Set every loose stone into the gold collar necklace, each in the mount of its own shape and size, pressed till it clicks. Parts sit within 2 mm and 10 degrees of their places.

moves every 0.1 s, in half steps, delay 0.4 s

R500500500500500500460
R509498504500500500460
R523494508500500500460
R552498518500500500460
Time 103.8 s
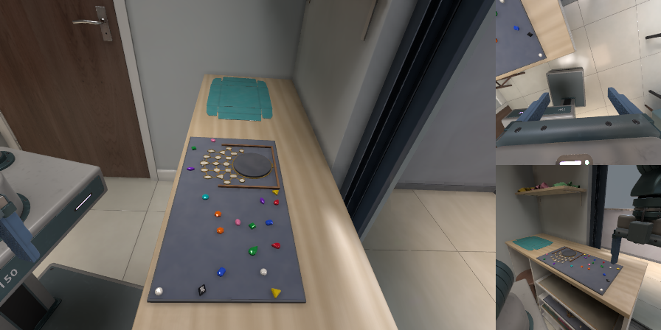C539 R439571276500600500480500402110e378477329

R580510530500498500460
R601524538500498500460
R607532539
R607534539500498498467
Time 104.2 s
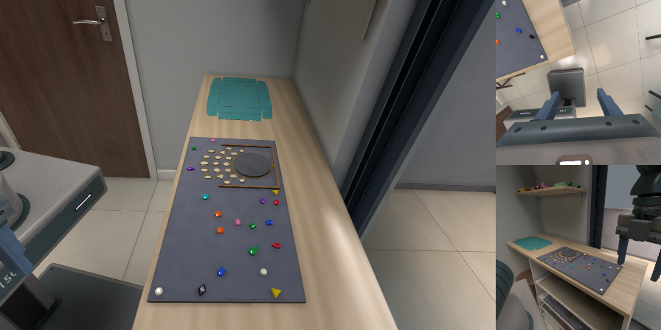C539 R443570277500600500480500402070e379477328

R607538539
R605540538
R605544538
R605546538500498500500
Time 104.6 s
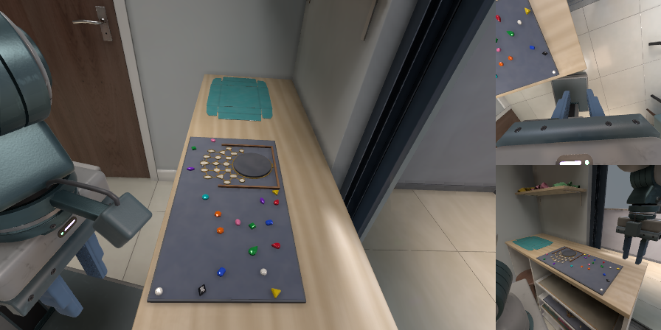C539 R463575285499600500481500402030e391479323

R604550540
R601552538
R591552534
R570546526
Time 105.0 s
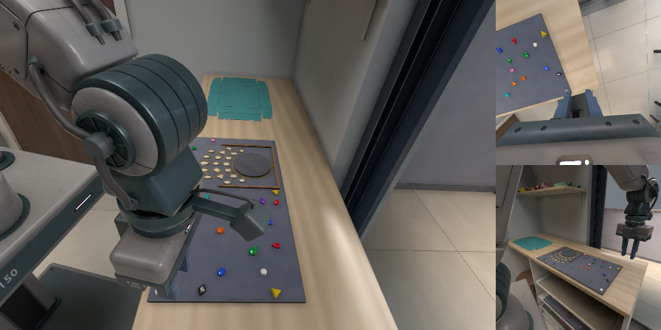C539 R485583293500600500481500402026e408485319

R546538517500498498500
R523524506
R508510502
hold
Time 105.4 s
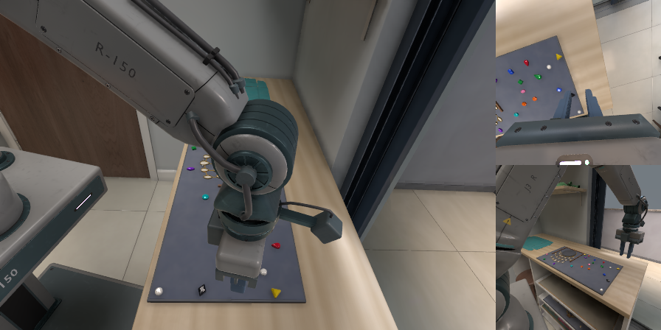C539 R505594300499600500482500402026e427495317

hold
hold
R500502500
R506512503
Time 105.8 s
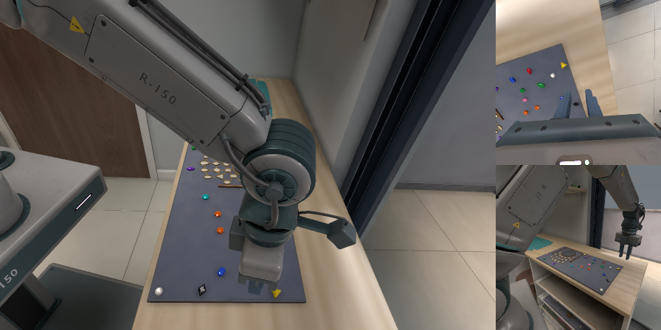C539 R509598302500600500483500401026e433499317

R515530509
R531562520
R541588528
R545594529
R542582526
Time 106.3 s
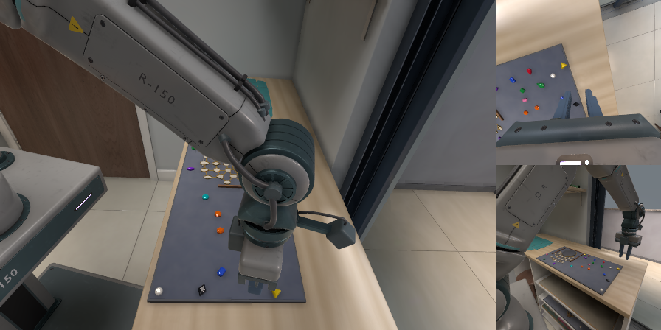C539 R510599302500600500483500401026e434500317

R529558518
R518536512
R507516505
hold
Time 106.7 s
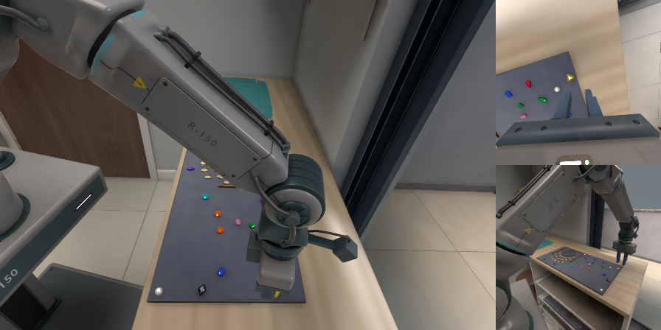C539 R518617307499600500483500401026e447512318

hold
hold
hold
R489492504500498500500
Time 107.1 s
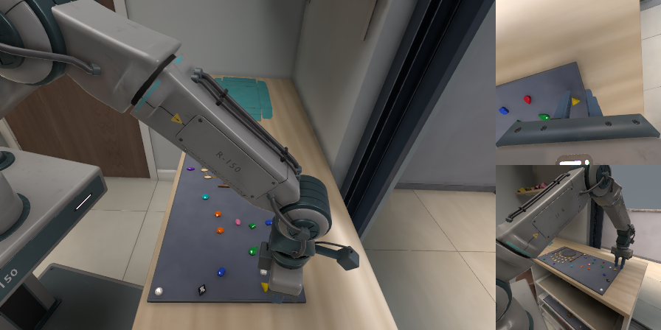C539 R522623310500600500483500401026e450516319

R475484512
R457486522500496500500
R447496531500494500500
R454508526500494500500
R470512517500496500500
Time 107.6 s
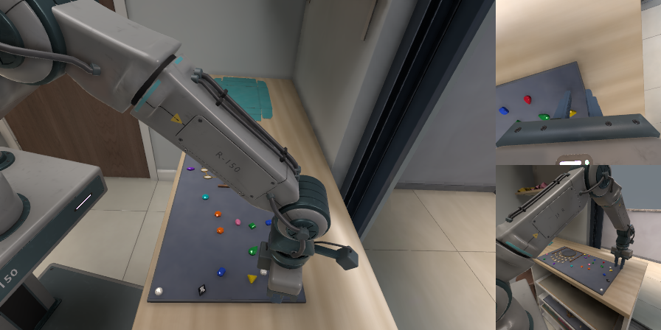C539 R521623310500600500484500401026e449515319

R487512506
hold
R500500500
hold
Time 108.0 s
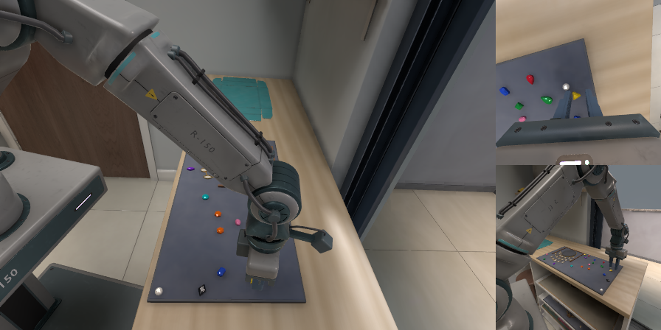C539 R512622315500600500487500401026e444508321

R500500500
R500510500500498500500
R500518500
R500516500500498500500
R500506500500498500474
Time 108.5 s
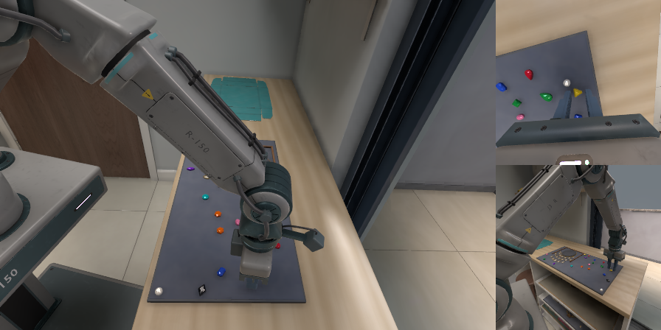C539 R510623316500600500488500401026e444508322

hold
hold
hold
R500498500
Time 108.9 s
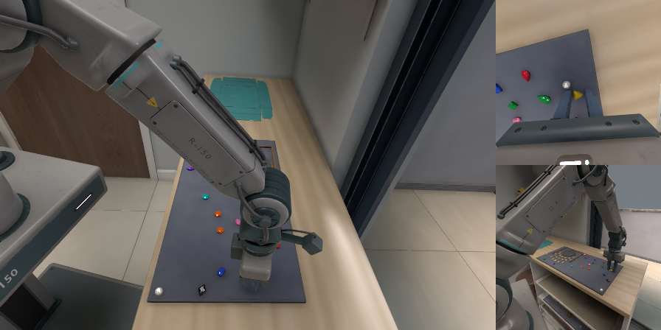C539 R510626316500600500489500401016e445510321

R500488500
R499476504
R495470515500496500500
R489470535500492500500
R481472570500482500500
R471474600500476500500
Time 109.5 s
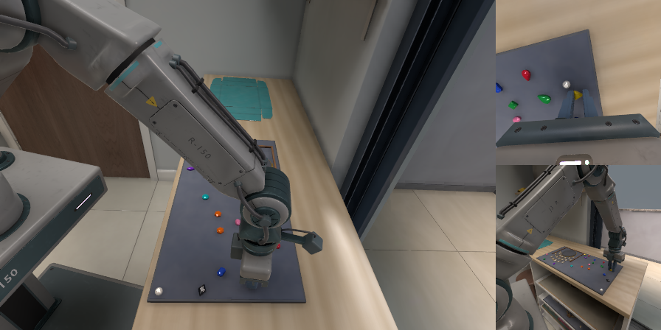C539 R510625316500600500490500401016e444509321

R468480614500472500500
R466486616500470500500
R466494614500470502500
R466496614500472502500
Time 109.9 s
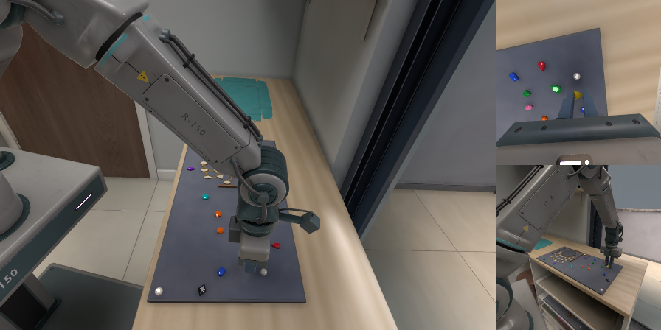C539 R508619323500600500496500400016e441505325

R466500616502472500500
R466502616502470500500
R468506616500470500500
R468512614500472500500
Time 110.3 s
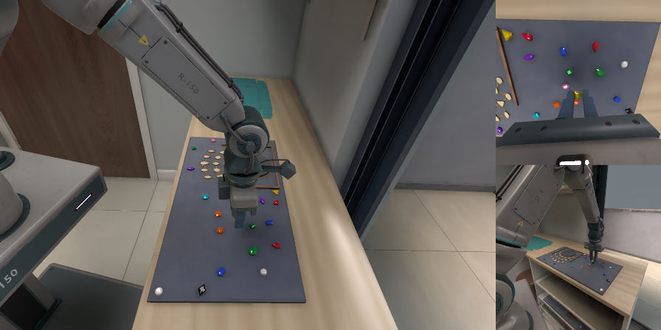C539 R500616350500600499519499402016e436500337

R469518606502474500500
R472520590502476500500
R481524566500484500500
R488524542500490500500
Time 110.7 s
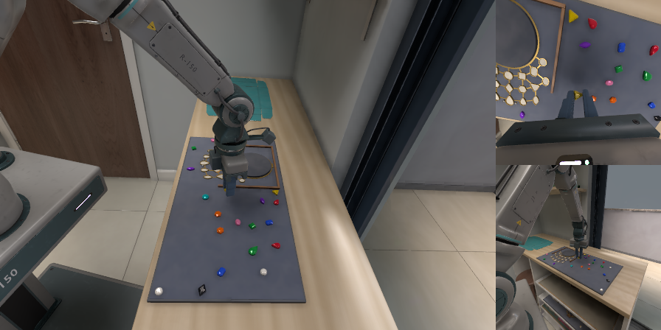C539 R494617374500600500539500408016e435500347

R495516517
hold
hold
R498500500
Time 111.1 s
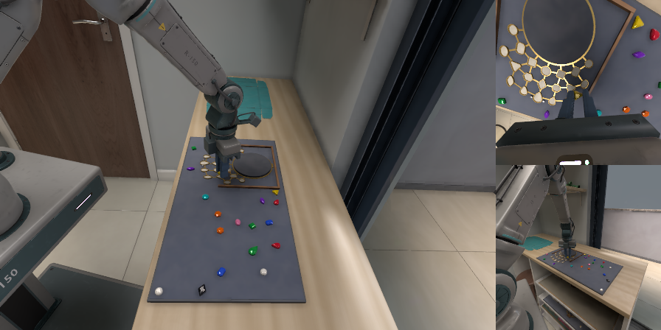C539 R489621390500600500552500414016e436503353

R500502500
R500508500
R502516500
R502516500
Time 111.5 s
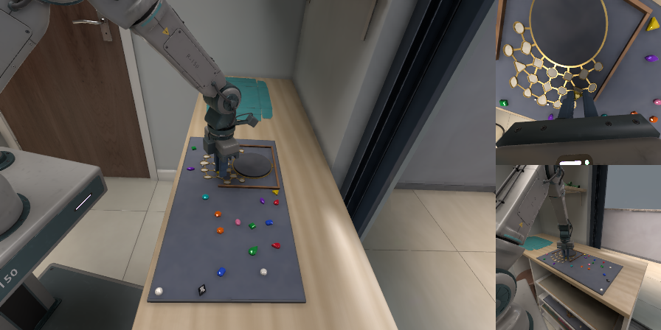C539 R488623392500600500553500415016e437504355

R502510500500500500510
R500504500500500498505
hold
R500492500500500500500
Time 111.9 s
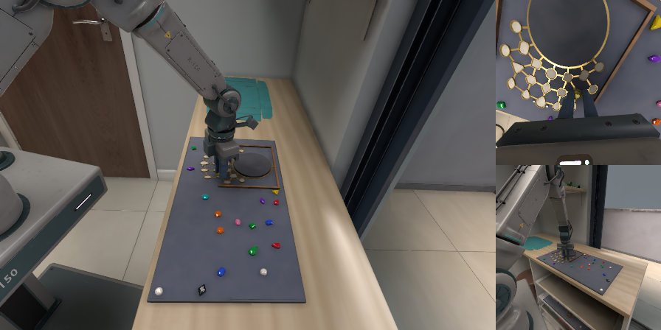C539 R488625392499600500553500415016e438505355

R500486498
R500486498
R498492500
hold
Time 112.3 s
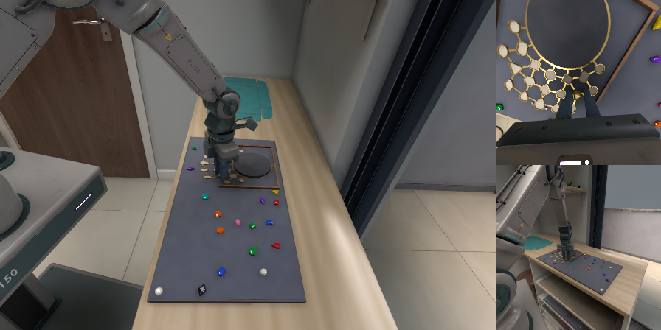C539 R488626392500600500553500415021e438505356

hold
R500500500500500500479
hold
hold
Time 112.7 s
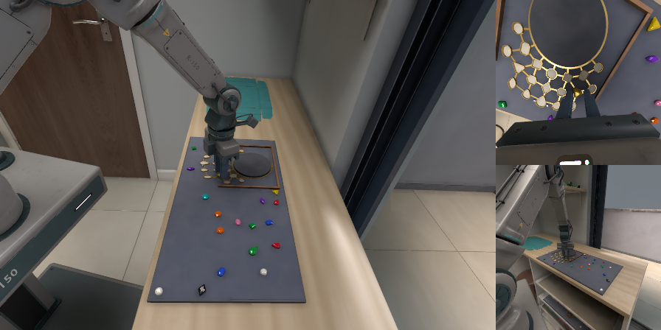C539 R488624392500600500553500415021e437504355

hold
hold
R500506500
R500512500
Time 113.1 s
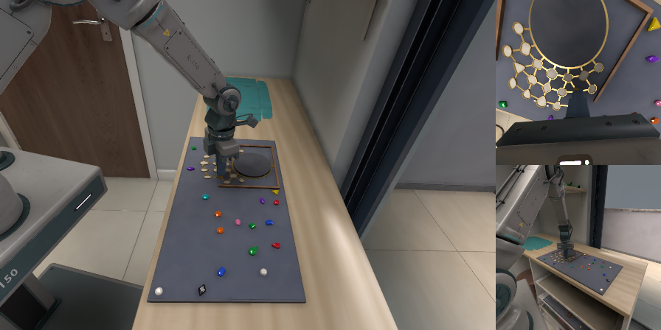C539 R488624392500600500553500415000e437504355

R500516500
R500518500
R500520500
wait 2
R500524500
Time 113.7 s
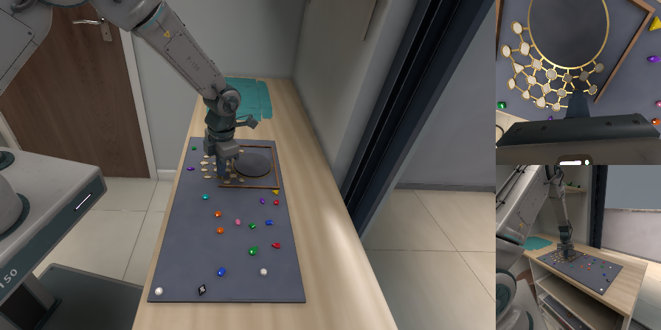C539 R488624392500600500553500415000e437505355

R500528500
hold
hold
R500510500
R501492496
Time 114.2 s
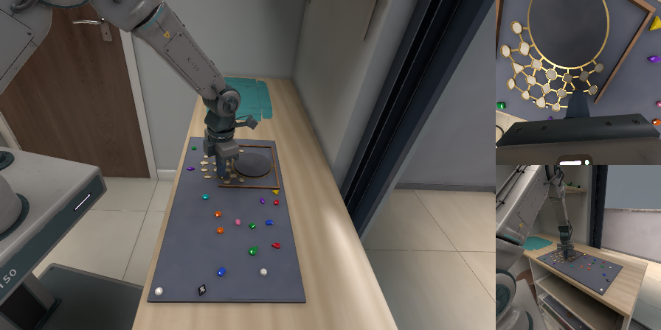C539 R488625392501600500553500415000e438505355

R505480483500504500500
R511472463500508500527
R523476431500516500500
R535484403500522500500
R539492383500528500500
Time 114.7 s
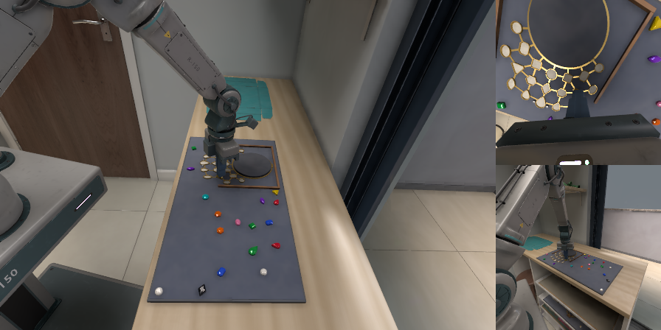C539 R489624392500600500553500415000e437504354

R539500383500528500500
R537508393500524500500
R532514406500522500500
R523520431500516500500
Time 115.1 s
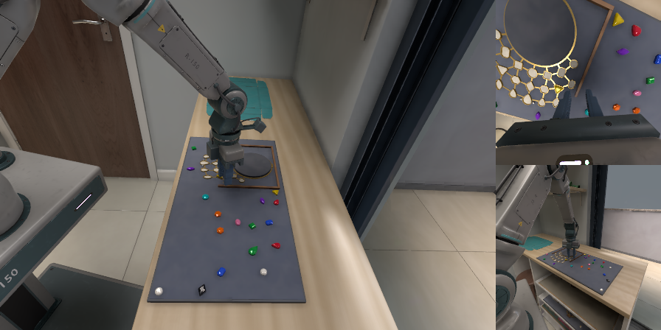C539 R493620379500600500544500410027e436502348

R514520458498510500500
R506514481
hold
hold
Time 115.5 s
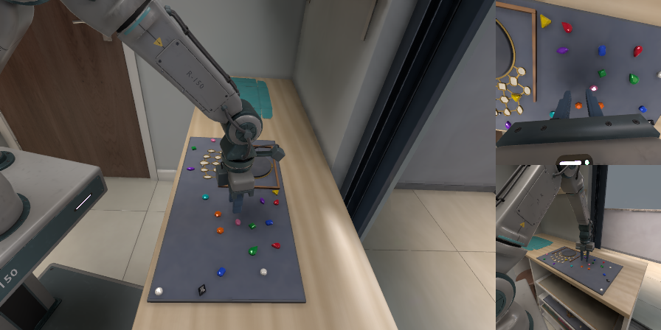C539 R500621357500600500527500404027e439503339

hold
R500510500500502500500
R500518500500504500500
hold
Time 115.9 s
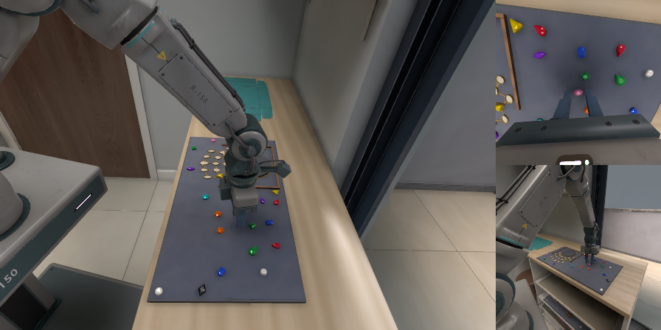C539 R502624351500600500523500403027e441504337

R500506502500502500473
hold
hold
hold
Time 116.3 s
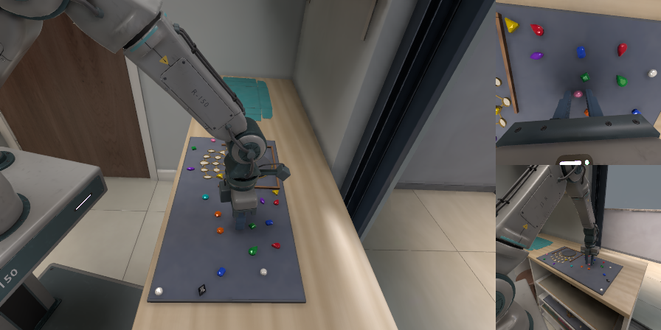C539 R502626351500600500521500402027e442505337

R502498500
R502488500
R500478502500498500500
R496474509500488500500
R494478523500474500500
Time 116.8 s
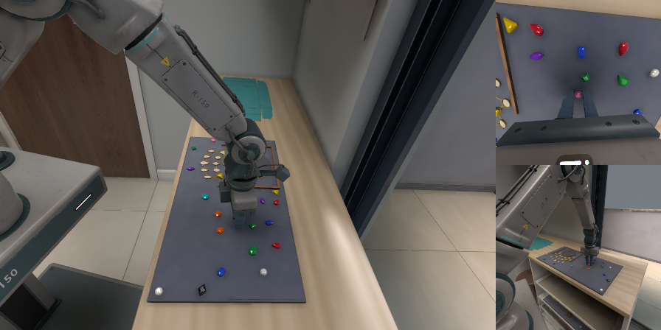C539 R502626352500600500520500402016e442506337

R489482545500448500500
R483484566502424500500
R481488578500414500500
R481494578500412500500
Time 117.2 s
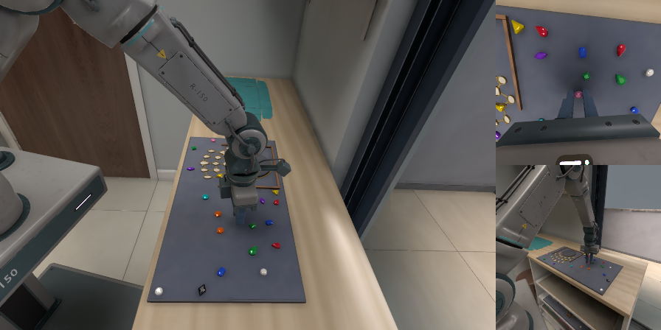C539 R502623352500600500524500403016e440504337

R481500580500412500500
R481504576502412500500
R482508572502420500500
R484514562500430500500
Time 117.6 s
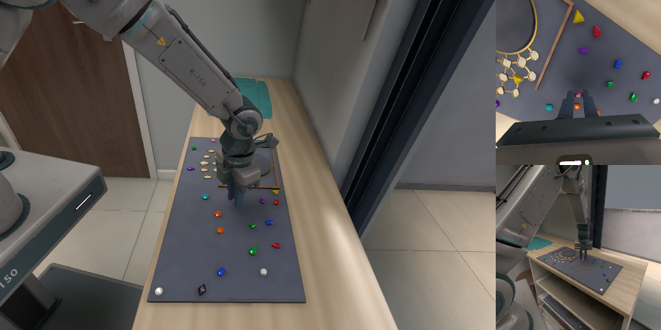C539 R499619367500600500571500430016e439503339

R487516544500448498500
R492516529500468500500
R498510512502486500500
R499504504
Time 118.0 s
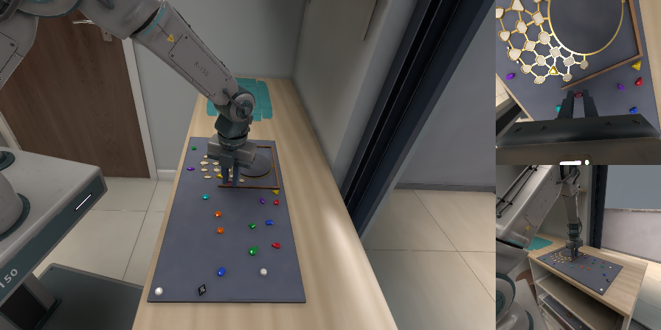C539 R495620380500600500597500476016e441505341

hold
R500500500500500500500
hold
R498508500
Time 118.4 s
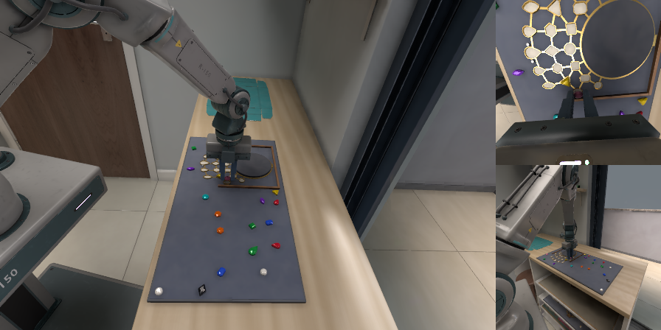C539 R494623387500600500600500503016e443508343

R496514497
R496516497
R498512498498500500510
R500506500498500500505
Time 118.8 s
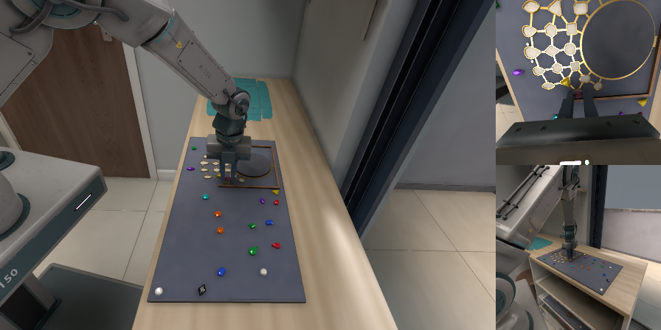C539 R494623387500600500600500503016e444508342

R500500500500500500500
R500490498
R500482498
R500486500
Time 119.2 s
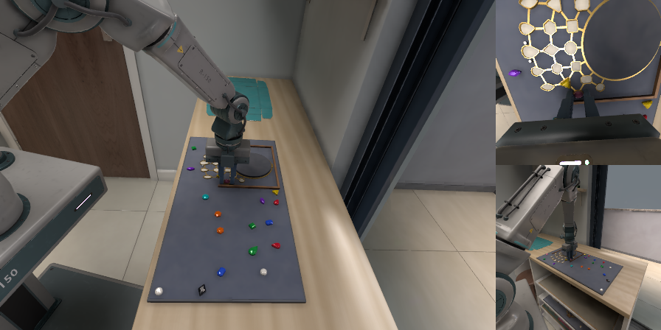C539 R493626387500600500600500503027e444509343

R500494500
hold
R500498500500500500479
hold
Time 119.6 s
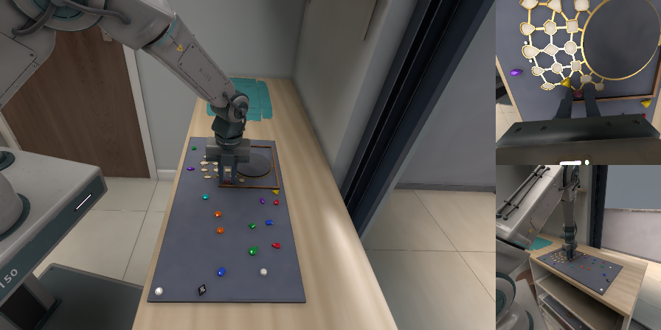C539 R493624387500600500600500503021e444508343

hold
hold
R500504500
R500510500
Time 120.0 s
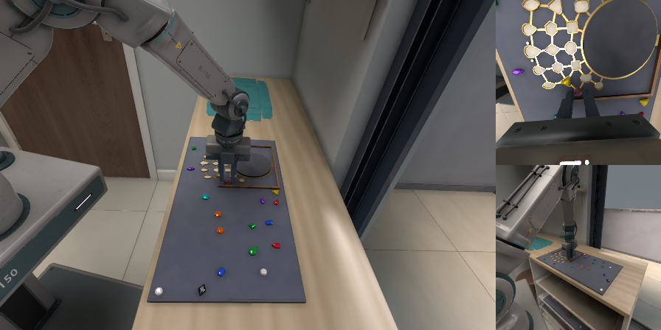C539 R493624387500600500600500503004e443508343

R500514500
R498516500
R498518500
R498518500
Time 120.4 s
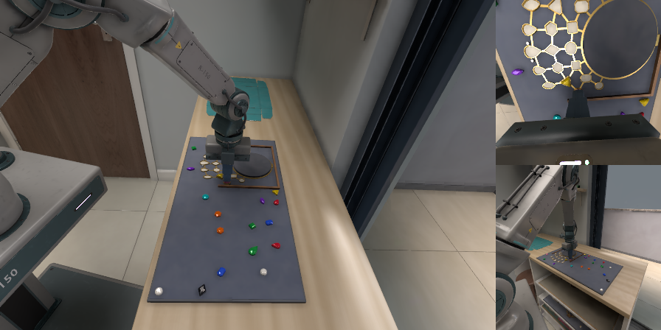C539 R493624387500600500600500503000e444508343

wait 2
R498504498
R501490496
R505478483
R511468463500500500523
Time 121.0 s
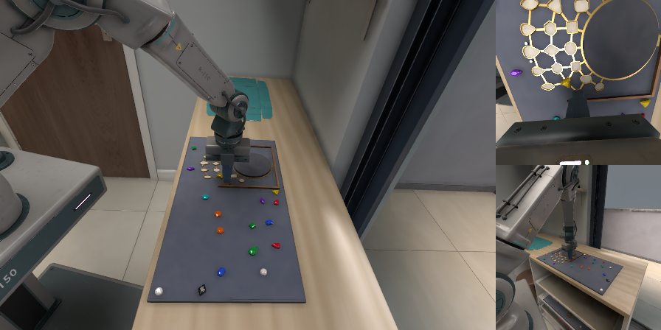C539 R493625387500600500600500503000e444508343

R524472429
R536476399
R543484382
R543490380
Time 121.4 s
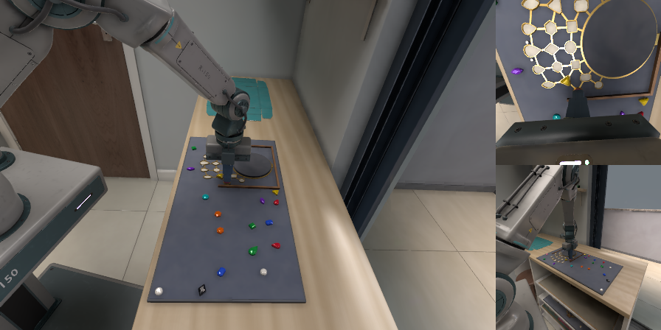C539 R494622385500600500600500503000e442506340

R543496380
R541500380
R541506380
R541510384
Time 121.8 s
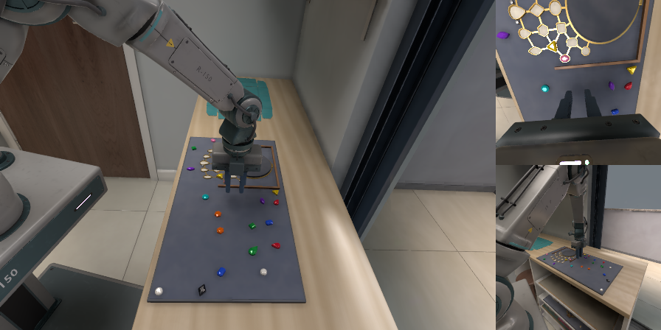C539 R500618367500600500600500503023e441505331

R539516391
R535522405
R523524431
R515524456
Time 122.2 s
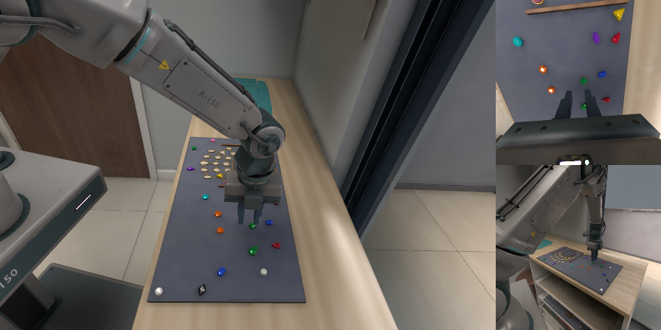C539 R509618342499600500600501503023e442507318

R506514481
R503506494
hold
hold
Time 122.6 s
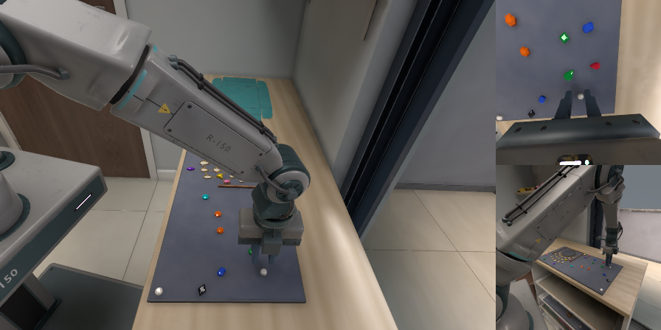C539 R516622323499600500600501503023e445513309

hold
R498508500500514498500
R498516500500524498500
R498514500500520500500
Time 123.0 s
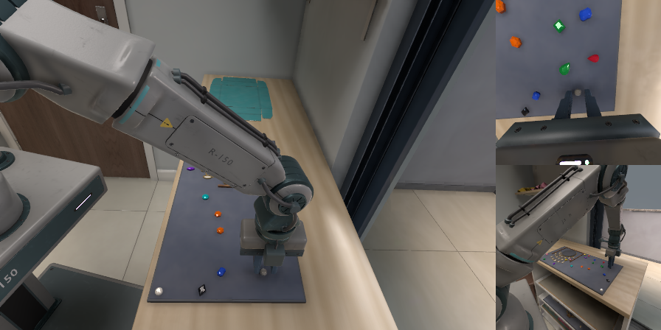C539 R516624320499600500600501503023e446515307

R500508500500508500477
hold
R500500500500500500500
hold
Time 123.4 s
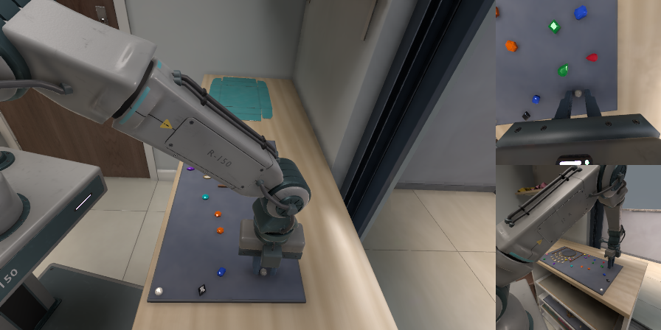C539 R516625320500600500600500495023e446515308

R500498500
R500488500
R500476502
R497470516
R493470537
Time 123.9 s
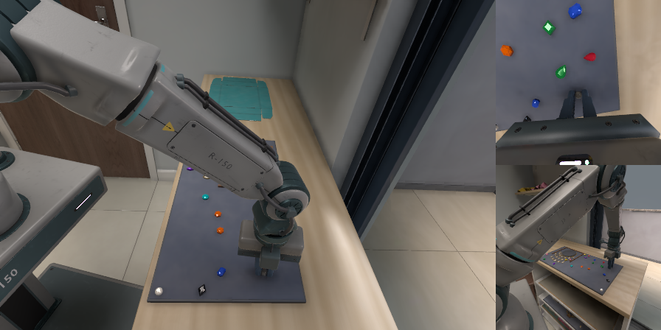C539 R516626320500600500600500491013e447515308

R486472575500502500500
R479476608500504502500e495478548
R478482624500504500500e497482557
R478490626500504500500e501488559
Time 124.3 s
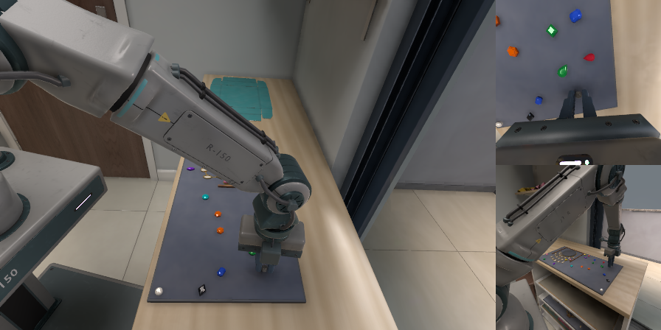C539 R516622321500600500600500491013e445513309

R476494624500504500500
R476498624
R476506624502504500500
R478510624502504500500
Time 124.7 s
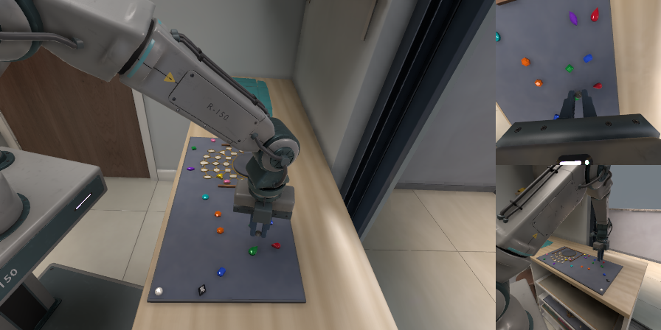C539 R513617341500600500599500489013e444509318

R480516614500504500500
R481520600500504500500
R486524571
R492524543
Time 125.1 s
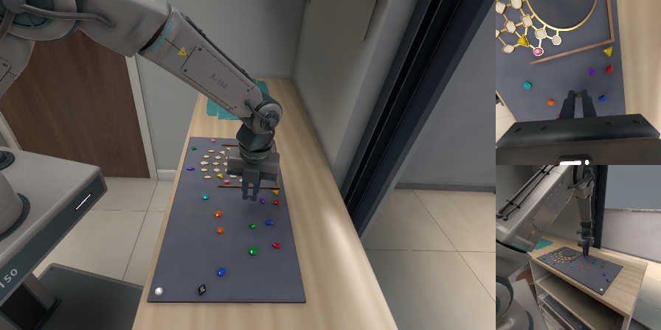C539 R507617370500600500599500486013e445509335

R496514520
R499506506
hold
R500500498
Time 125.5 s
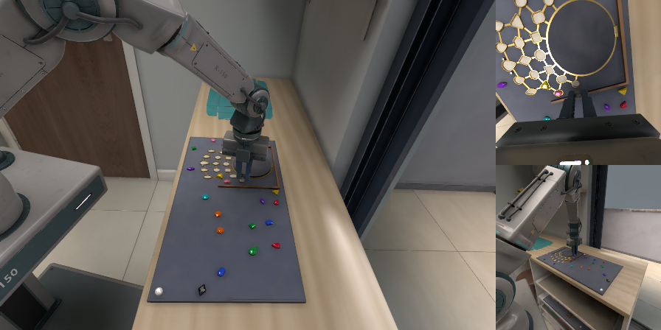C539 R504621387500600500599500484013e447512344

hold
R500506500
R500514498
R500516498
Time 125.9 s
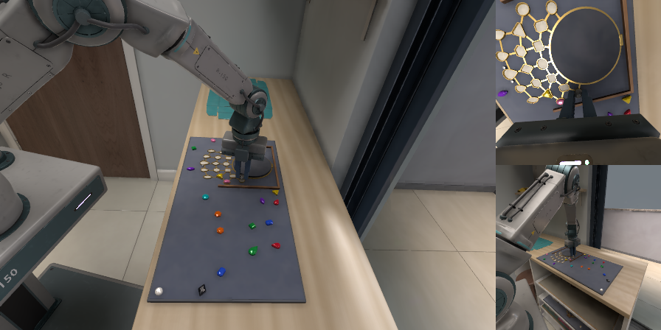C539 R504623390500600500599500484013e448513345

R500512498500502500510
R500506500500502500505
hold
hold
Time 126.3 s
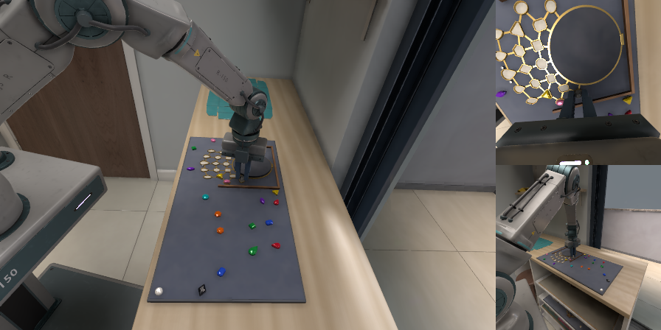C539 R504625390500600500599500484013e448514346

R500500500
R500492500
R500484500
R500486498
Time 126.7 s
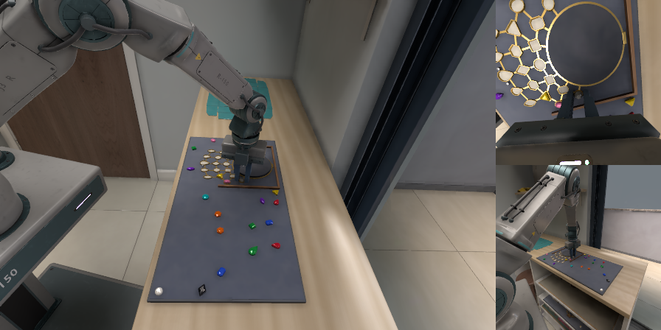C539 R504626390500600500599500483017e449515346

R500492498
hold
hold
R500500500500500500482
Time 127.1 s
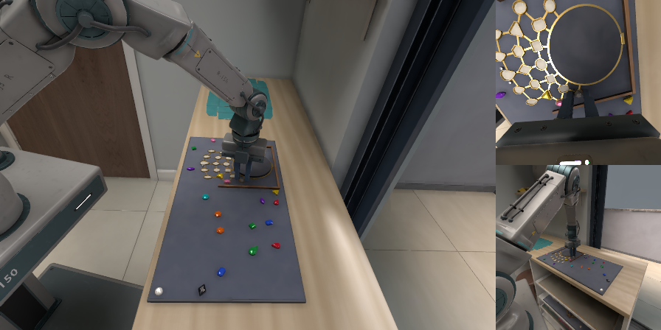C539 R504624390500600500599500483018e448514346

hold
hold
hold
R500500500
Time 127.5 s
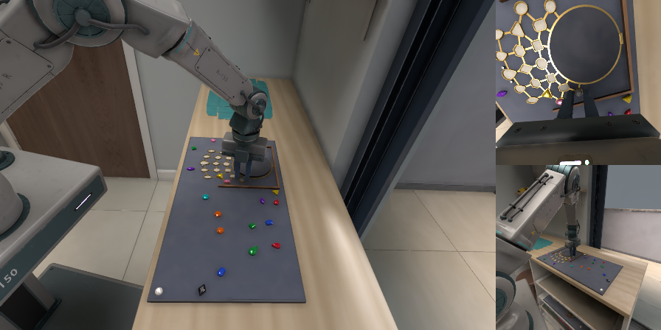C539 R504624390500600500599500483016e448513345

R500506500
R500512500
R500516500
R500518500
R500520500
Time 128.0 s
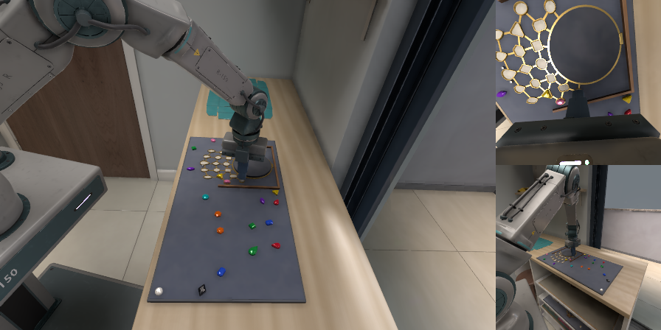C539 R504624390500600500599500483000e448513346

hold
hold
R500504500
R502492498
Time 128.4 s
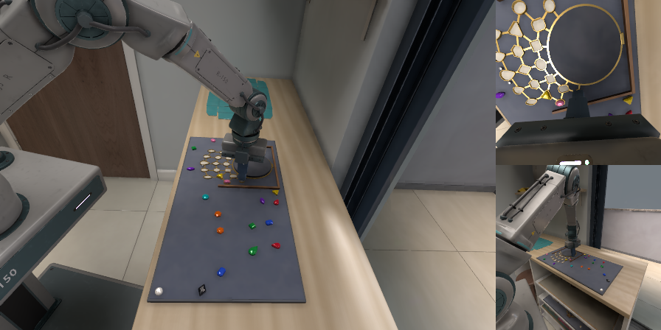C539 R504625390500600500599500483000e448514346

R512482492
R527476485500504500523
R554482472500510500500
R577492462500514500500
R582502457500514500500
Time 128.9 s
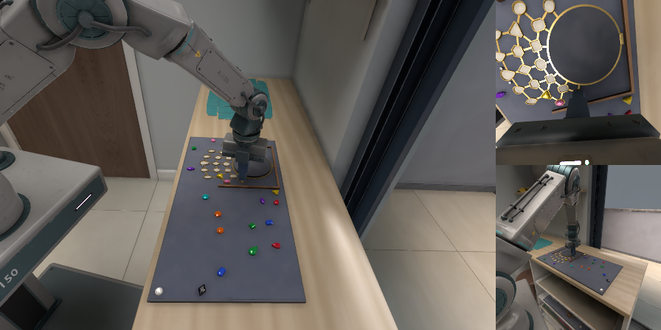C539 R504624390500600500599500483000e448514346

R575508459500512500500
R554514472500508500500
R534516484500506498500
R514512492
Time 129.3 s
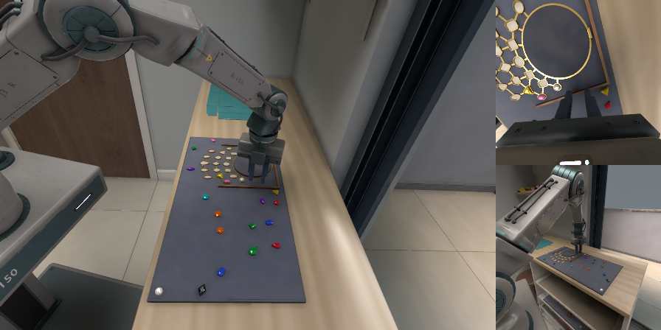C539 R516621383500600500597500476023e451517343

hold
hold
hold
R502510502500502500500
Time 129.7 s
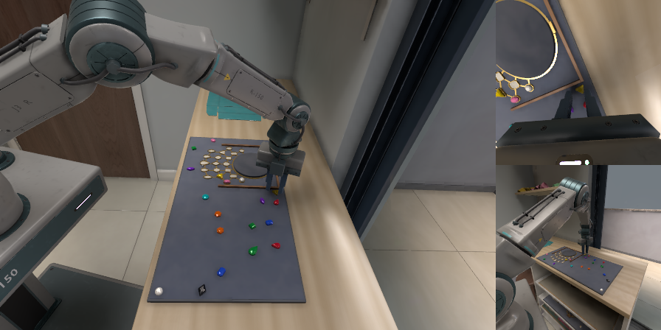C539 R526623378500600500596500471023e456525342

R502518502
R502516502500502500500
R500504500500502500477
hold
R500500500
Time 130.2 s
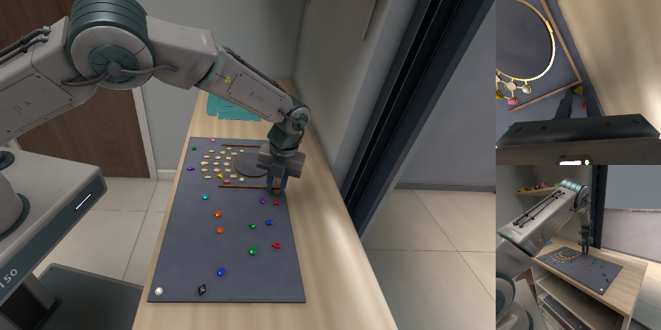C539 R526626378500600500595500470023e457527342

hold
hold
hold
R500498500
R500488500
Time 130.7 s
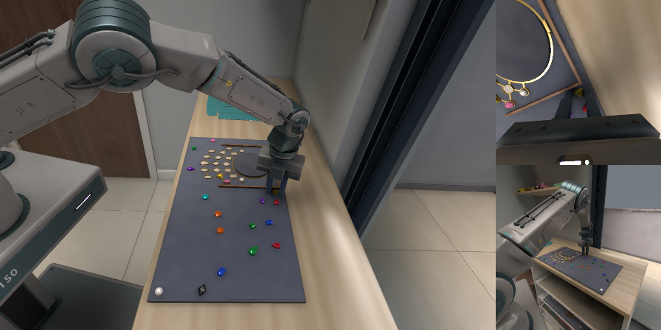C539 R526626378500600500595500469023e457527342

R498476502
R488470512500496500500
R472472527500492500500
R446476557500486500500
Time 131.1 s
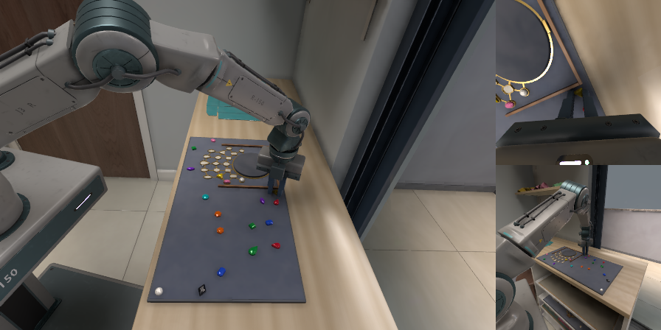C539 R526626378500600500595500469016e457527342

R426476579500482500500
R413484593500480500500
R411492595500478502500
R411500593500478502500
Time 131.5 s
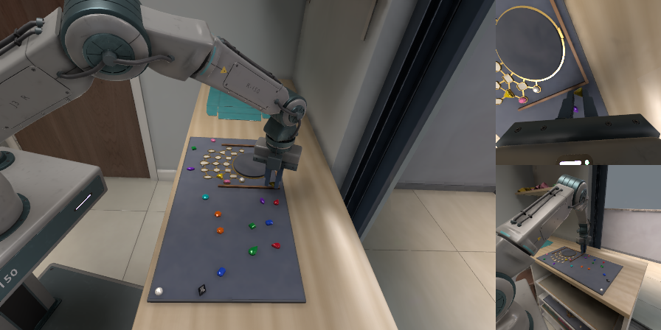C539 R523620382500600500596500472016e455523343

R413504591500478500500
R418512586500480500500
R430518576500482500500
R449522553500488500500
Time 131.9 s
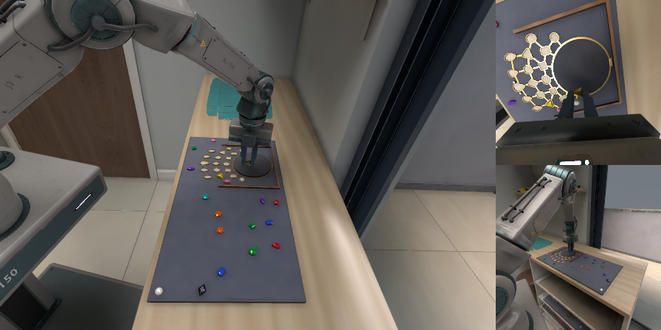C539 R505618401500600500599500487016e448515351

R467522532502492500500
R485514513
hold
hold
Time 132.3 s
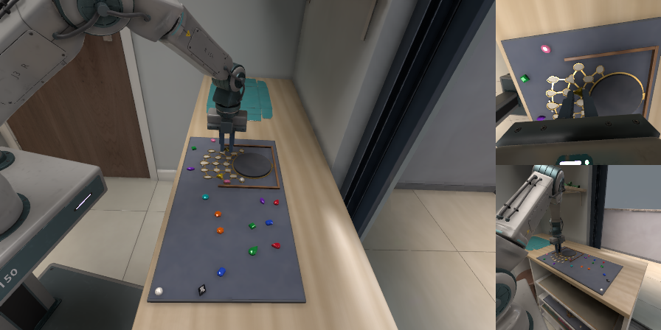C539 R489621418500600499600500501016e444513360

R500500500
R500502500
R502508500
R502514500
R502514500
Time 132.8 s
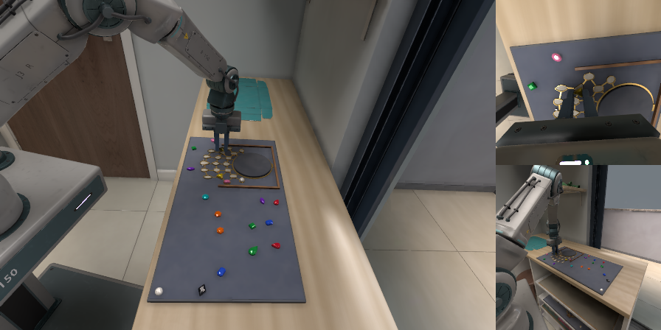C539 R486623421500600500600500503016e444514363

R500510500500500500510
R500504500500500500505
R500502498
hold
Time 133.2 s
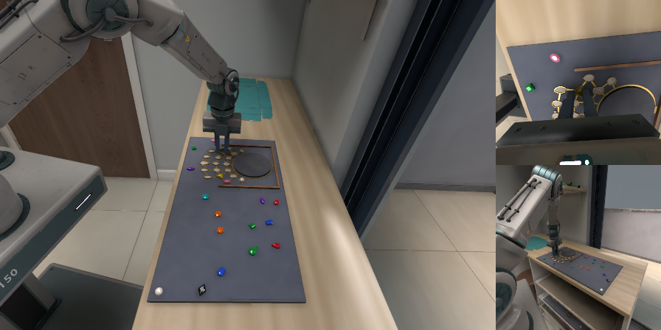C539 R487625421500600500600500503016e444515363

hold
R500490500
R500484502
R501484504
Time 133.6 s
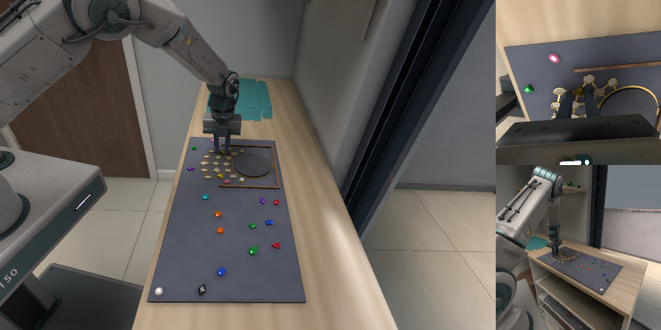C539 R487626421500600500600500503021e445516363

R501492506
R501498506
hold
hold
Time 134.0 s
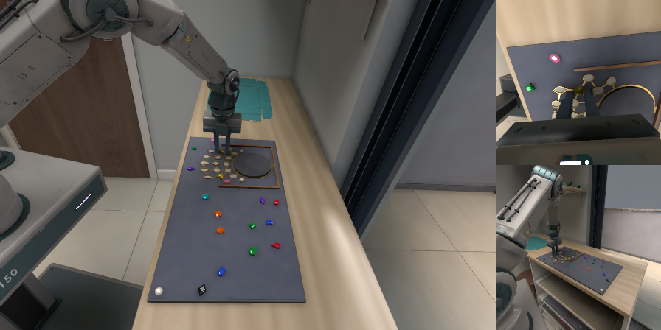C539 R487624421500600500600500503021e444515363

R500500498500500500479
hold
R500500500
hold
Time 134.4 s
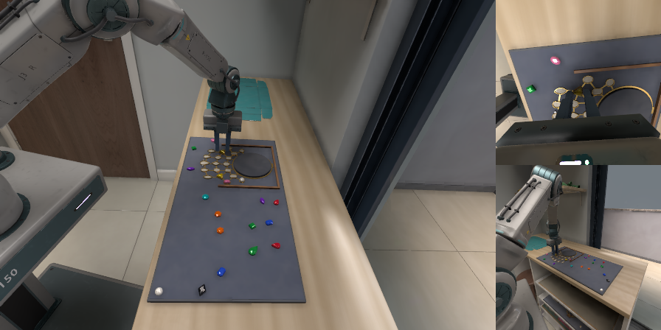C539 R487624422500600500600500503021e444515364

hold
R500506500
R500512500
R500516500
R500518498
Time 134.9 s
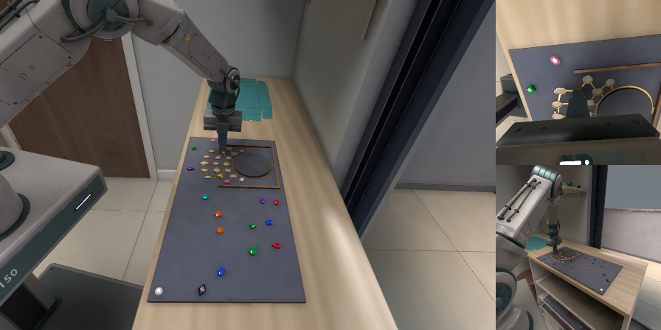C539 R487624422500600500600500503000e444515364

R500520498
hold
hold
R500504498
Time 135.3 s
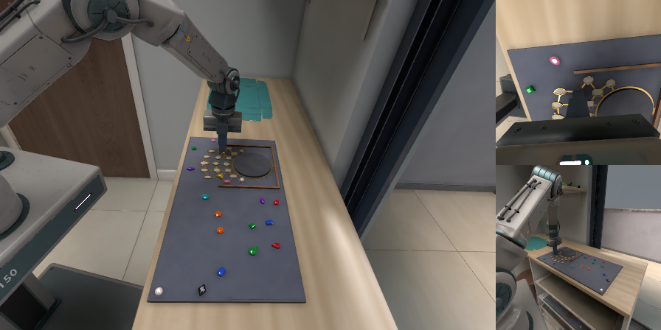C539 R487624422500600500600500503000e444516364

R500492500
R497484507500508500500
R488478520500522500527
R478484541500542500500
R469492555500556500500
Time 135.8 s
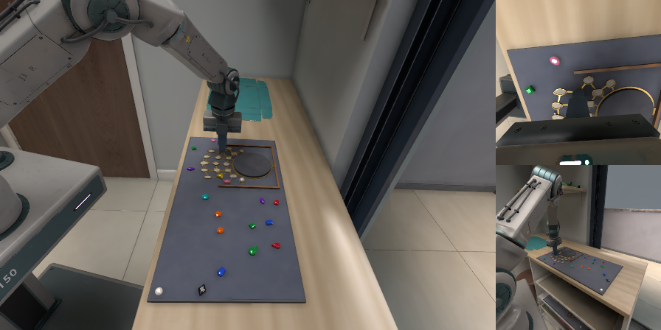C539 R487625422500600500600500503000e444516364

R466500561500560500500
R469506553500556500500
R480512539500542500500
R488514522500526500500
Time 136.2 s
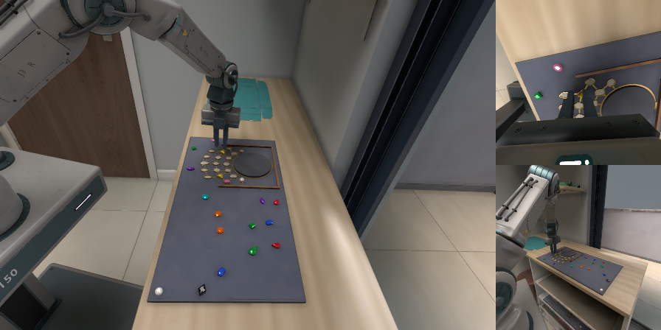C539 R485621426500600500599500488027e442514367

R494510509
R497504504500504500500
hold
hold
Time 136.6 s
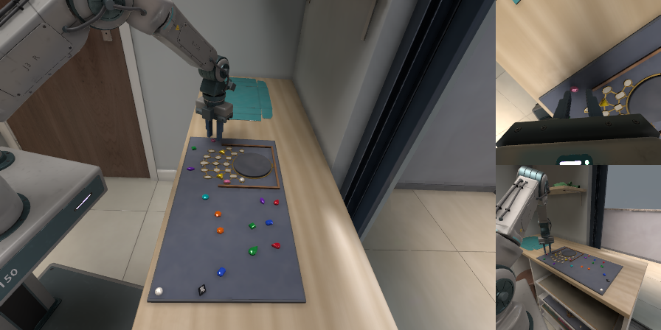C539 R479623438500600500586500450027e437516377

R500508500500498500500
R500516500
R500516500500498500500
R500508500500498500473
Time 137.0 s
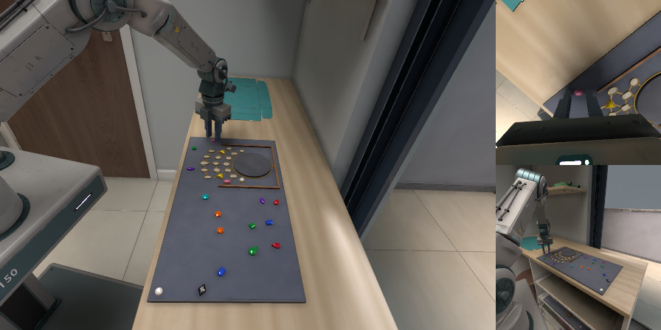C539 R478624439500600500584500447027e437517378

hold
hold
hold
R500498498
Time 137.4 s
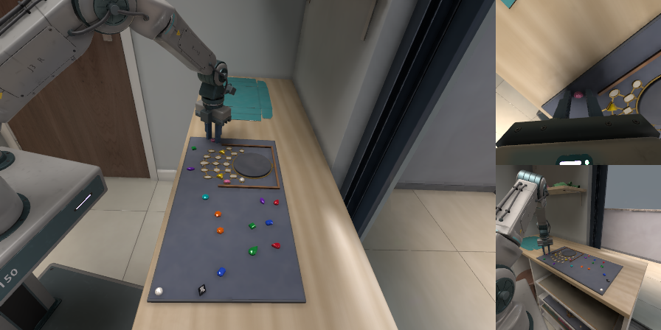C539 R478626439500600500585500447027e437518379

R500488498
R502476498500498500500
R512472490500484500500
R528476479500468500500
R552486463500442500500
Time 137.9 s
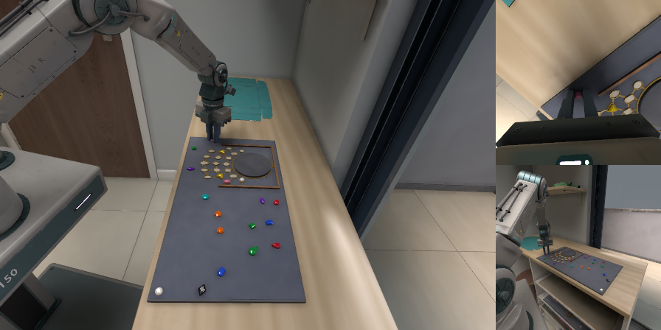C539 R478626438500600500585500448016e437517378

R564498455500424500500
R555510460500434500500
R536516474500458500500
R516510489500480500500
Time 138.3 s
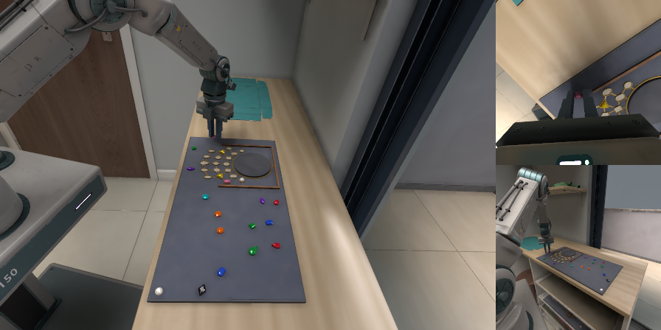C539 R482621436500600500593500462016e440517374

hold
hold
hold
R500508500
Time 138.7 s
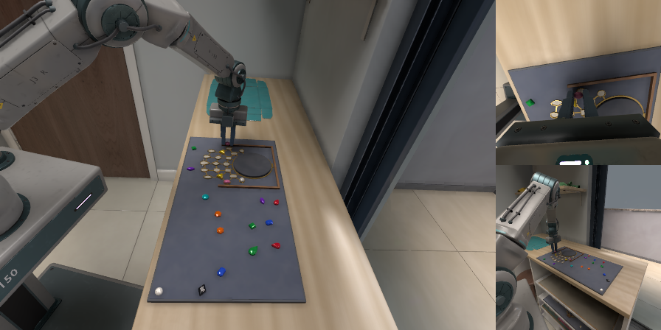C539 R492623429500600500600500502016e446521368

R500514500
R498516500500498500500
R498510500500498500510
R500506500500500500505
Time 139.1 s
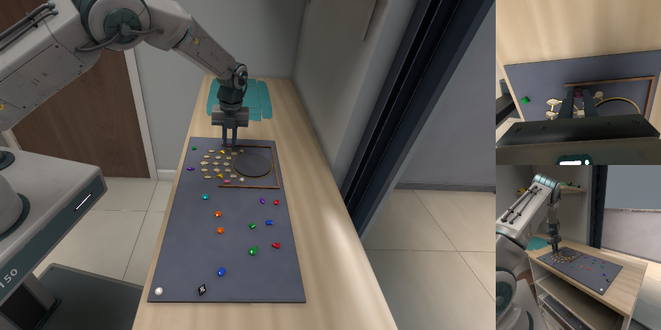C539 R492623429500600500600500503016e446521368

hold
hold
R498498498
R500490498
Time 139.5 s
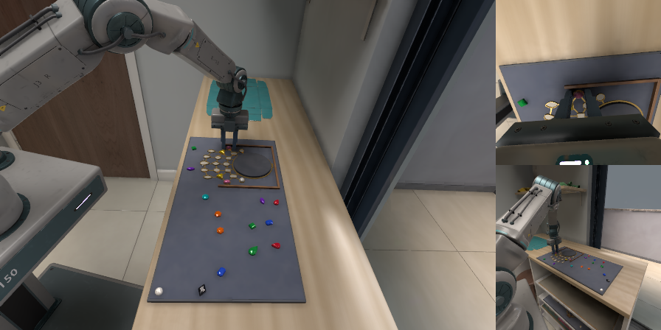C539 R492626429500600500600500504026e447522369

R500484500
R500486500
hold
R500498500
R500498500500500500479
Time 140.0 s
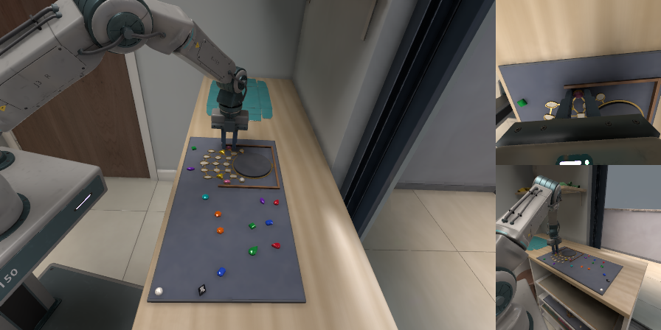C539 R492625428500600500600500503021e447522368

hold
hold
hold
hold
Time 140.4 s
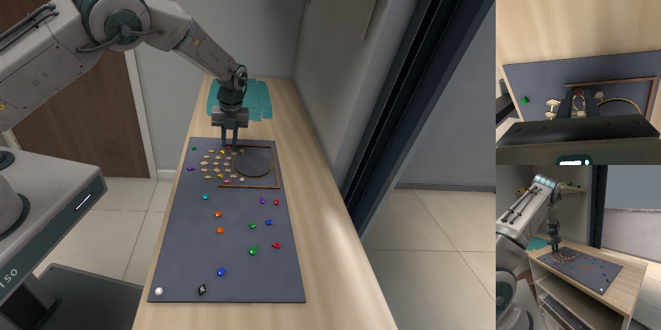C539 R492624428500600500600500503021e446521368

R500506500
R500512500
R500516500
R500518500
R500520500
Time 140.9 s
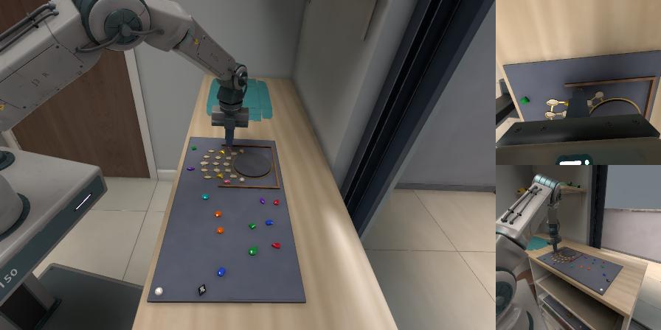C539 R492624429500600500600500503000e446521368

hold
R500518500
hold
R500516500e507508495
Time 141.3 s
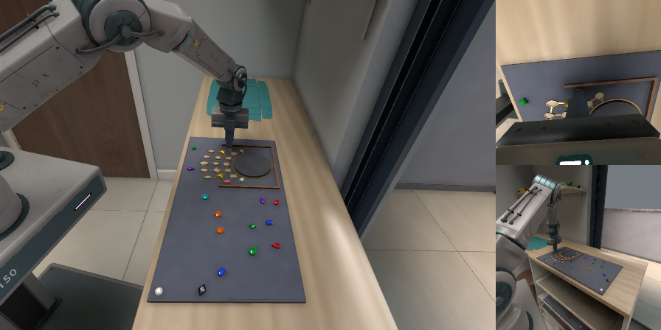C539 R492625429500600500600500503000e446521368

R500504500
R500490498
R509478485
R518470469500502500523
R536472438500506500500
R554478411500508500500
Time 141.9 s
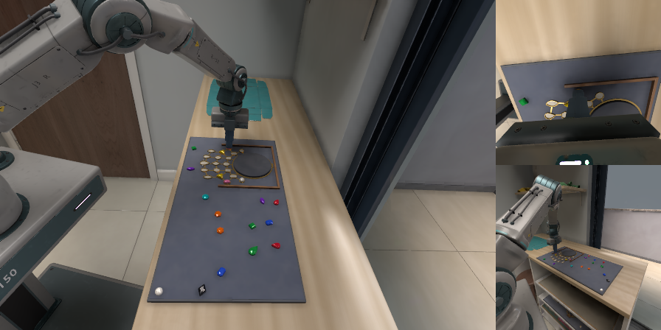C539 R492624429500600500600500503000e447522368

R563484396500508500500
R563490394500508500500
R561496396500508500500
R563500396500508500500
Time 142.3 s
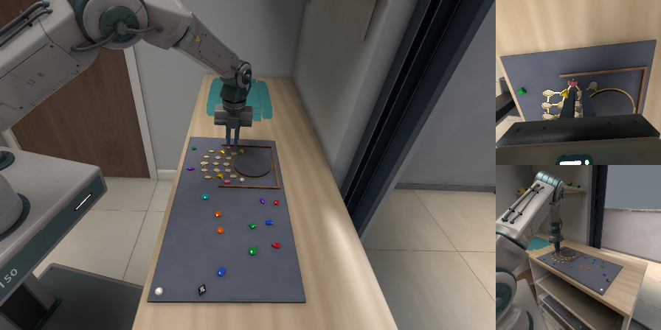C539 R496620422500600500600500502023e447519363

R563506396500508500500
R562512398500510500500
R557516403500508498500
R549520414500506498500
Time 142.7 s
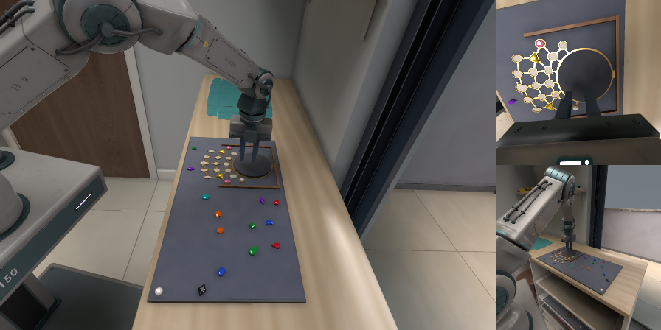C539 R509617401500600500600500496023e450517351

R536522440500506500500
R523522464
R511516484
hold
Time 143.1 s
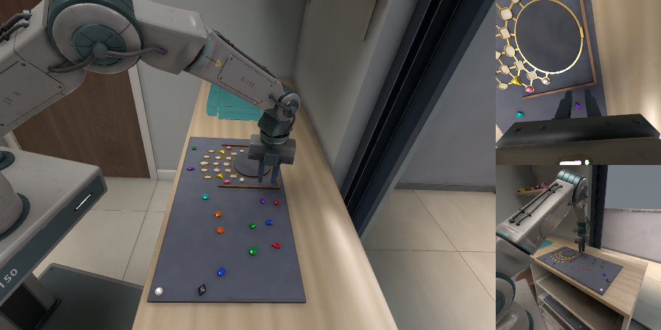C539 R521619380500600500599500490023e454521340

hold
hold
R500508502500496500500
R500516502500494500500
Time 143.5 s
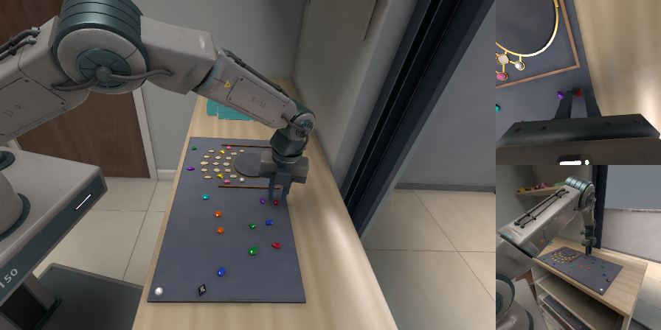C539 R527624370499600500599501487023e457525336

R500516502
R500506500500498500477
hold
hold
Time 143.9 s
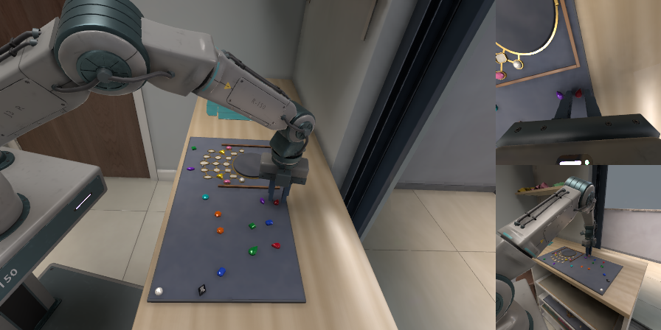C539 R527625371500600500599501489023e457526336

R500500500
R500498500
R500488500
R498478502500502498500
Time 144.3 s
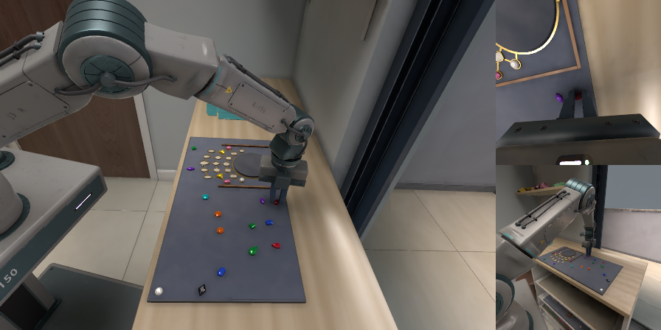C539 R527626371499600500600501490013e458526336

R488470510500508498500
R471470523500516500500
R446472549500532502500
R421476570500546502500
R407482582498552502500
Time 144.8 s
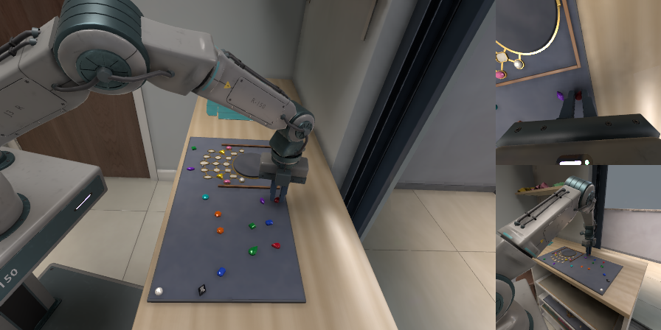C539 R527623371500600500599500489013e457525336

R407490582500554500500
R409496580500554500500
R407498580500554502500
R407504582500554502500
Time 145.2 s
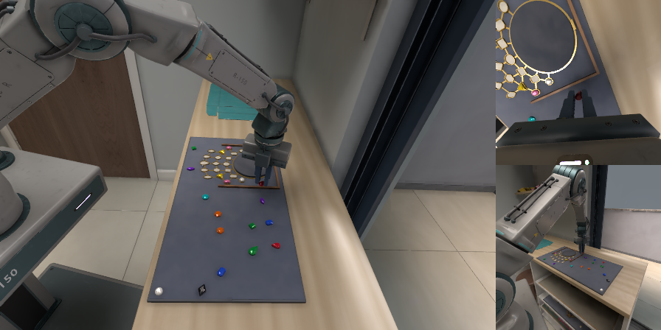C539 R514618382500600500593500464013e451516341

R410510578500554500500
R417514572500550500500
R426518565502544500500
R446524547502532500500
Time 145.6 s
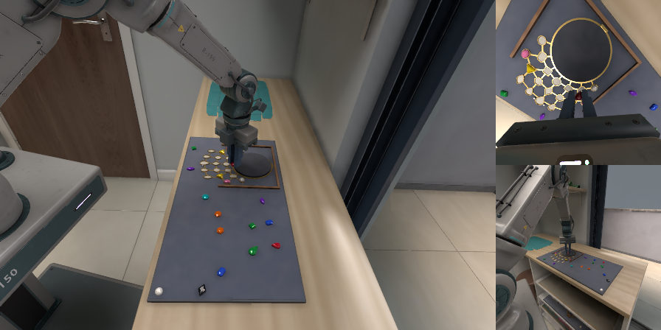C539 R495617399500600500573500432013e441507353

R466524528500520500500
R486516511
hold
hold
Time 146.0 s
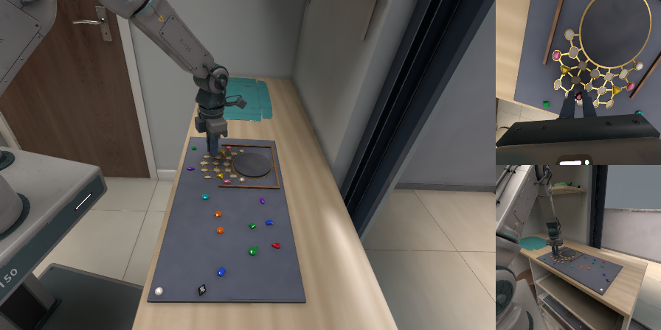C539 R479620413500600500546500411013e432504365

R500498500
hold
hold
R500506500500502500500
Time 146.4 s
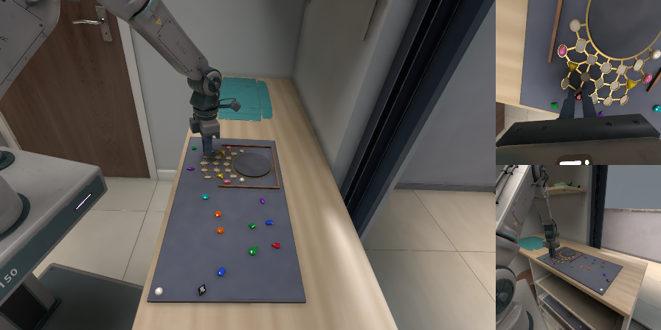C539 R476623416500600500541500409013e431505369

R500514500
R500516500
R500512500500500500510
R500506500500500500505
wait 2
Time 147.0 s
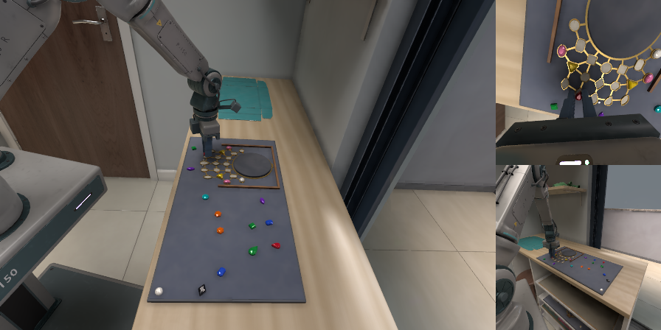C539 R476624416500600500540500408013e432506369

R500498500
R500490500
R500484500
R500486498
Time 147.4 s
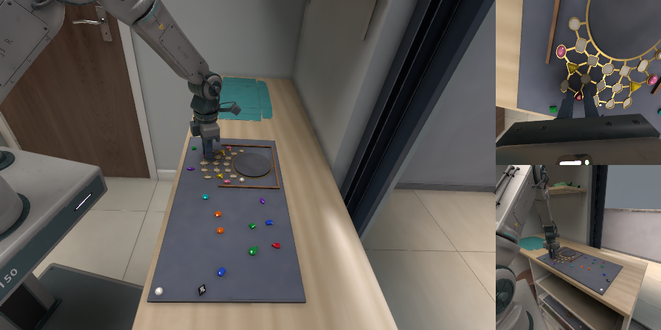C539 R476626416500600500540500408018e432507370

hold
R498498500
R498498500500500500482
hold
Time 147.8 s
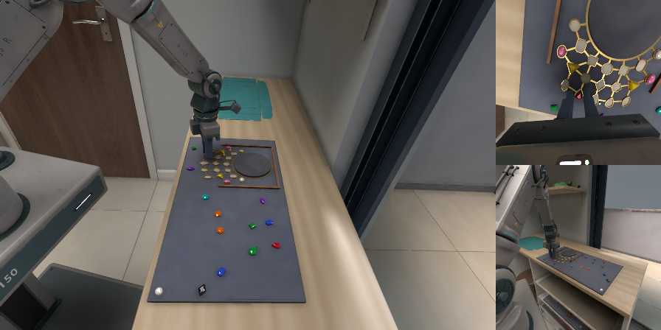C539 R476624416500600500540500408018e432506370

hold
hold
R500500500
R500506500
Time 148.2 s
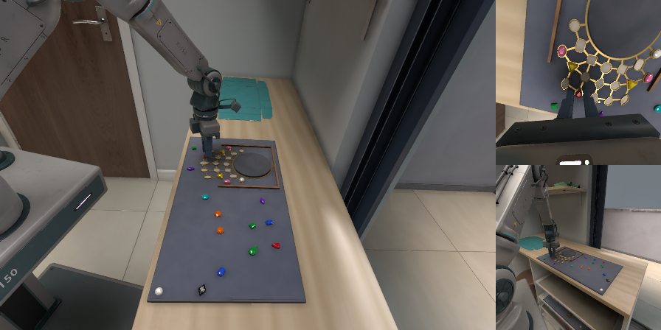C539 R476624416500600500540500408013e431505369

R500512500
R500516500
R500518500
R500518500
hold
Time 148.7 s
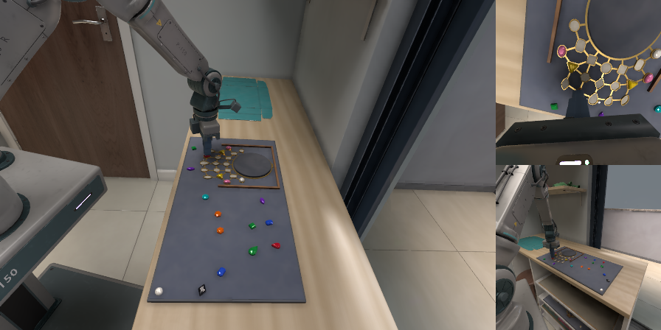C539 R476624416500600500540500408000e431505369

hold
R500504500
R498492498
R491482484500506500500
R480476466500516500521
R465484438500528500500
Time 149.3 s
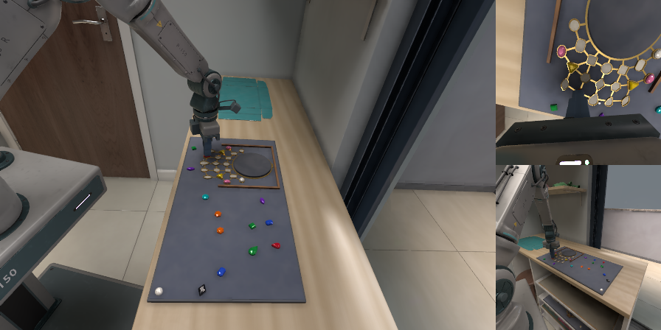C539 R476625416501600500540500408000e432506370

R456498422500536500500
R460508431500532500500
R474514456500520500500
R487512481500510502500
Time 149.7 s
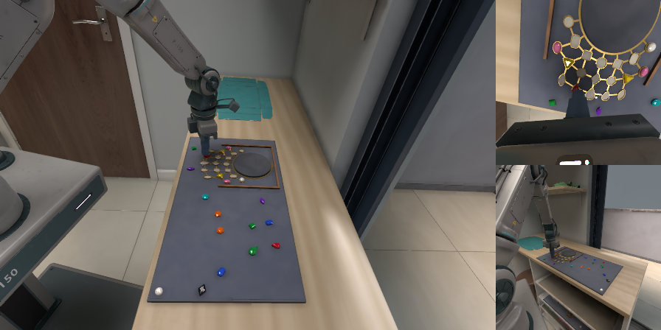C539 R474622413500600500536500407000e429503367

R495506493
hold
hold
R500510502
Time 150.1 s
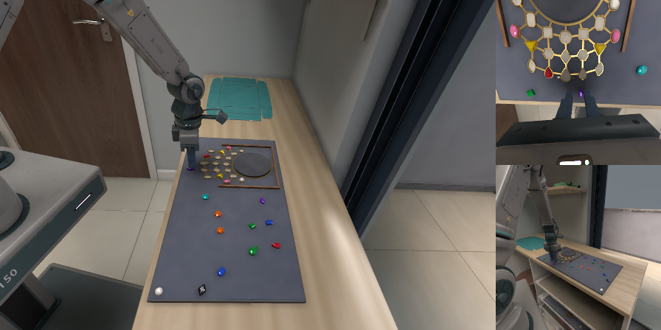C539 R466623400501600500515500401021e424497363

R500518502
R500516500
R500506500
hold
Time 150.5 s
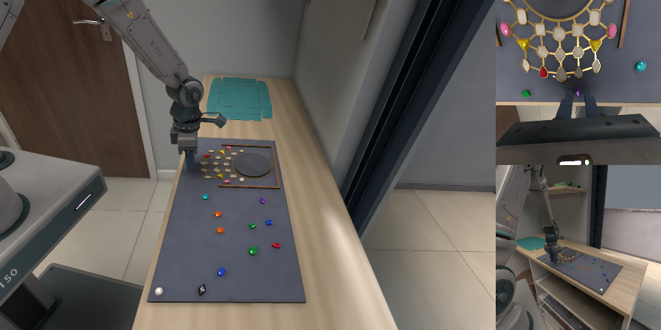C539 R466624399500600500514500401021e424497363

R500500500500500500479
hold
hold
hold
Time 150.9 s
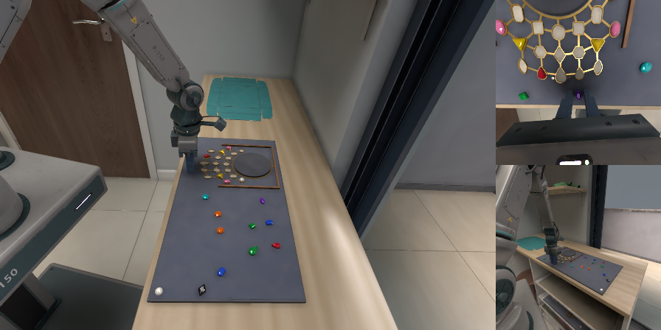C539 R466626399500600500514500401021e425498364

hold
R500488500
R502478498
R512474492500504500500
R527478485500506500500
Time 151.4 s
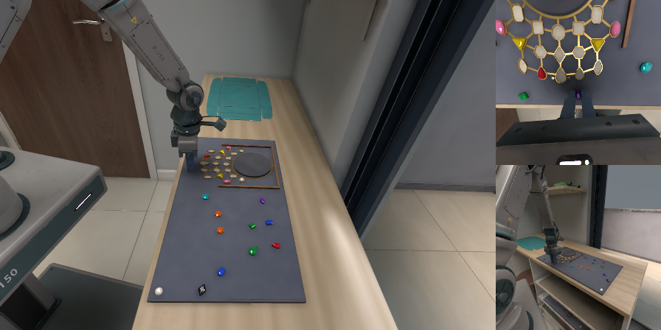C539 R466626399500600500514500401011e425498364

R550486473500510500500
R564496465500514500500
R553508467500512500500
R534514480500508498500
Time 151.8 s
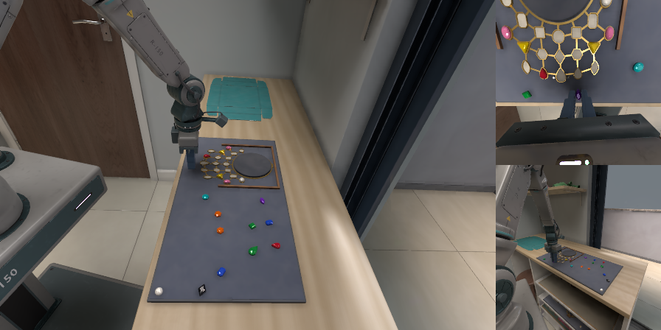C539 R468622398500600500512500401011e424496361

R516512491
hold
hold
hold
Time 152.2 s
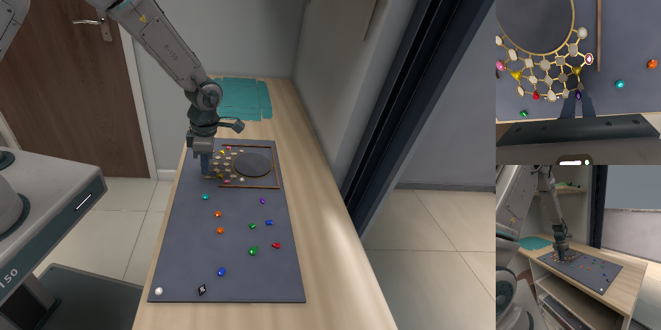C539 R478622392499600500504500400011e428498359

R498506502
R496514499
R496516499
R498512500500500500510
R500506500500500500505
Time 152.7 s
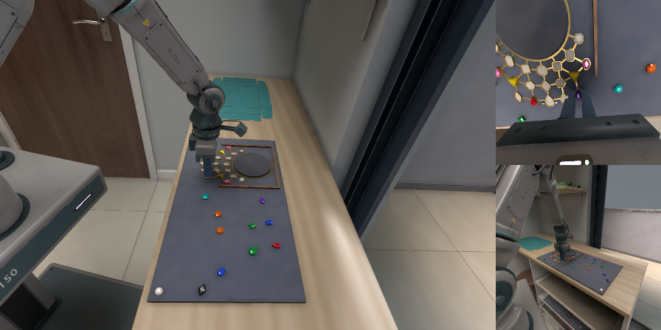C539 R479623391500600500503500400011e430500359

R500500500
R500490500
R500484500
R500486498
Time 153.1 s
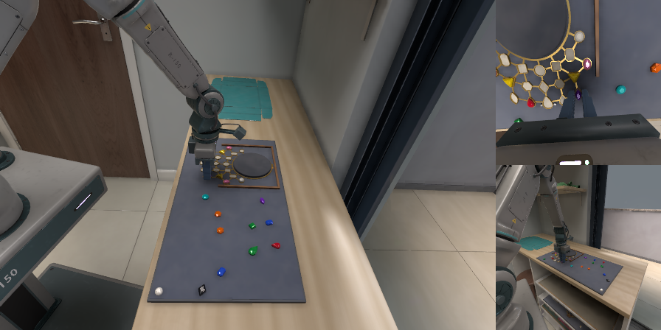C539 R479626391500600500503500400021e431501360

hold
R500498500
R500498502500500500484
hold
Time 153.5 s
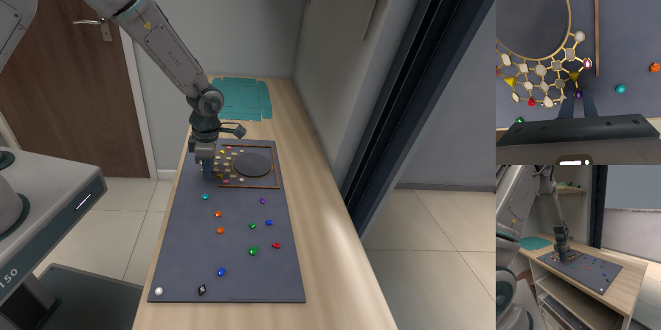C539 R479624391500600500503500400016e430500359

hold
R500500498
R500502498
R500506500
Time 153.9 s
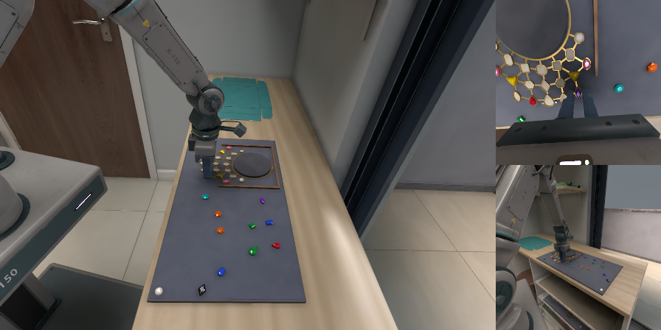C539 R479624391500600500503500400008e430500359

R500512500
R500514500
R500518500
hold
hold
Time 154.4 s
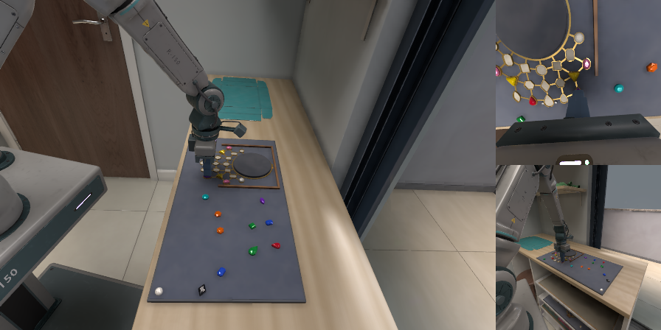C539 R479624391500600500503500400000e430500359

R500504498
R499490496
R500482480500498500500
R502476460500494500527
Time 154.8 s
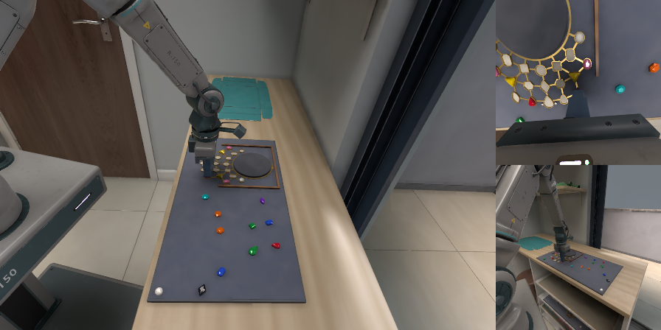C539 R479625391501600500503500400000e430500360

R506486428500492500500
R505498409500490500500
R503510419500490500500
R502516447
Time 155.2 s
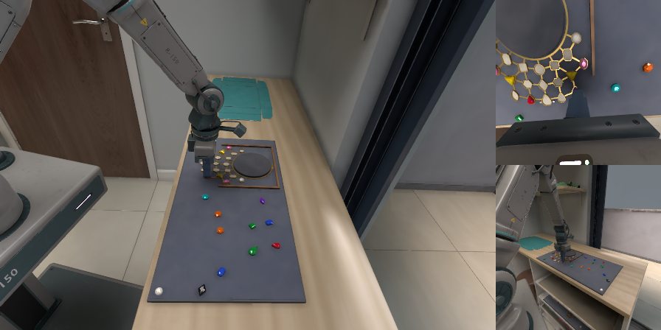C539 R479622389500600500504500400000e429499358

R501512476
hold
hold
hold
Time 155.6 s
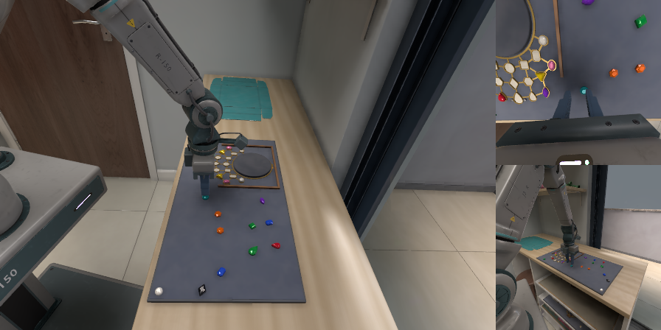C539 R480622373500600500511500401027e429496349

R502510500500498500500
R502520500500496500500
R502518500
hold
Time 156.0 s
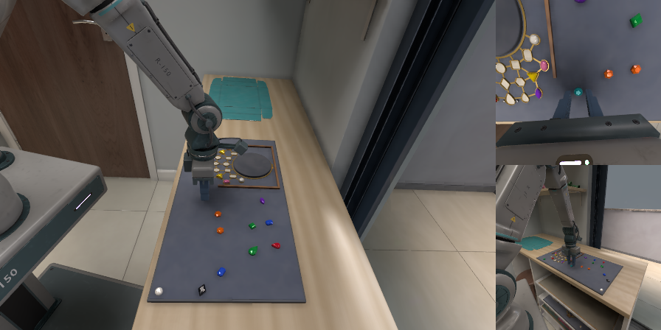C539 R480623371500600500511500401027e430496348

hold
R500500500500500500473
hold
hold
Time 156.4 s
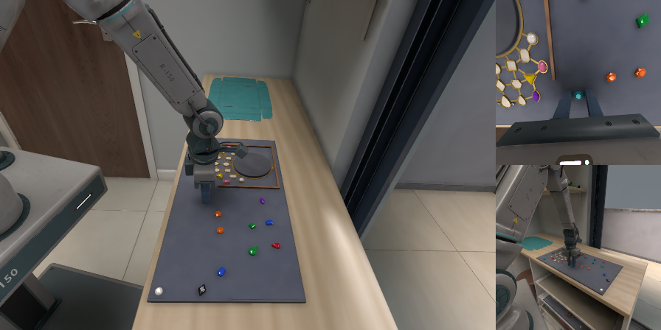C539 R480626371500600500513500401027e432498349

hold
R500498500
R500488500
R500478502
R504472513
R510474531500498500500
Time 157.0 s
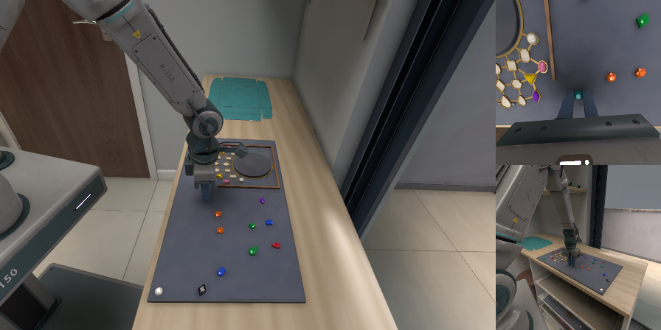C539 R480626371500600500513500401017e432498349

R519480563500494500500
R527484591500492500500
R531492604500492500500
R531500604500492500500
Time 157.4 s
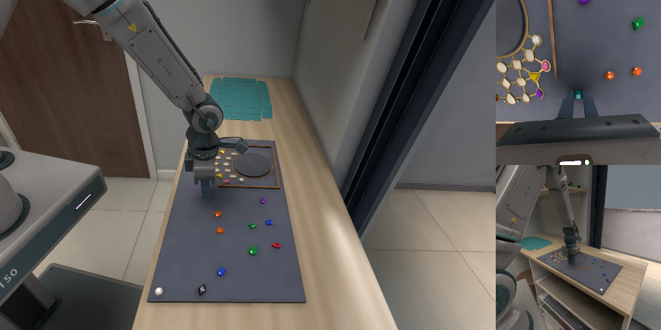C539 R481623372500600500513500401017e430496348

R529508595500492500500
R527512583500494500500
R519518559502496500500
R511518537
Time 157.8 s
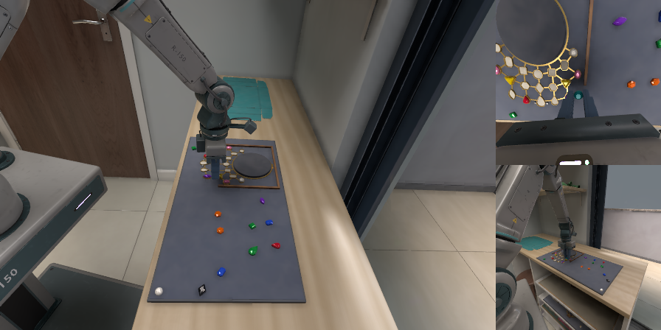C539 R486619388500600500518500402017e432500356

R505512517e511514504
hold
hold
hold
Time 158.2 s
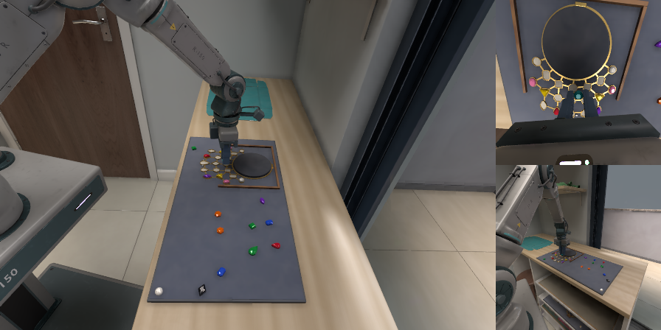C539 R491622406499600500522500402017e437508365

R498506500
R498514498
R498516498
R500510500500500500510
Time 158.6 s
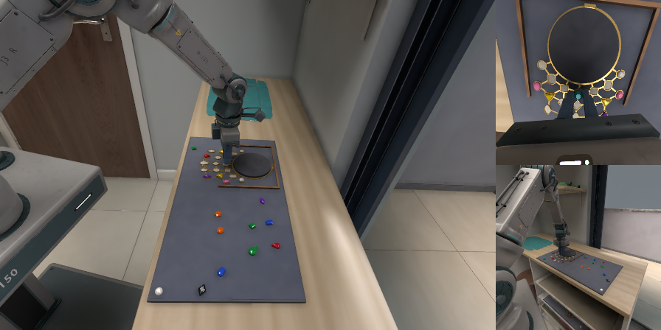C539 R492623408500600500522500403017e438510365

R500504500500500500505
hold
R500492500
R500484500
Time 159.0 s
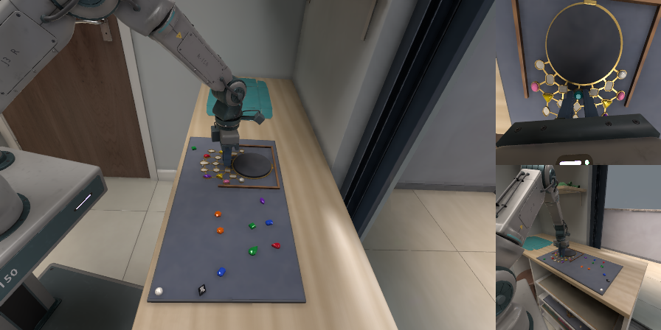C539 R491625408500600500522500403017e439510366

R500486500
R500492500
R500498500
R500498500500500500478
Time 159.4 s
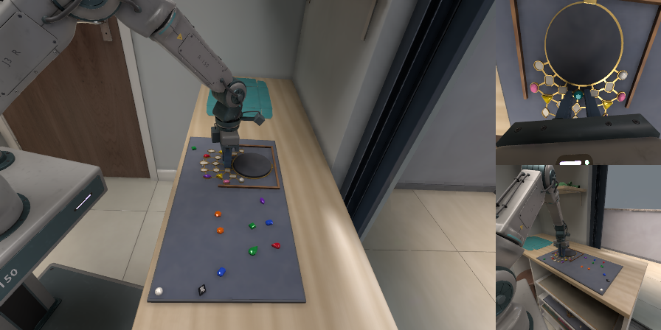C539 R491625408500600500522500403022e439511366

hold
hold
hold
R500504500
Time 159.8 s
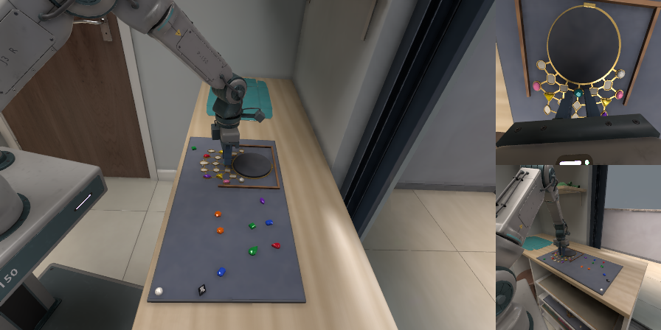C539 R491623408500600500522500403022e438510365

R500508500
R500514500
R498516498
R498518498
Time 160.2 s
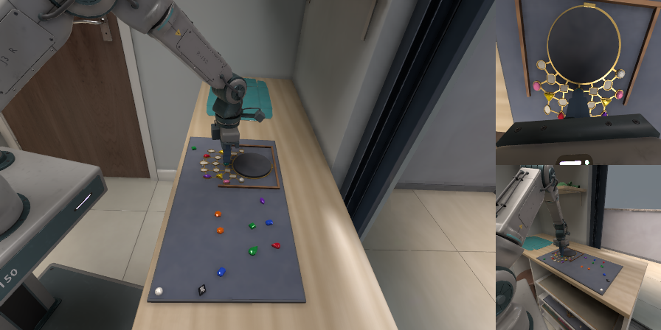C539 R491623408500600500522500403000e438510365

hold
R498518498
hold
hold
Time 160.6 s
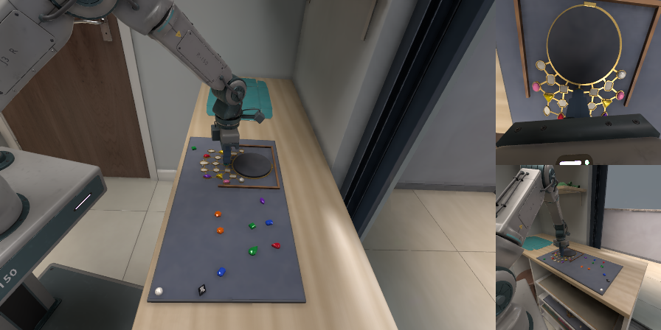C539 R491624408500600501522500403000e439510366

R498504498
R501490496
R503478484498506500500
R509470465500514498535
R517472432500524500500
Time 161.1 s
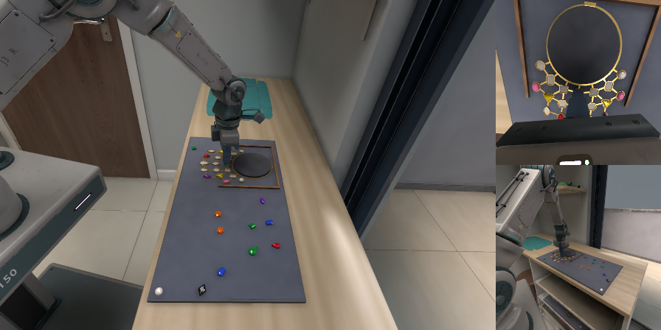C539 R491624408500600501522501403000e439510366

R527476401500534500500
R530480388500540500500
R530488388500542500500
R530494386500542502500
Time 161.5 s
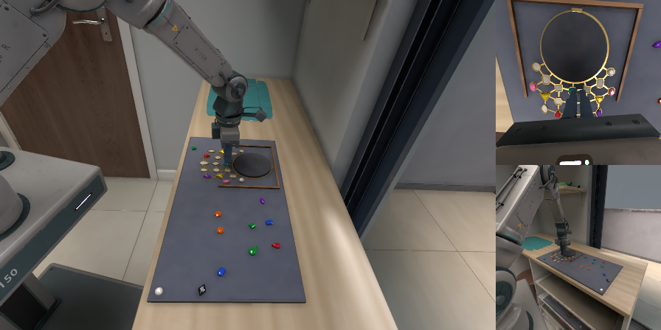C539 R493620403500600500516500401021e437508364

R530498386500542500500
R530500386500542500500
R530504388500542500500
R530508388500542500500
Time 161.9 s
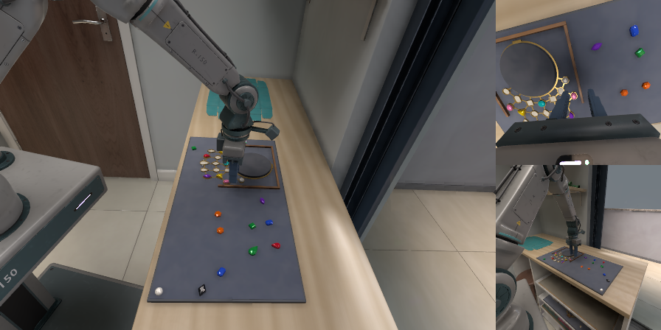C539 R499617377500600500484500401035e436503352

R530512388498540500500
R528516397498536500500
R525522411500532500500
R517524434500524500500
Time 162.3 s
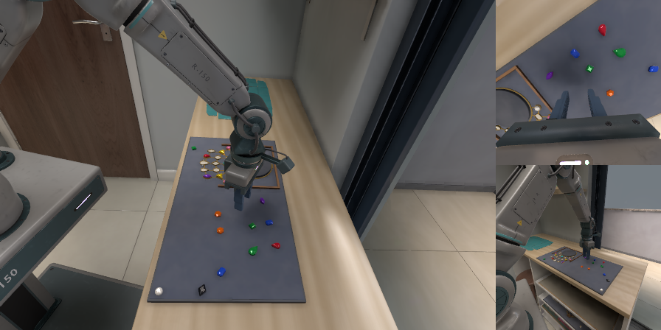C539 R505617357500600501458500409035e438503345

R510524459500516500500
R503516482
hold
hold
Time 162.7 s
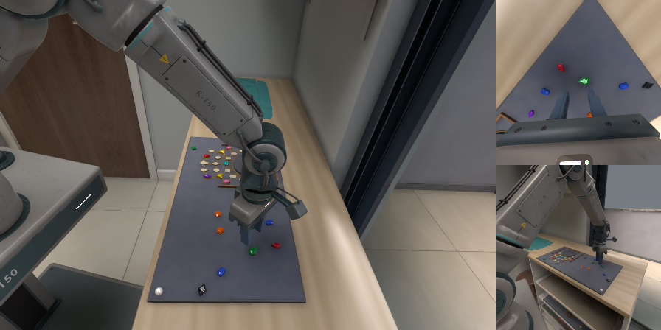C539 R511621335500600500436500424035e443507336

hold
R502510500500498500500
R502518500500494500500
R502516500
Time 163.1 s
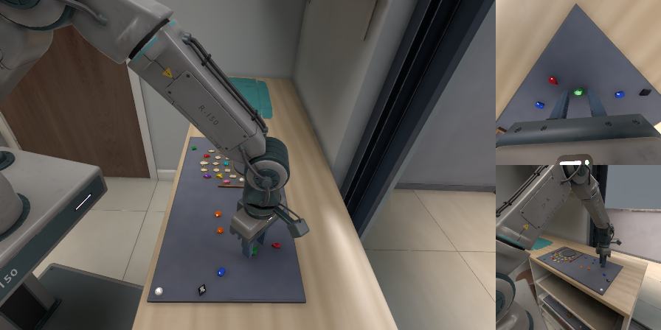C539 R511623333500600500433500426035e444508336

R500506500500498500465
R500500500
hold
hold
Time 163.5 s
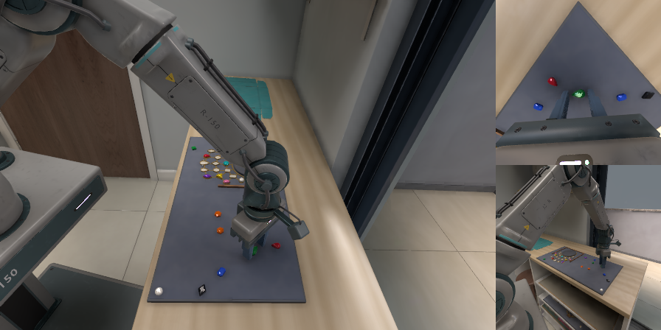C539 R511626333500600500435500424035e446510335

R500498500
R500488500
R498476502
R493470515500504500500
R483470533500512500500
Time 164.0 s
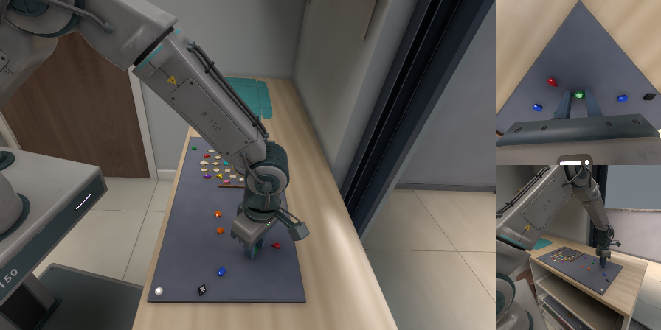C539 R511626333500600500435500424025e446510335

R467472567500522500500
R451474595500530500500
R446480612498536500500
R446488614500536502500
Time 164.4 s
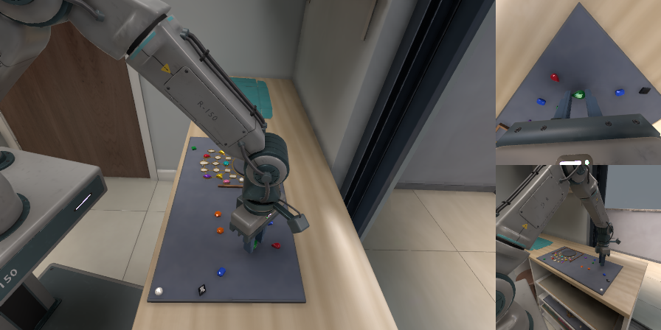C539 R511622335500600500434500425025e444507336

R444494613500536502500
R444496609500536500500
R444498611500536500500
R446502612500536500500
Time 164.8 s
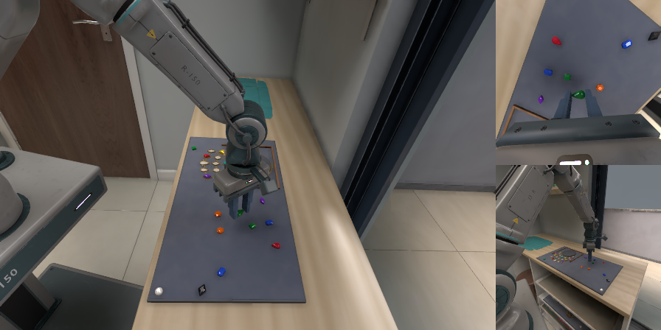C539 R501617354500600500419500442025e436501347

R446508612502538500500
R446512610502536500500
R448518602500534500500
R456520589500530500500
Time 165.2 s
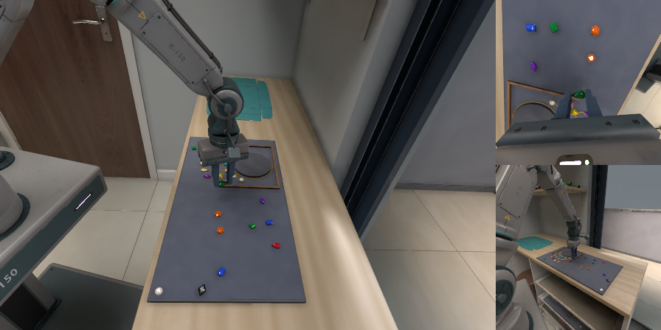C539 R490616378500600500407500464025e428498360

R467524565500522500500
R480524539500512500500
R493516517502506500500
R497506506
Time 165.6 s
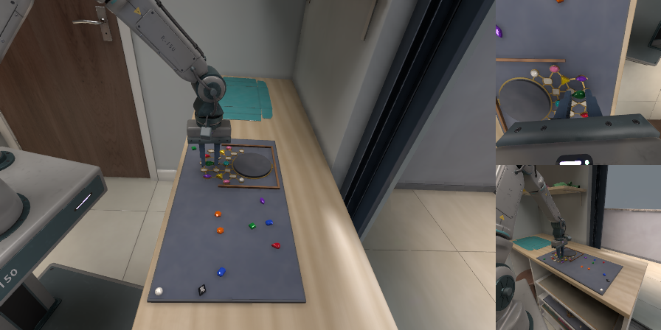C539 R479619400500600500401500489025e421500372

hold
hold
R500506502
R498514502
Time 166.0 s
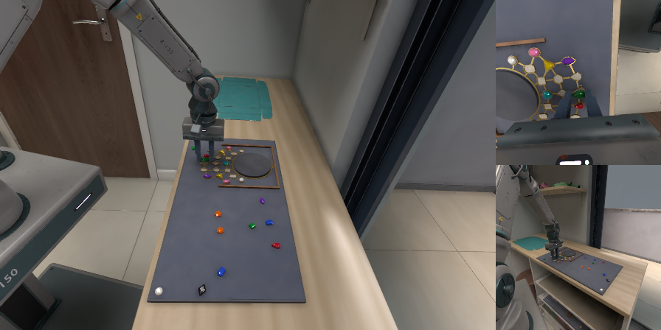C539 R475623407500600500400500498025e420503379

R498516502
R498510502498500500510
R500504500498500500505
R500502500
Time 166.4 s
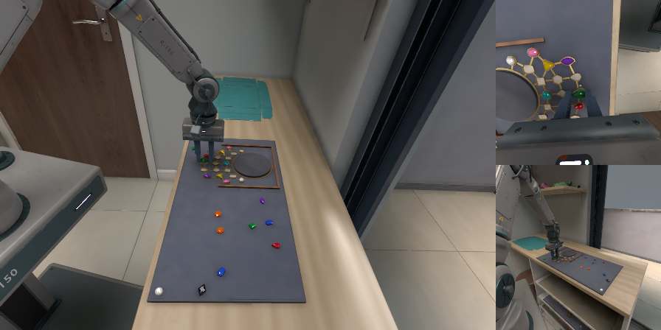C539 R475624407500600500400500498025e420503379

hold
R500500498
R500492498
R500484498
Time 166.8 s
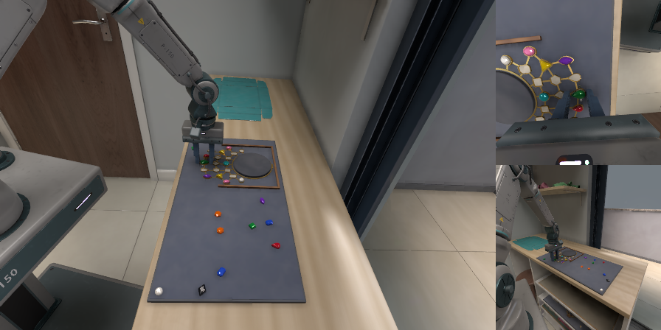C539 R475626408500600500400500498030e420504380

R500486500
R500492502
hold
hold
R500500498500500500470
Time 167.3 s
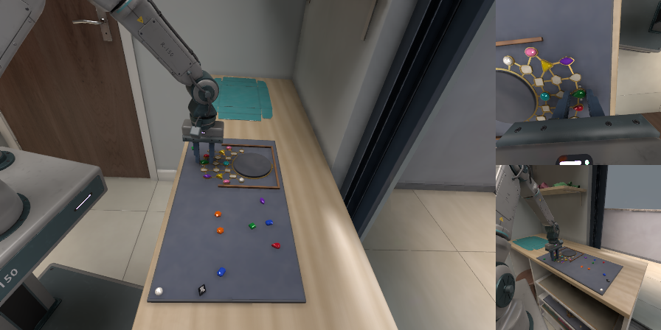C539 R475624407500600500400500498030e420503380

hold
hold
hold
hold
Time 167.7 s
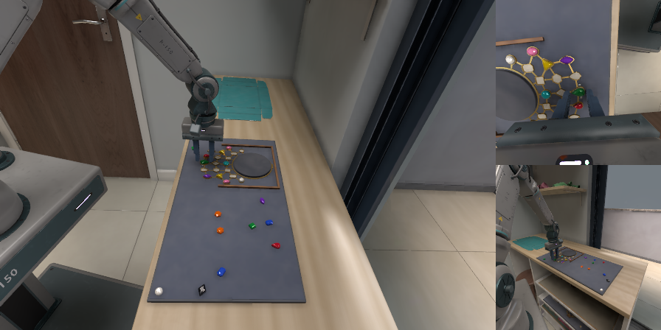C539 R475623408500600500400500498030e419503380

R500506500
R500510500
R500514500
R500518500
R500518500
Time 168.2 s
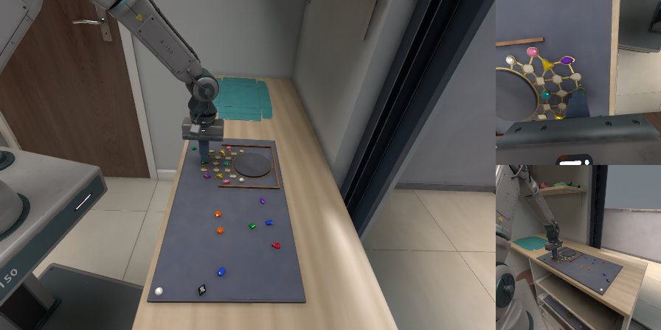C539 R475624407500600500400500498000e420503380

R500518500500500500500
hold
hold
R500504500
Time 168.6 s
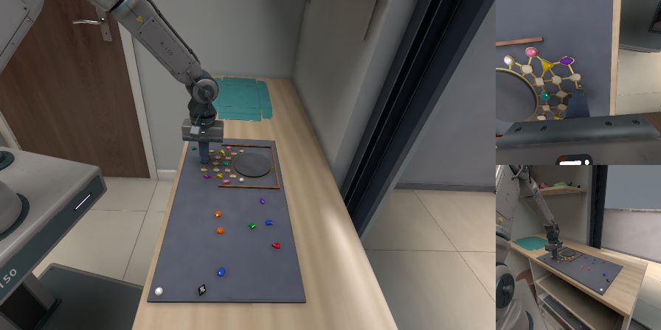C539 R475624407500600500400500498000e420503380

R500492498
R499480484
R495470460500498500523
R493470421500496500500
R491476390500494500500
R490482372500494500500
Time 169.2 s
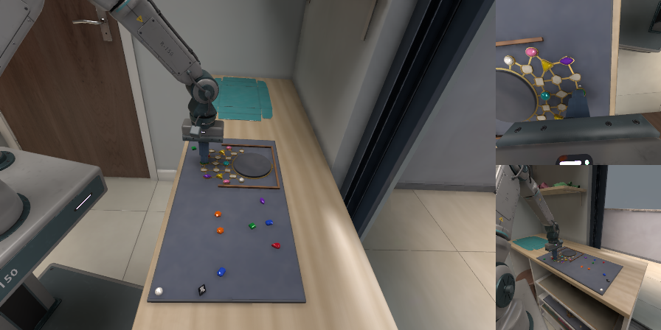C539 R475624407500600500400500498000e420503380

R490486370500492500500
R490492370500492500500
R488494369500494500500
R488498369500494500500
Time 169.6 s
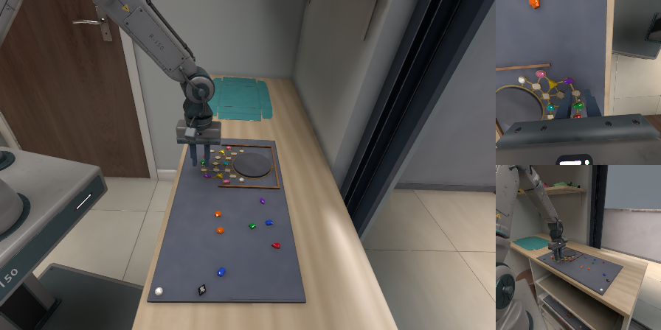C539 R473619393500600500400500495023e417496371

R490500372500494500500
R490504372498494502500
R490506372498494502500
R488508369500492500500
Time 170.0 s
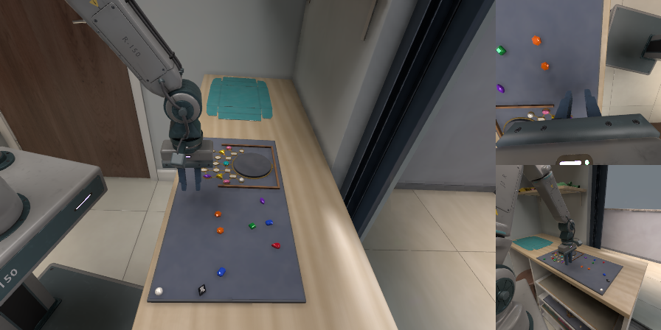C539 R471617366500600500400500490023e416490356

R488512371500492500500
R490516380
R491522397498496502500
R494524426498496500500
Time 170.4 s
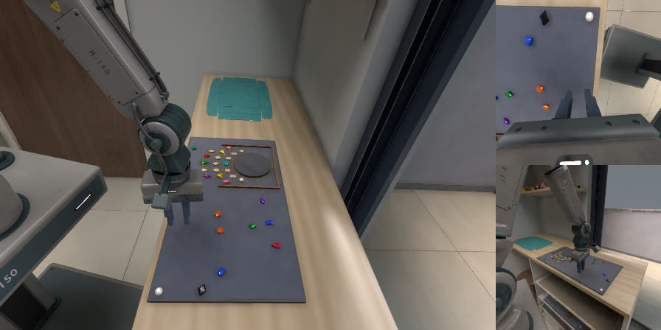C539 R469617339500600500401500485023e417488344

R497522455500496500500
R498514479
hold
hold
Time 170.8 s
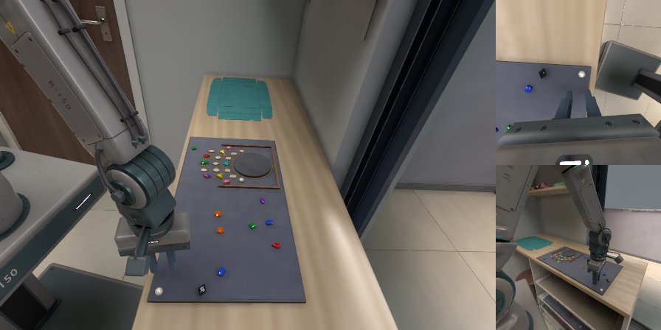C539 R467620315500600500402500481023e421489332

hold
R500510500500494500500
R500518502500488500500
R500516502
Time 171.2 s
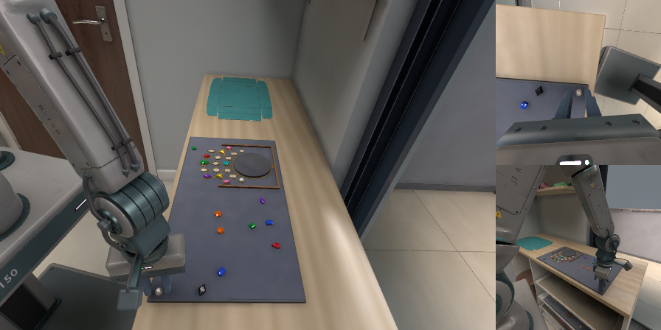C539 R466624308500600500402500480023e424491328

R500506500500496500477
hold
hold
hold
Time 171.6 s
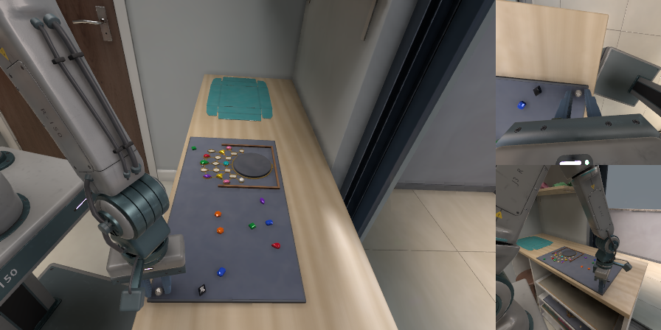C539 R466626309500600500403500475023e425492328

R500498500
R500488500
R502478502
R505472517
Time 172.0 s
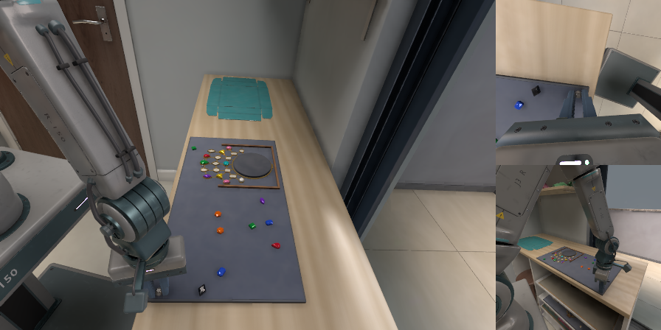C539 R466626308500600500403500474013e426492327

R511474537
R523476574
R531478604500502500500
R536482621
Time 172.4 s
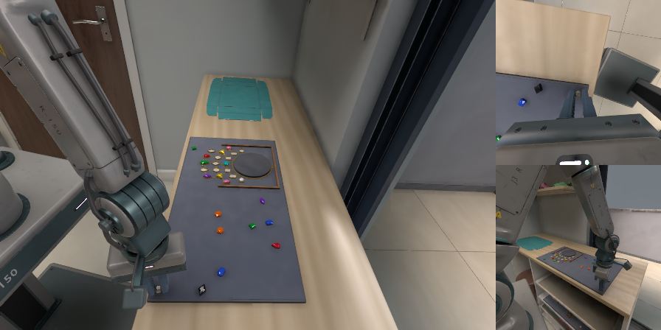C539 R467623309500600500403500474013e424491328

R538488621
R538492621
R536494621500502500500
R536494621
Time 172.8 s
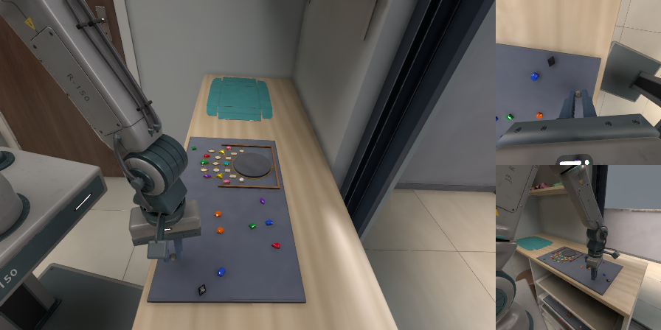C539 R471618325500600500403500475013e421489336

R538496621
R538498621
R538500621502502498500
R536502621
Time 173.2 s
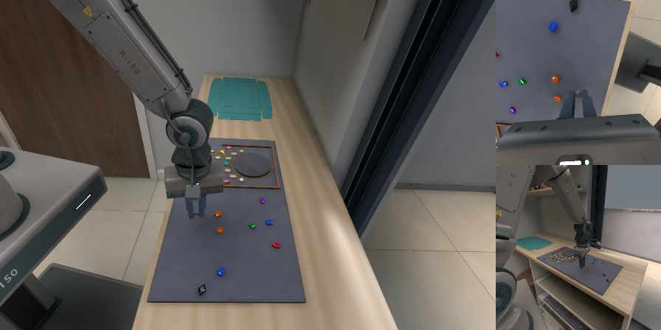C539 R480616354500600499403499476013e422492351

R536504621
R538506621500500500500
R538508619500502500500
R538510619
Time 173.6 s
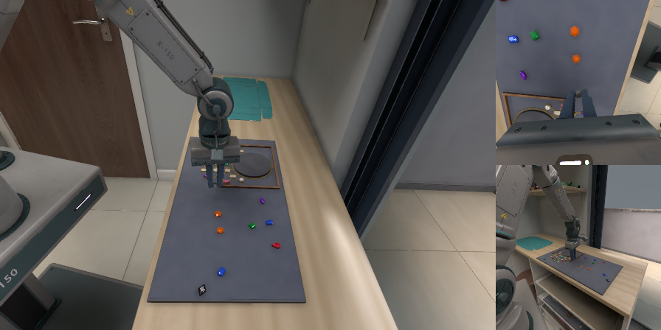C539 R487616376500600500403500477013e425496360

R536512619
R534516610
R529520595
R521520569
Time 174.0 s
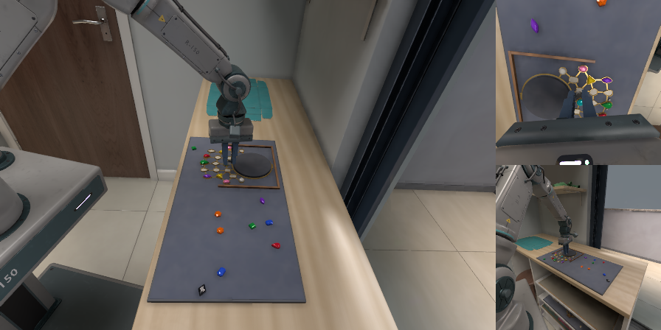C539 R495617401499600500403499477013e429505373

R514520543500502498500
R506512520
hold
R500498500502500500500
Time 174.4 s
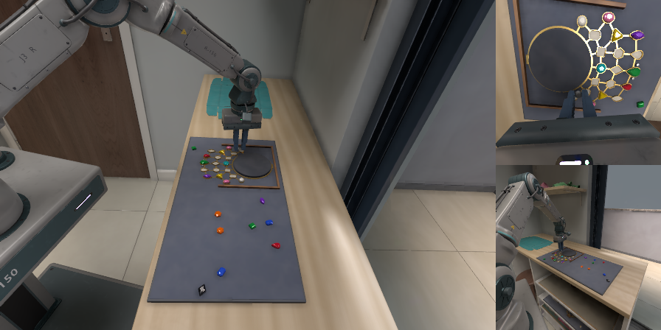C539 R502621424500600500403500477013e434521386

R500500498
hold
hold
hold
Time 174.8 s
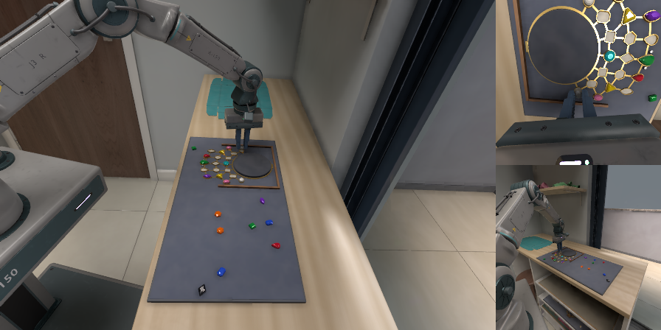C539 R502623427500600500402500478013e435524388

R500506498
R500512498
R500514498
R500510498500500500510
R500506498500500500505
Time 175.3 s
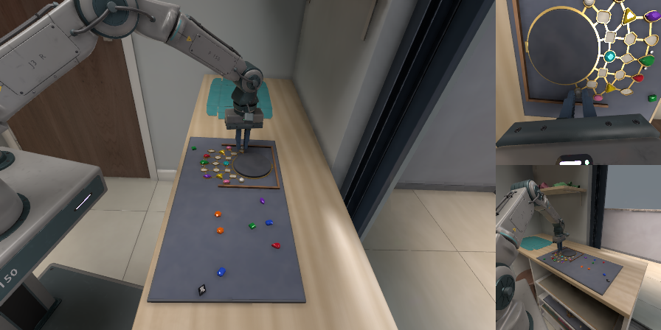C539 R503623427500600500402500478013e435524388

hold
hold
R500500500
R500492500
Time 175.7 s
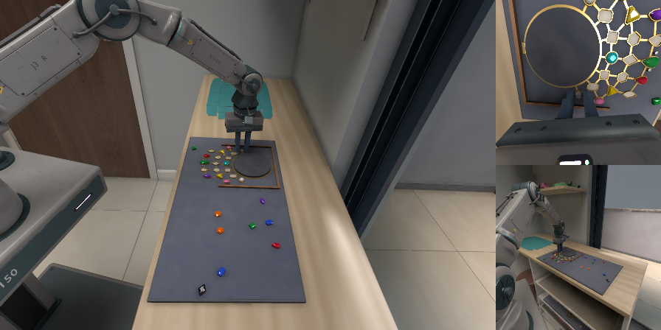C539 R503626426500600500402500478020e436525388

R500484500
R500484500
hold
R500498500
R500498500500500500482
hold
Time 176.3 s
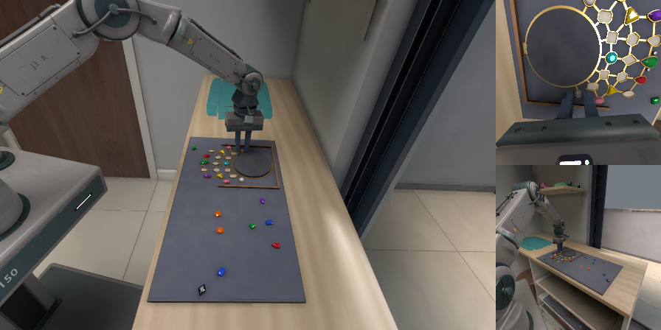C539 R503624426500600500402500478018e435524388

R500500500
hold
hold
R500506500
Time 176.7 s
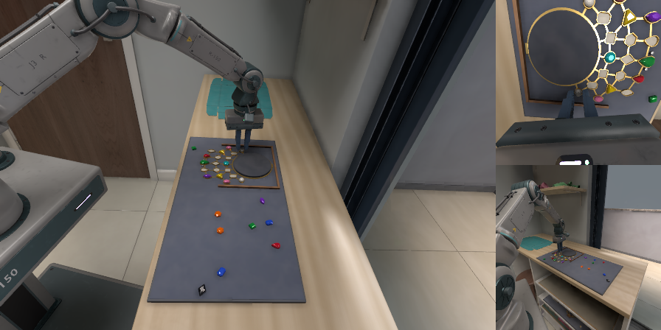C539 R503623426500600500402500478001e435524387

R500512500
R500516500
R498518498
R500520498
hold
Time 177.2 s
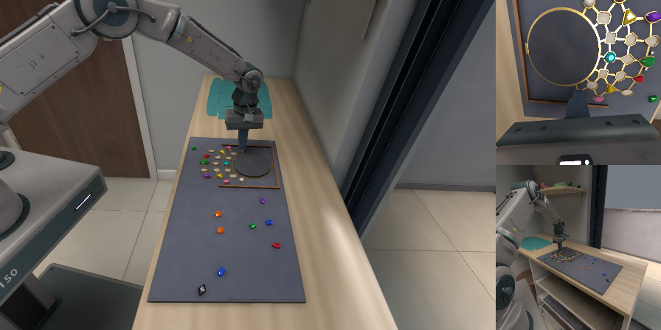C539 R503624426500600500402500478000e435524388

hold
R500504500
R501492496
R503480484
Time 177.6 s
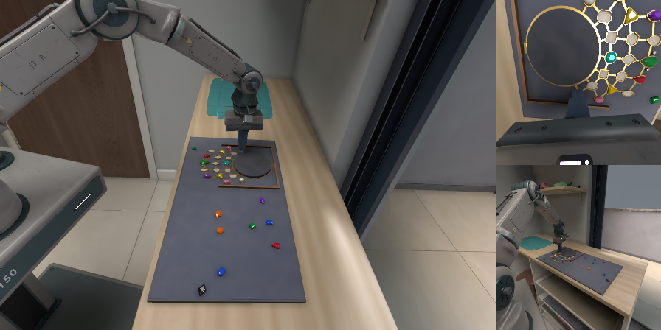C539 R503624426500600500402500478000e436525388

R507470463500504500529
R518470428500508500500
R526476399500510500500
R529482383500510500500
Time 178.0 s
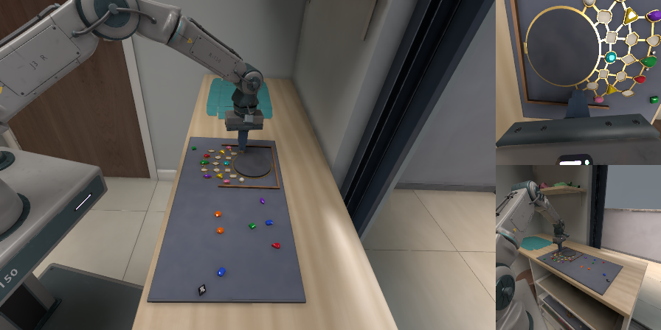C539 R503624426500600500402500478000e436524388

R527486383500510500500
R527492383500512500500
R527496381500512500500
R529498381500512500500
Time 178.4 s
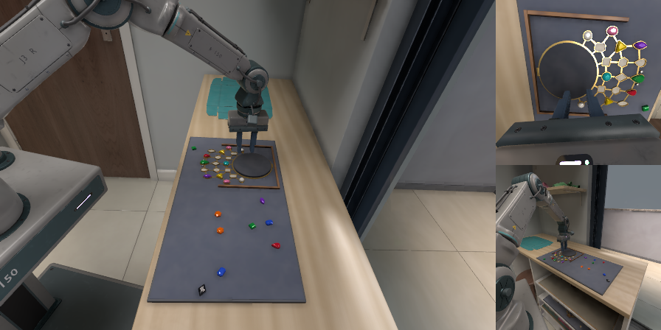C539 R506618413500600500402500483029e436518381

R529500383498510500500
R529502383498510500500
R527506383500512500500
R527510383500512500500
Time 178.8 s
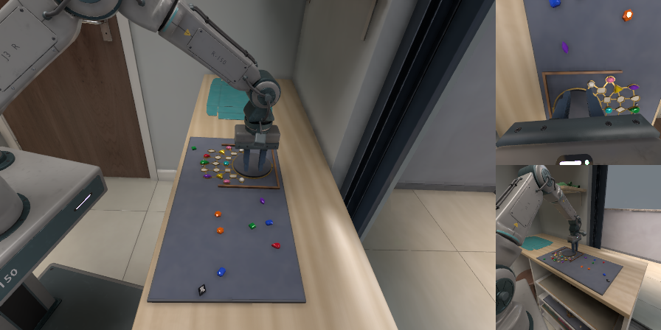C539 R512616389500600501400500491029e439513370

R526512385500512500500
R525516393500510500500
R522520405500508500500
R517524432500506500500
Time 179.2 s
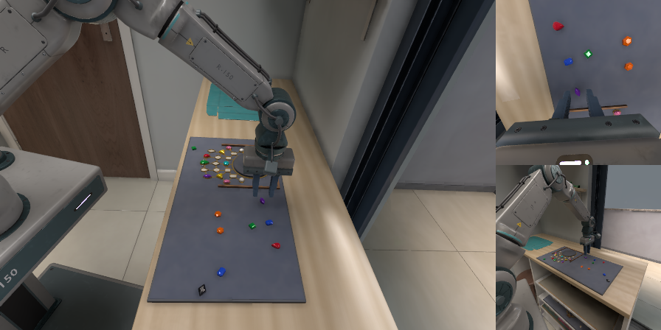C539 R518617361500600500400500500029e444512356

R510522459500504500500
R505514483
hold
R500500498
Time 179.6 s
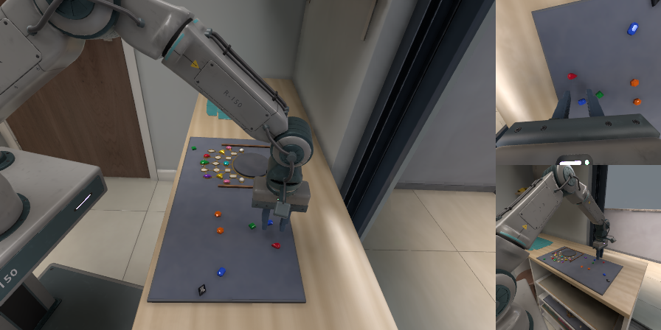C539 R523620342500600500400500506029e449515349

hold
R498502500
R498510500500498500500
R500518500500494500500
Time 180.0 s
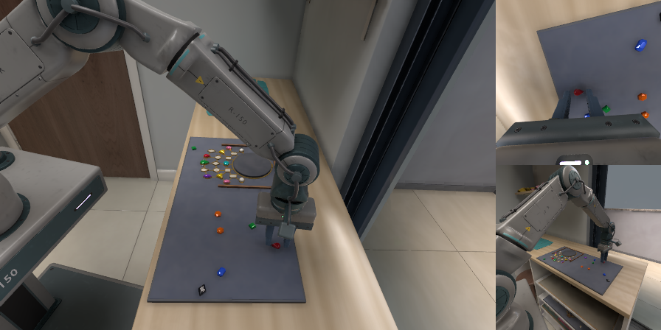C539 R524623336500600500400500508029e451518346

R500516500
R500506500500498500471
hold
hold
R500500500
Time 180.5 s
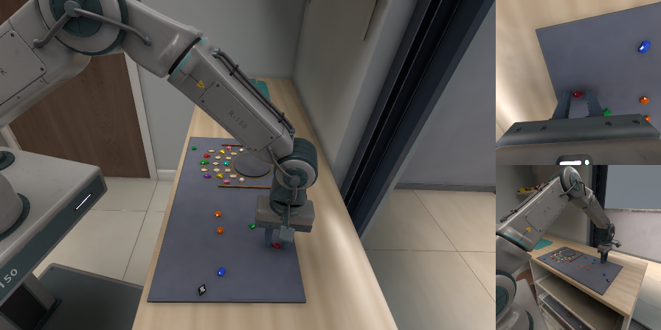C539 R524626336500600500400500505029e451518346

R500498500
R500488500
R500478502500498500500
R494472509500490500500
R486476518500474500500
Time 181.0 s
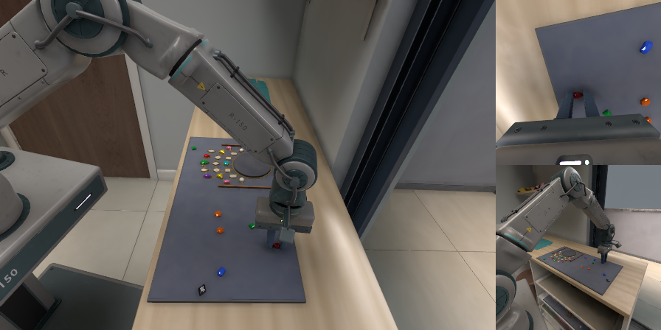C539 R524626336500600500400500505019e452519346

R473476534500450500500
R460478549500428500500
R456482557500416500500
R454486558500414500500
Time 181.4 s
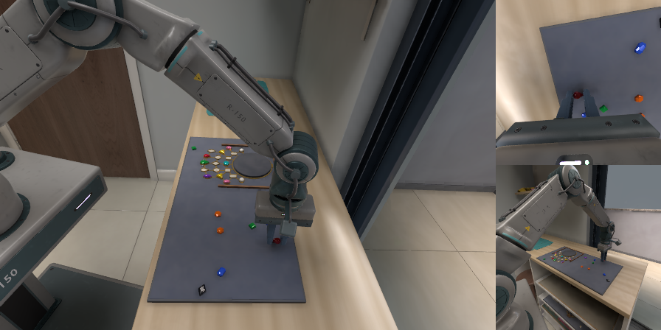C539 R523622338500600500400500500019e450517346

R456490557500414500500
R454492558500414500500
R454494558500414502500
R454496558500414502500
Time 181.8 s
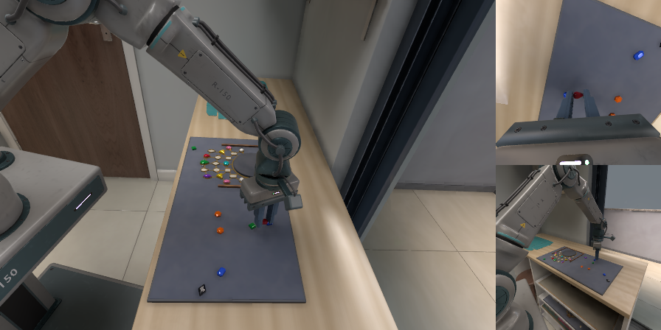C539 R514618349500600500417500444019e443508346

R456498557500414500500
R456498557500416500500
R456500559500416500500
R456500559502414500500
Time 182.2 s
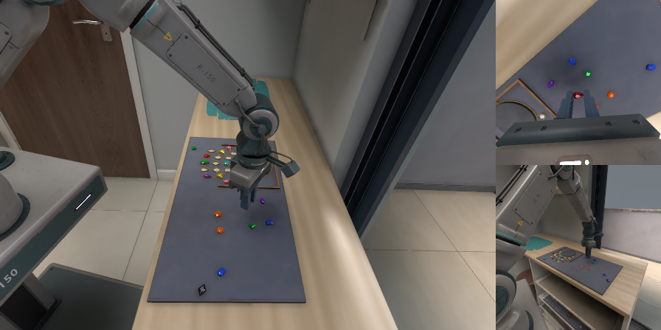C539 R506616360500600500458500409019e439504346

R454502558502414500500
R455502556500414500500
R454506558500414500500
R456508559500414500500e502502498
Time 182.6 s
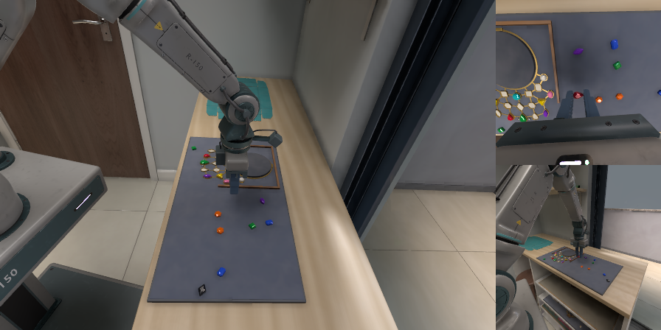C539 R497616372500600500518500402019e436501347

R456510559500416500500
R456512557500416500500
R457514553502422500500
R463518546502432500500
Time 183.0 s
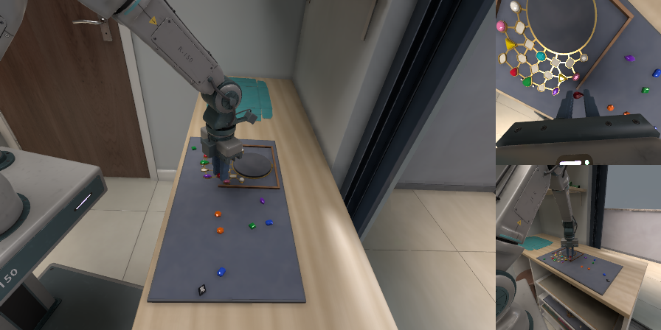C539 R488617384500600500572500431019e434499347

R474520532500450500500
R484520521500468500500
R492512511500486500500
R498504502500496500500
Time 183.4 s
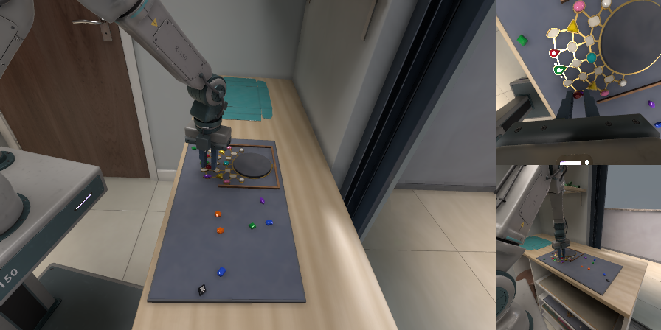C539 R479620395500600500598500482019e435501348

hold
hold
R502506500
R502514502
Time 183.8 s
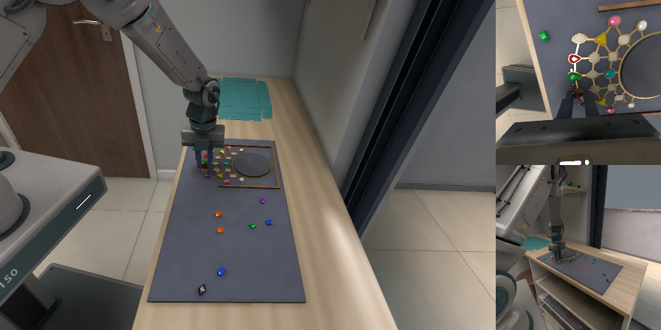C539 R476623399500600500600500503019e437503350

R500516502
R498512500500500500510
R500504500500500500505
hold
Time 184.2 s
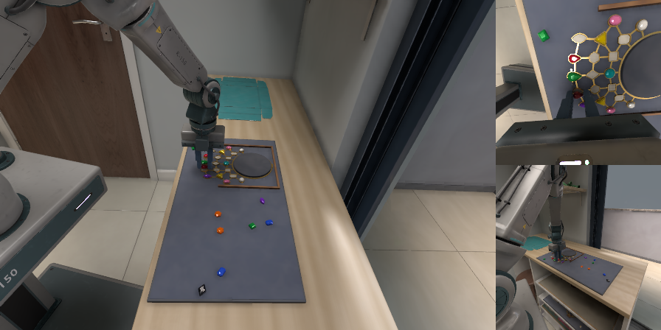C539 R476624399500600500600500502019e437503350

R500500500
R498498500
R500490498
R500484500
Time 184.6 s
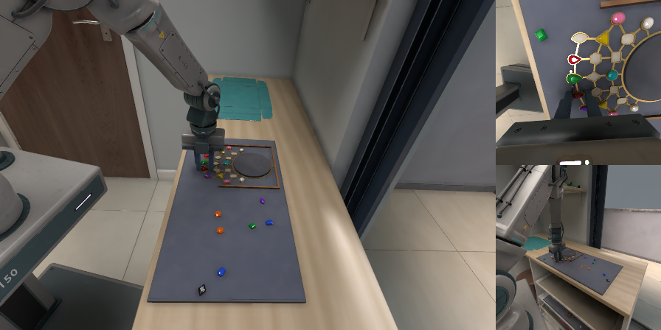C539 R476626399500600500600500502024e439505351

R500486500
hold
hold
R500500500500500500476
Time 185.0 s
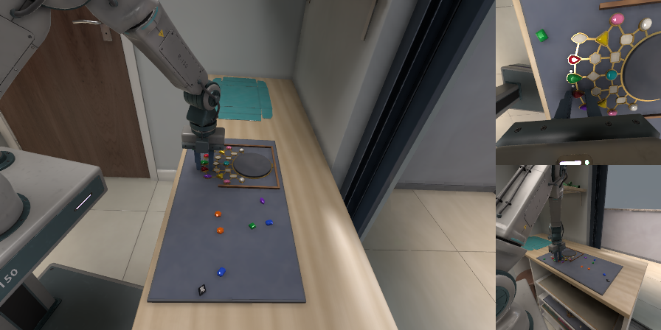C539 R476625399500600500600500502024e438504351

hold
hold
hold
hold
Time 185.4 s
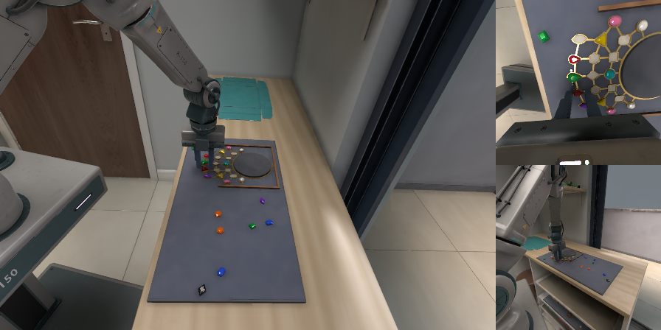C539 R476624399500600500600500502024e437503350

R500506498
R500512498
R500516500
R498518500
hold
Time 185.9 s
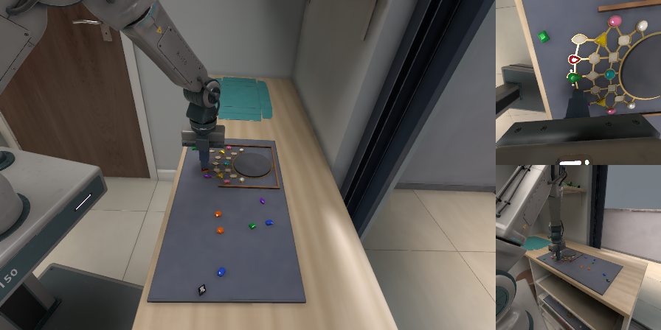C539 R476624399500600500600500502000e437503350

R498518500
hold
hold
R498504500
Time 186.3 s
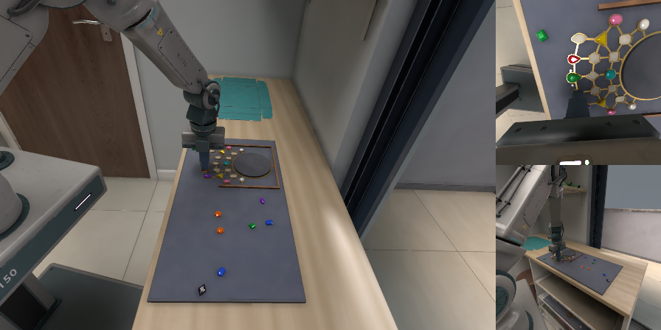C539 R476625399500600500600500502000e438504351

R498490498
R501478484500504500500
R503470464500510500523
R509472431500520500500
R513478401500526500500
R514482385500532500500
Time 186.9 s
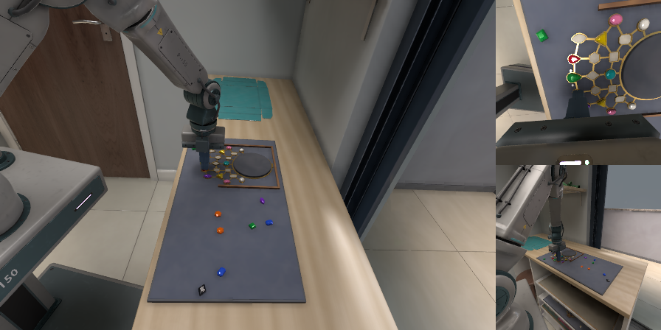C539 R476624399500600500600500502000e437503349

R513486382500532500500
R514492385500532500500
R514496383500532500500
R514498383500532500500
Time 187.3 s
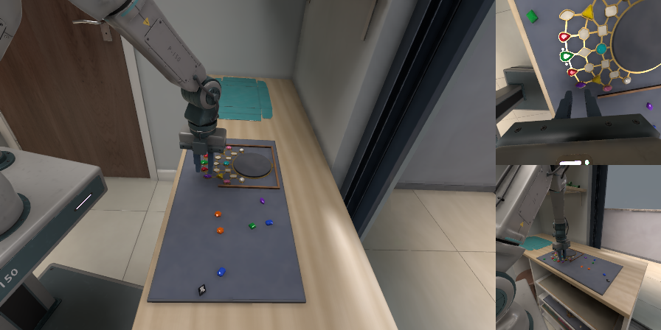C539 R478618383500600500599500487023e432497340

R512500384500532502500
R512502384500532500500
R514506385498532500500
R514510383498532500500
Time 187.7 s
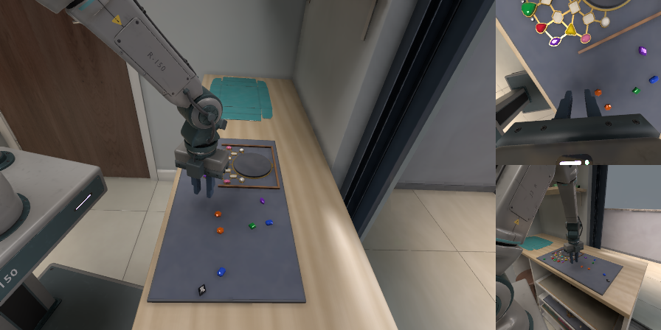C539 R480617362500600500594500467023e428494332

R514512385500532500500
R513516392500530500500
R510520406500526500500
R509524434500518500500
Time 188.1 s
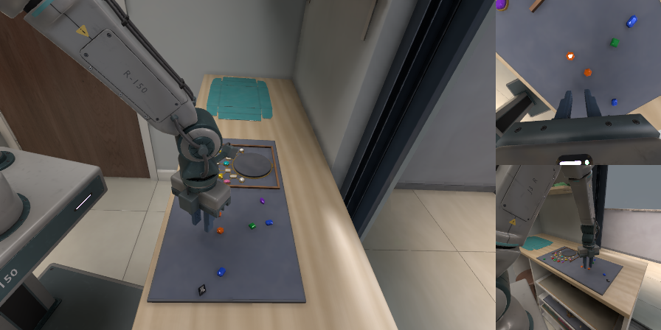C539 R483618335500600500583500444023e426494320

R504522458498512500500
R501514482
R501506494
R500502500500500500500
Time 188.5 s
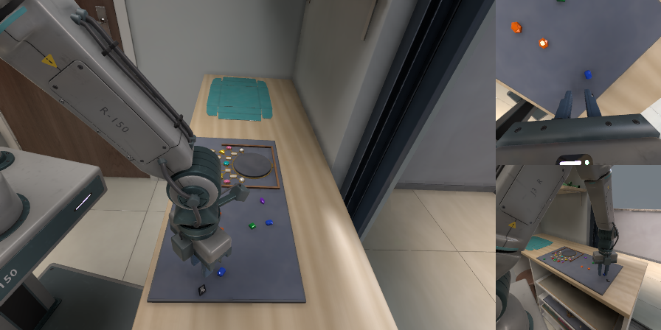C539 R485621316500600501571500430023e428496313

R500500500
R500500500
R500508500
R500518500
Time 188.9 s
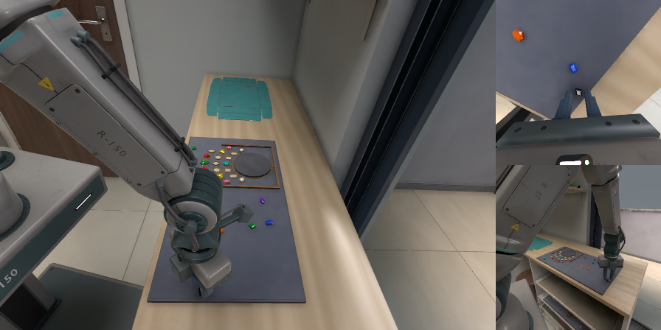C539 R486624310500600500567500426023e429498311

R502516500
R502506498500500500477
hold
R500500500
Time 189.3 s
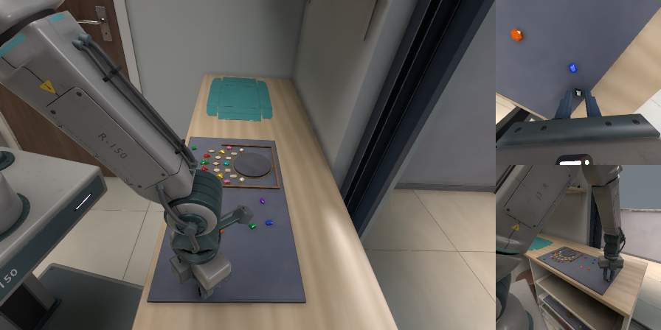C539 R486625310500600500567500426023e430498311

hold
R500498500
R498488500
R500478502
R499472518500506500500
R499472538500514500500
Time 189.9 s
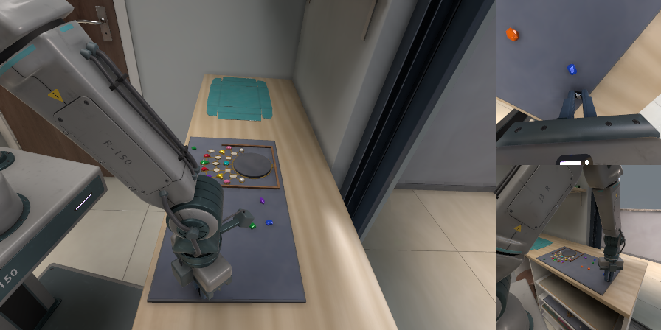C539 R486626310500600500567500426013e431499311

R497472577500528500500
R497474609500542500500
R496482628500548502500
R496488628500548502500
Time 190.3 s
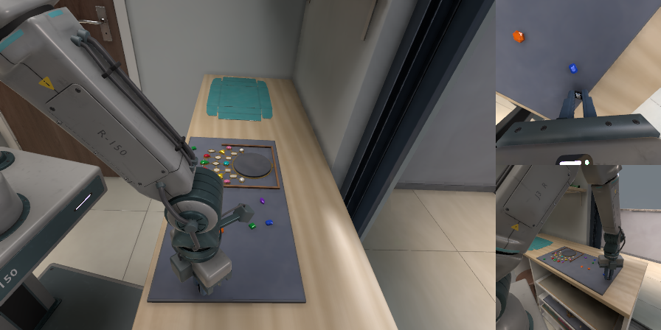C539 R486623311500600500566500425013e429497312

R496492626502550500500
R496492628502550500500
R496496628500550500500
R496500628500548500500
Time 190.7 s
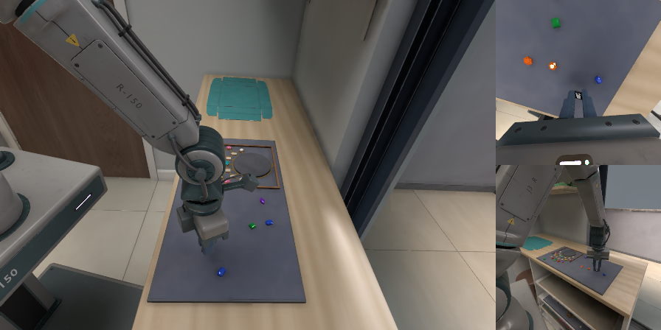C539 R486618331500600500544500410013e427494325

R496502626500548500500
R494506625500550500500
R496510628500550500500
R496512626502548498500
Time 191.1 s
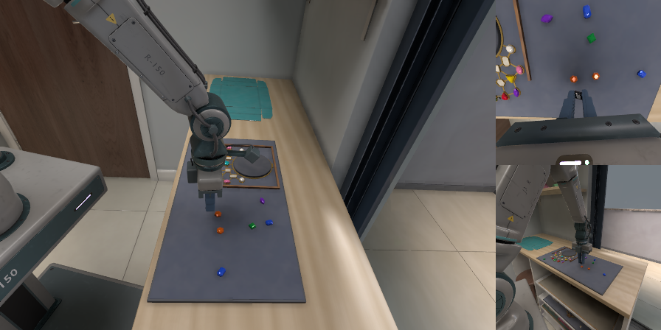C539 R485616358500600500510500401013e428494340

R496516615502546498500
R495520601500540500500
R498522573500528500500
R499522547500518500500
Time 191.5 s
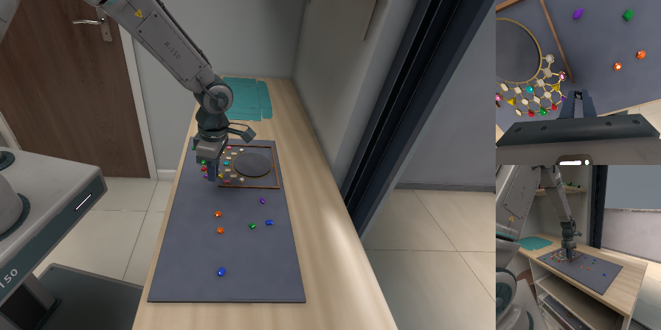C539 R484617384499600500476499403013e428497356

R500514520
hold
hold
hold
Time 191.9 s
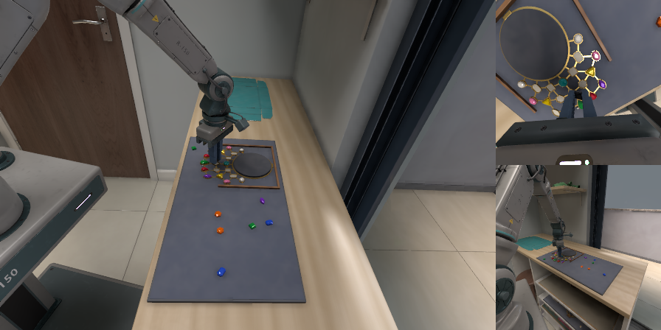C539 R483621405500600500450499413013e429504370

hold
R500508498500502500500
R500514498
R500516498
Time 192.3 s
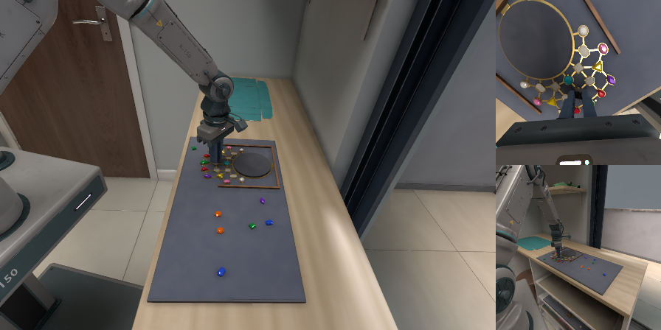C539 R483623408500600500447500415013e429505372

R500512498500500500510
R500506498500500500505
R500500500
R500492500
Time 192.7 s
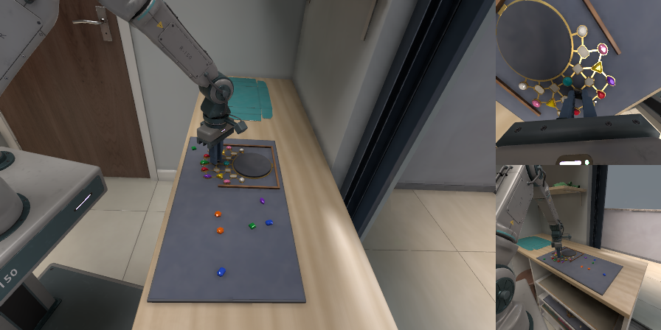C539 R483624407500600500446500416013e430506372

R500484500
R500486500
R500492500
R500498500
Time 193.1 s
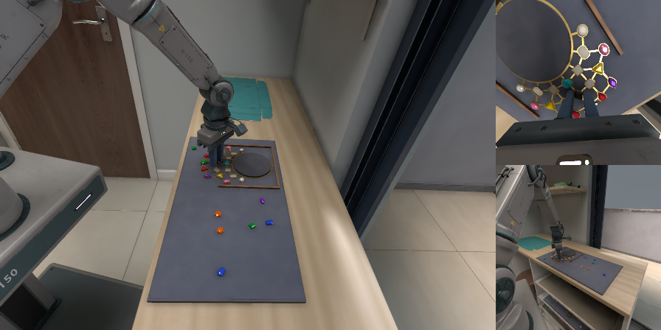C539 R484626407500600500446500416018e431507372

R500498500500500500482
hold
hold
hold
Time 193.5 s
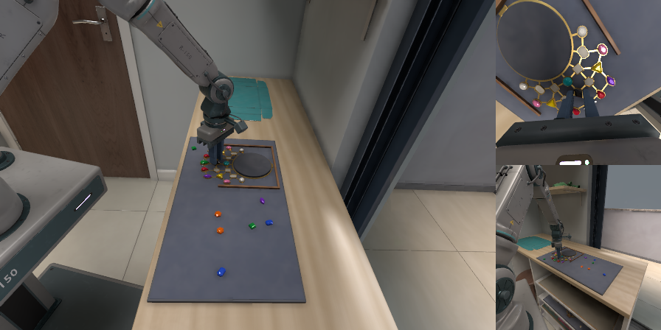C539 R484624407500600500446500416018e430506372

R500504500
R500508500
R500514500
R498516498
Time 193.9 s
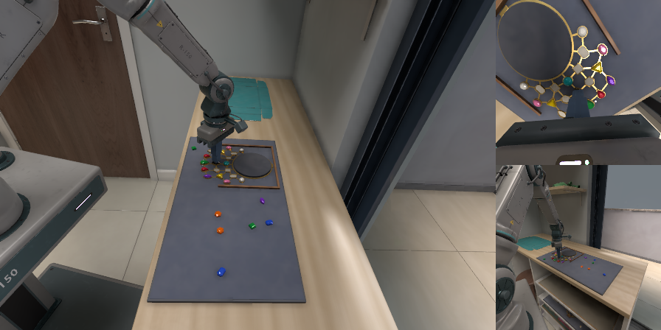C539 R484623407500600500446500416000e430506372

R498518498
hold
R498518500
hold
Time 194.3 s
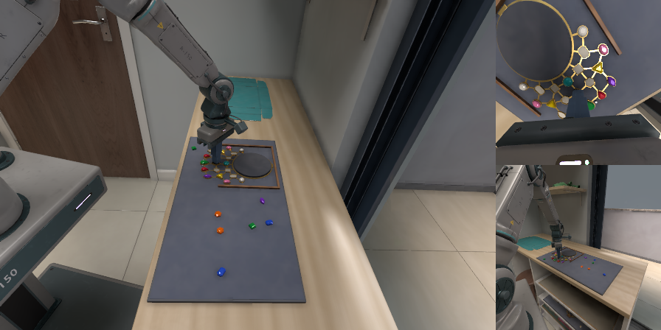C539 R484624407500600500446500416000e430506372

hold
R498504498
R499492496
R501480484500498500500
R504472466500498500525
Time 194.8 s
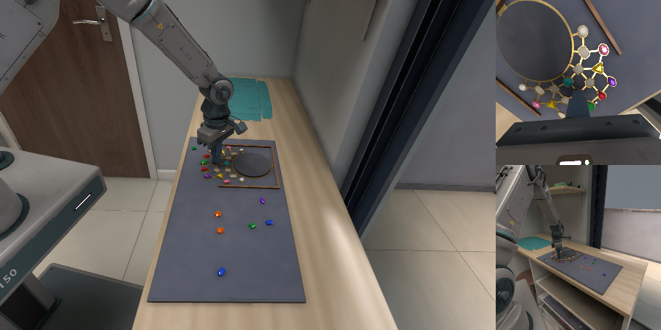C539 R484624407500600500446500416000e430506372

R509472432500494500500
R514478405500492500500
R515484389500490500500
R516490387500490500500
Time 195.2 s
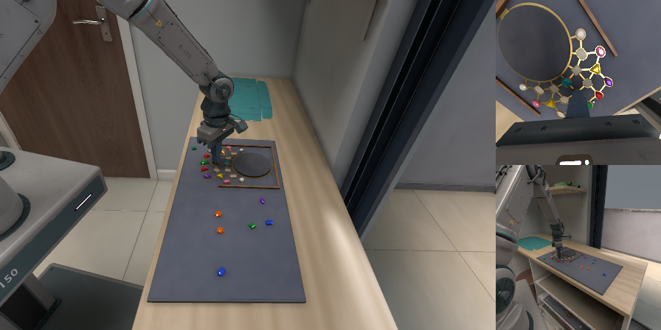C539 R484622405500600500447500415000e429505371

R516496387500490500500
R516500387500490500500
R514506387500490500500
R515510391500492500500
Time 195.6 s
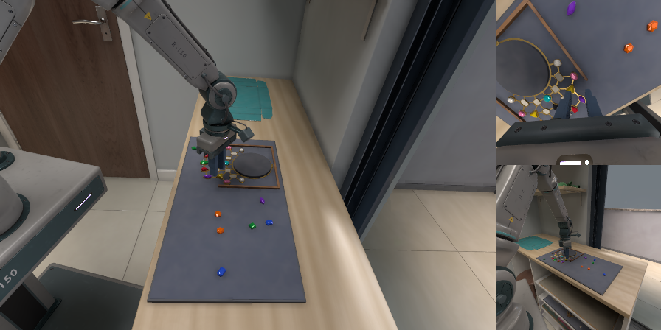C539 R486618386500600500452500412025e429500361

R513514399500492500500
R511518410498492500500
R509522434
R506522460500498500500
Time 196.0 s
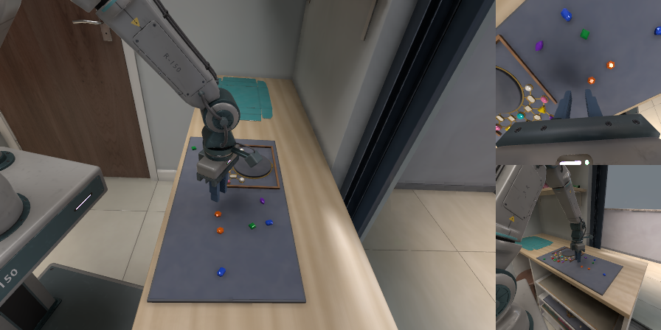C539 R490618363500600501458501409025e430497349

R503514482
R501506494
hold
hold
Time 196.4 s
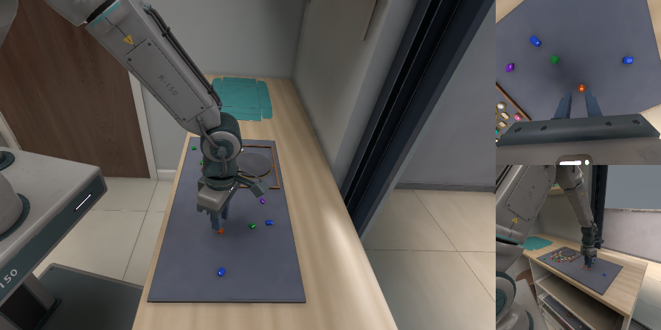C539 R492622346500600500462500408025e433498340

R500508500500498500500
R502516500500496500500
R502516500
R500508500500498500475
hold
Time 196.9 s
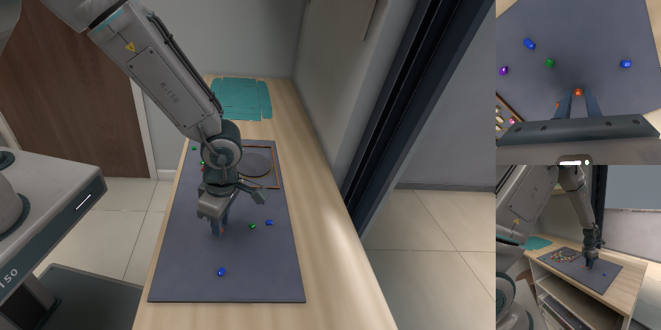C539 R492624345500600500462500407025e435499338

hold
hold
R500498500
R500488500
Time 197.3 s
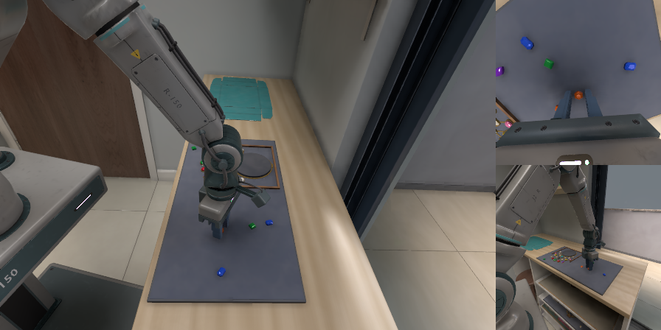C539 R492626345500600500464500407017e436500338

R500476502
R497470516
R495472536500502500500
R492476572500506500500
R488478604500508500500
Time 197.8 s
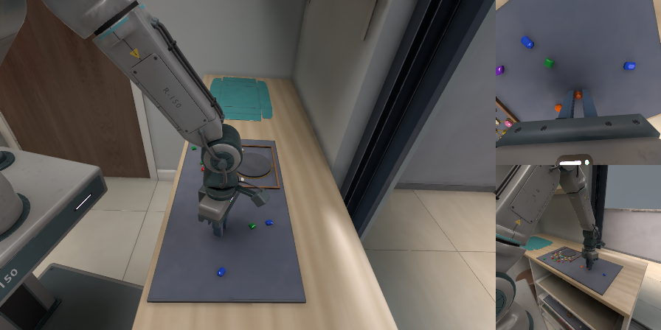C539 R492625345500600500464500407014e435499338

R485484621500508500500
R483492623500508500500
R483502621500508500500
R483506619500508500500
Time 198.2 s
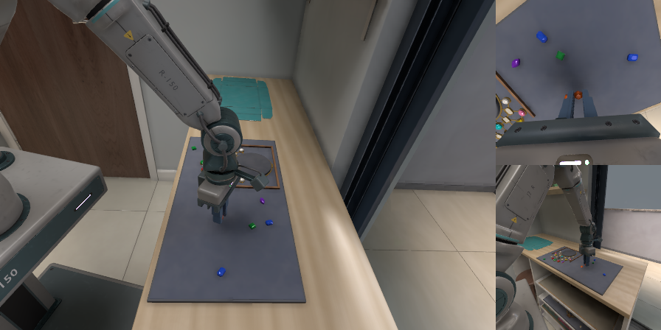C539 R491620352500600500462500407014e432497342

R483512609500508500500
R486516595500506500500
R491520569502504500500
R494522544502502500500
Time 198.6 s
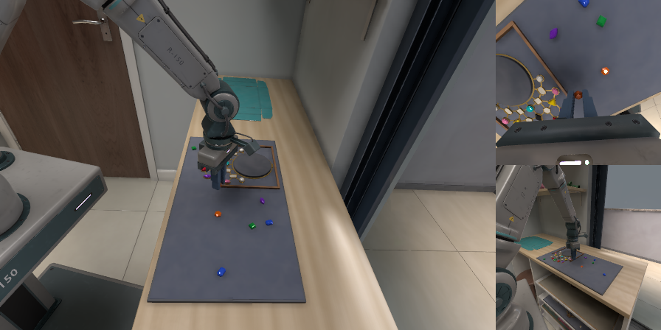C539 R487618381500600500457500410014e429499358

R498516520
hold
hold
hold
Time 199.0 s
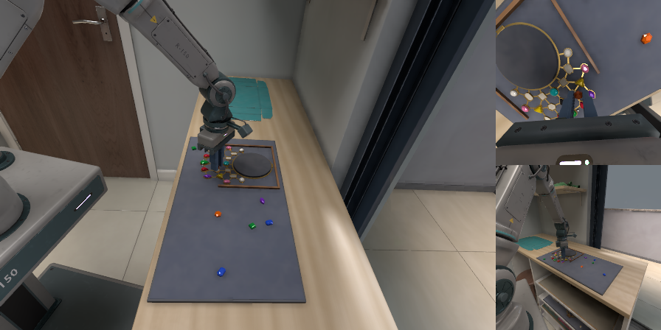C539 R485621397500600500453500412014e430502366

hold
hold
R498506498
R498514498e509506498
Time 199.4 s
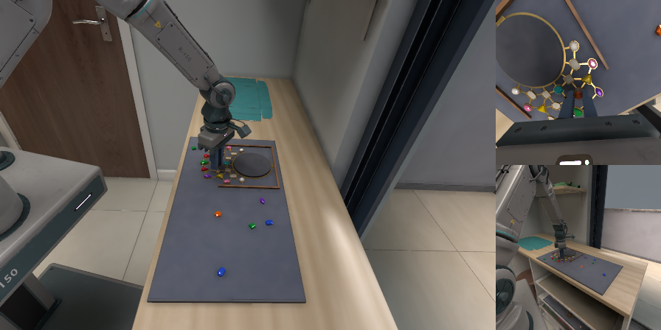C539 R485623400500600500453500412014e430504367

R498516498e511508498
R500512500500502500510
R500506500500500500505
R500502500500500500500
hold
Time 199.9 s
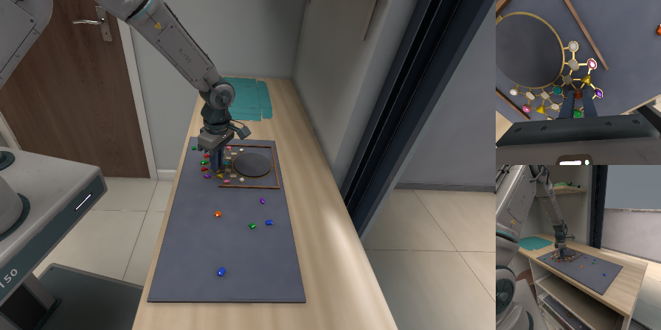C539 R485624400500600500453500412014e431504367

R500498500
R500490500
R500484500
R500486500
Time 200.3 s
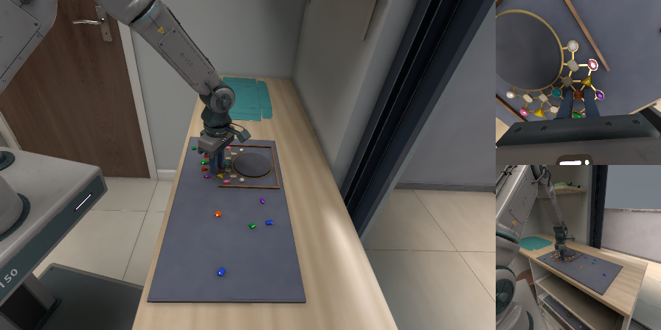C539 R485626400500600500452500412019e432505367

R498492500
hold
hold
R500500500500500500480
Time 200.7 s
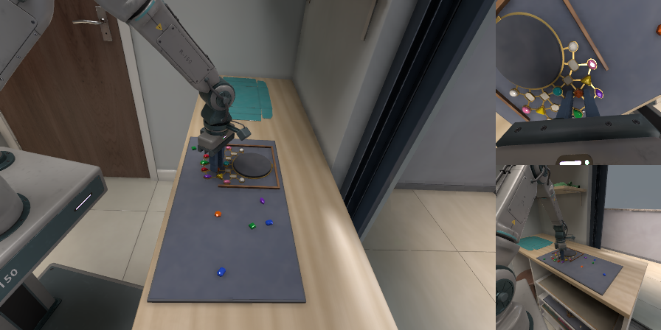C539 R485624400500600500452500412019e431504367

hold
hold
hold
R500502500
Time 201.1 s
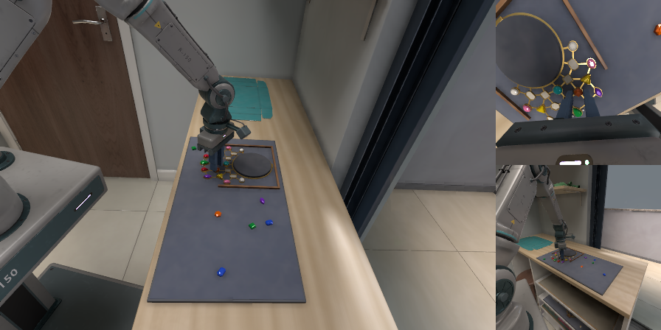C539 R485623400500600500452500412005e431504367

R500506500
R500512500
R500514500
R500518500
hold
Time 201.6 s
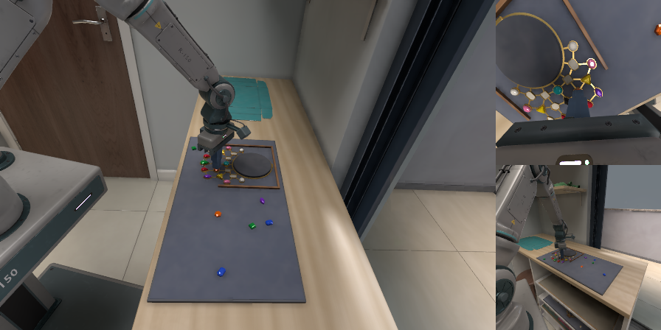C539 R485624400500600500452500412000e431504367

hold
R500504500
R499492496500498500500
R501480484500490500500
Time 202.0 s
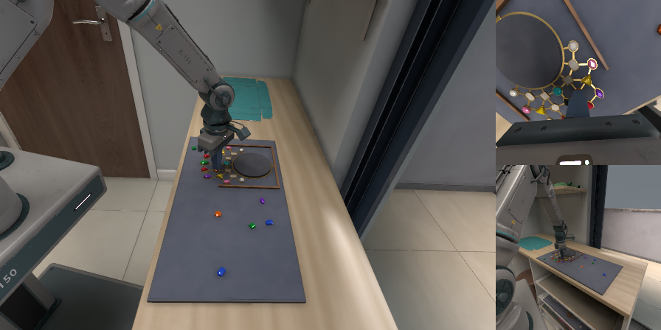C539 R485625400500600500452500412000e431504367

R503474462500480500525
R510476427500460500500
R512484396500440500500
R515490381500432500500
R513500378500432500500
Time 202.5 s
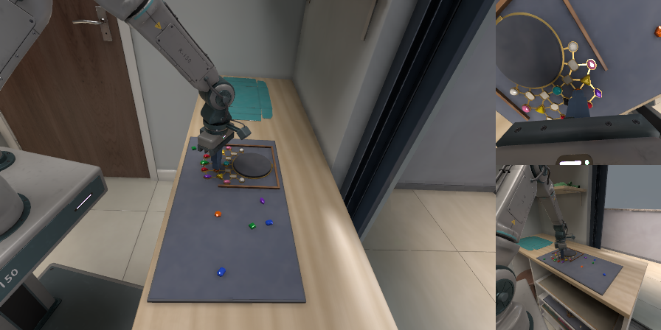C539 R485623399500600500455500411000e431503366

R513508389500436500500
R511514402500442500500
R507518430500458500500
R506520456500474500500
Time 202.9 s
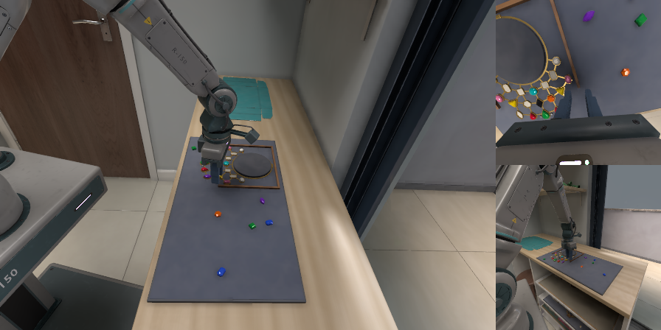C539 R487619380500600500490500400025e431499352

R502514480498488500500
hold
R500500500500500500500
hold
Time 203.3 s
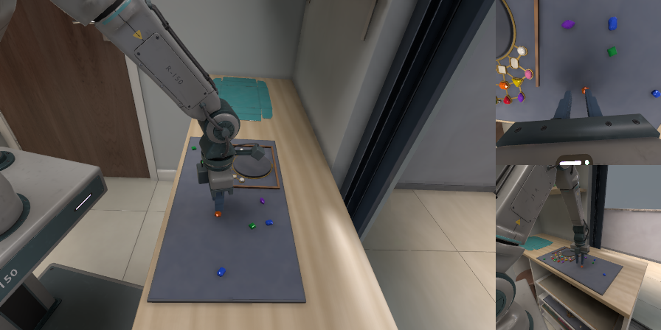C539 R489622360500600501530501405025e434498339

hold
R500510502500504500500
R500518500500508500500
R502516500
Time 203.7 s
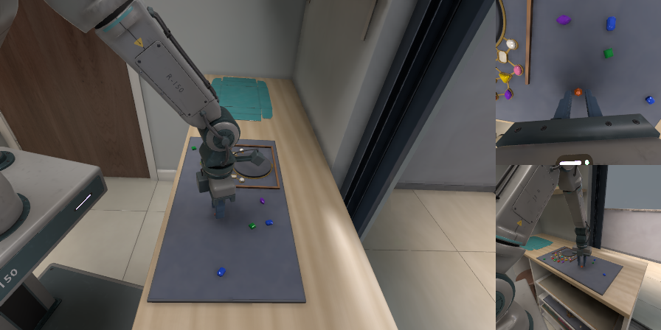C539 R489624357500600500535500406025e435499337

R500506500500502500475
hold
hold
hold
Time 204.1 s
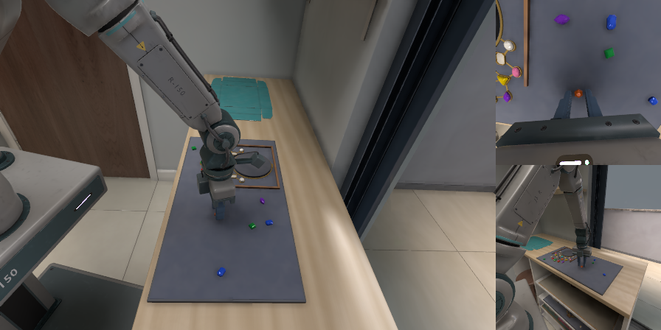C539 R490626357500600500532500405025e436501338

R500498500
R500488500
R500478502
R499472516
R497470538500496500500
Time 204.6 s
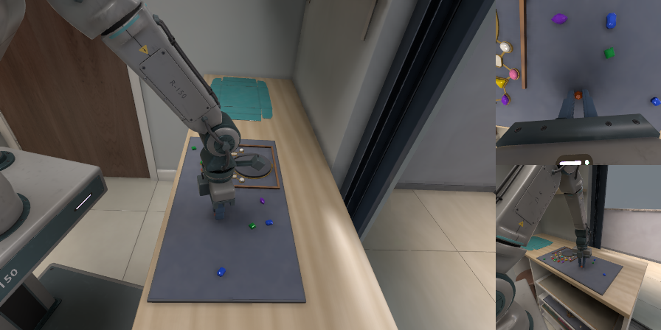C539 R490626357500600500532500405014e436501338

R493472578500490500500
R489478610500486500500
R488486626500486500500
R488494628500486500500
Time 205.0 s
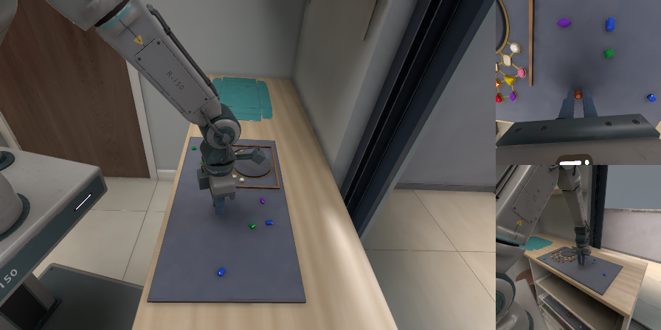C539 R490622359500600500532500405014e434499338

R488500628500486500500
R488506626500486500500
R488512616500486500500
R489518602502488500500
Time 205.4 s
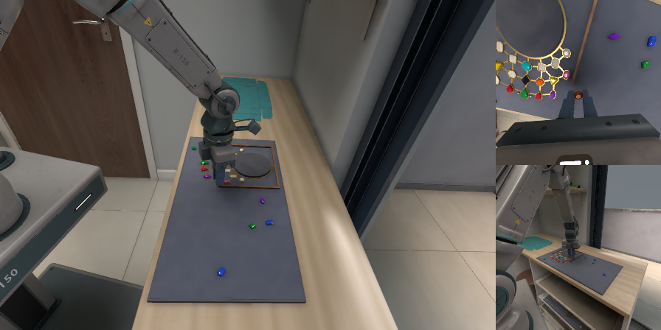C539 R487618382500600500540500409014e433499347

R492522574502492498500
R495522546500494498500
R498514520
hold
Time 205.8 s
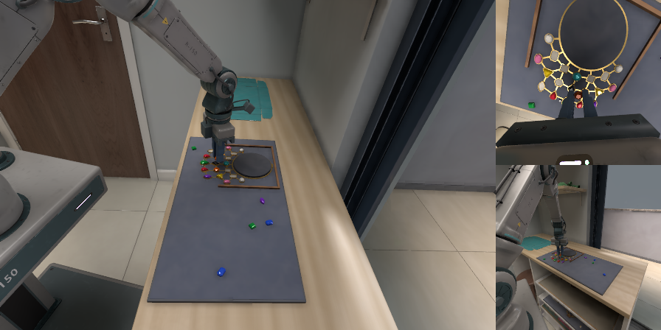C539 R485619407500600499549500413014e435504360

hold
hold
hold
hold
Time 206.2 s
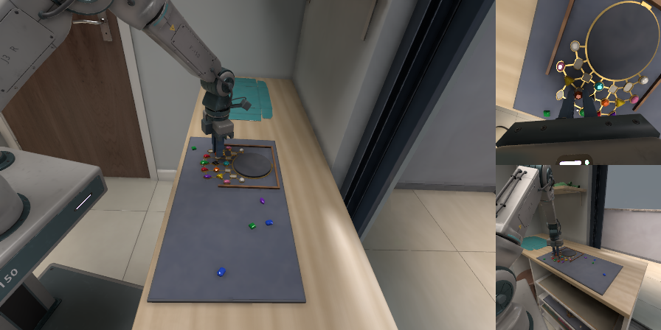C539 R484623415500600500553499415014e436509367

R500508498
R502514498
R502516500
R502510500500498500510
R500506500500498500505
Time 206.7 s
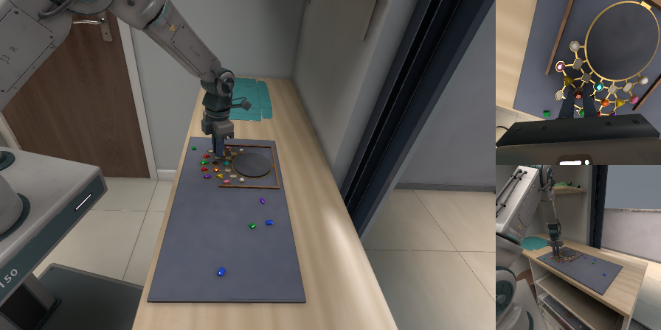C539 R484623415500600500552500415014e436509367

hold
hold
R498498500
R498490498
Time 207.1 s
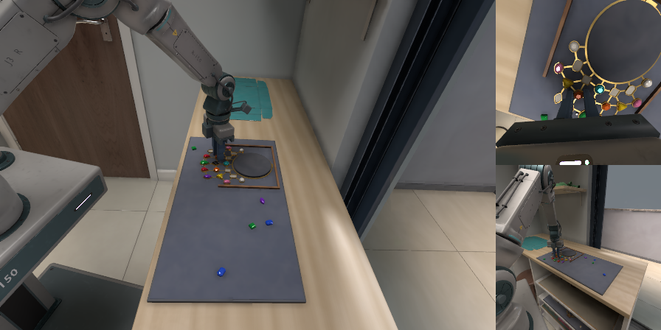C539 R485626415500600500553500415019e438510367

R500484500
R500486500
R500492500
hold
hold
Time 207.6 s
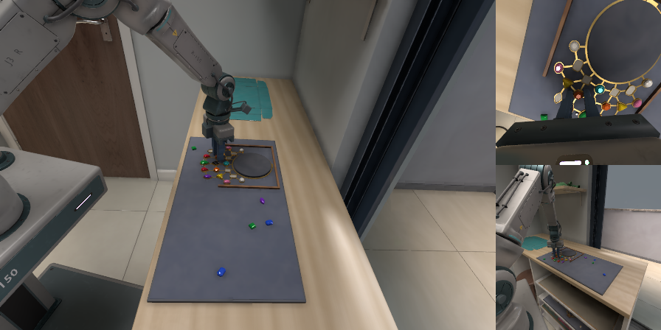C539 R484625415500600500553500415019e437510367

R500500500500500500480
hold
hold
hold
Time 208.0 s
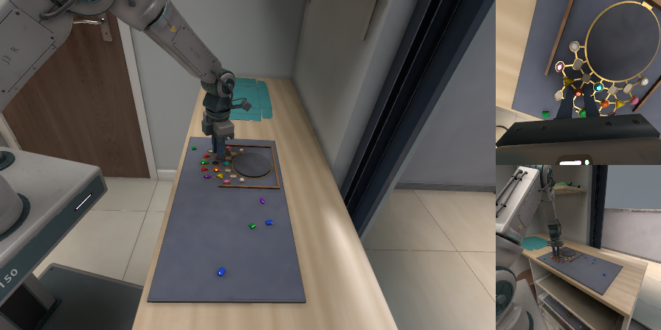C539 R484623415500600500553500415019e437509367

hold
R500506500
R500512500
R500516500
R500518500
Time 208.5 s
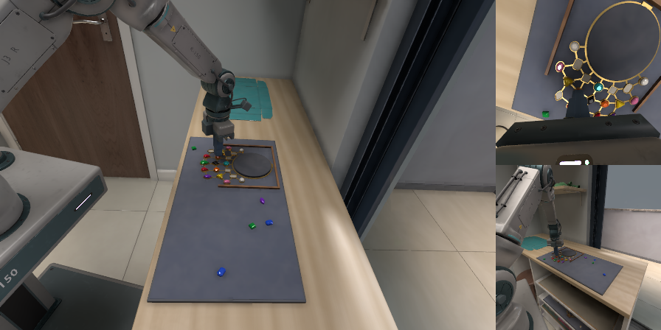C539 R484623415500600500553500415000e437509367

hold
R500518500
hold
hold
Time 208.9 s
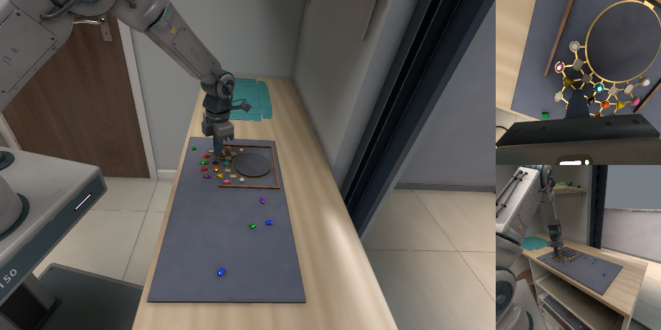C539 R484624415501600500553500415000e437510367

R500504500
R501492496
R501480482500498500500
R503470462502496500522
R508472424502490500500
R513476392500484500500
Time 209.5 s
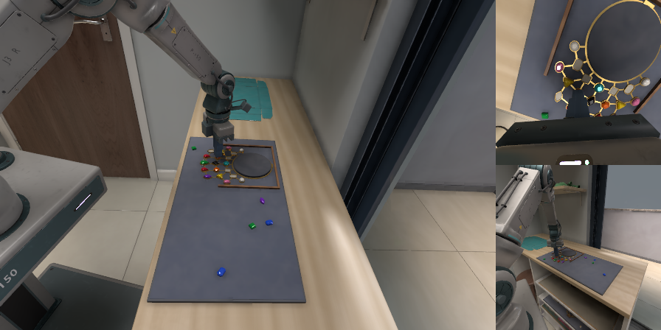C539 R484624415500600500553500415000e437510367

R514482374500480500500
R512486374500480500500
R512492376500482500500
R514494374498482500500
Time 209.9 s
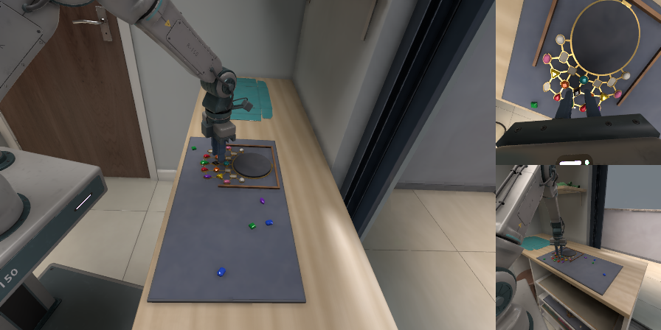C539 R486619404500600500557500418022e436505361

R514498374498482502500
R514500374500482500500
R512504374500482500500
R512506374500480500500
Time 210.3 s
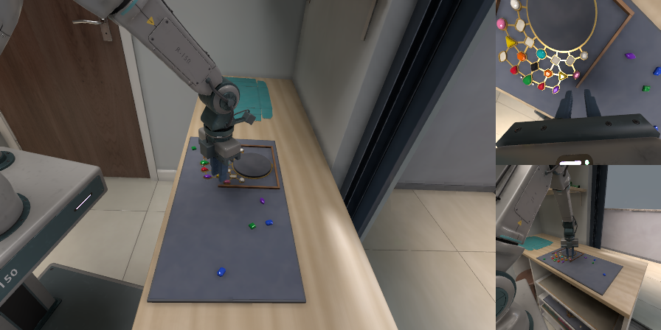C539 R488617378500600501568500427022e434499345

R514510374498480500500
R514512376498482500500
R512516386500484500500
R511520400500486500500
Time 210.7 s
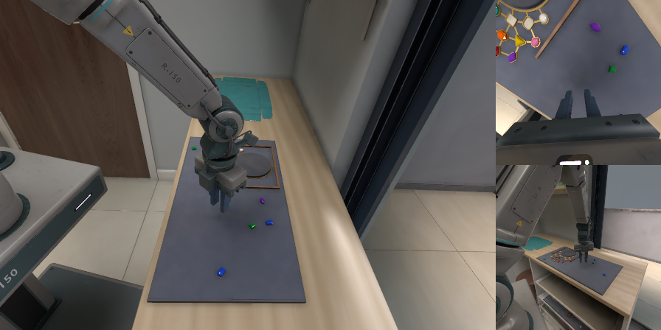C539 R491617352500600500577500436022e432497331

R508524426500490500500
R505522454498494500500
R502514480498496500500
hold
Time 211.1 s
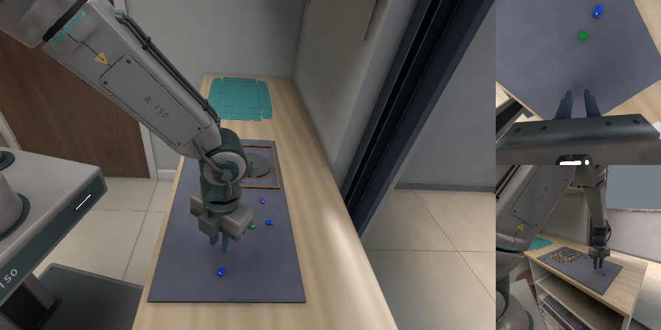C539 R493620327500600501585500447022e432499318

R500500500
hold
R500502500
R500510500
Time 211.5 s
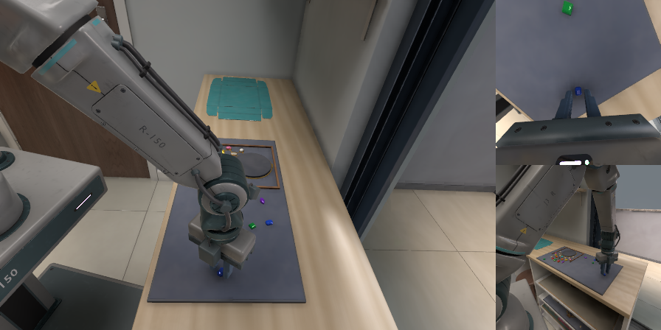C539 R494624319500600500587500451022e434502312

R500518500
R500516500
R500506500500500500478
hold
hold
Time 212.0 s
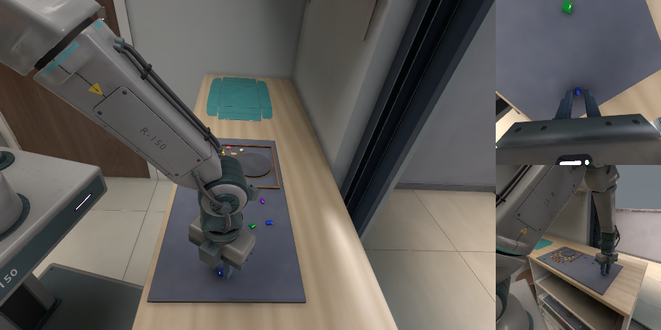C539 R494626319500600500587500451022e435503312

hold
R500498500
R500488500
R500478502
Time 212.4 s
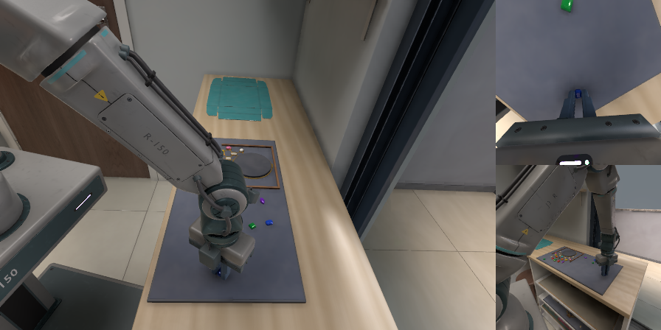C539 R494626319500600500587500451012e436503311

R501472515500506500500
R501472535500514500500
R503472568500526500500
R502474596500538500500
R503480613500544500500
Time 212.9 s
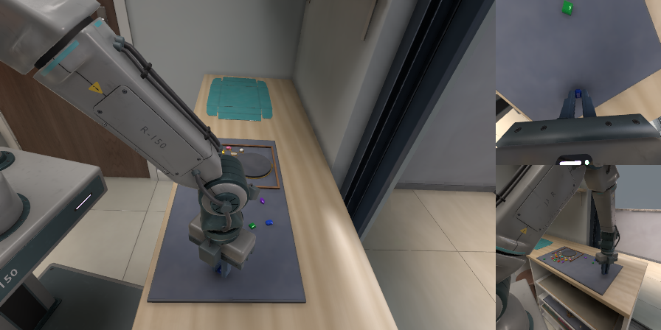C539 R494623319500600500587500450012e434502312

R502488615502544500500
R503494613502544500500
R503498613500544500500
R502500615500544500500
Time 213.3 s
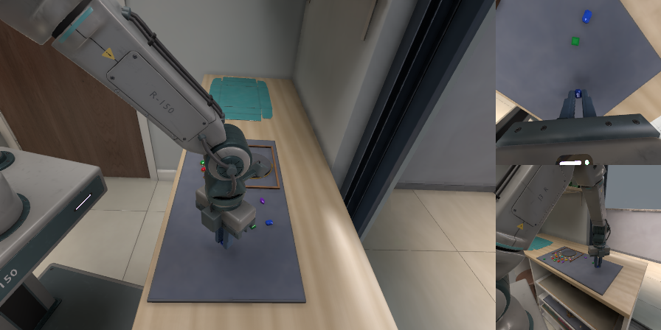C539 R495617338500600500572500430012e433498324

R502502615500544500500
R505506611502544500500
R503512611502544500500e514524564
R503516602500540500500e515528560
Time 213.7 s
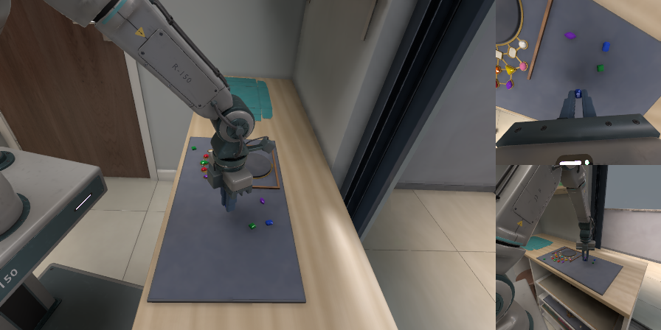C539 R496617361500600500546500411012e435499338

R501520590500536500500
R502522565500526500500
R500524541500516500500
R501514516500508498500
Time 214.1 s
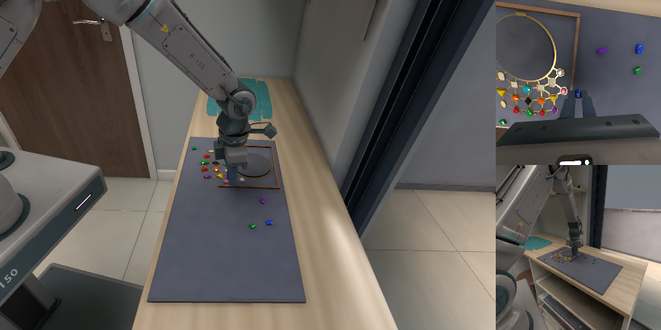C539 R496619384500600500517500402012e437504352

R501506504
hold
hold
R498506500
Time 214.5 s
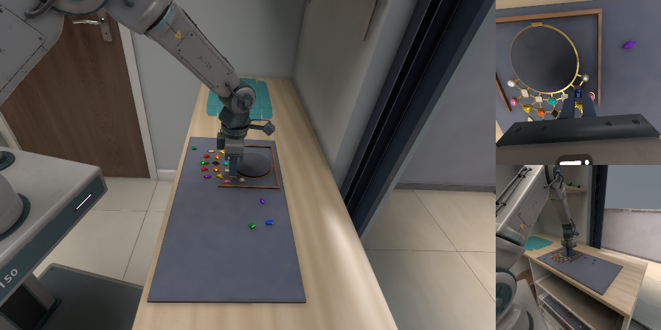C539 R497623394500600500504500400012e439508358

R498514500
R498516500
R500512498500500502510
R500504498500500502505
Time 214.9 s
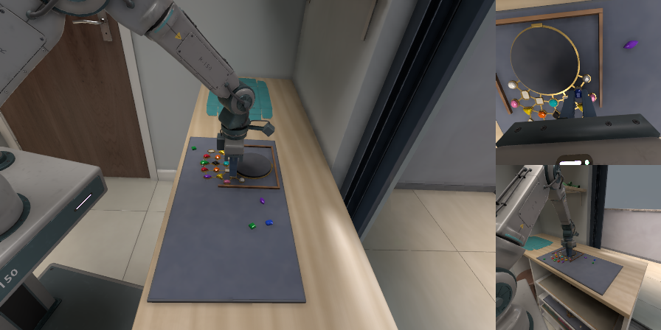C539 R497623394501600500503500400012e439508359

R500500500500500500500
hold
hold
R500492500
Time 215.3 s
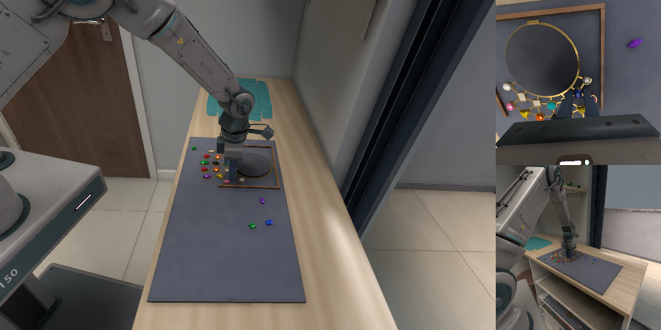C539 R497626394500600500503500400019e440510359

R500484500
R500486500
R502492498
hold
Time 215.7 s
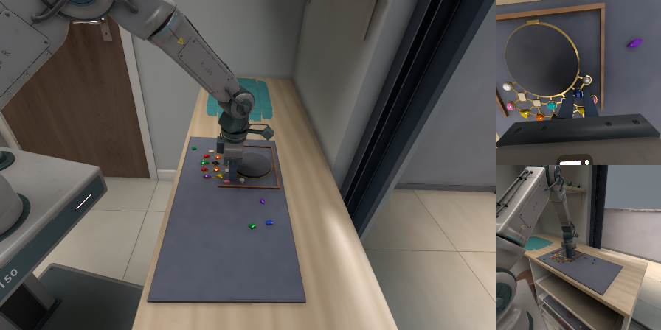C539 R497626394500600500503500400017e440509359

hold
hold
R500500500500500500483
hold
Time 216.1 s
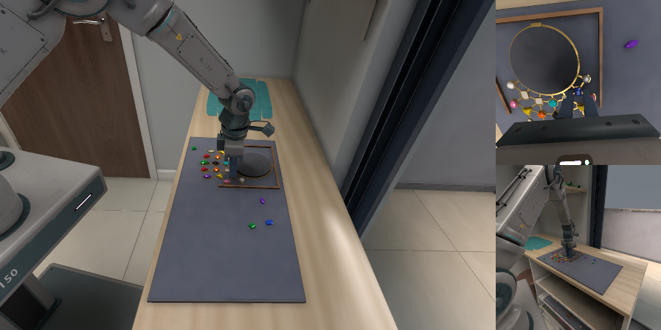C539 R497623394500600500503500400017e439508359

hold
hold
R500504500
R500510500
R500514500
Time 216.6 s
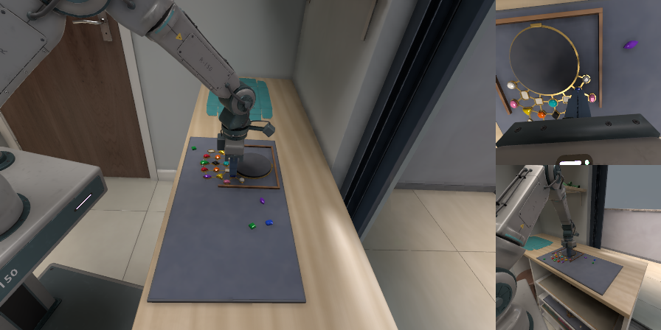C539 R497623394500600500503500400000e439508359

R500516500
R500518500
R500518500
hold
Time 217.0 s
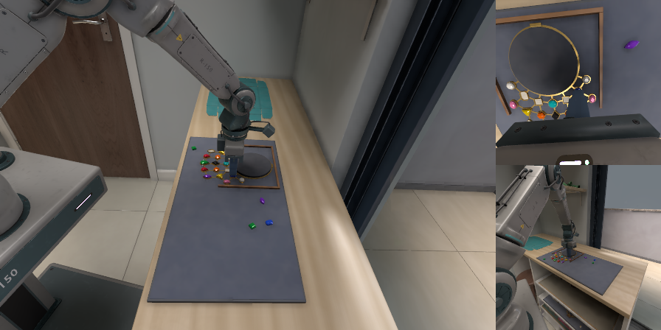C539 R497624394500600500503500400000e440509359

hold
R500504500
R501490496
R503480482500494500500
R510472461500486500523
R523476425500472500500
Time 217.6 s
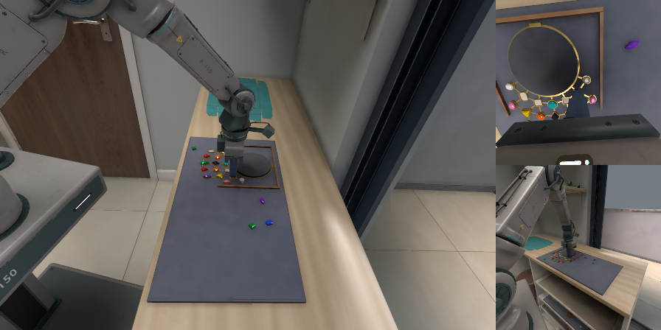C539 R497625394500600500503500400000e440509359

R533482390500460500500
R537492373502452500500
R537498373500452500500
R535508382500456500500
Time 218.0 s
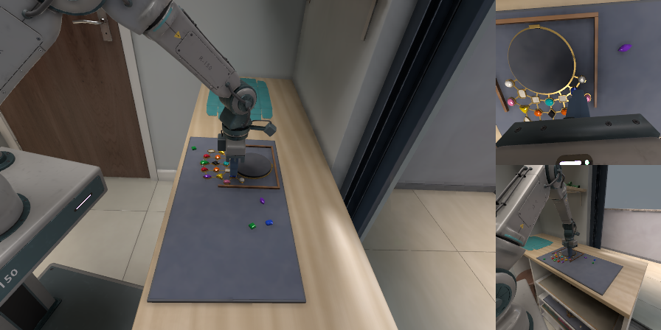C539 R498621390500600500508500400009e439507356

R532516398500462500500
R523522425500472500500
R513522454500482500500
R506514481
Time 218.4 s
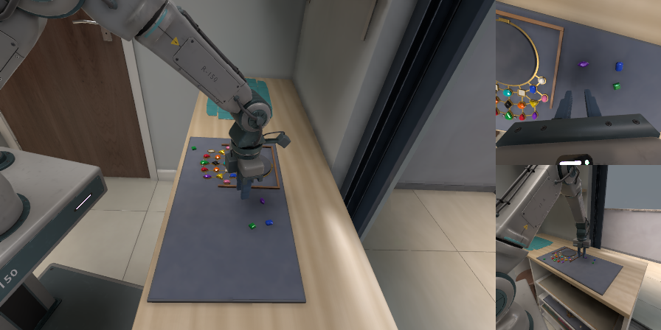C539 R505619366500600500538500408023e442506340

hold
R500500500
hold
R500500500
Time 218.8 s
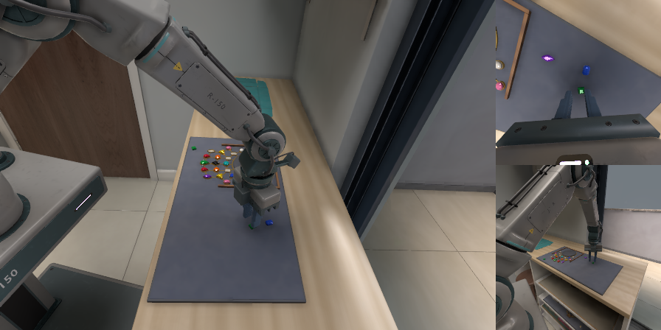C539 R510623350500600500557500418023e445509330

R502510500500498500500
R502516500500496500500
R500514500
R500506500500500500477
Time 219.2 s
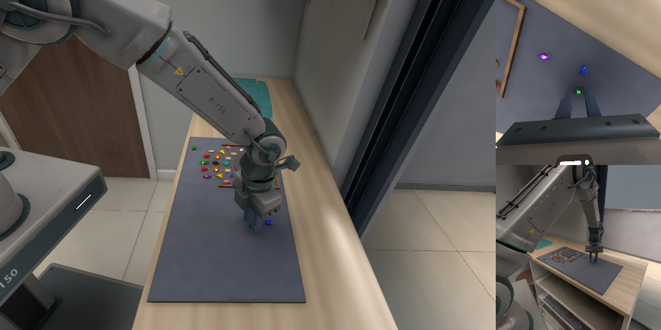C539 R510624349500600500558500418023e445509330

hold
hold
hold
R500498500
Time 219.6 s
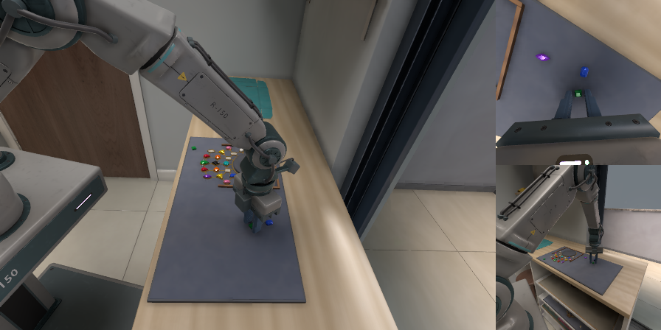C539 R510626349500600500559500419023e446511330

R500488500
R500478502
R495472513500504500500
R488472532500510500500
R475474566500522500500
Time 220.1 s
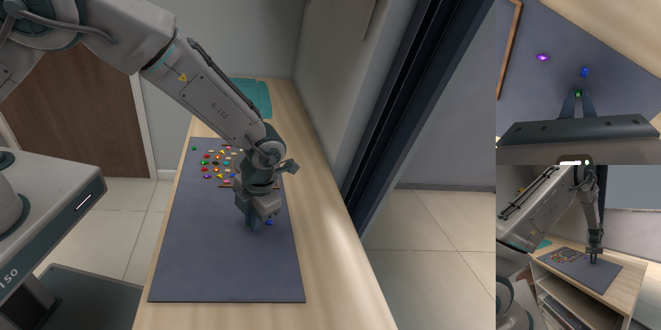C539 R510626349500600500559500419013e446511330

R465478597500532500500
R460486612498538500500
R460494614500538500500
R460500611500538500500
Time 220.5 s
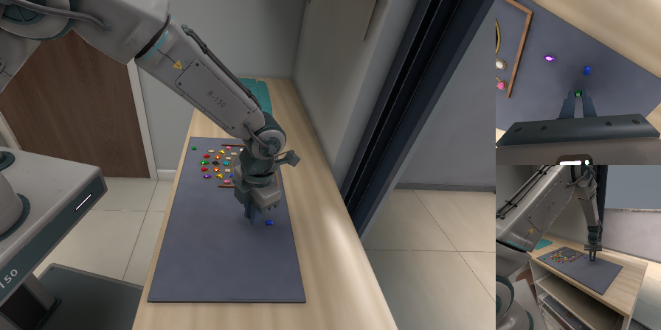C539 R509621352500600500556500417013e444508331

R461506609500538500500
R462512603500534500500
R467516589502530500500
R477520565502522500500
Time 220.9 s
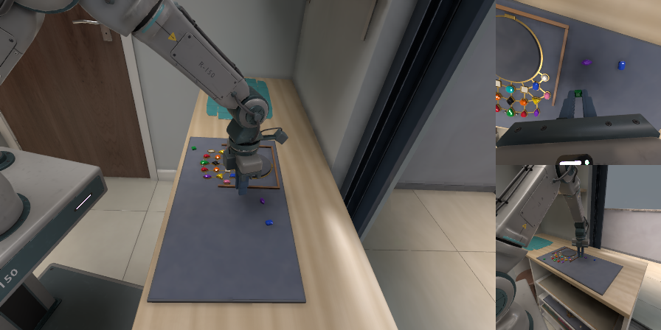C539 R501618376500600500531500405013e439504348

R486520540500514500500
R494514519
hold
R500500500502500500500
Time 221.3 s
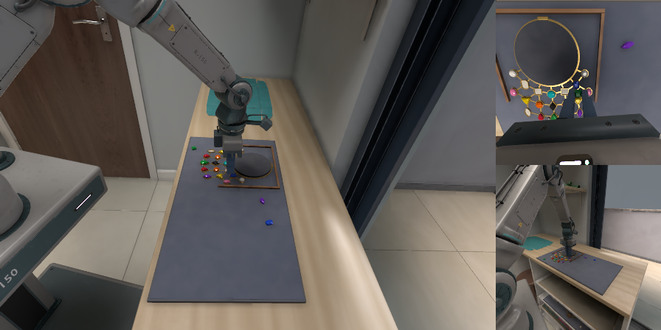C539 R494620395500600500510500400013e437505358

hold
hold
R500508500
R500514498
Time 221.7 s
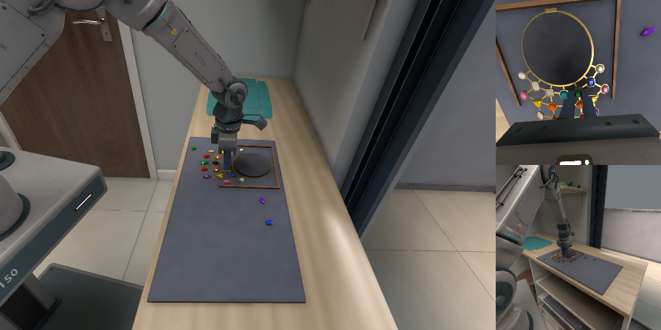C539 R492623400500600500503500400013e437507363

R500516498
R500510500500500500510
R500506500500500500505
hold
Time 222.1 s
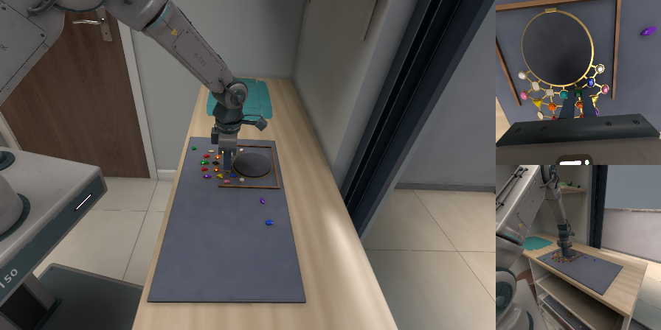C539 R492624400500600500503500400013e438508363

hold
hold
R500492500
R500484500
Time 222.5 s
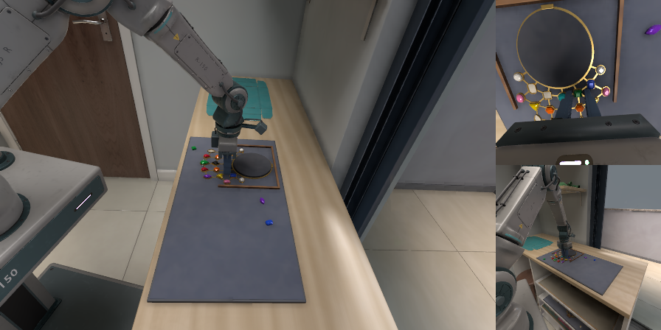C539 R492626400500600500503500400018e438509363

R500484500
hold
hold
R500500500500500500482
hold
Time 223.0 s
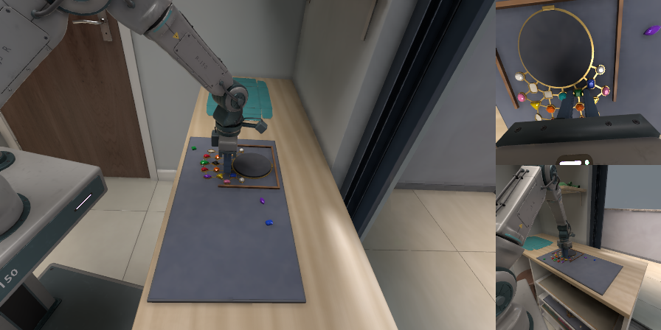C539 R492624400500600500503500400018e438508362

hold
hold
hold
R500504500
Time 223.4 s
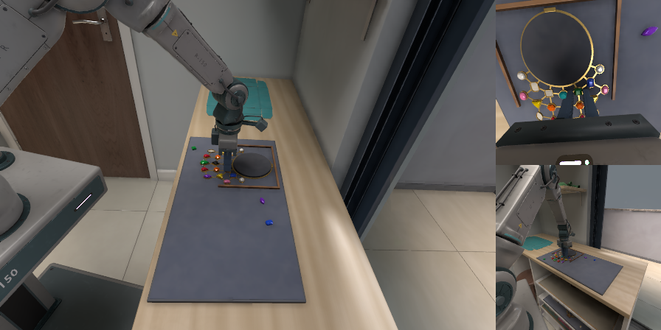C539 R492624400500600500503500400004e437508362

R500510500
R500516500
R500518498
hold
R500518498
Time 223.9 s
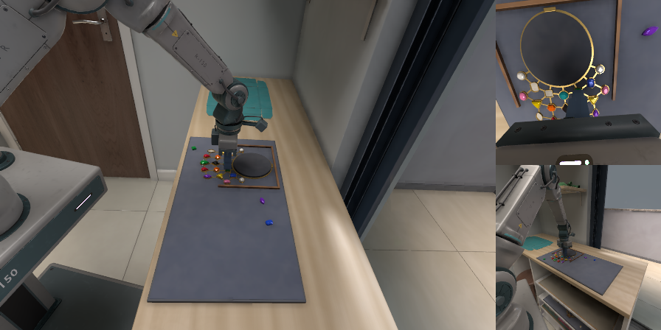C539 R492624400500600500503500400000e438508362

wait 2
R500504498
R501490496
R507478485498498500500
R518472469500494500522
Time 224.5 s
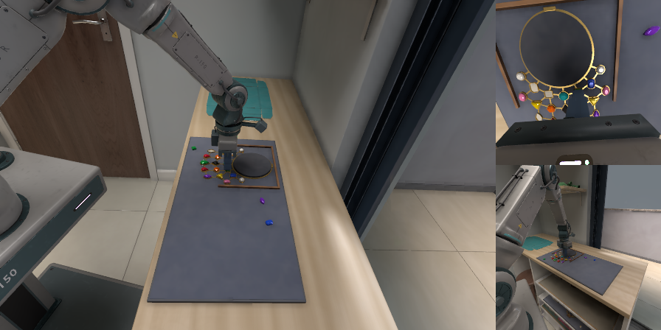C539 R493625400500600501503501400000e438508363

R538474438500488500500
R554480409500482500500
R561488394500480500500
R561494394500480500500
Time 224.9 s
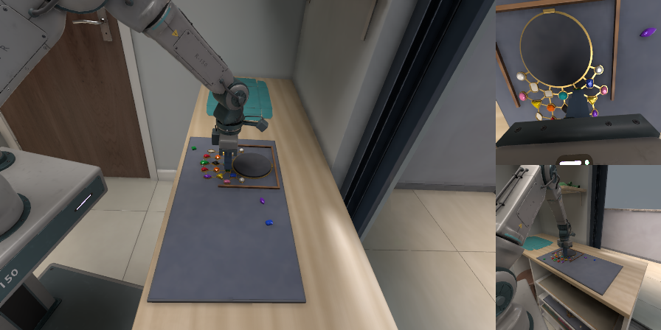C539 R493623399500600500504500400000e437507362

R561502396500480500500
R561506396500480500500
R557514403500482500500
R549518416500484500500
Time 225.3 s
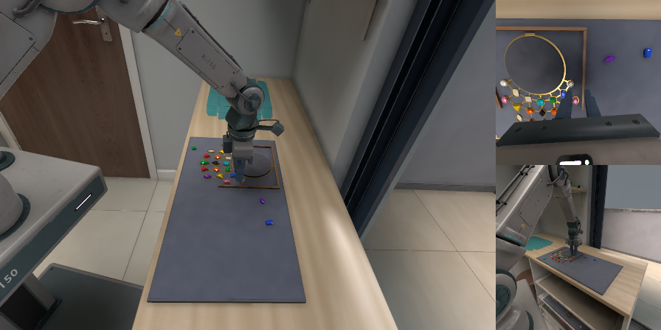C539 R503618383500600500515500401022e440507351

R536522440498488498500
R522522461498492498500
R509514483
R503504494
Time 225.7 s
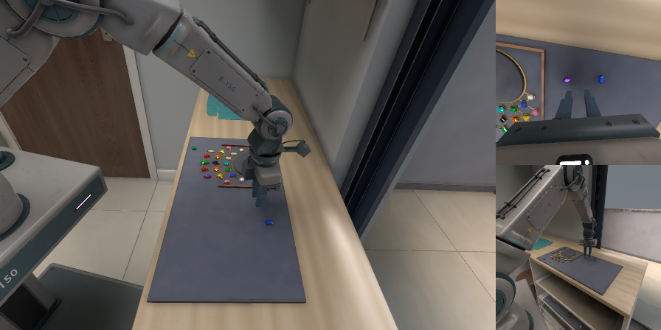C539 R515620361499600500529501404022e447511339

R500500500500500500500
hold
R500502500
R500510500500504500500
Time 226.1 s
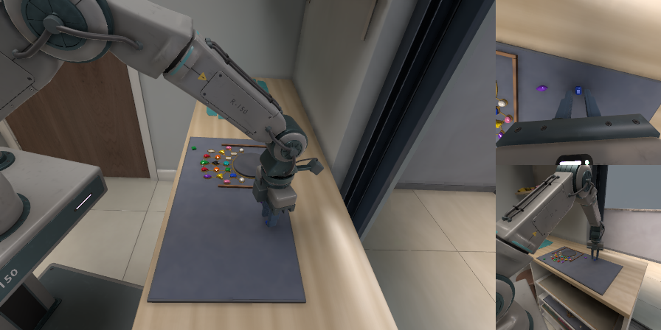C539 R520624352500600500535500406022e450515335

R500516500500506500500
R500514502
R500506502500502500478
hold
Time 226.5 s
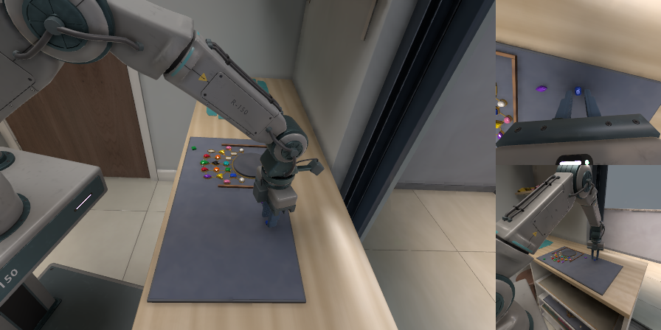C539 R520624352500600500535500406022e451516335

hold
hold
R500498500
R500488500
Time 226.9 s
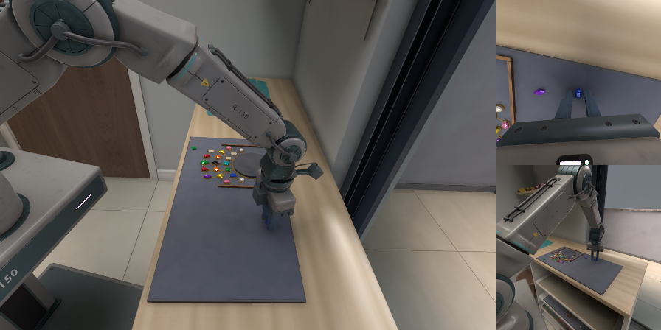C539 R520626352500600500532500405022e451517335

R500476502
R495470515500502500500
R487470538500504500500
R473472574500510500500
R462474605500514500500
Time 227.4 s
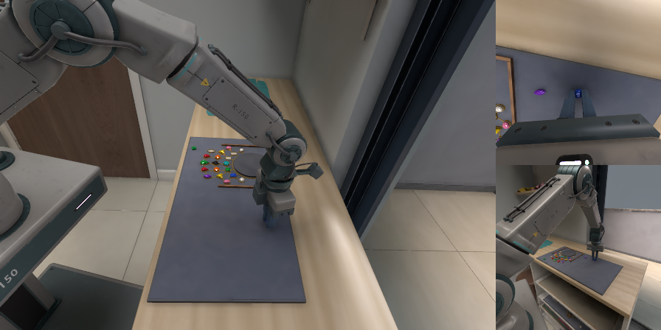C539 R521625353500600500532500405012e450515335

R454482622500514500500
R454488625500514500500
R454496624500516502500
R456498624502516500500
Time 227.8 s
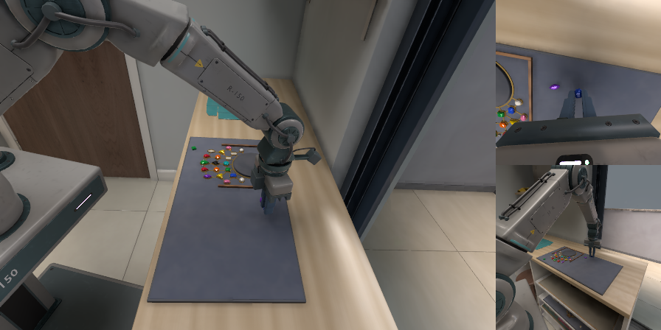C539 R517619363500600500527500404012e446511343

R456504624502514500500
R457510620500514500500
R460516612500514500500
R465522599500512500500
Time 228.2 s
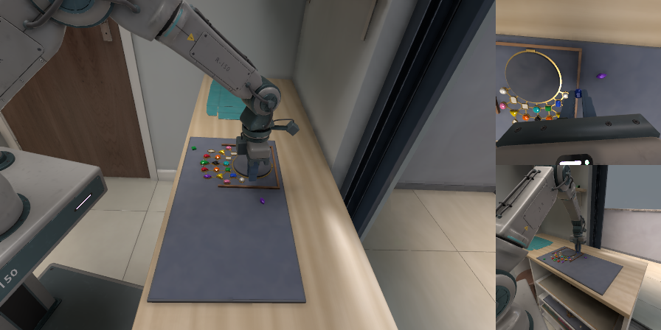C539 R509617386500600500518500402012e443510353

R474524572502508500500
R483526544502506500500
R494514519
R497506506
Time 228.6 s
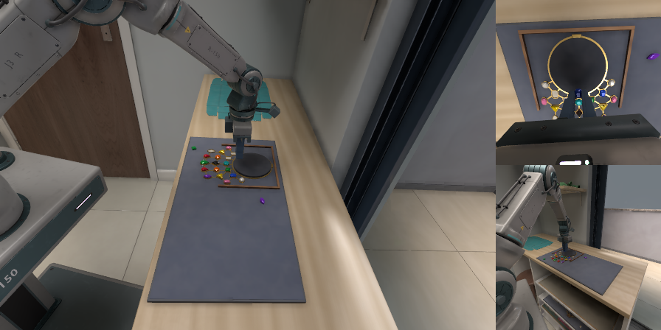C539 R500618411500600500508500400012e440513367

hold
hold
R500506498
R500512498
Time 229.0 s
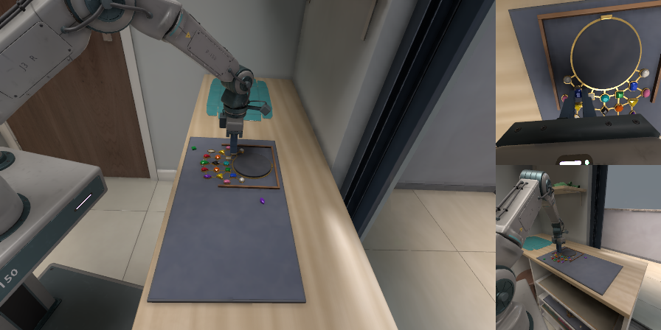C539 R496623422500600500503500400012e439517374

R500514498
R500512500498498500510
R500506500498498500505
R500502500500500500500
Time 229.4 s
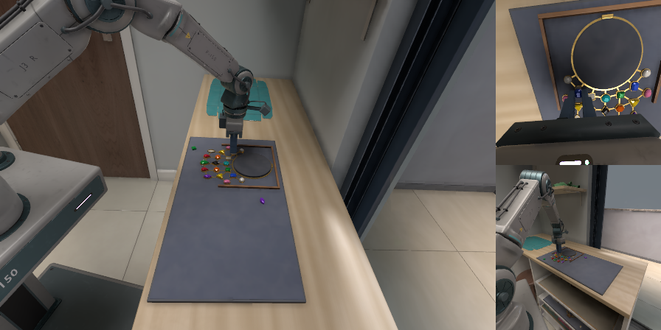C539 R496624422500600501503501400012e440517374

hold
hold
R500492500
R500484500
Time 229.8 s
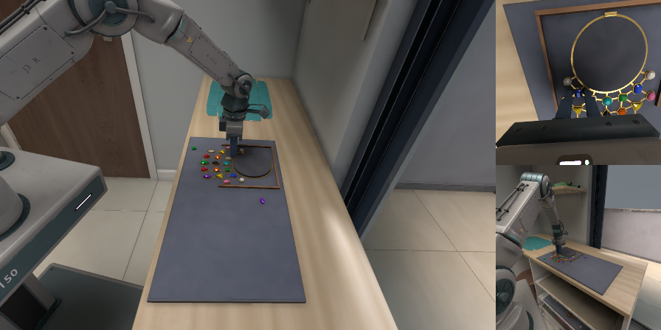C539 R496626422500600500504500400017e440518375

R500484500
hold
R502498500
R502498500500500500483
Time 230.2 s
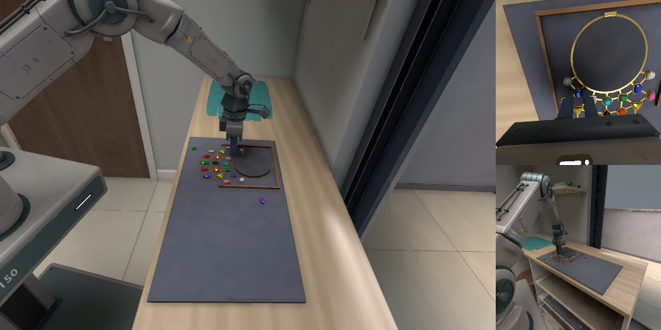C539 R496625422500600500504500400017e440518375

hold
hold
hold
R500502500
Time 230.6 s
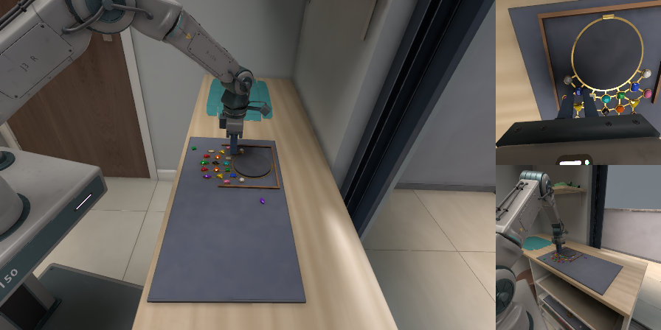C539 R496623422500600500504500400017e440517374

R500506500
R500512498
R500514498
R498518498
hold
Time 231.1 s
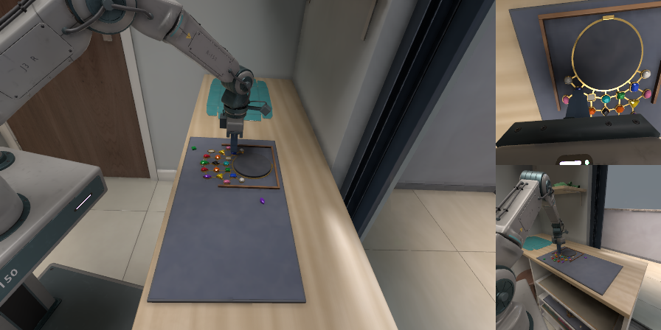C539 R496623422500600500504500400000e440517374

R498518498
hold
hold
R498504498
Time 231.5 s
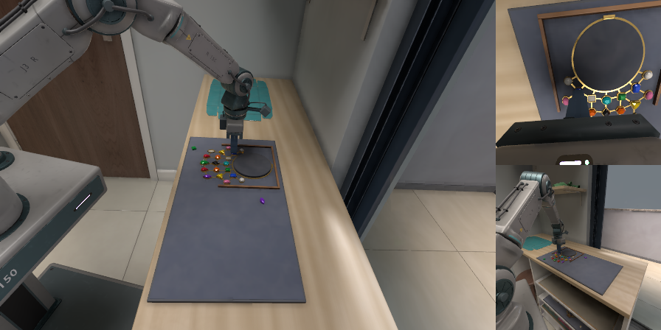C539 R496624422500600501504501400000e440518375

R501490496500502502500
R505478483500510500500
R513470464500524500521
R527474432500546500500
R542480406500566500500
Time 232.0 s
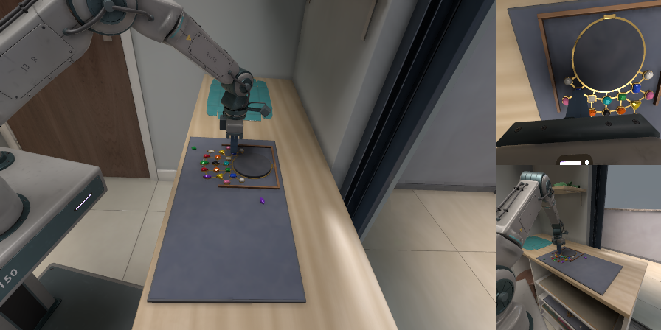C539 R496624422500600500504500400000e440518375

R550486387500578500500e510484457
R549494385500580500500e514490458
R548502387500580500500
R546506389500578500500
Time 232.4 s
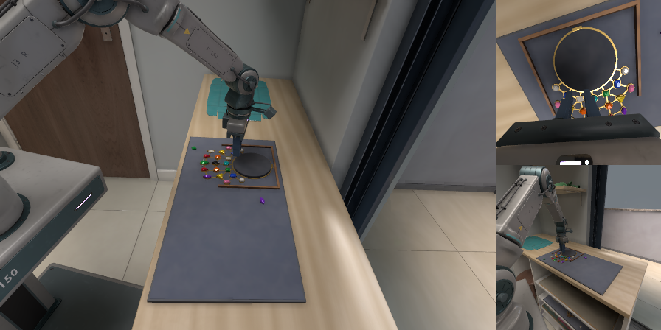C539 R500619412500600500480500402021e439514371

R542512396500572502500
R538518409500562500500
R527522434498544500500
R516522458498528500500
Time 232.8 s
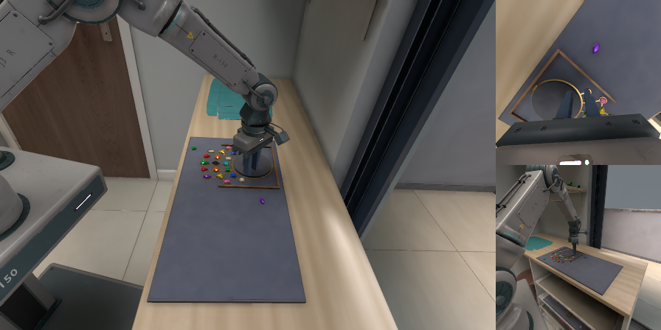C539 R510618388500600500430501429021e441512363

R507514483500514500500
R503506494
hold
hold
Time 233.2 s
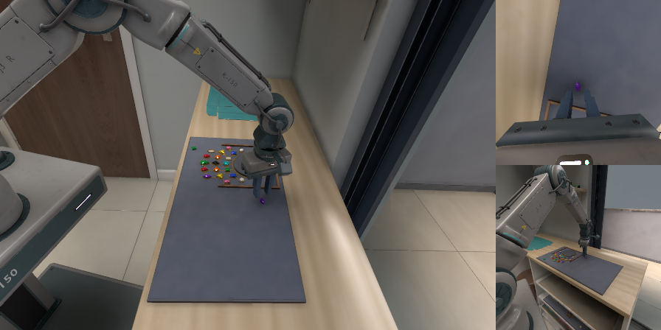C539 R517622372500600500408500462021e445514358

R500510502
R498518502500502500500
R498516502
R500506500500500500479
hold
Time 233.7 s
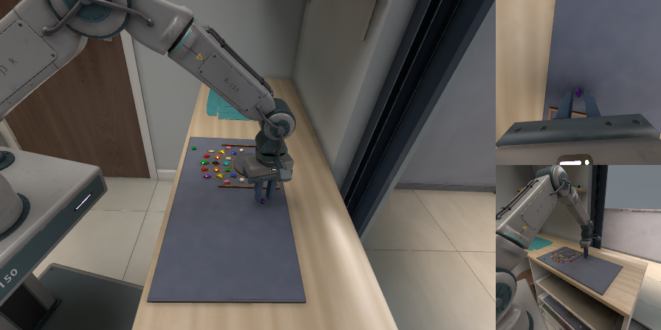C539 R518623370500600500406500465021e446515358

hold
hold
R500496500
R500488500
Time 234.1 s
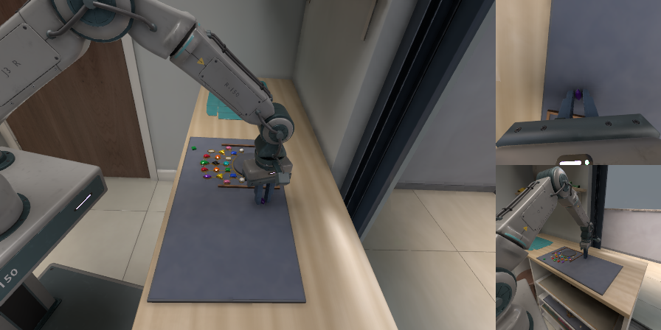C539 R518626371500600500406500466011e447517358

R498478502
R489472512500492500500
R478470528500480500500
R458472557500462500500
R440476580500446500500
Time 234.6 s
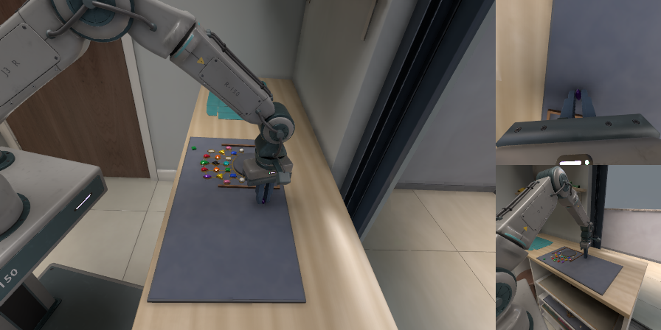C539 R518625371500600500406500466011e447516358

R429484592500436500500
R429490594500436500500
R429496594500436500500
R429498596500436500500
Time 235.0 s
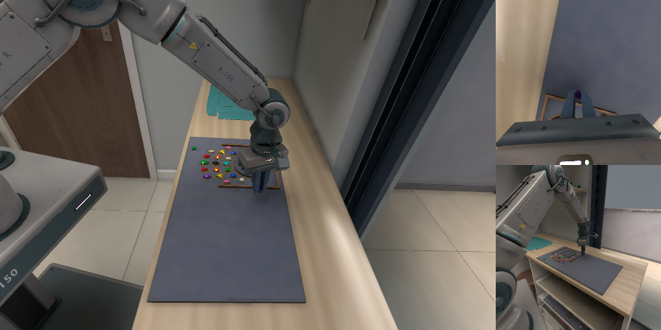C539 R513619376500600500412500453011e443512359

R427504594500436502500
R429508592500436502500
R435516585500440500500
R443520577502448500500
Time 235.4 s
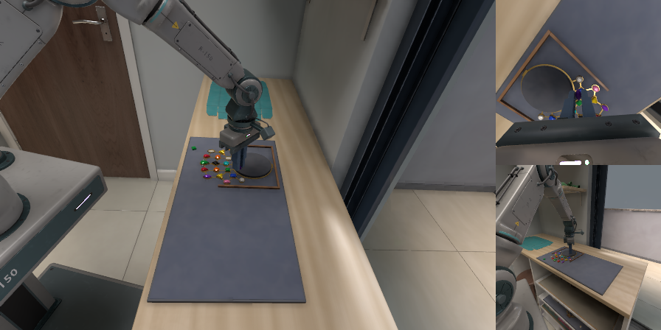C539 R497617398500600500447500415011e434506366

R459522555502464500500
R475522534500478500500
R487514516500488500500
hold
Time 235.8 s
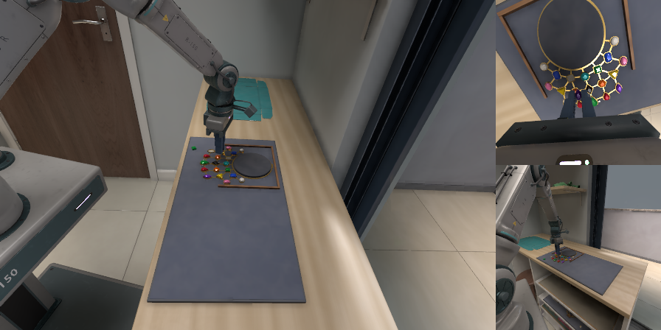C539 R484619415500600500484500401011e431506371

R500500498
hold
hold
hold
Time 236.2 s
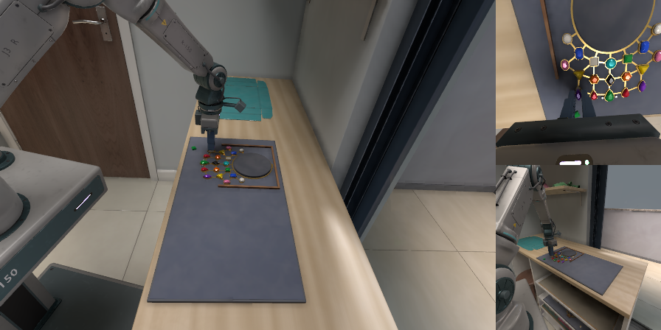C539 R478623423500600500503500400011e431508375

R500508498
R500514498
R500516498
R500510500500502500510
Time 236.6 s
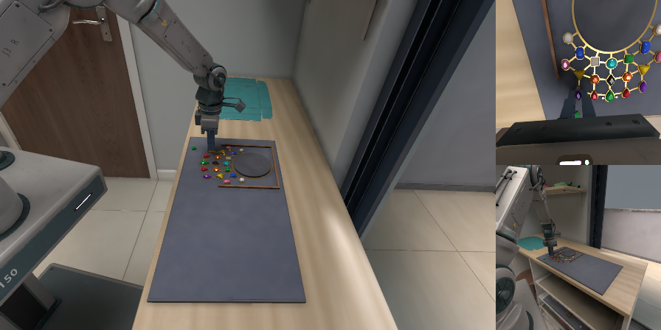C539 R478623423500600500503500400011e431508375

R500504500500502500505
R500502500500500500500
hold
R500498500
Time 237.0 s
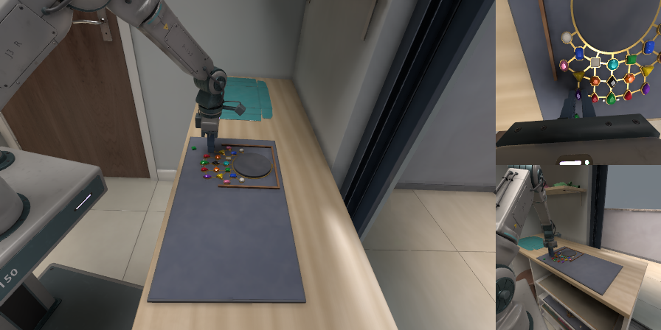C539 R478626423500600500503500400012e432510375

R500490500
R500484500
R500486500
R500492500
hold
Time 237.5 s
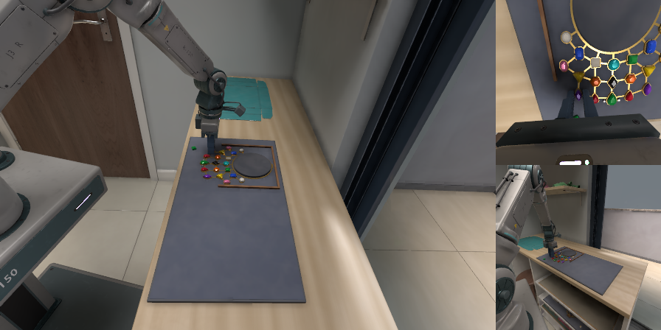C539 R478626423500600500503500400016e432510375

hold
R498500498500500500484
hold
R500500500
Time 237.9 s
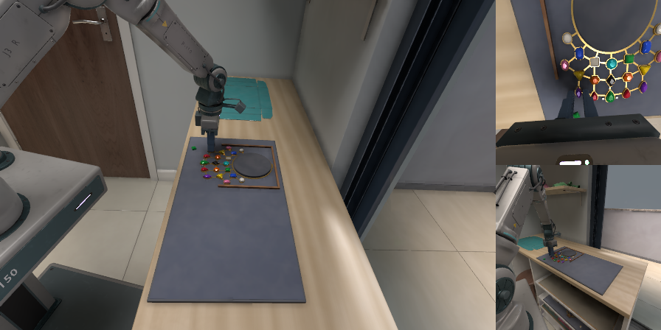C539 R478624423500600500503500400016e431509375

hold
hold
R500506500
R500512498
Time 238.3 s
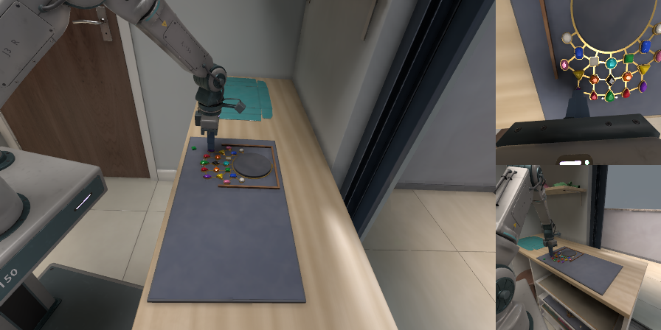C539 R478623423500600500503500400000e431509375

R500516498
R500518498
hold
R500518498
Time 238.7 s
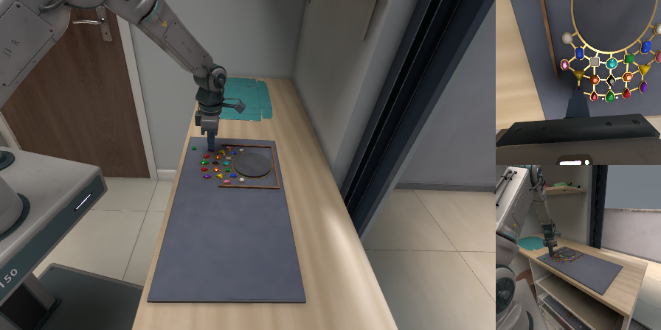C539 R478624423500600500503500400000e431509375

hold
hold
R500504498
R496492499500498500500
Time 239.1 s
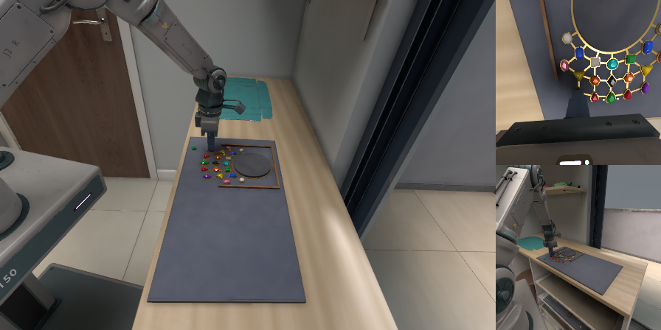C539 R478625423500600500503500400000e432509375

R485482501500490500500
R469478502500478500523
R448488506500462500500
R433498510500452500500
R439508509500460500500
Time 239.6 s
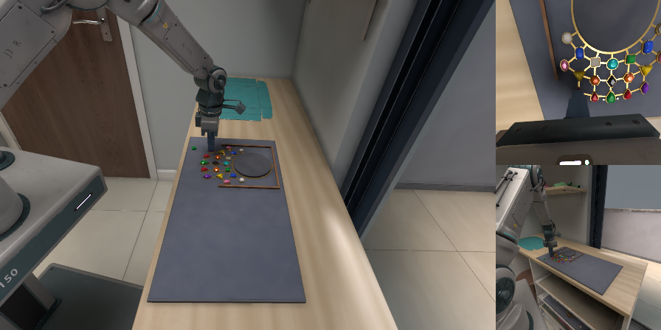C539 R478624423500600500504500400000e431508374

R460512505500474500500
R484512501500486500500
hold
hold
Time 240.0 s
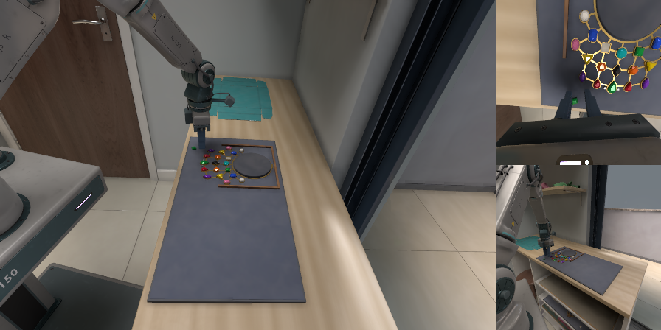C539 R468622424500600500527500404023e428505373

hold
R498510500500498500500
R498518500500496500500
R500516498
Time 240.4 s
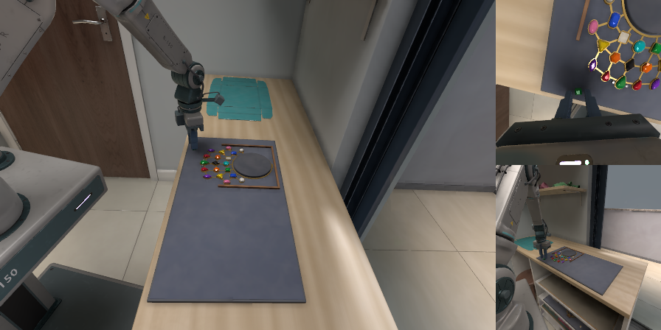C539 R463624425500600500539500408023e426504374

R502506500500498500477
R500500500500500500500
hold
hold
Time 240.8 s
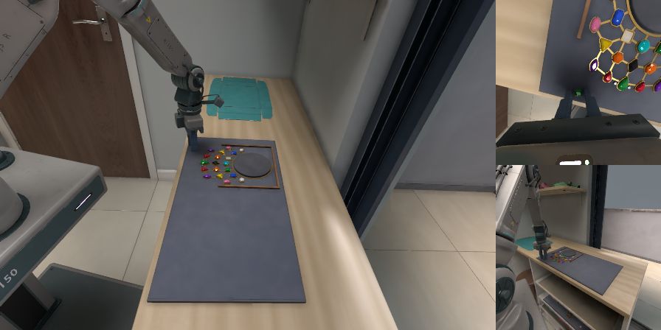C539 R463626425500600500541500409023e427505374

R500498500
R500488500
R502478498
R516472493500506500500
R535474486500514500500
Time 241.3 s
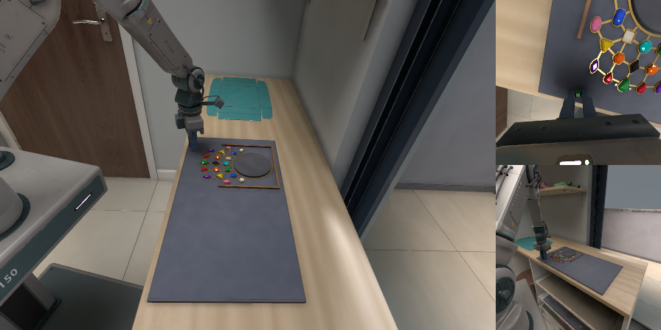C539 R463626425500600500541500409013e428505374

R570480475500528500500
R598488466500538500500
R607500464500540500500
R594508467500536500500
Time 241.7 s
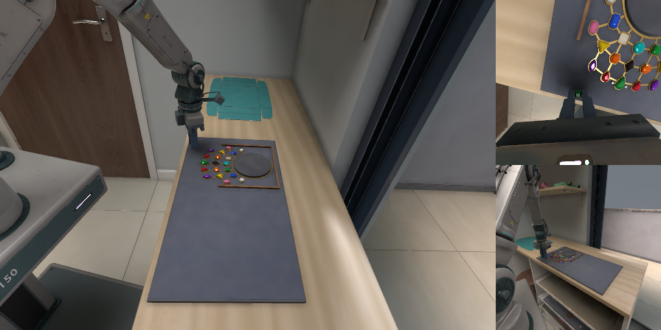C539 R464623425500600500540500408013e427504373

R568516476500528500500
R541518486500516500500
R520512492500508498500
hold
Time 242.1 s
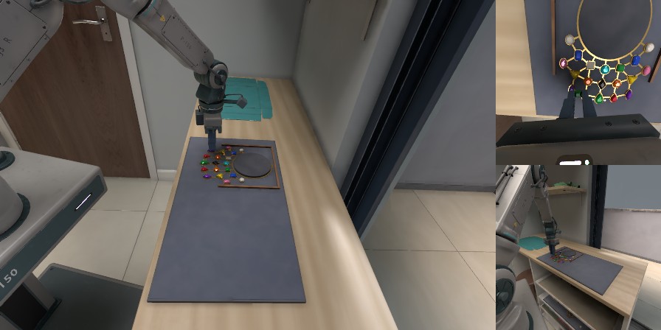C539 R482620419500600500517500402013e432507370

hold
hold
R500508500
R498516500500498500500
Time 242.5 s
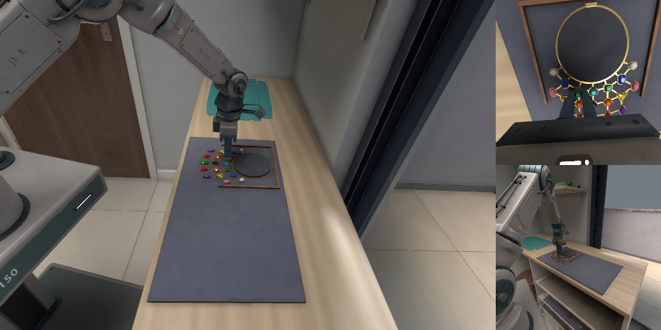C539 R492623415500600500503500400013e438512370

R498516500
R500512502500500500510
R500506500500500500505
R500502500
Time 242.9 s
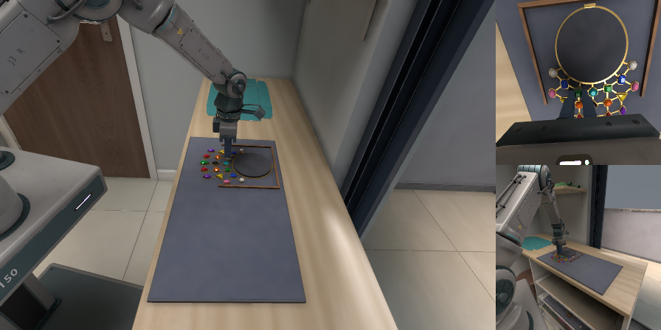C539 R492624415500600500503500400013e438512371

hold
R500498500
R500490500
R500484500
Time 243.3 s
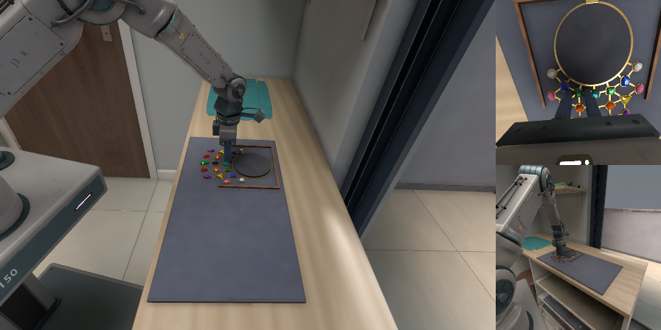C539 R492626415500600500504500400018e438513371

R500486500
R502492500
hold
hold
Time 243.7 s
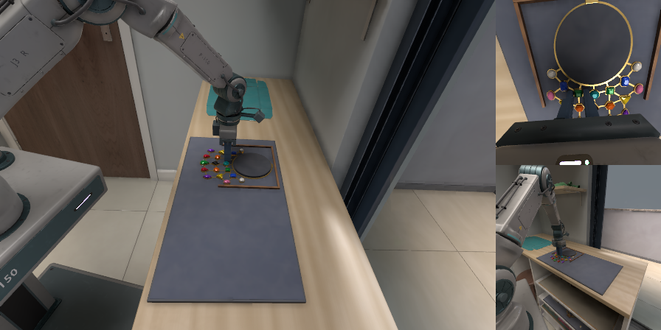C539 R492625415500600500504500400018e438513371

hold
R500500500500500500482
hold
hold
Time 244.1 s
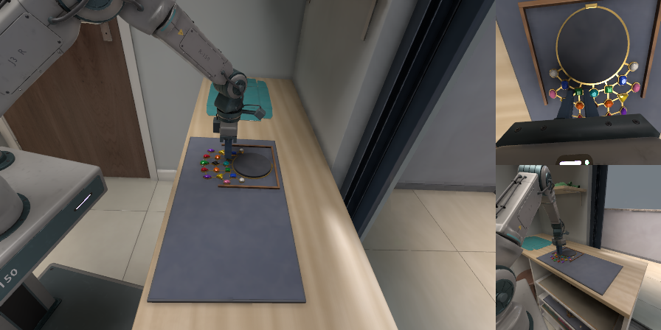C539 R492623415500600500504500400018e438512370

hold
R500504498
R500508498
R498514498
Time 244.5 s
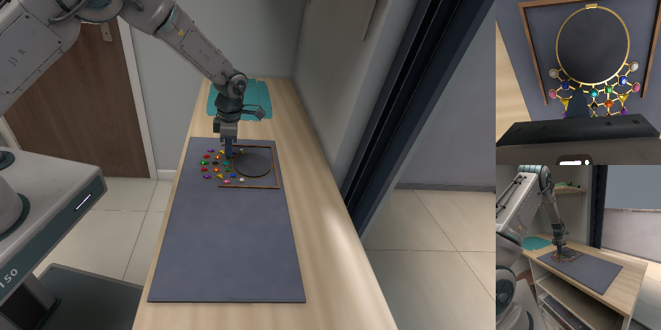C539 R492623415500600500504500400000e438512371

R498516500
R498520500
hold
hold
R498502500
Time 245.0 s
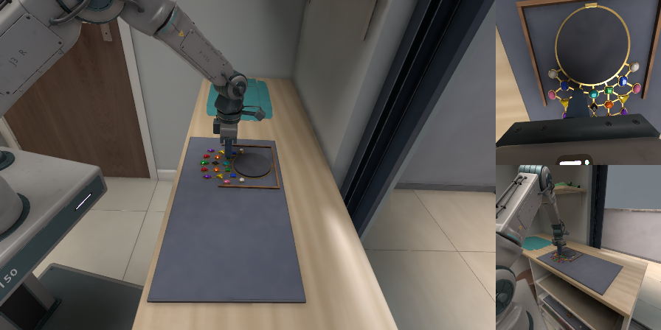C539 R492624415501600500504500400000e438513371

R498486500500500502540
R494470497500500502540
R489456492500500500540
R476434485500500500540
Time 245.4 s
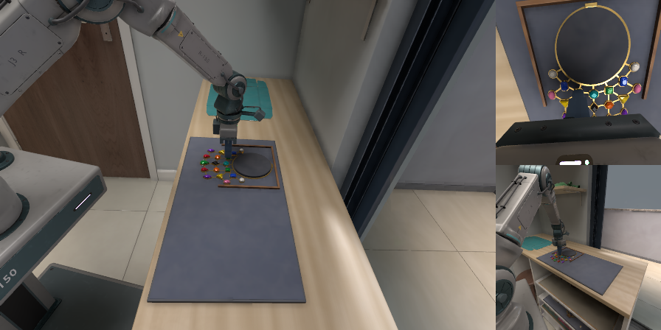C539 R492624415501600500504500400000e438513371

R467410481500500500540
R463402479500500500530
R469414480
R478440486
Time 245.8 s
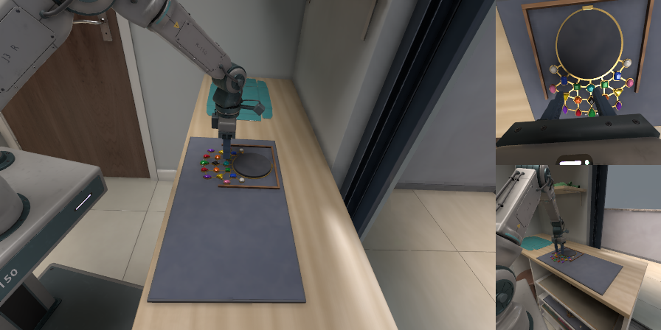C539 R490618414500600500504500400069e436510369

R485462491
R494482497
hold
hold
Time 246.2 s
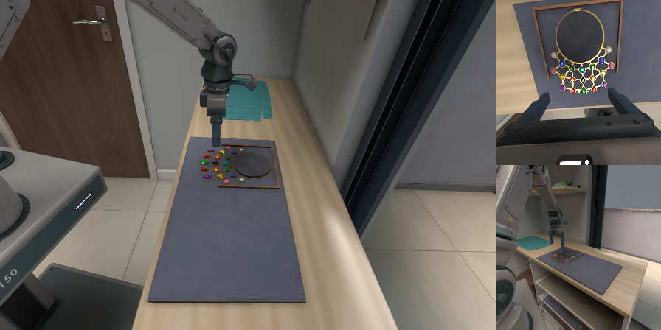C539 R483598410500600500504500400110e424496362

hold
hold
hold
hold
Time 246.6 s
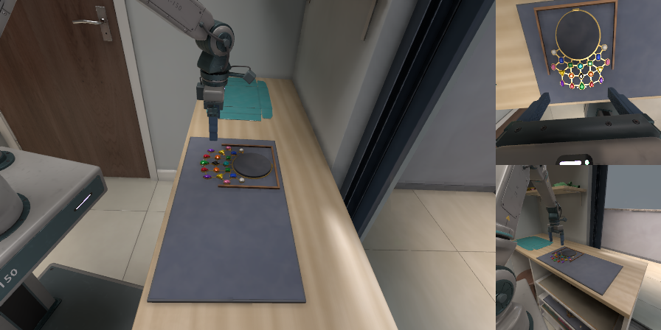C539 R482596409500600500504500400110e423495361

hold
hold
hold
hold
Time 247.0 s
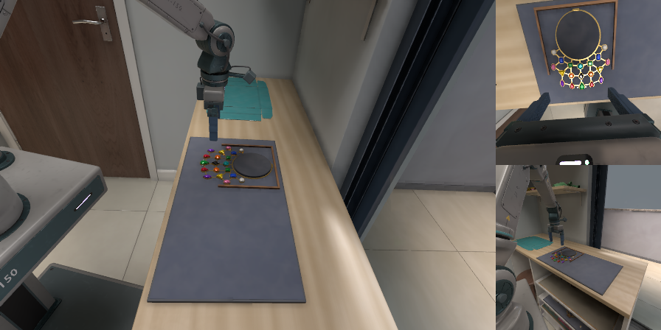C539 R483596409500600500504500400110e423495361

hold
hold
hold
hold
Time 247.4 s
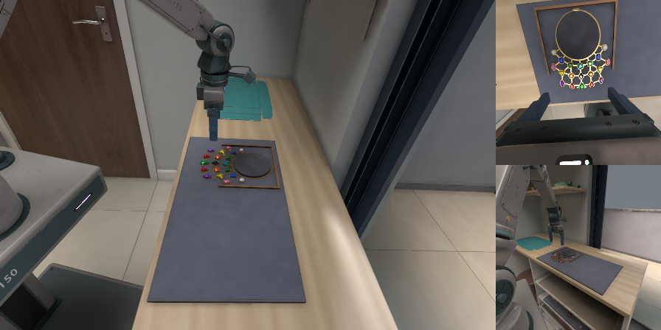C539 R483596409500600500504500400110e423495361

done
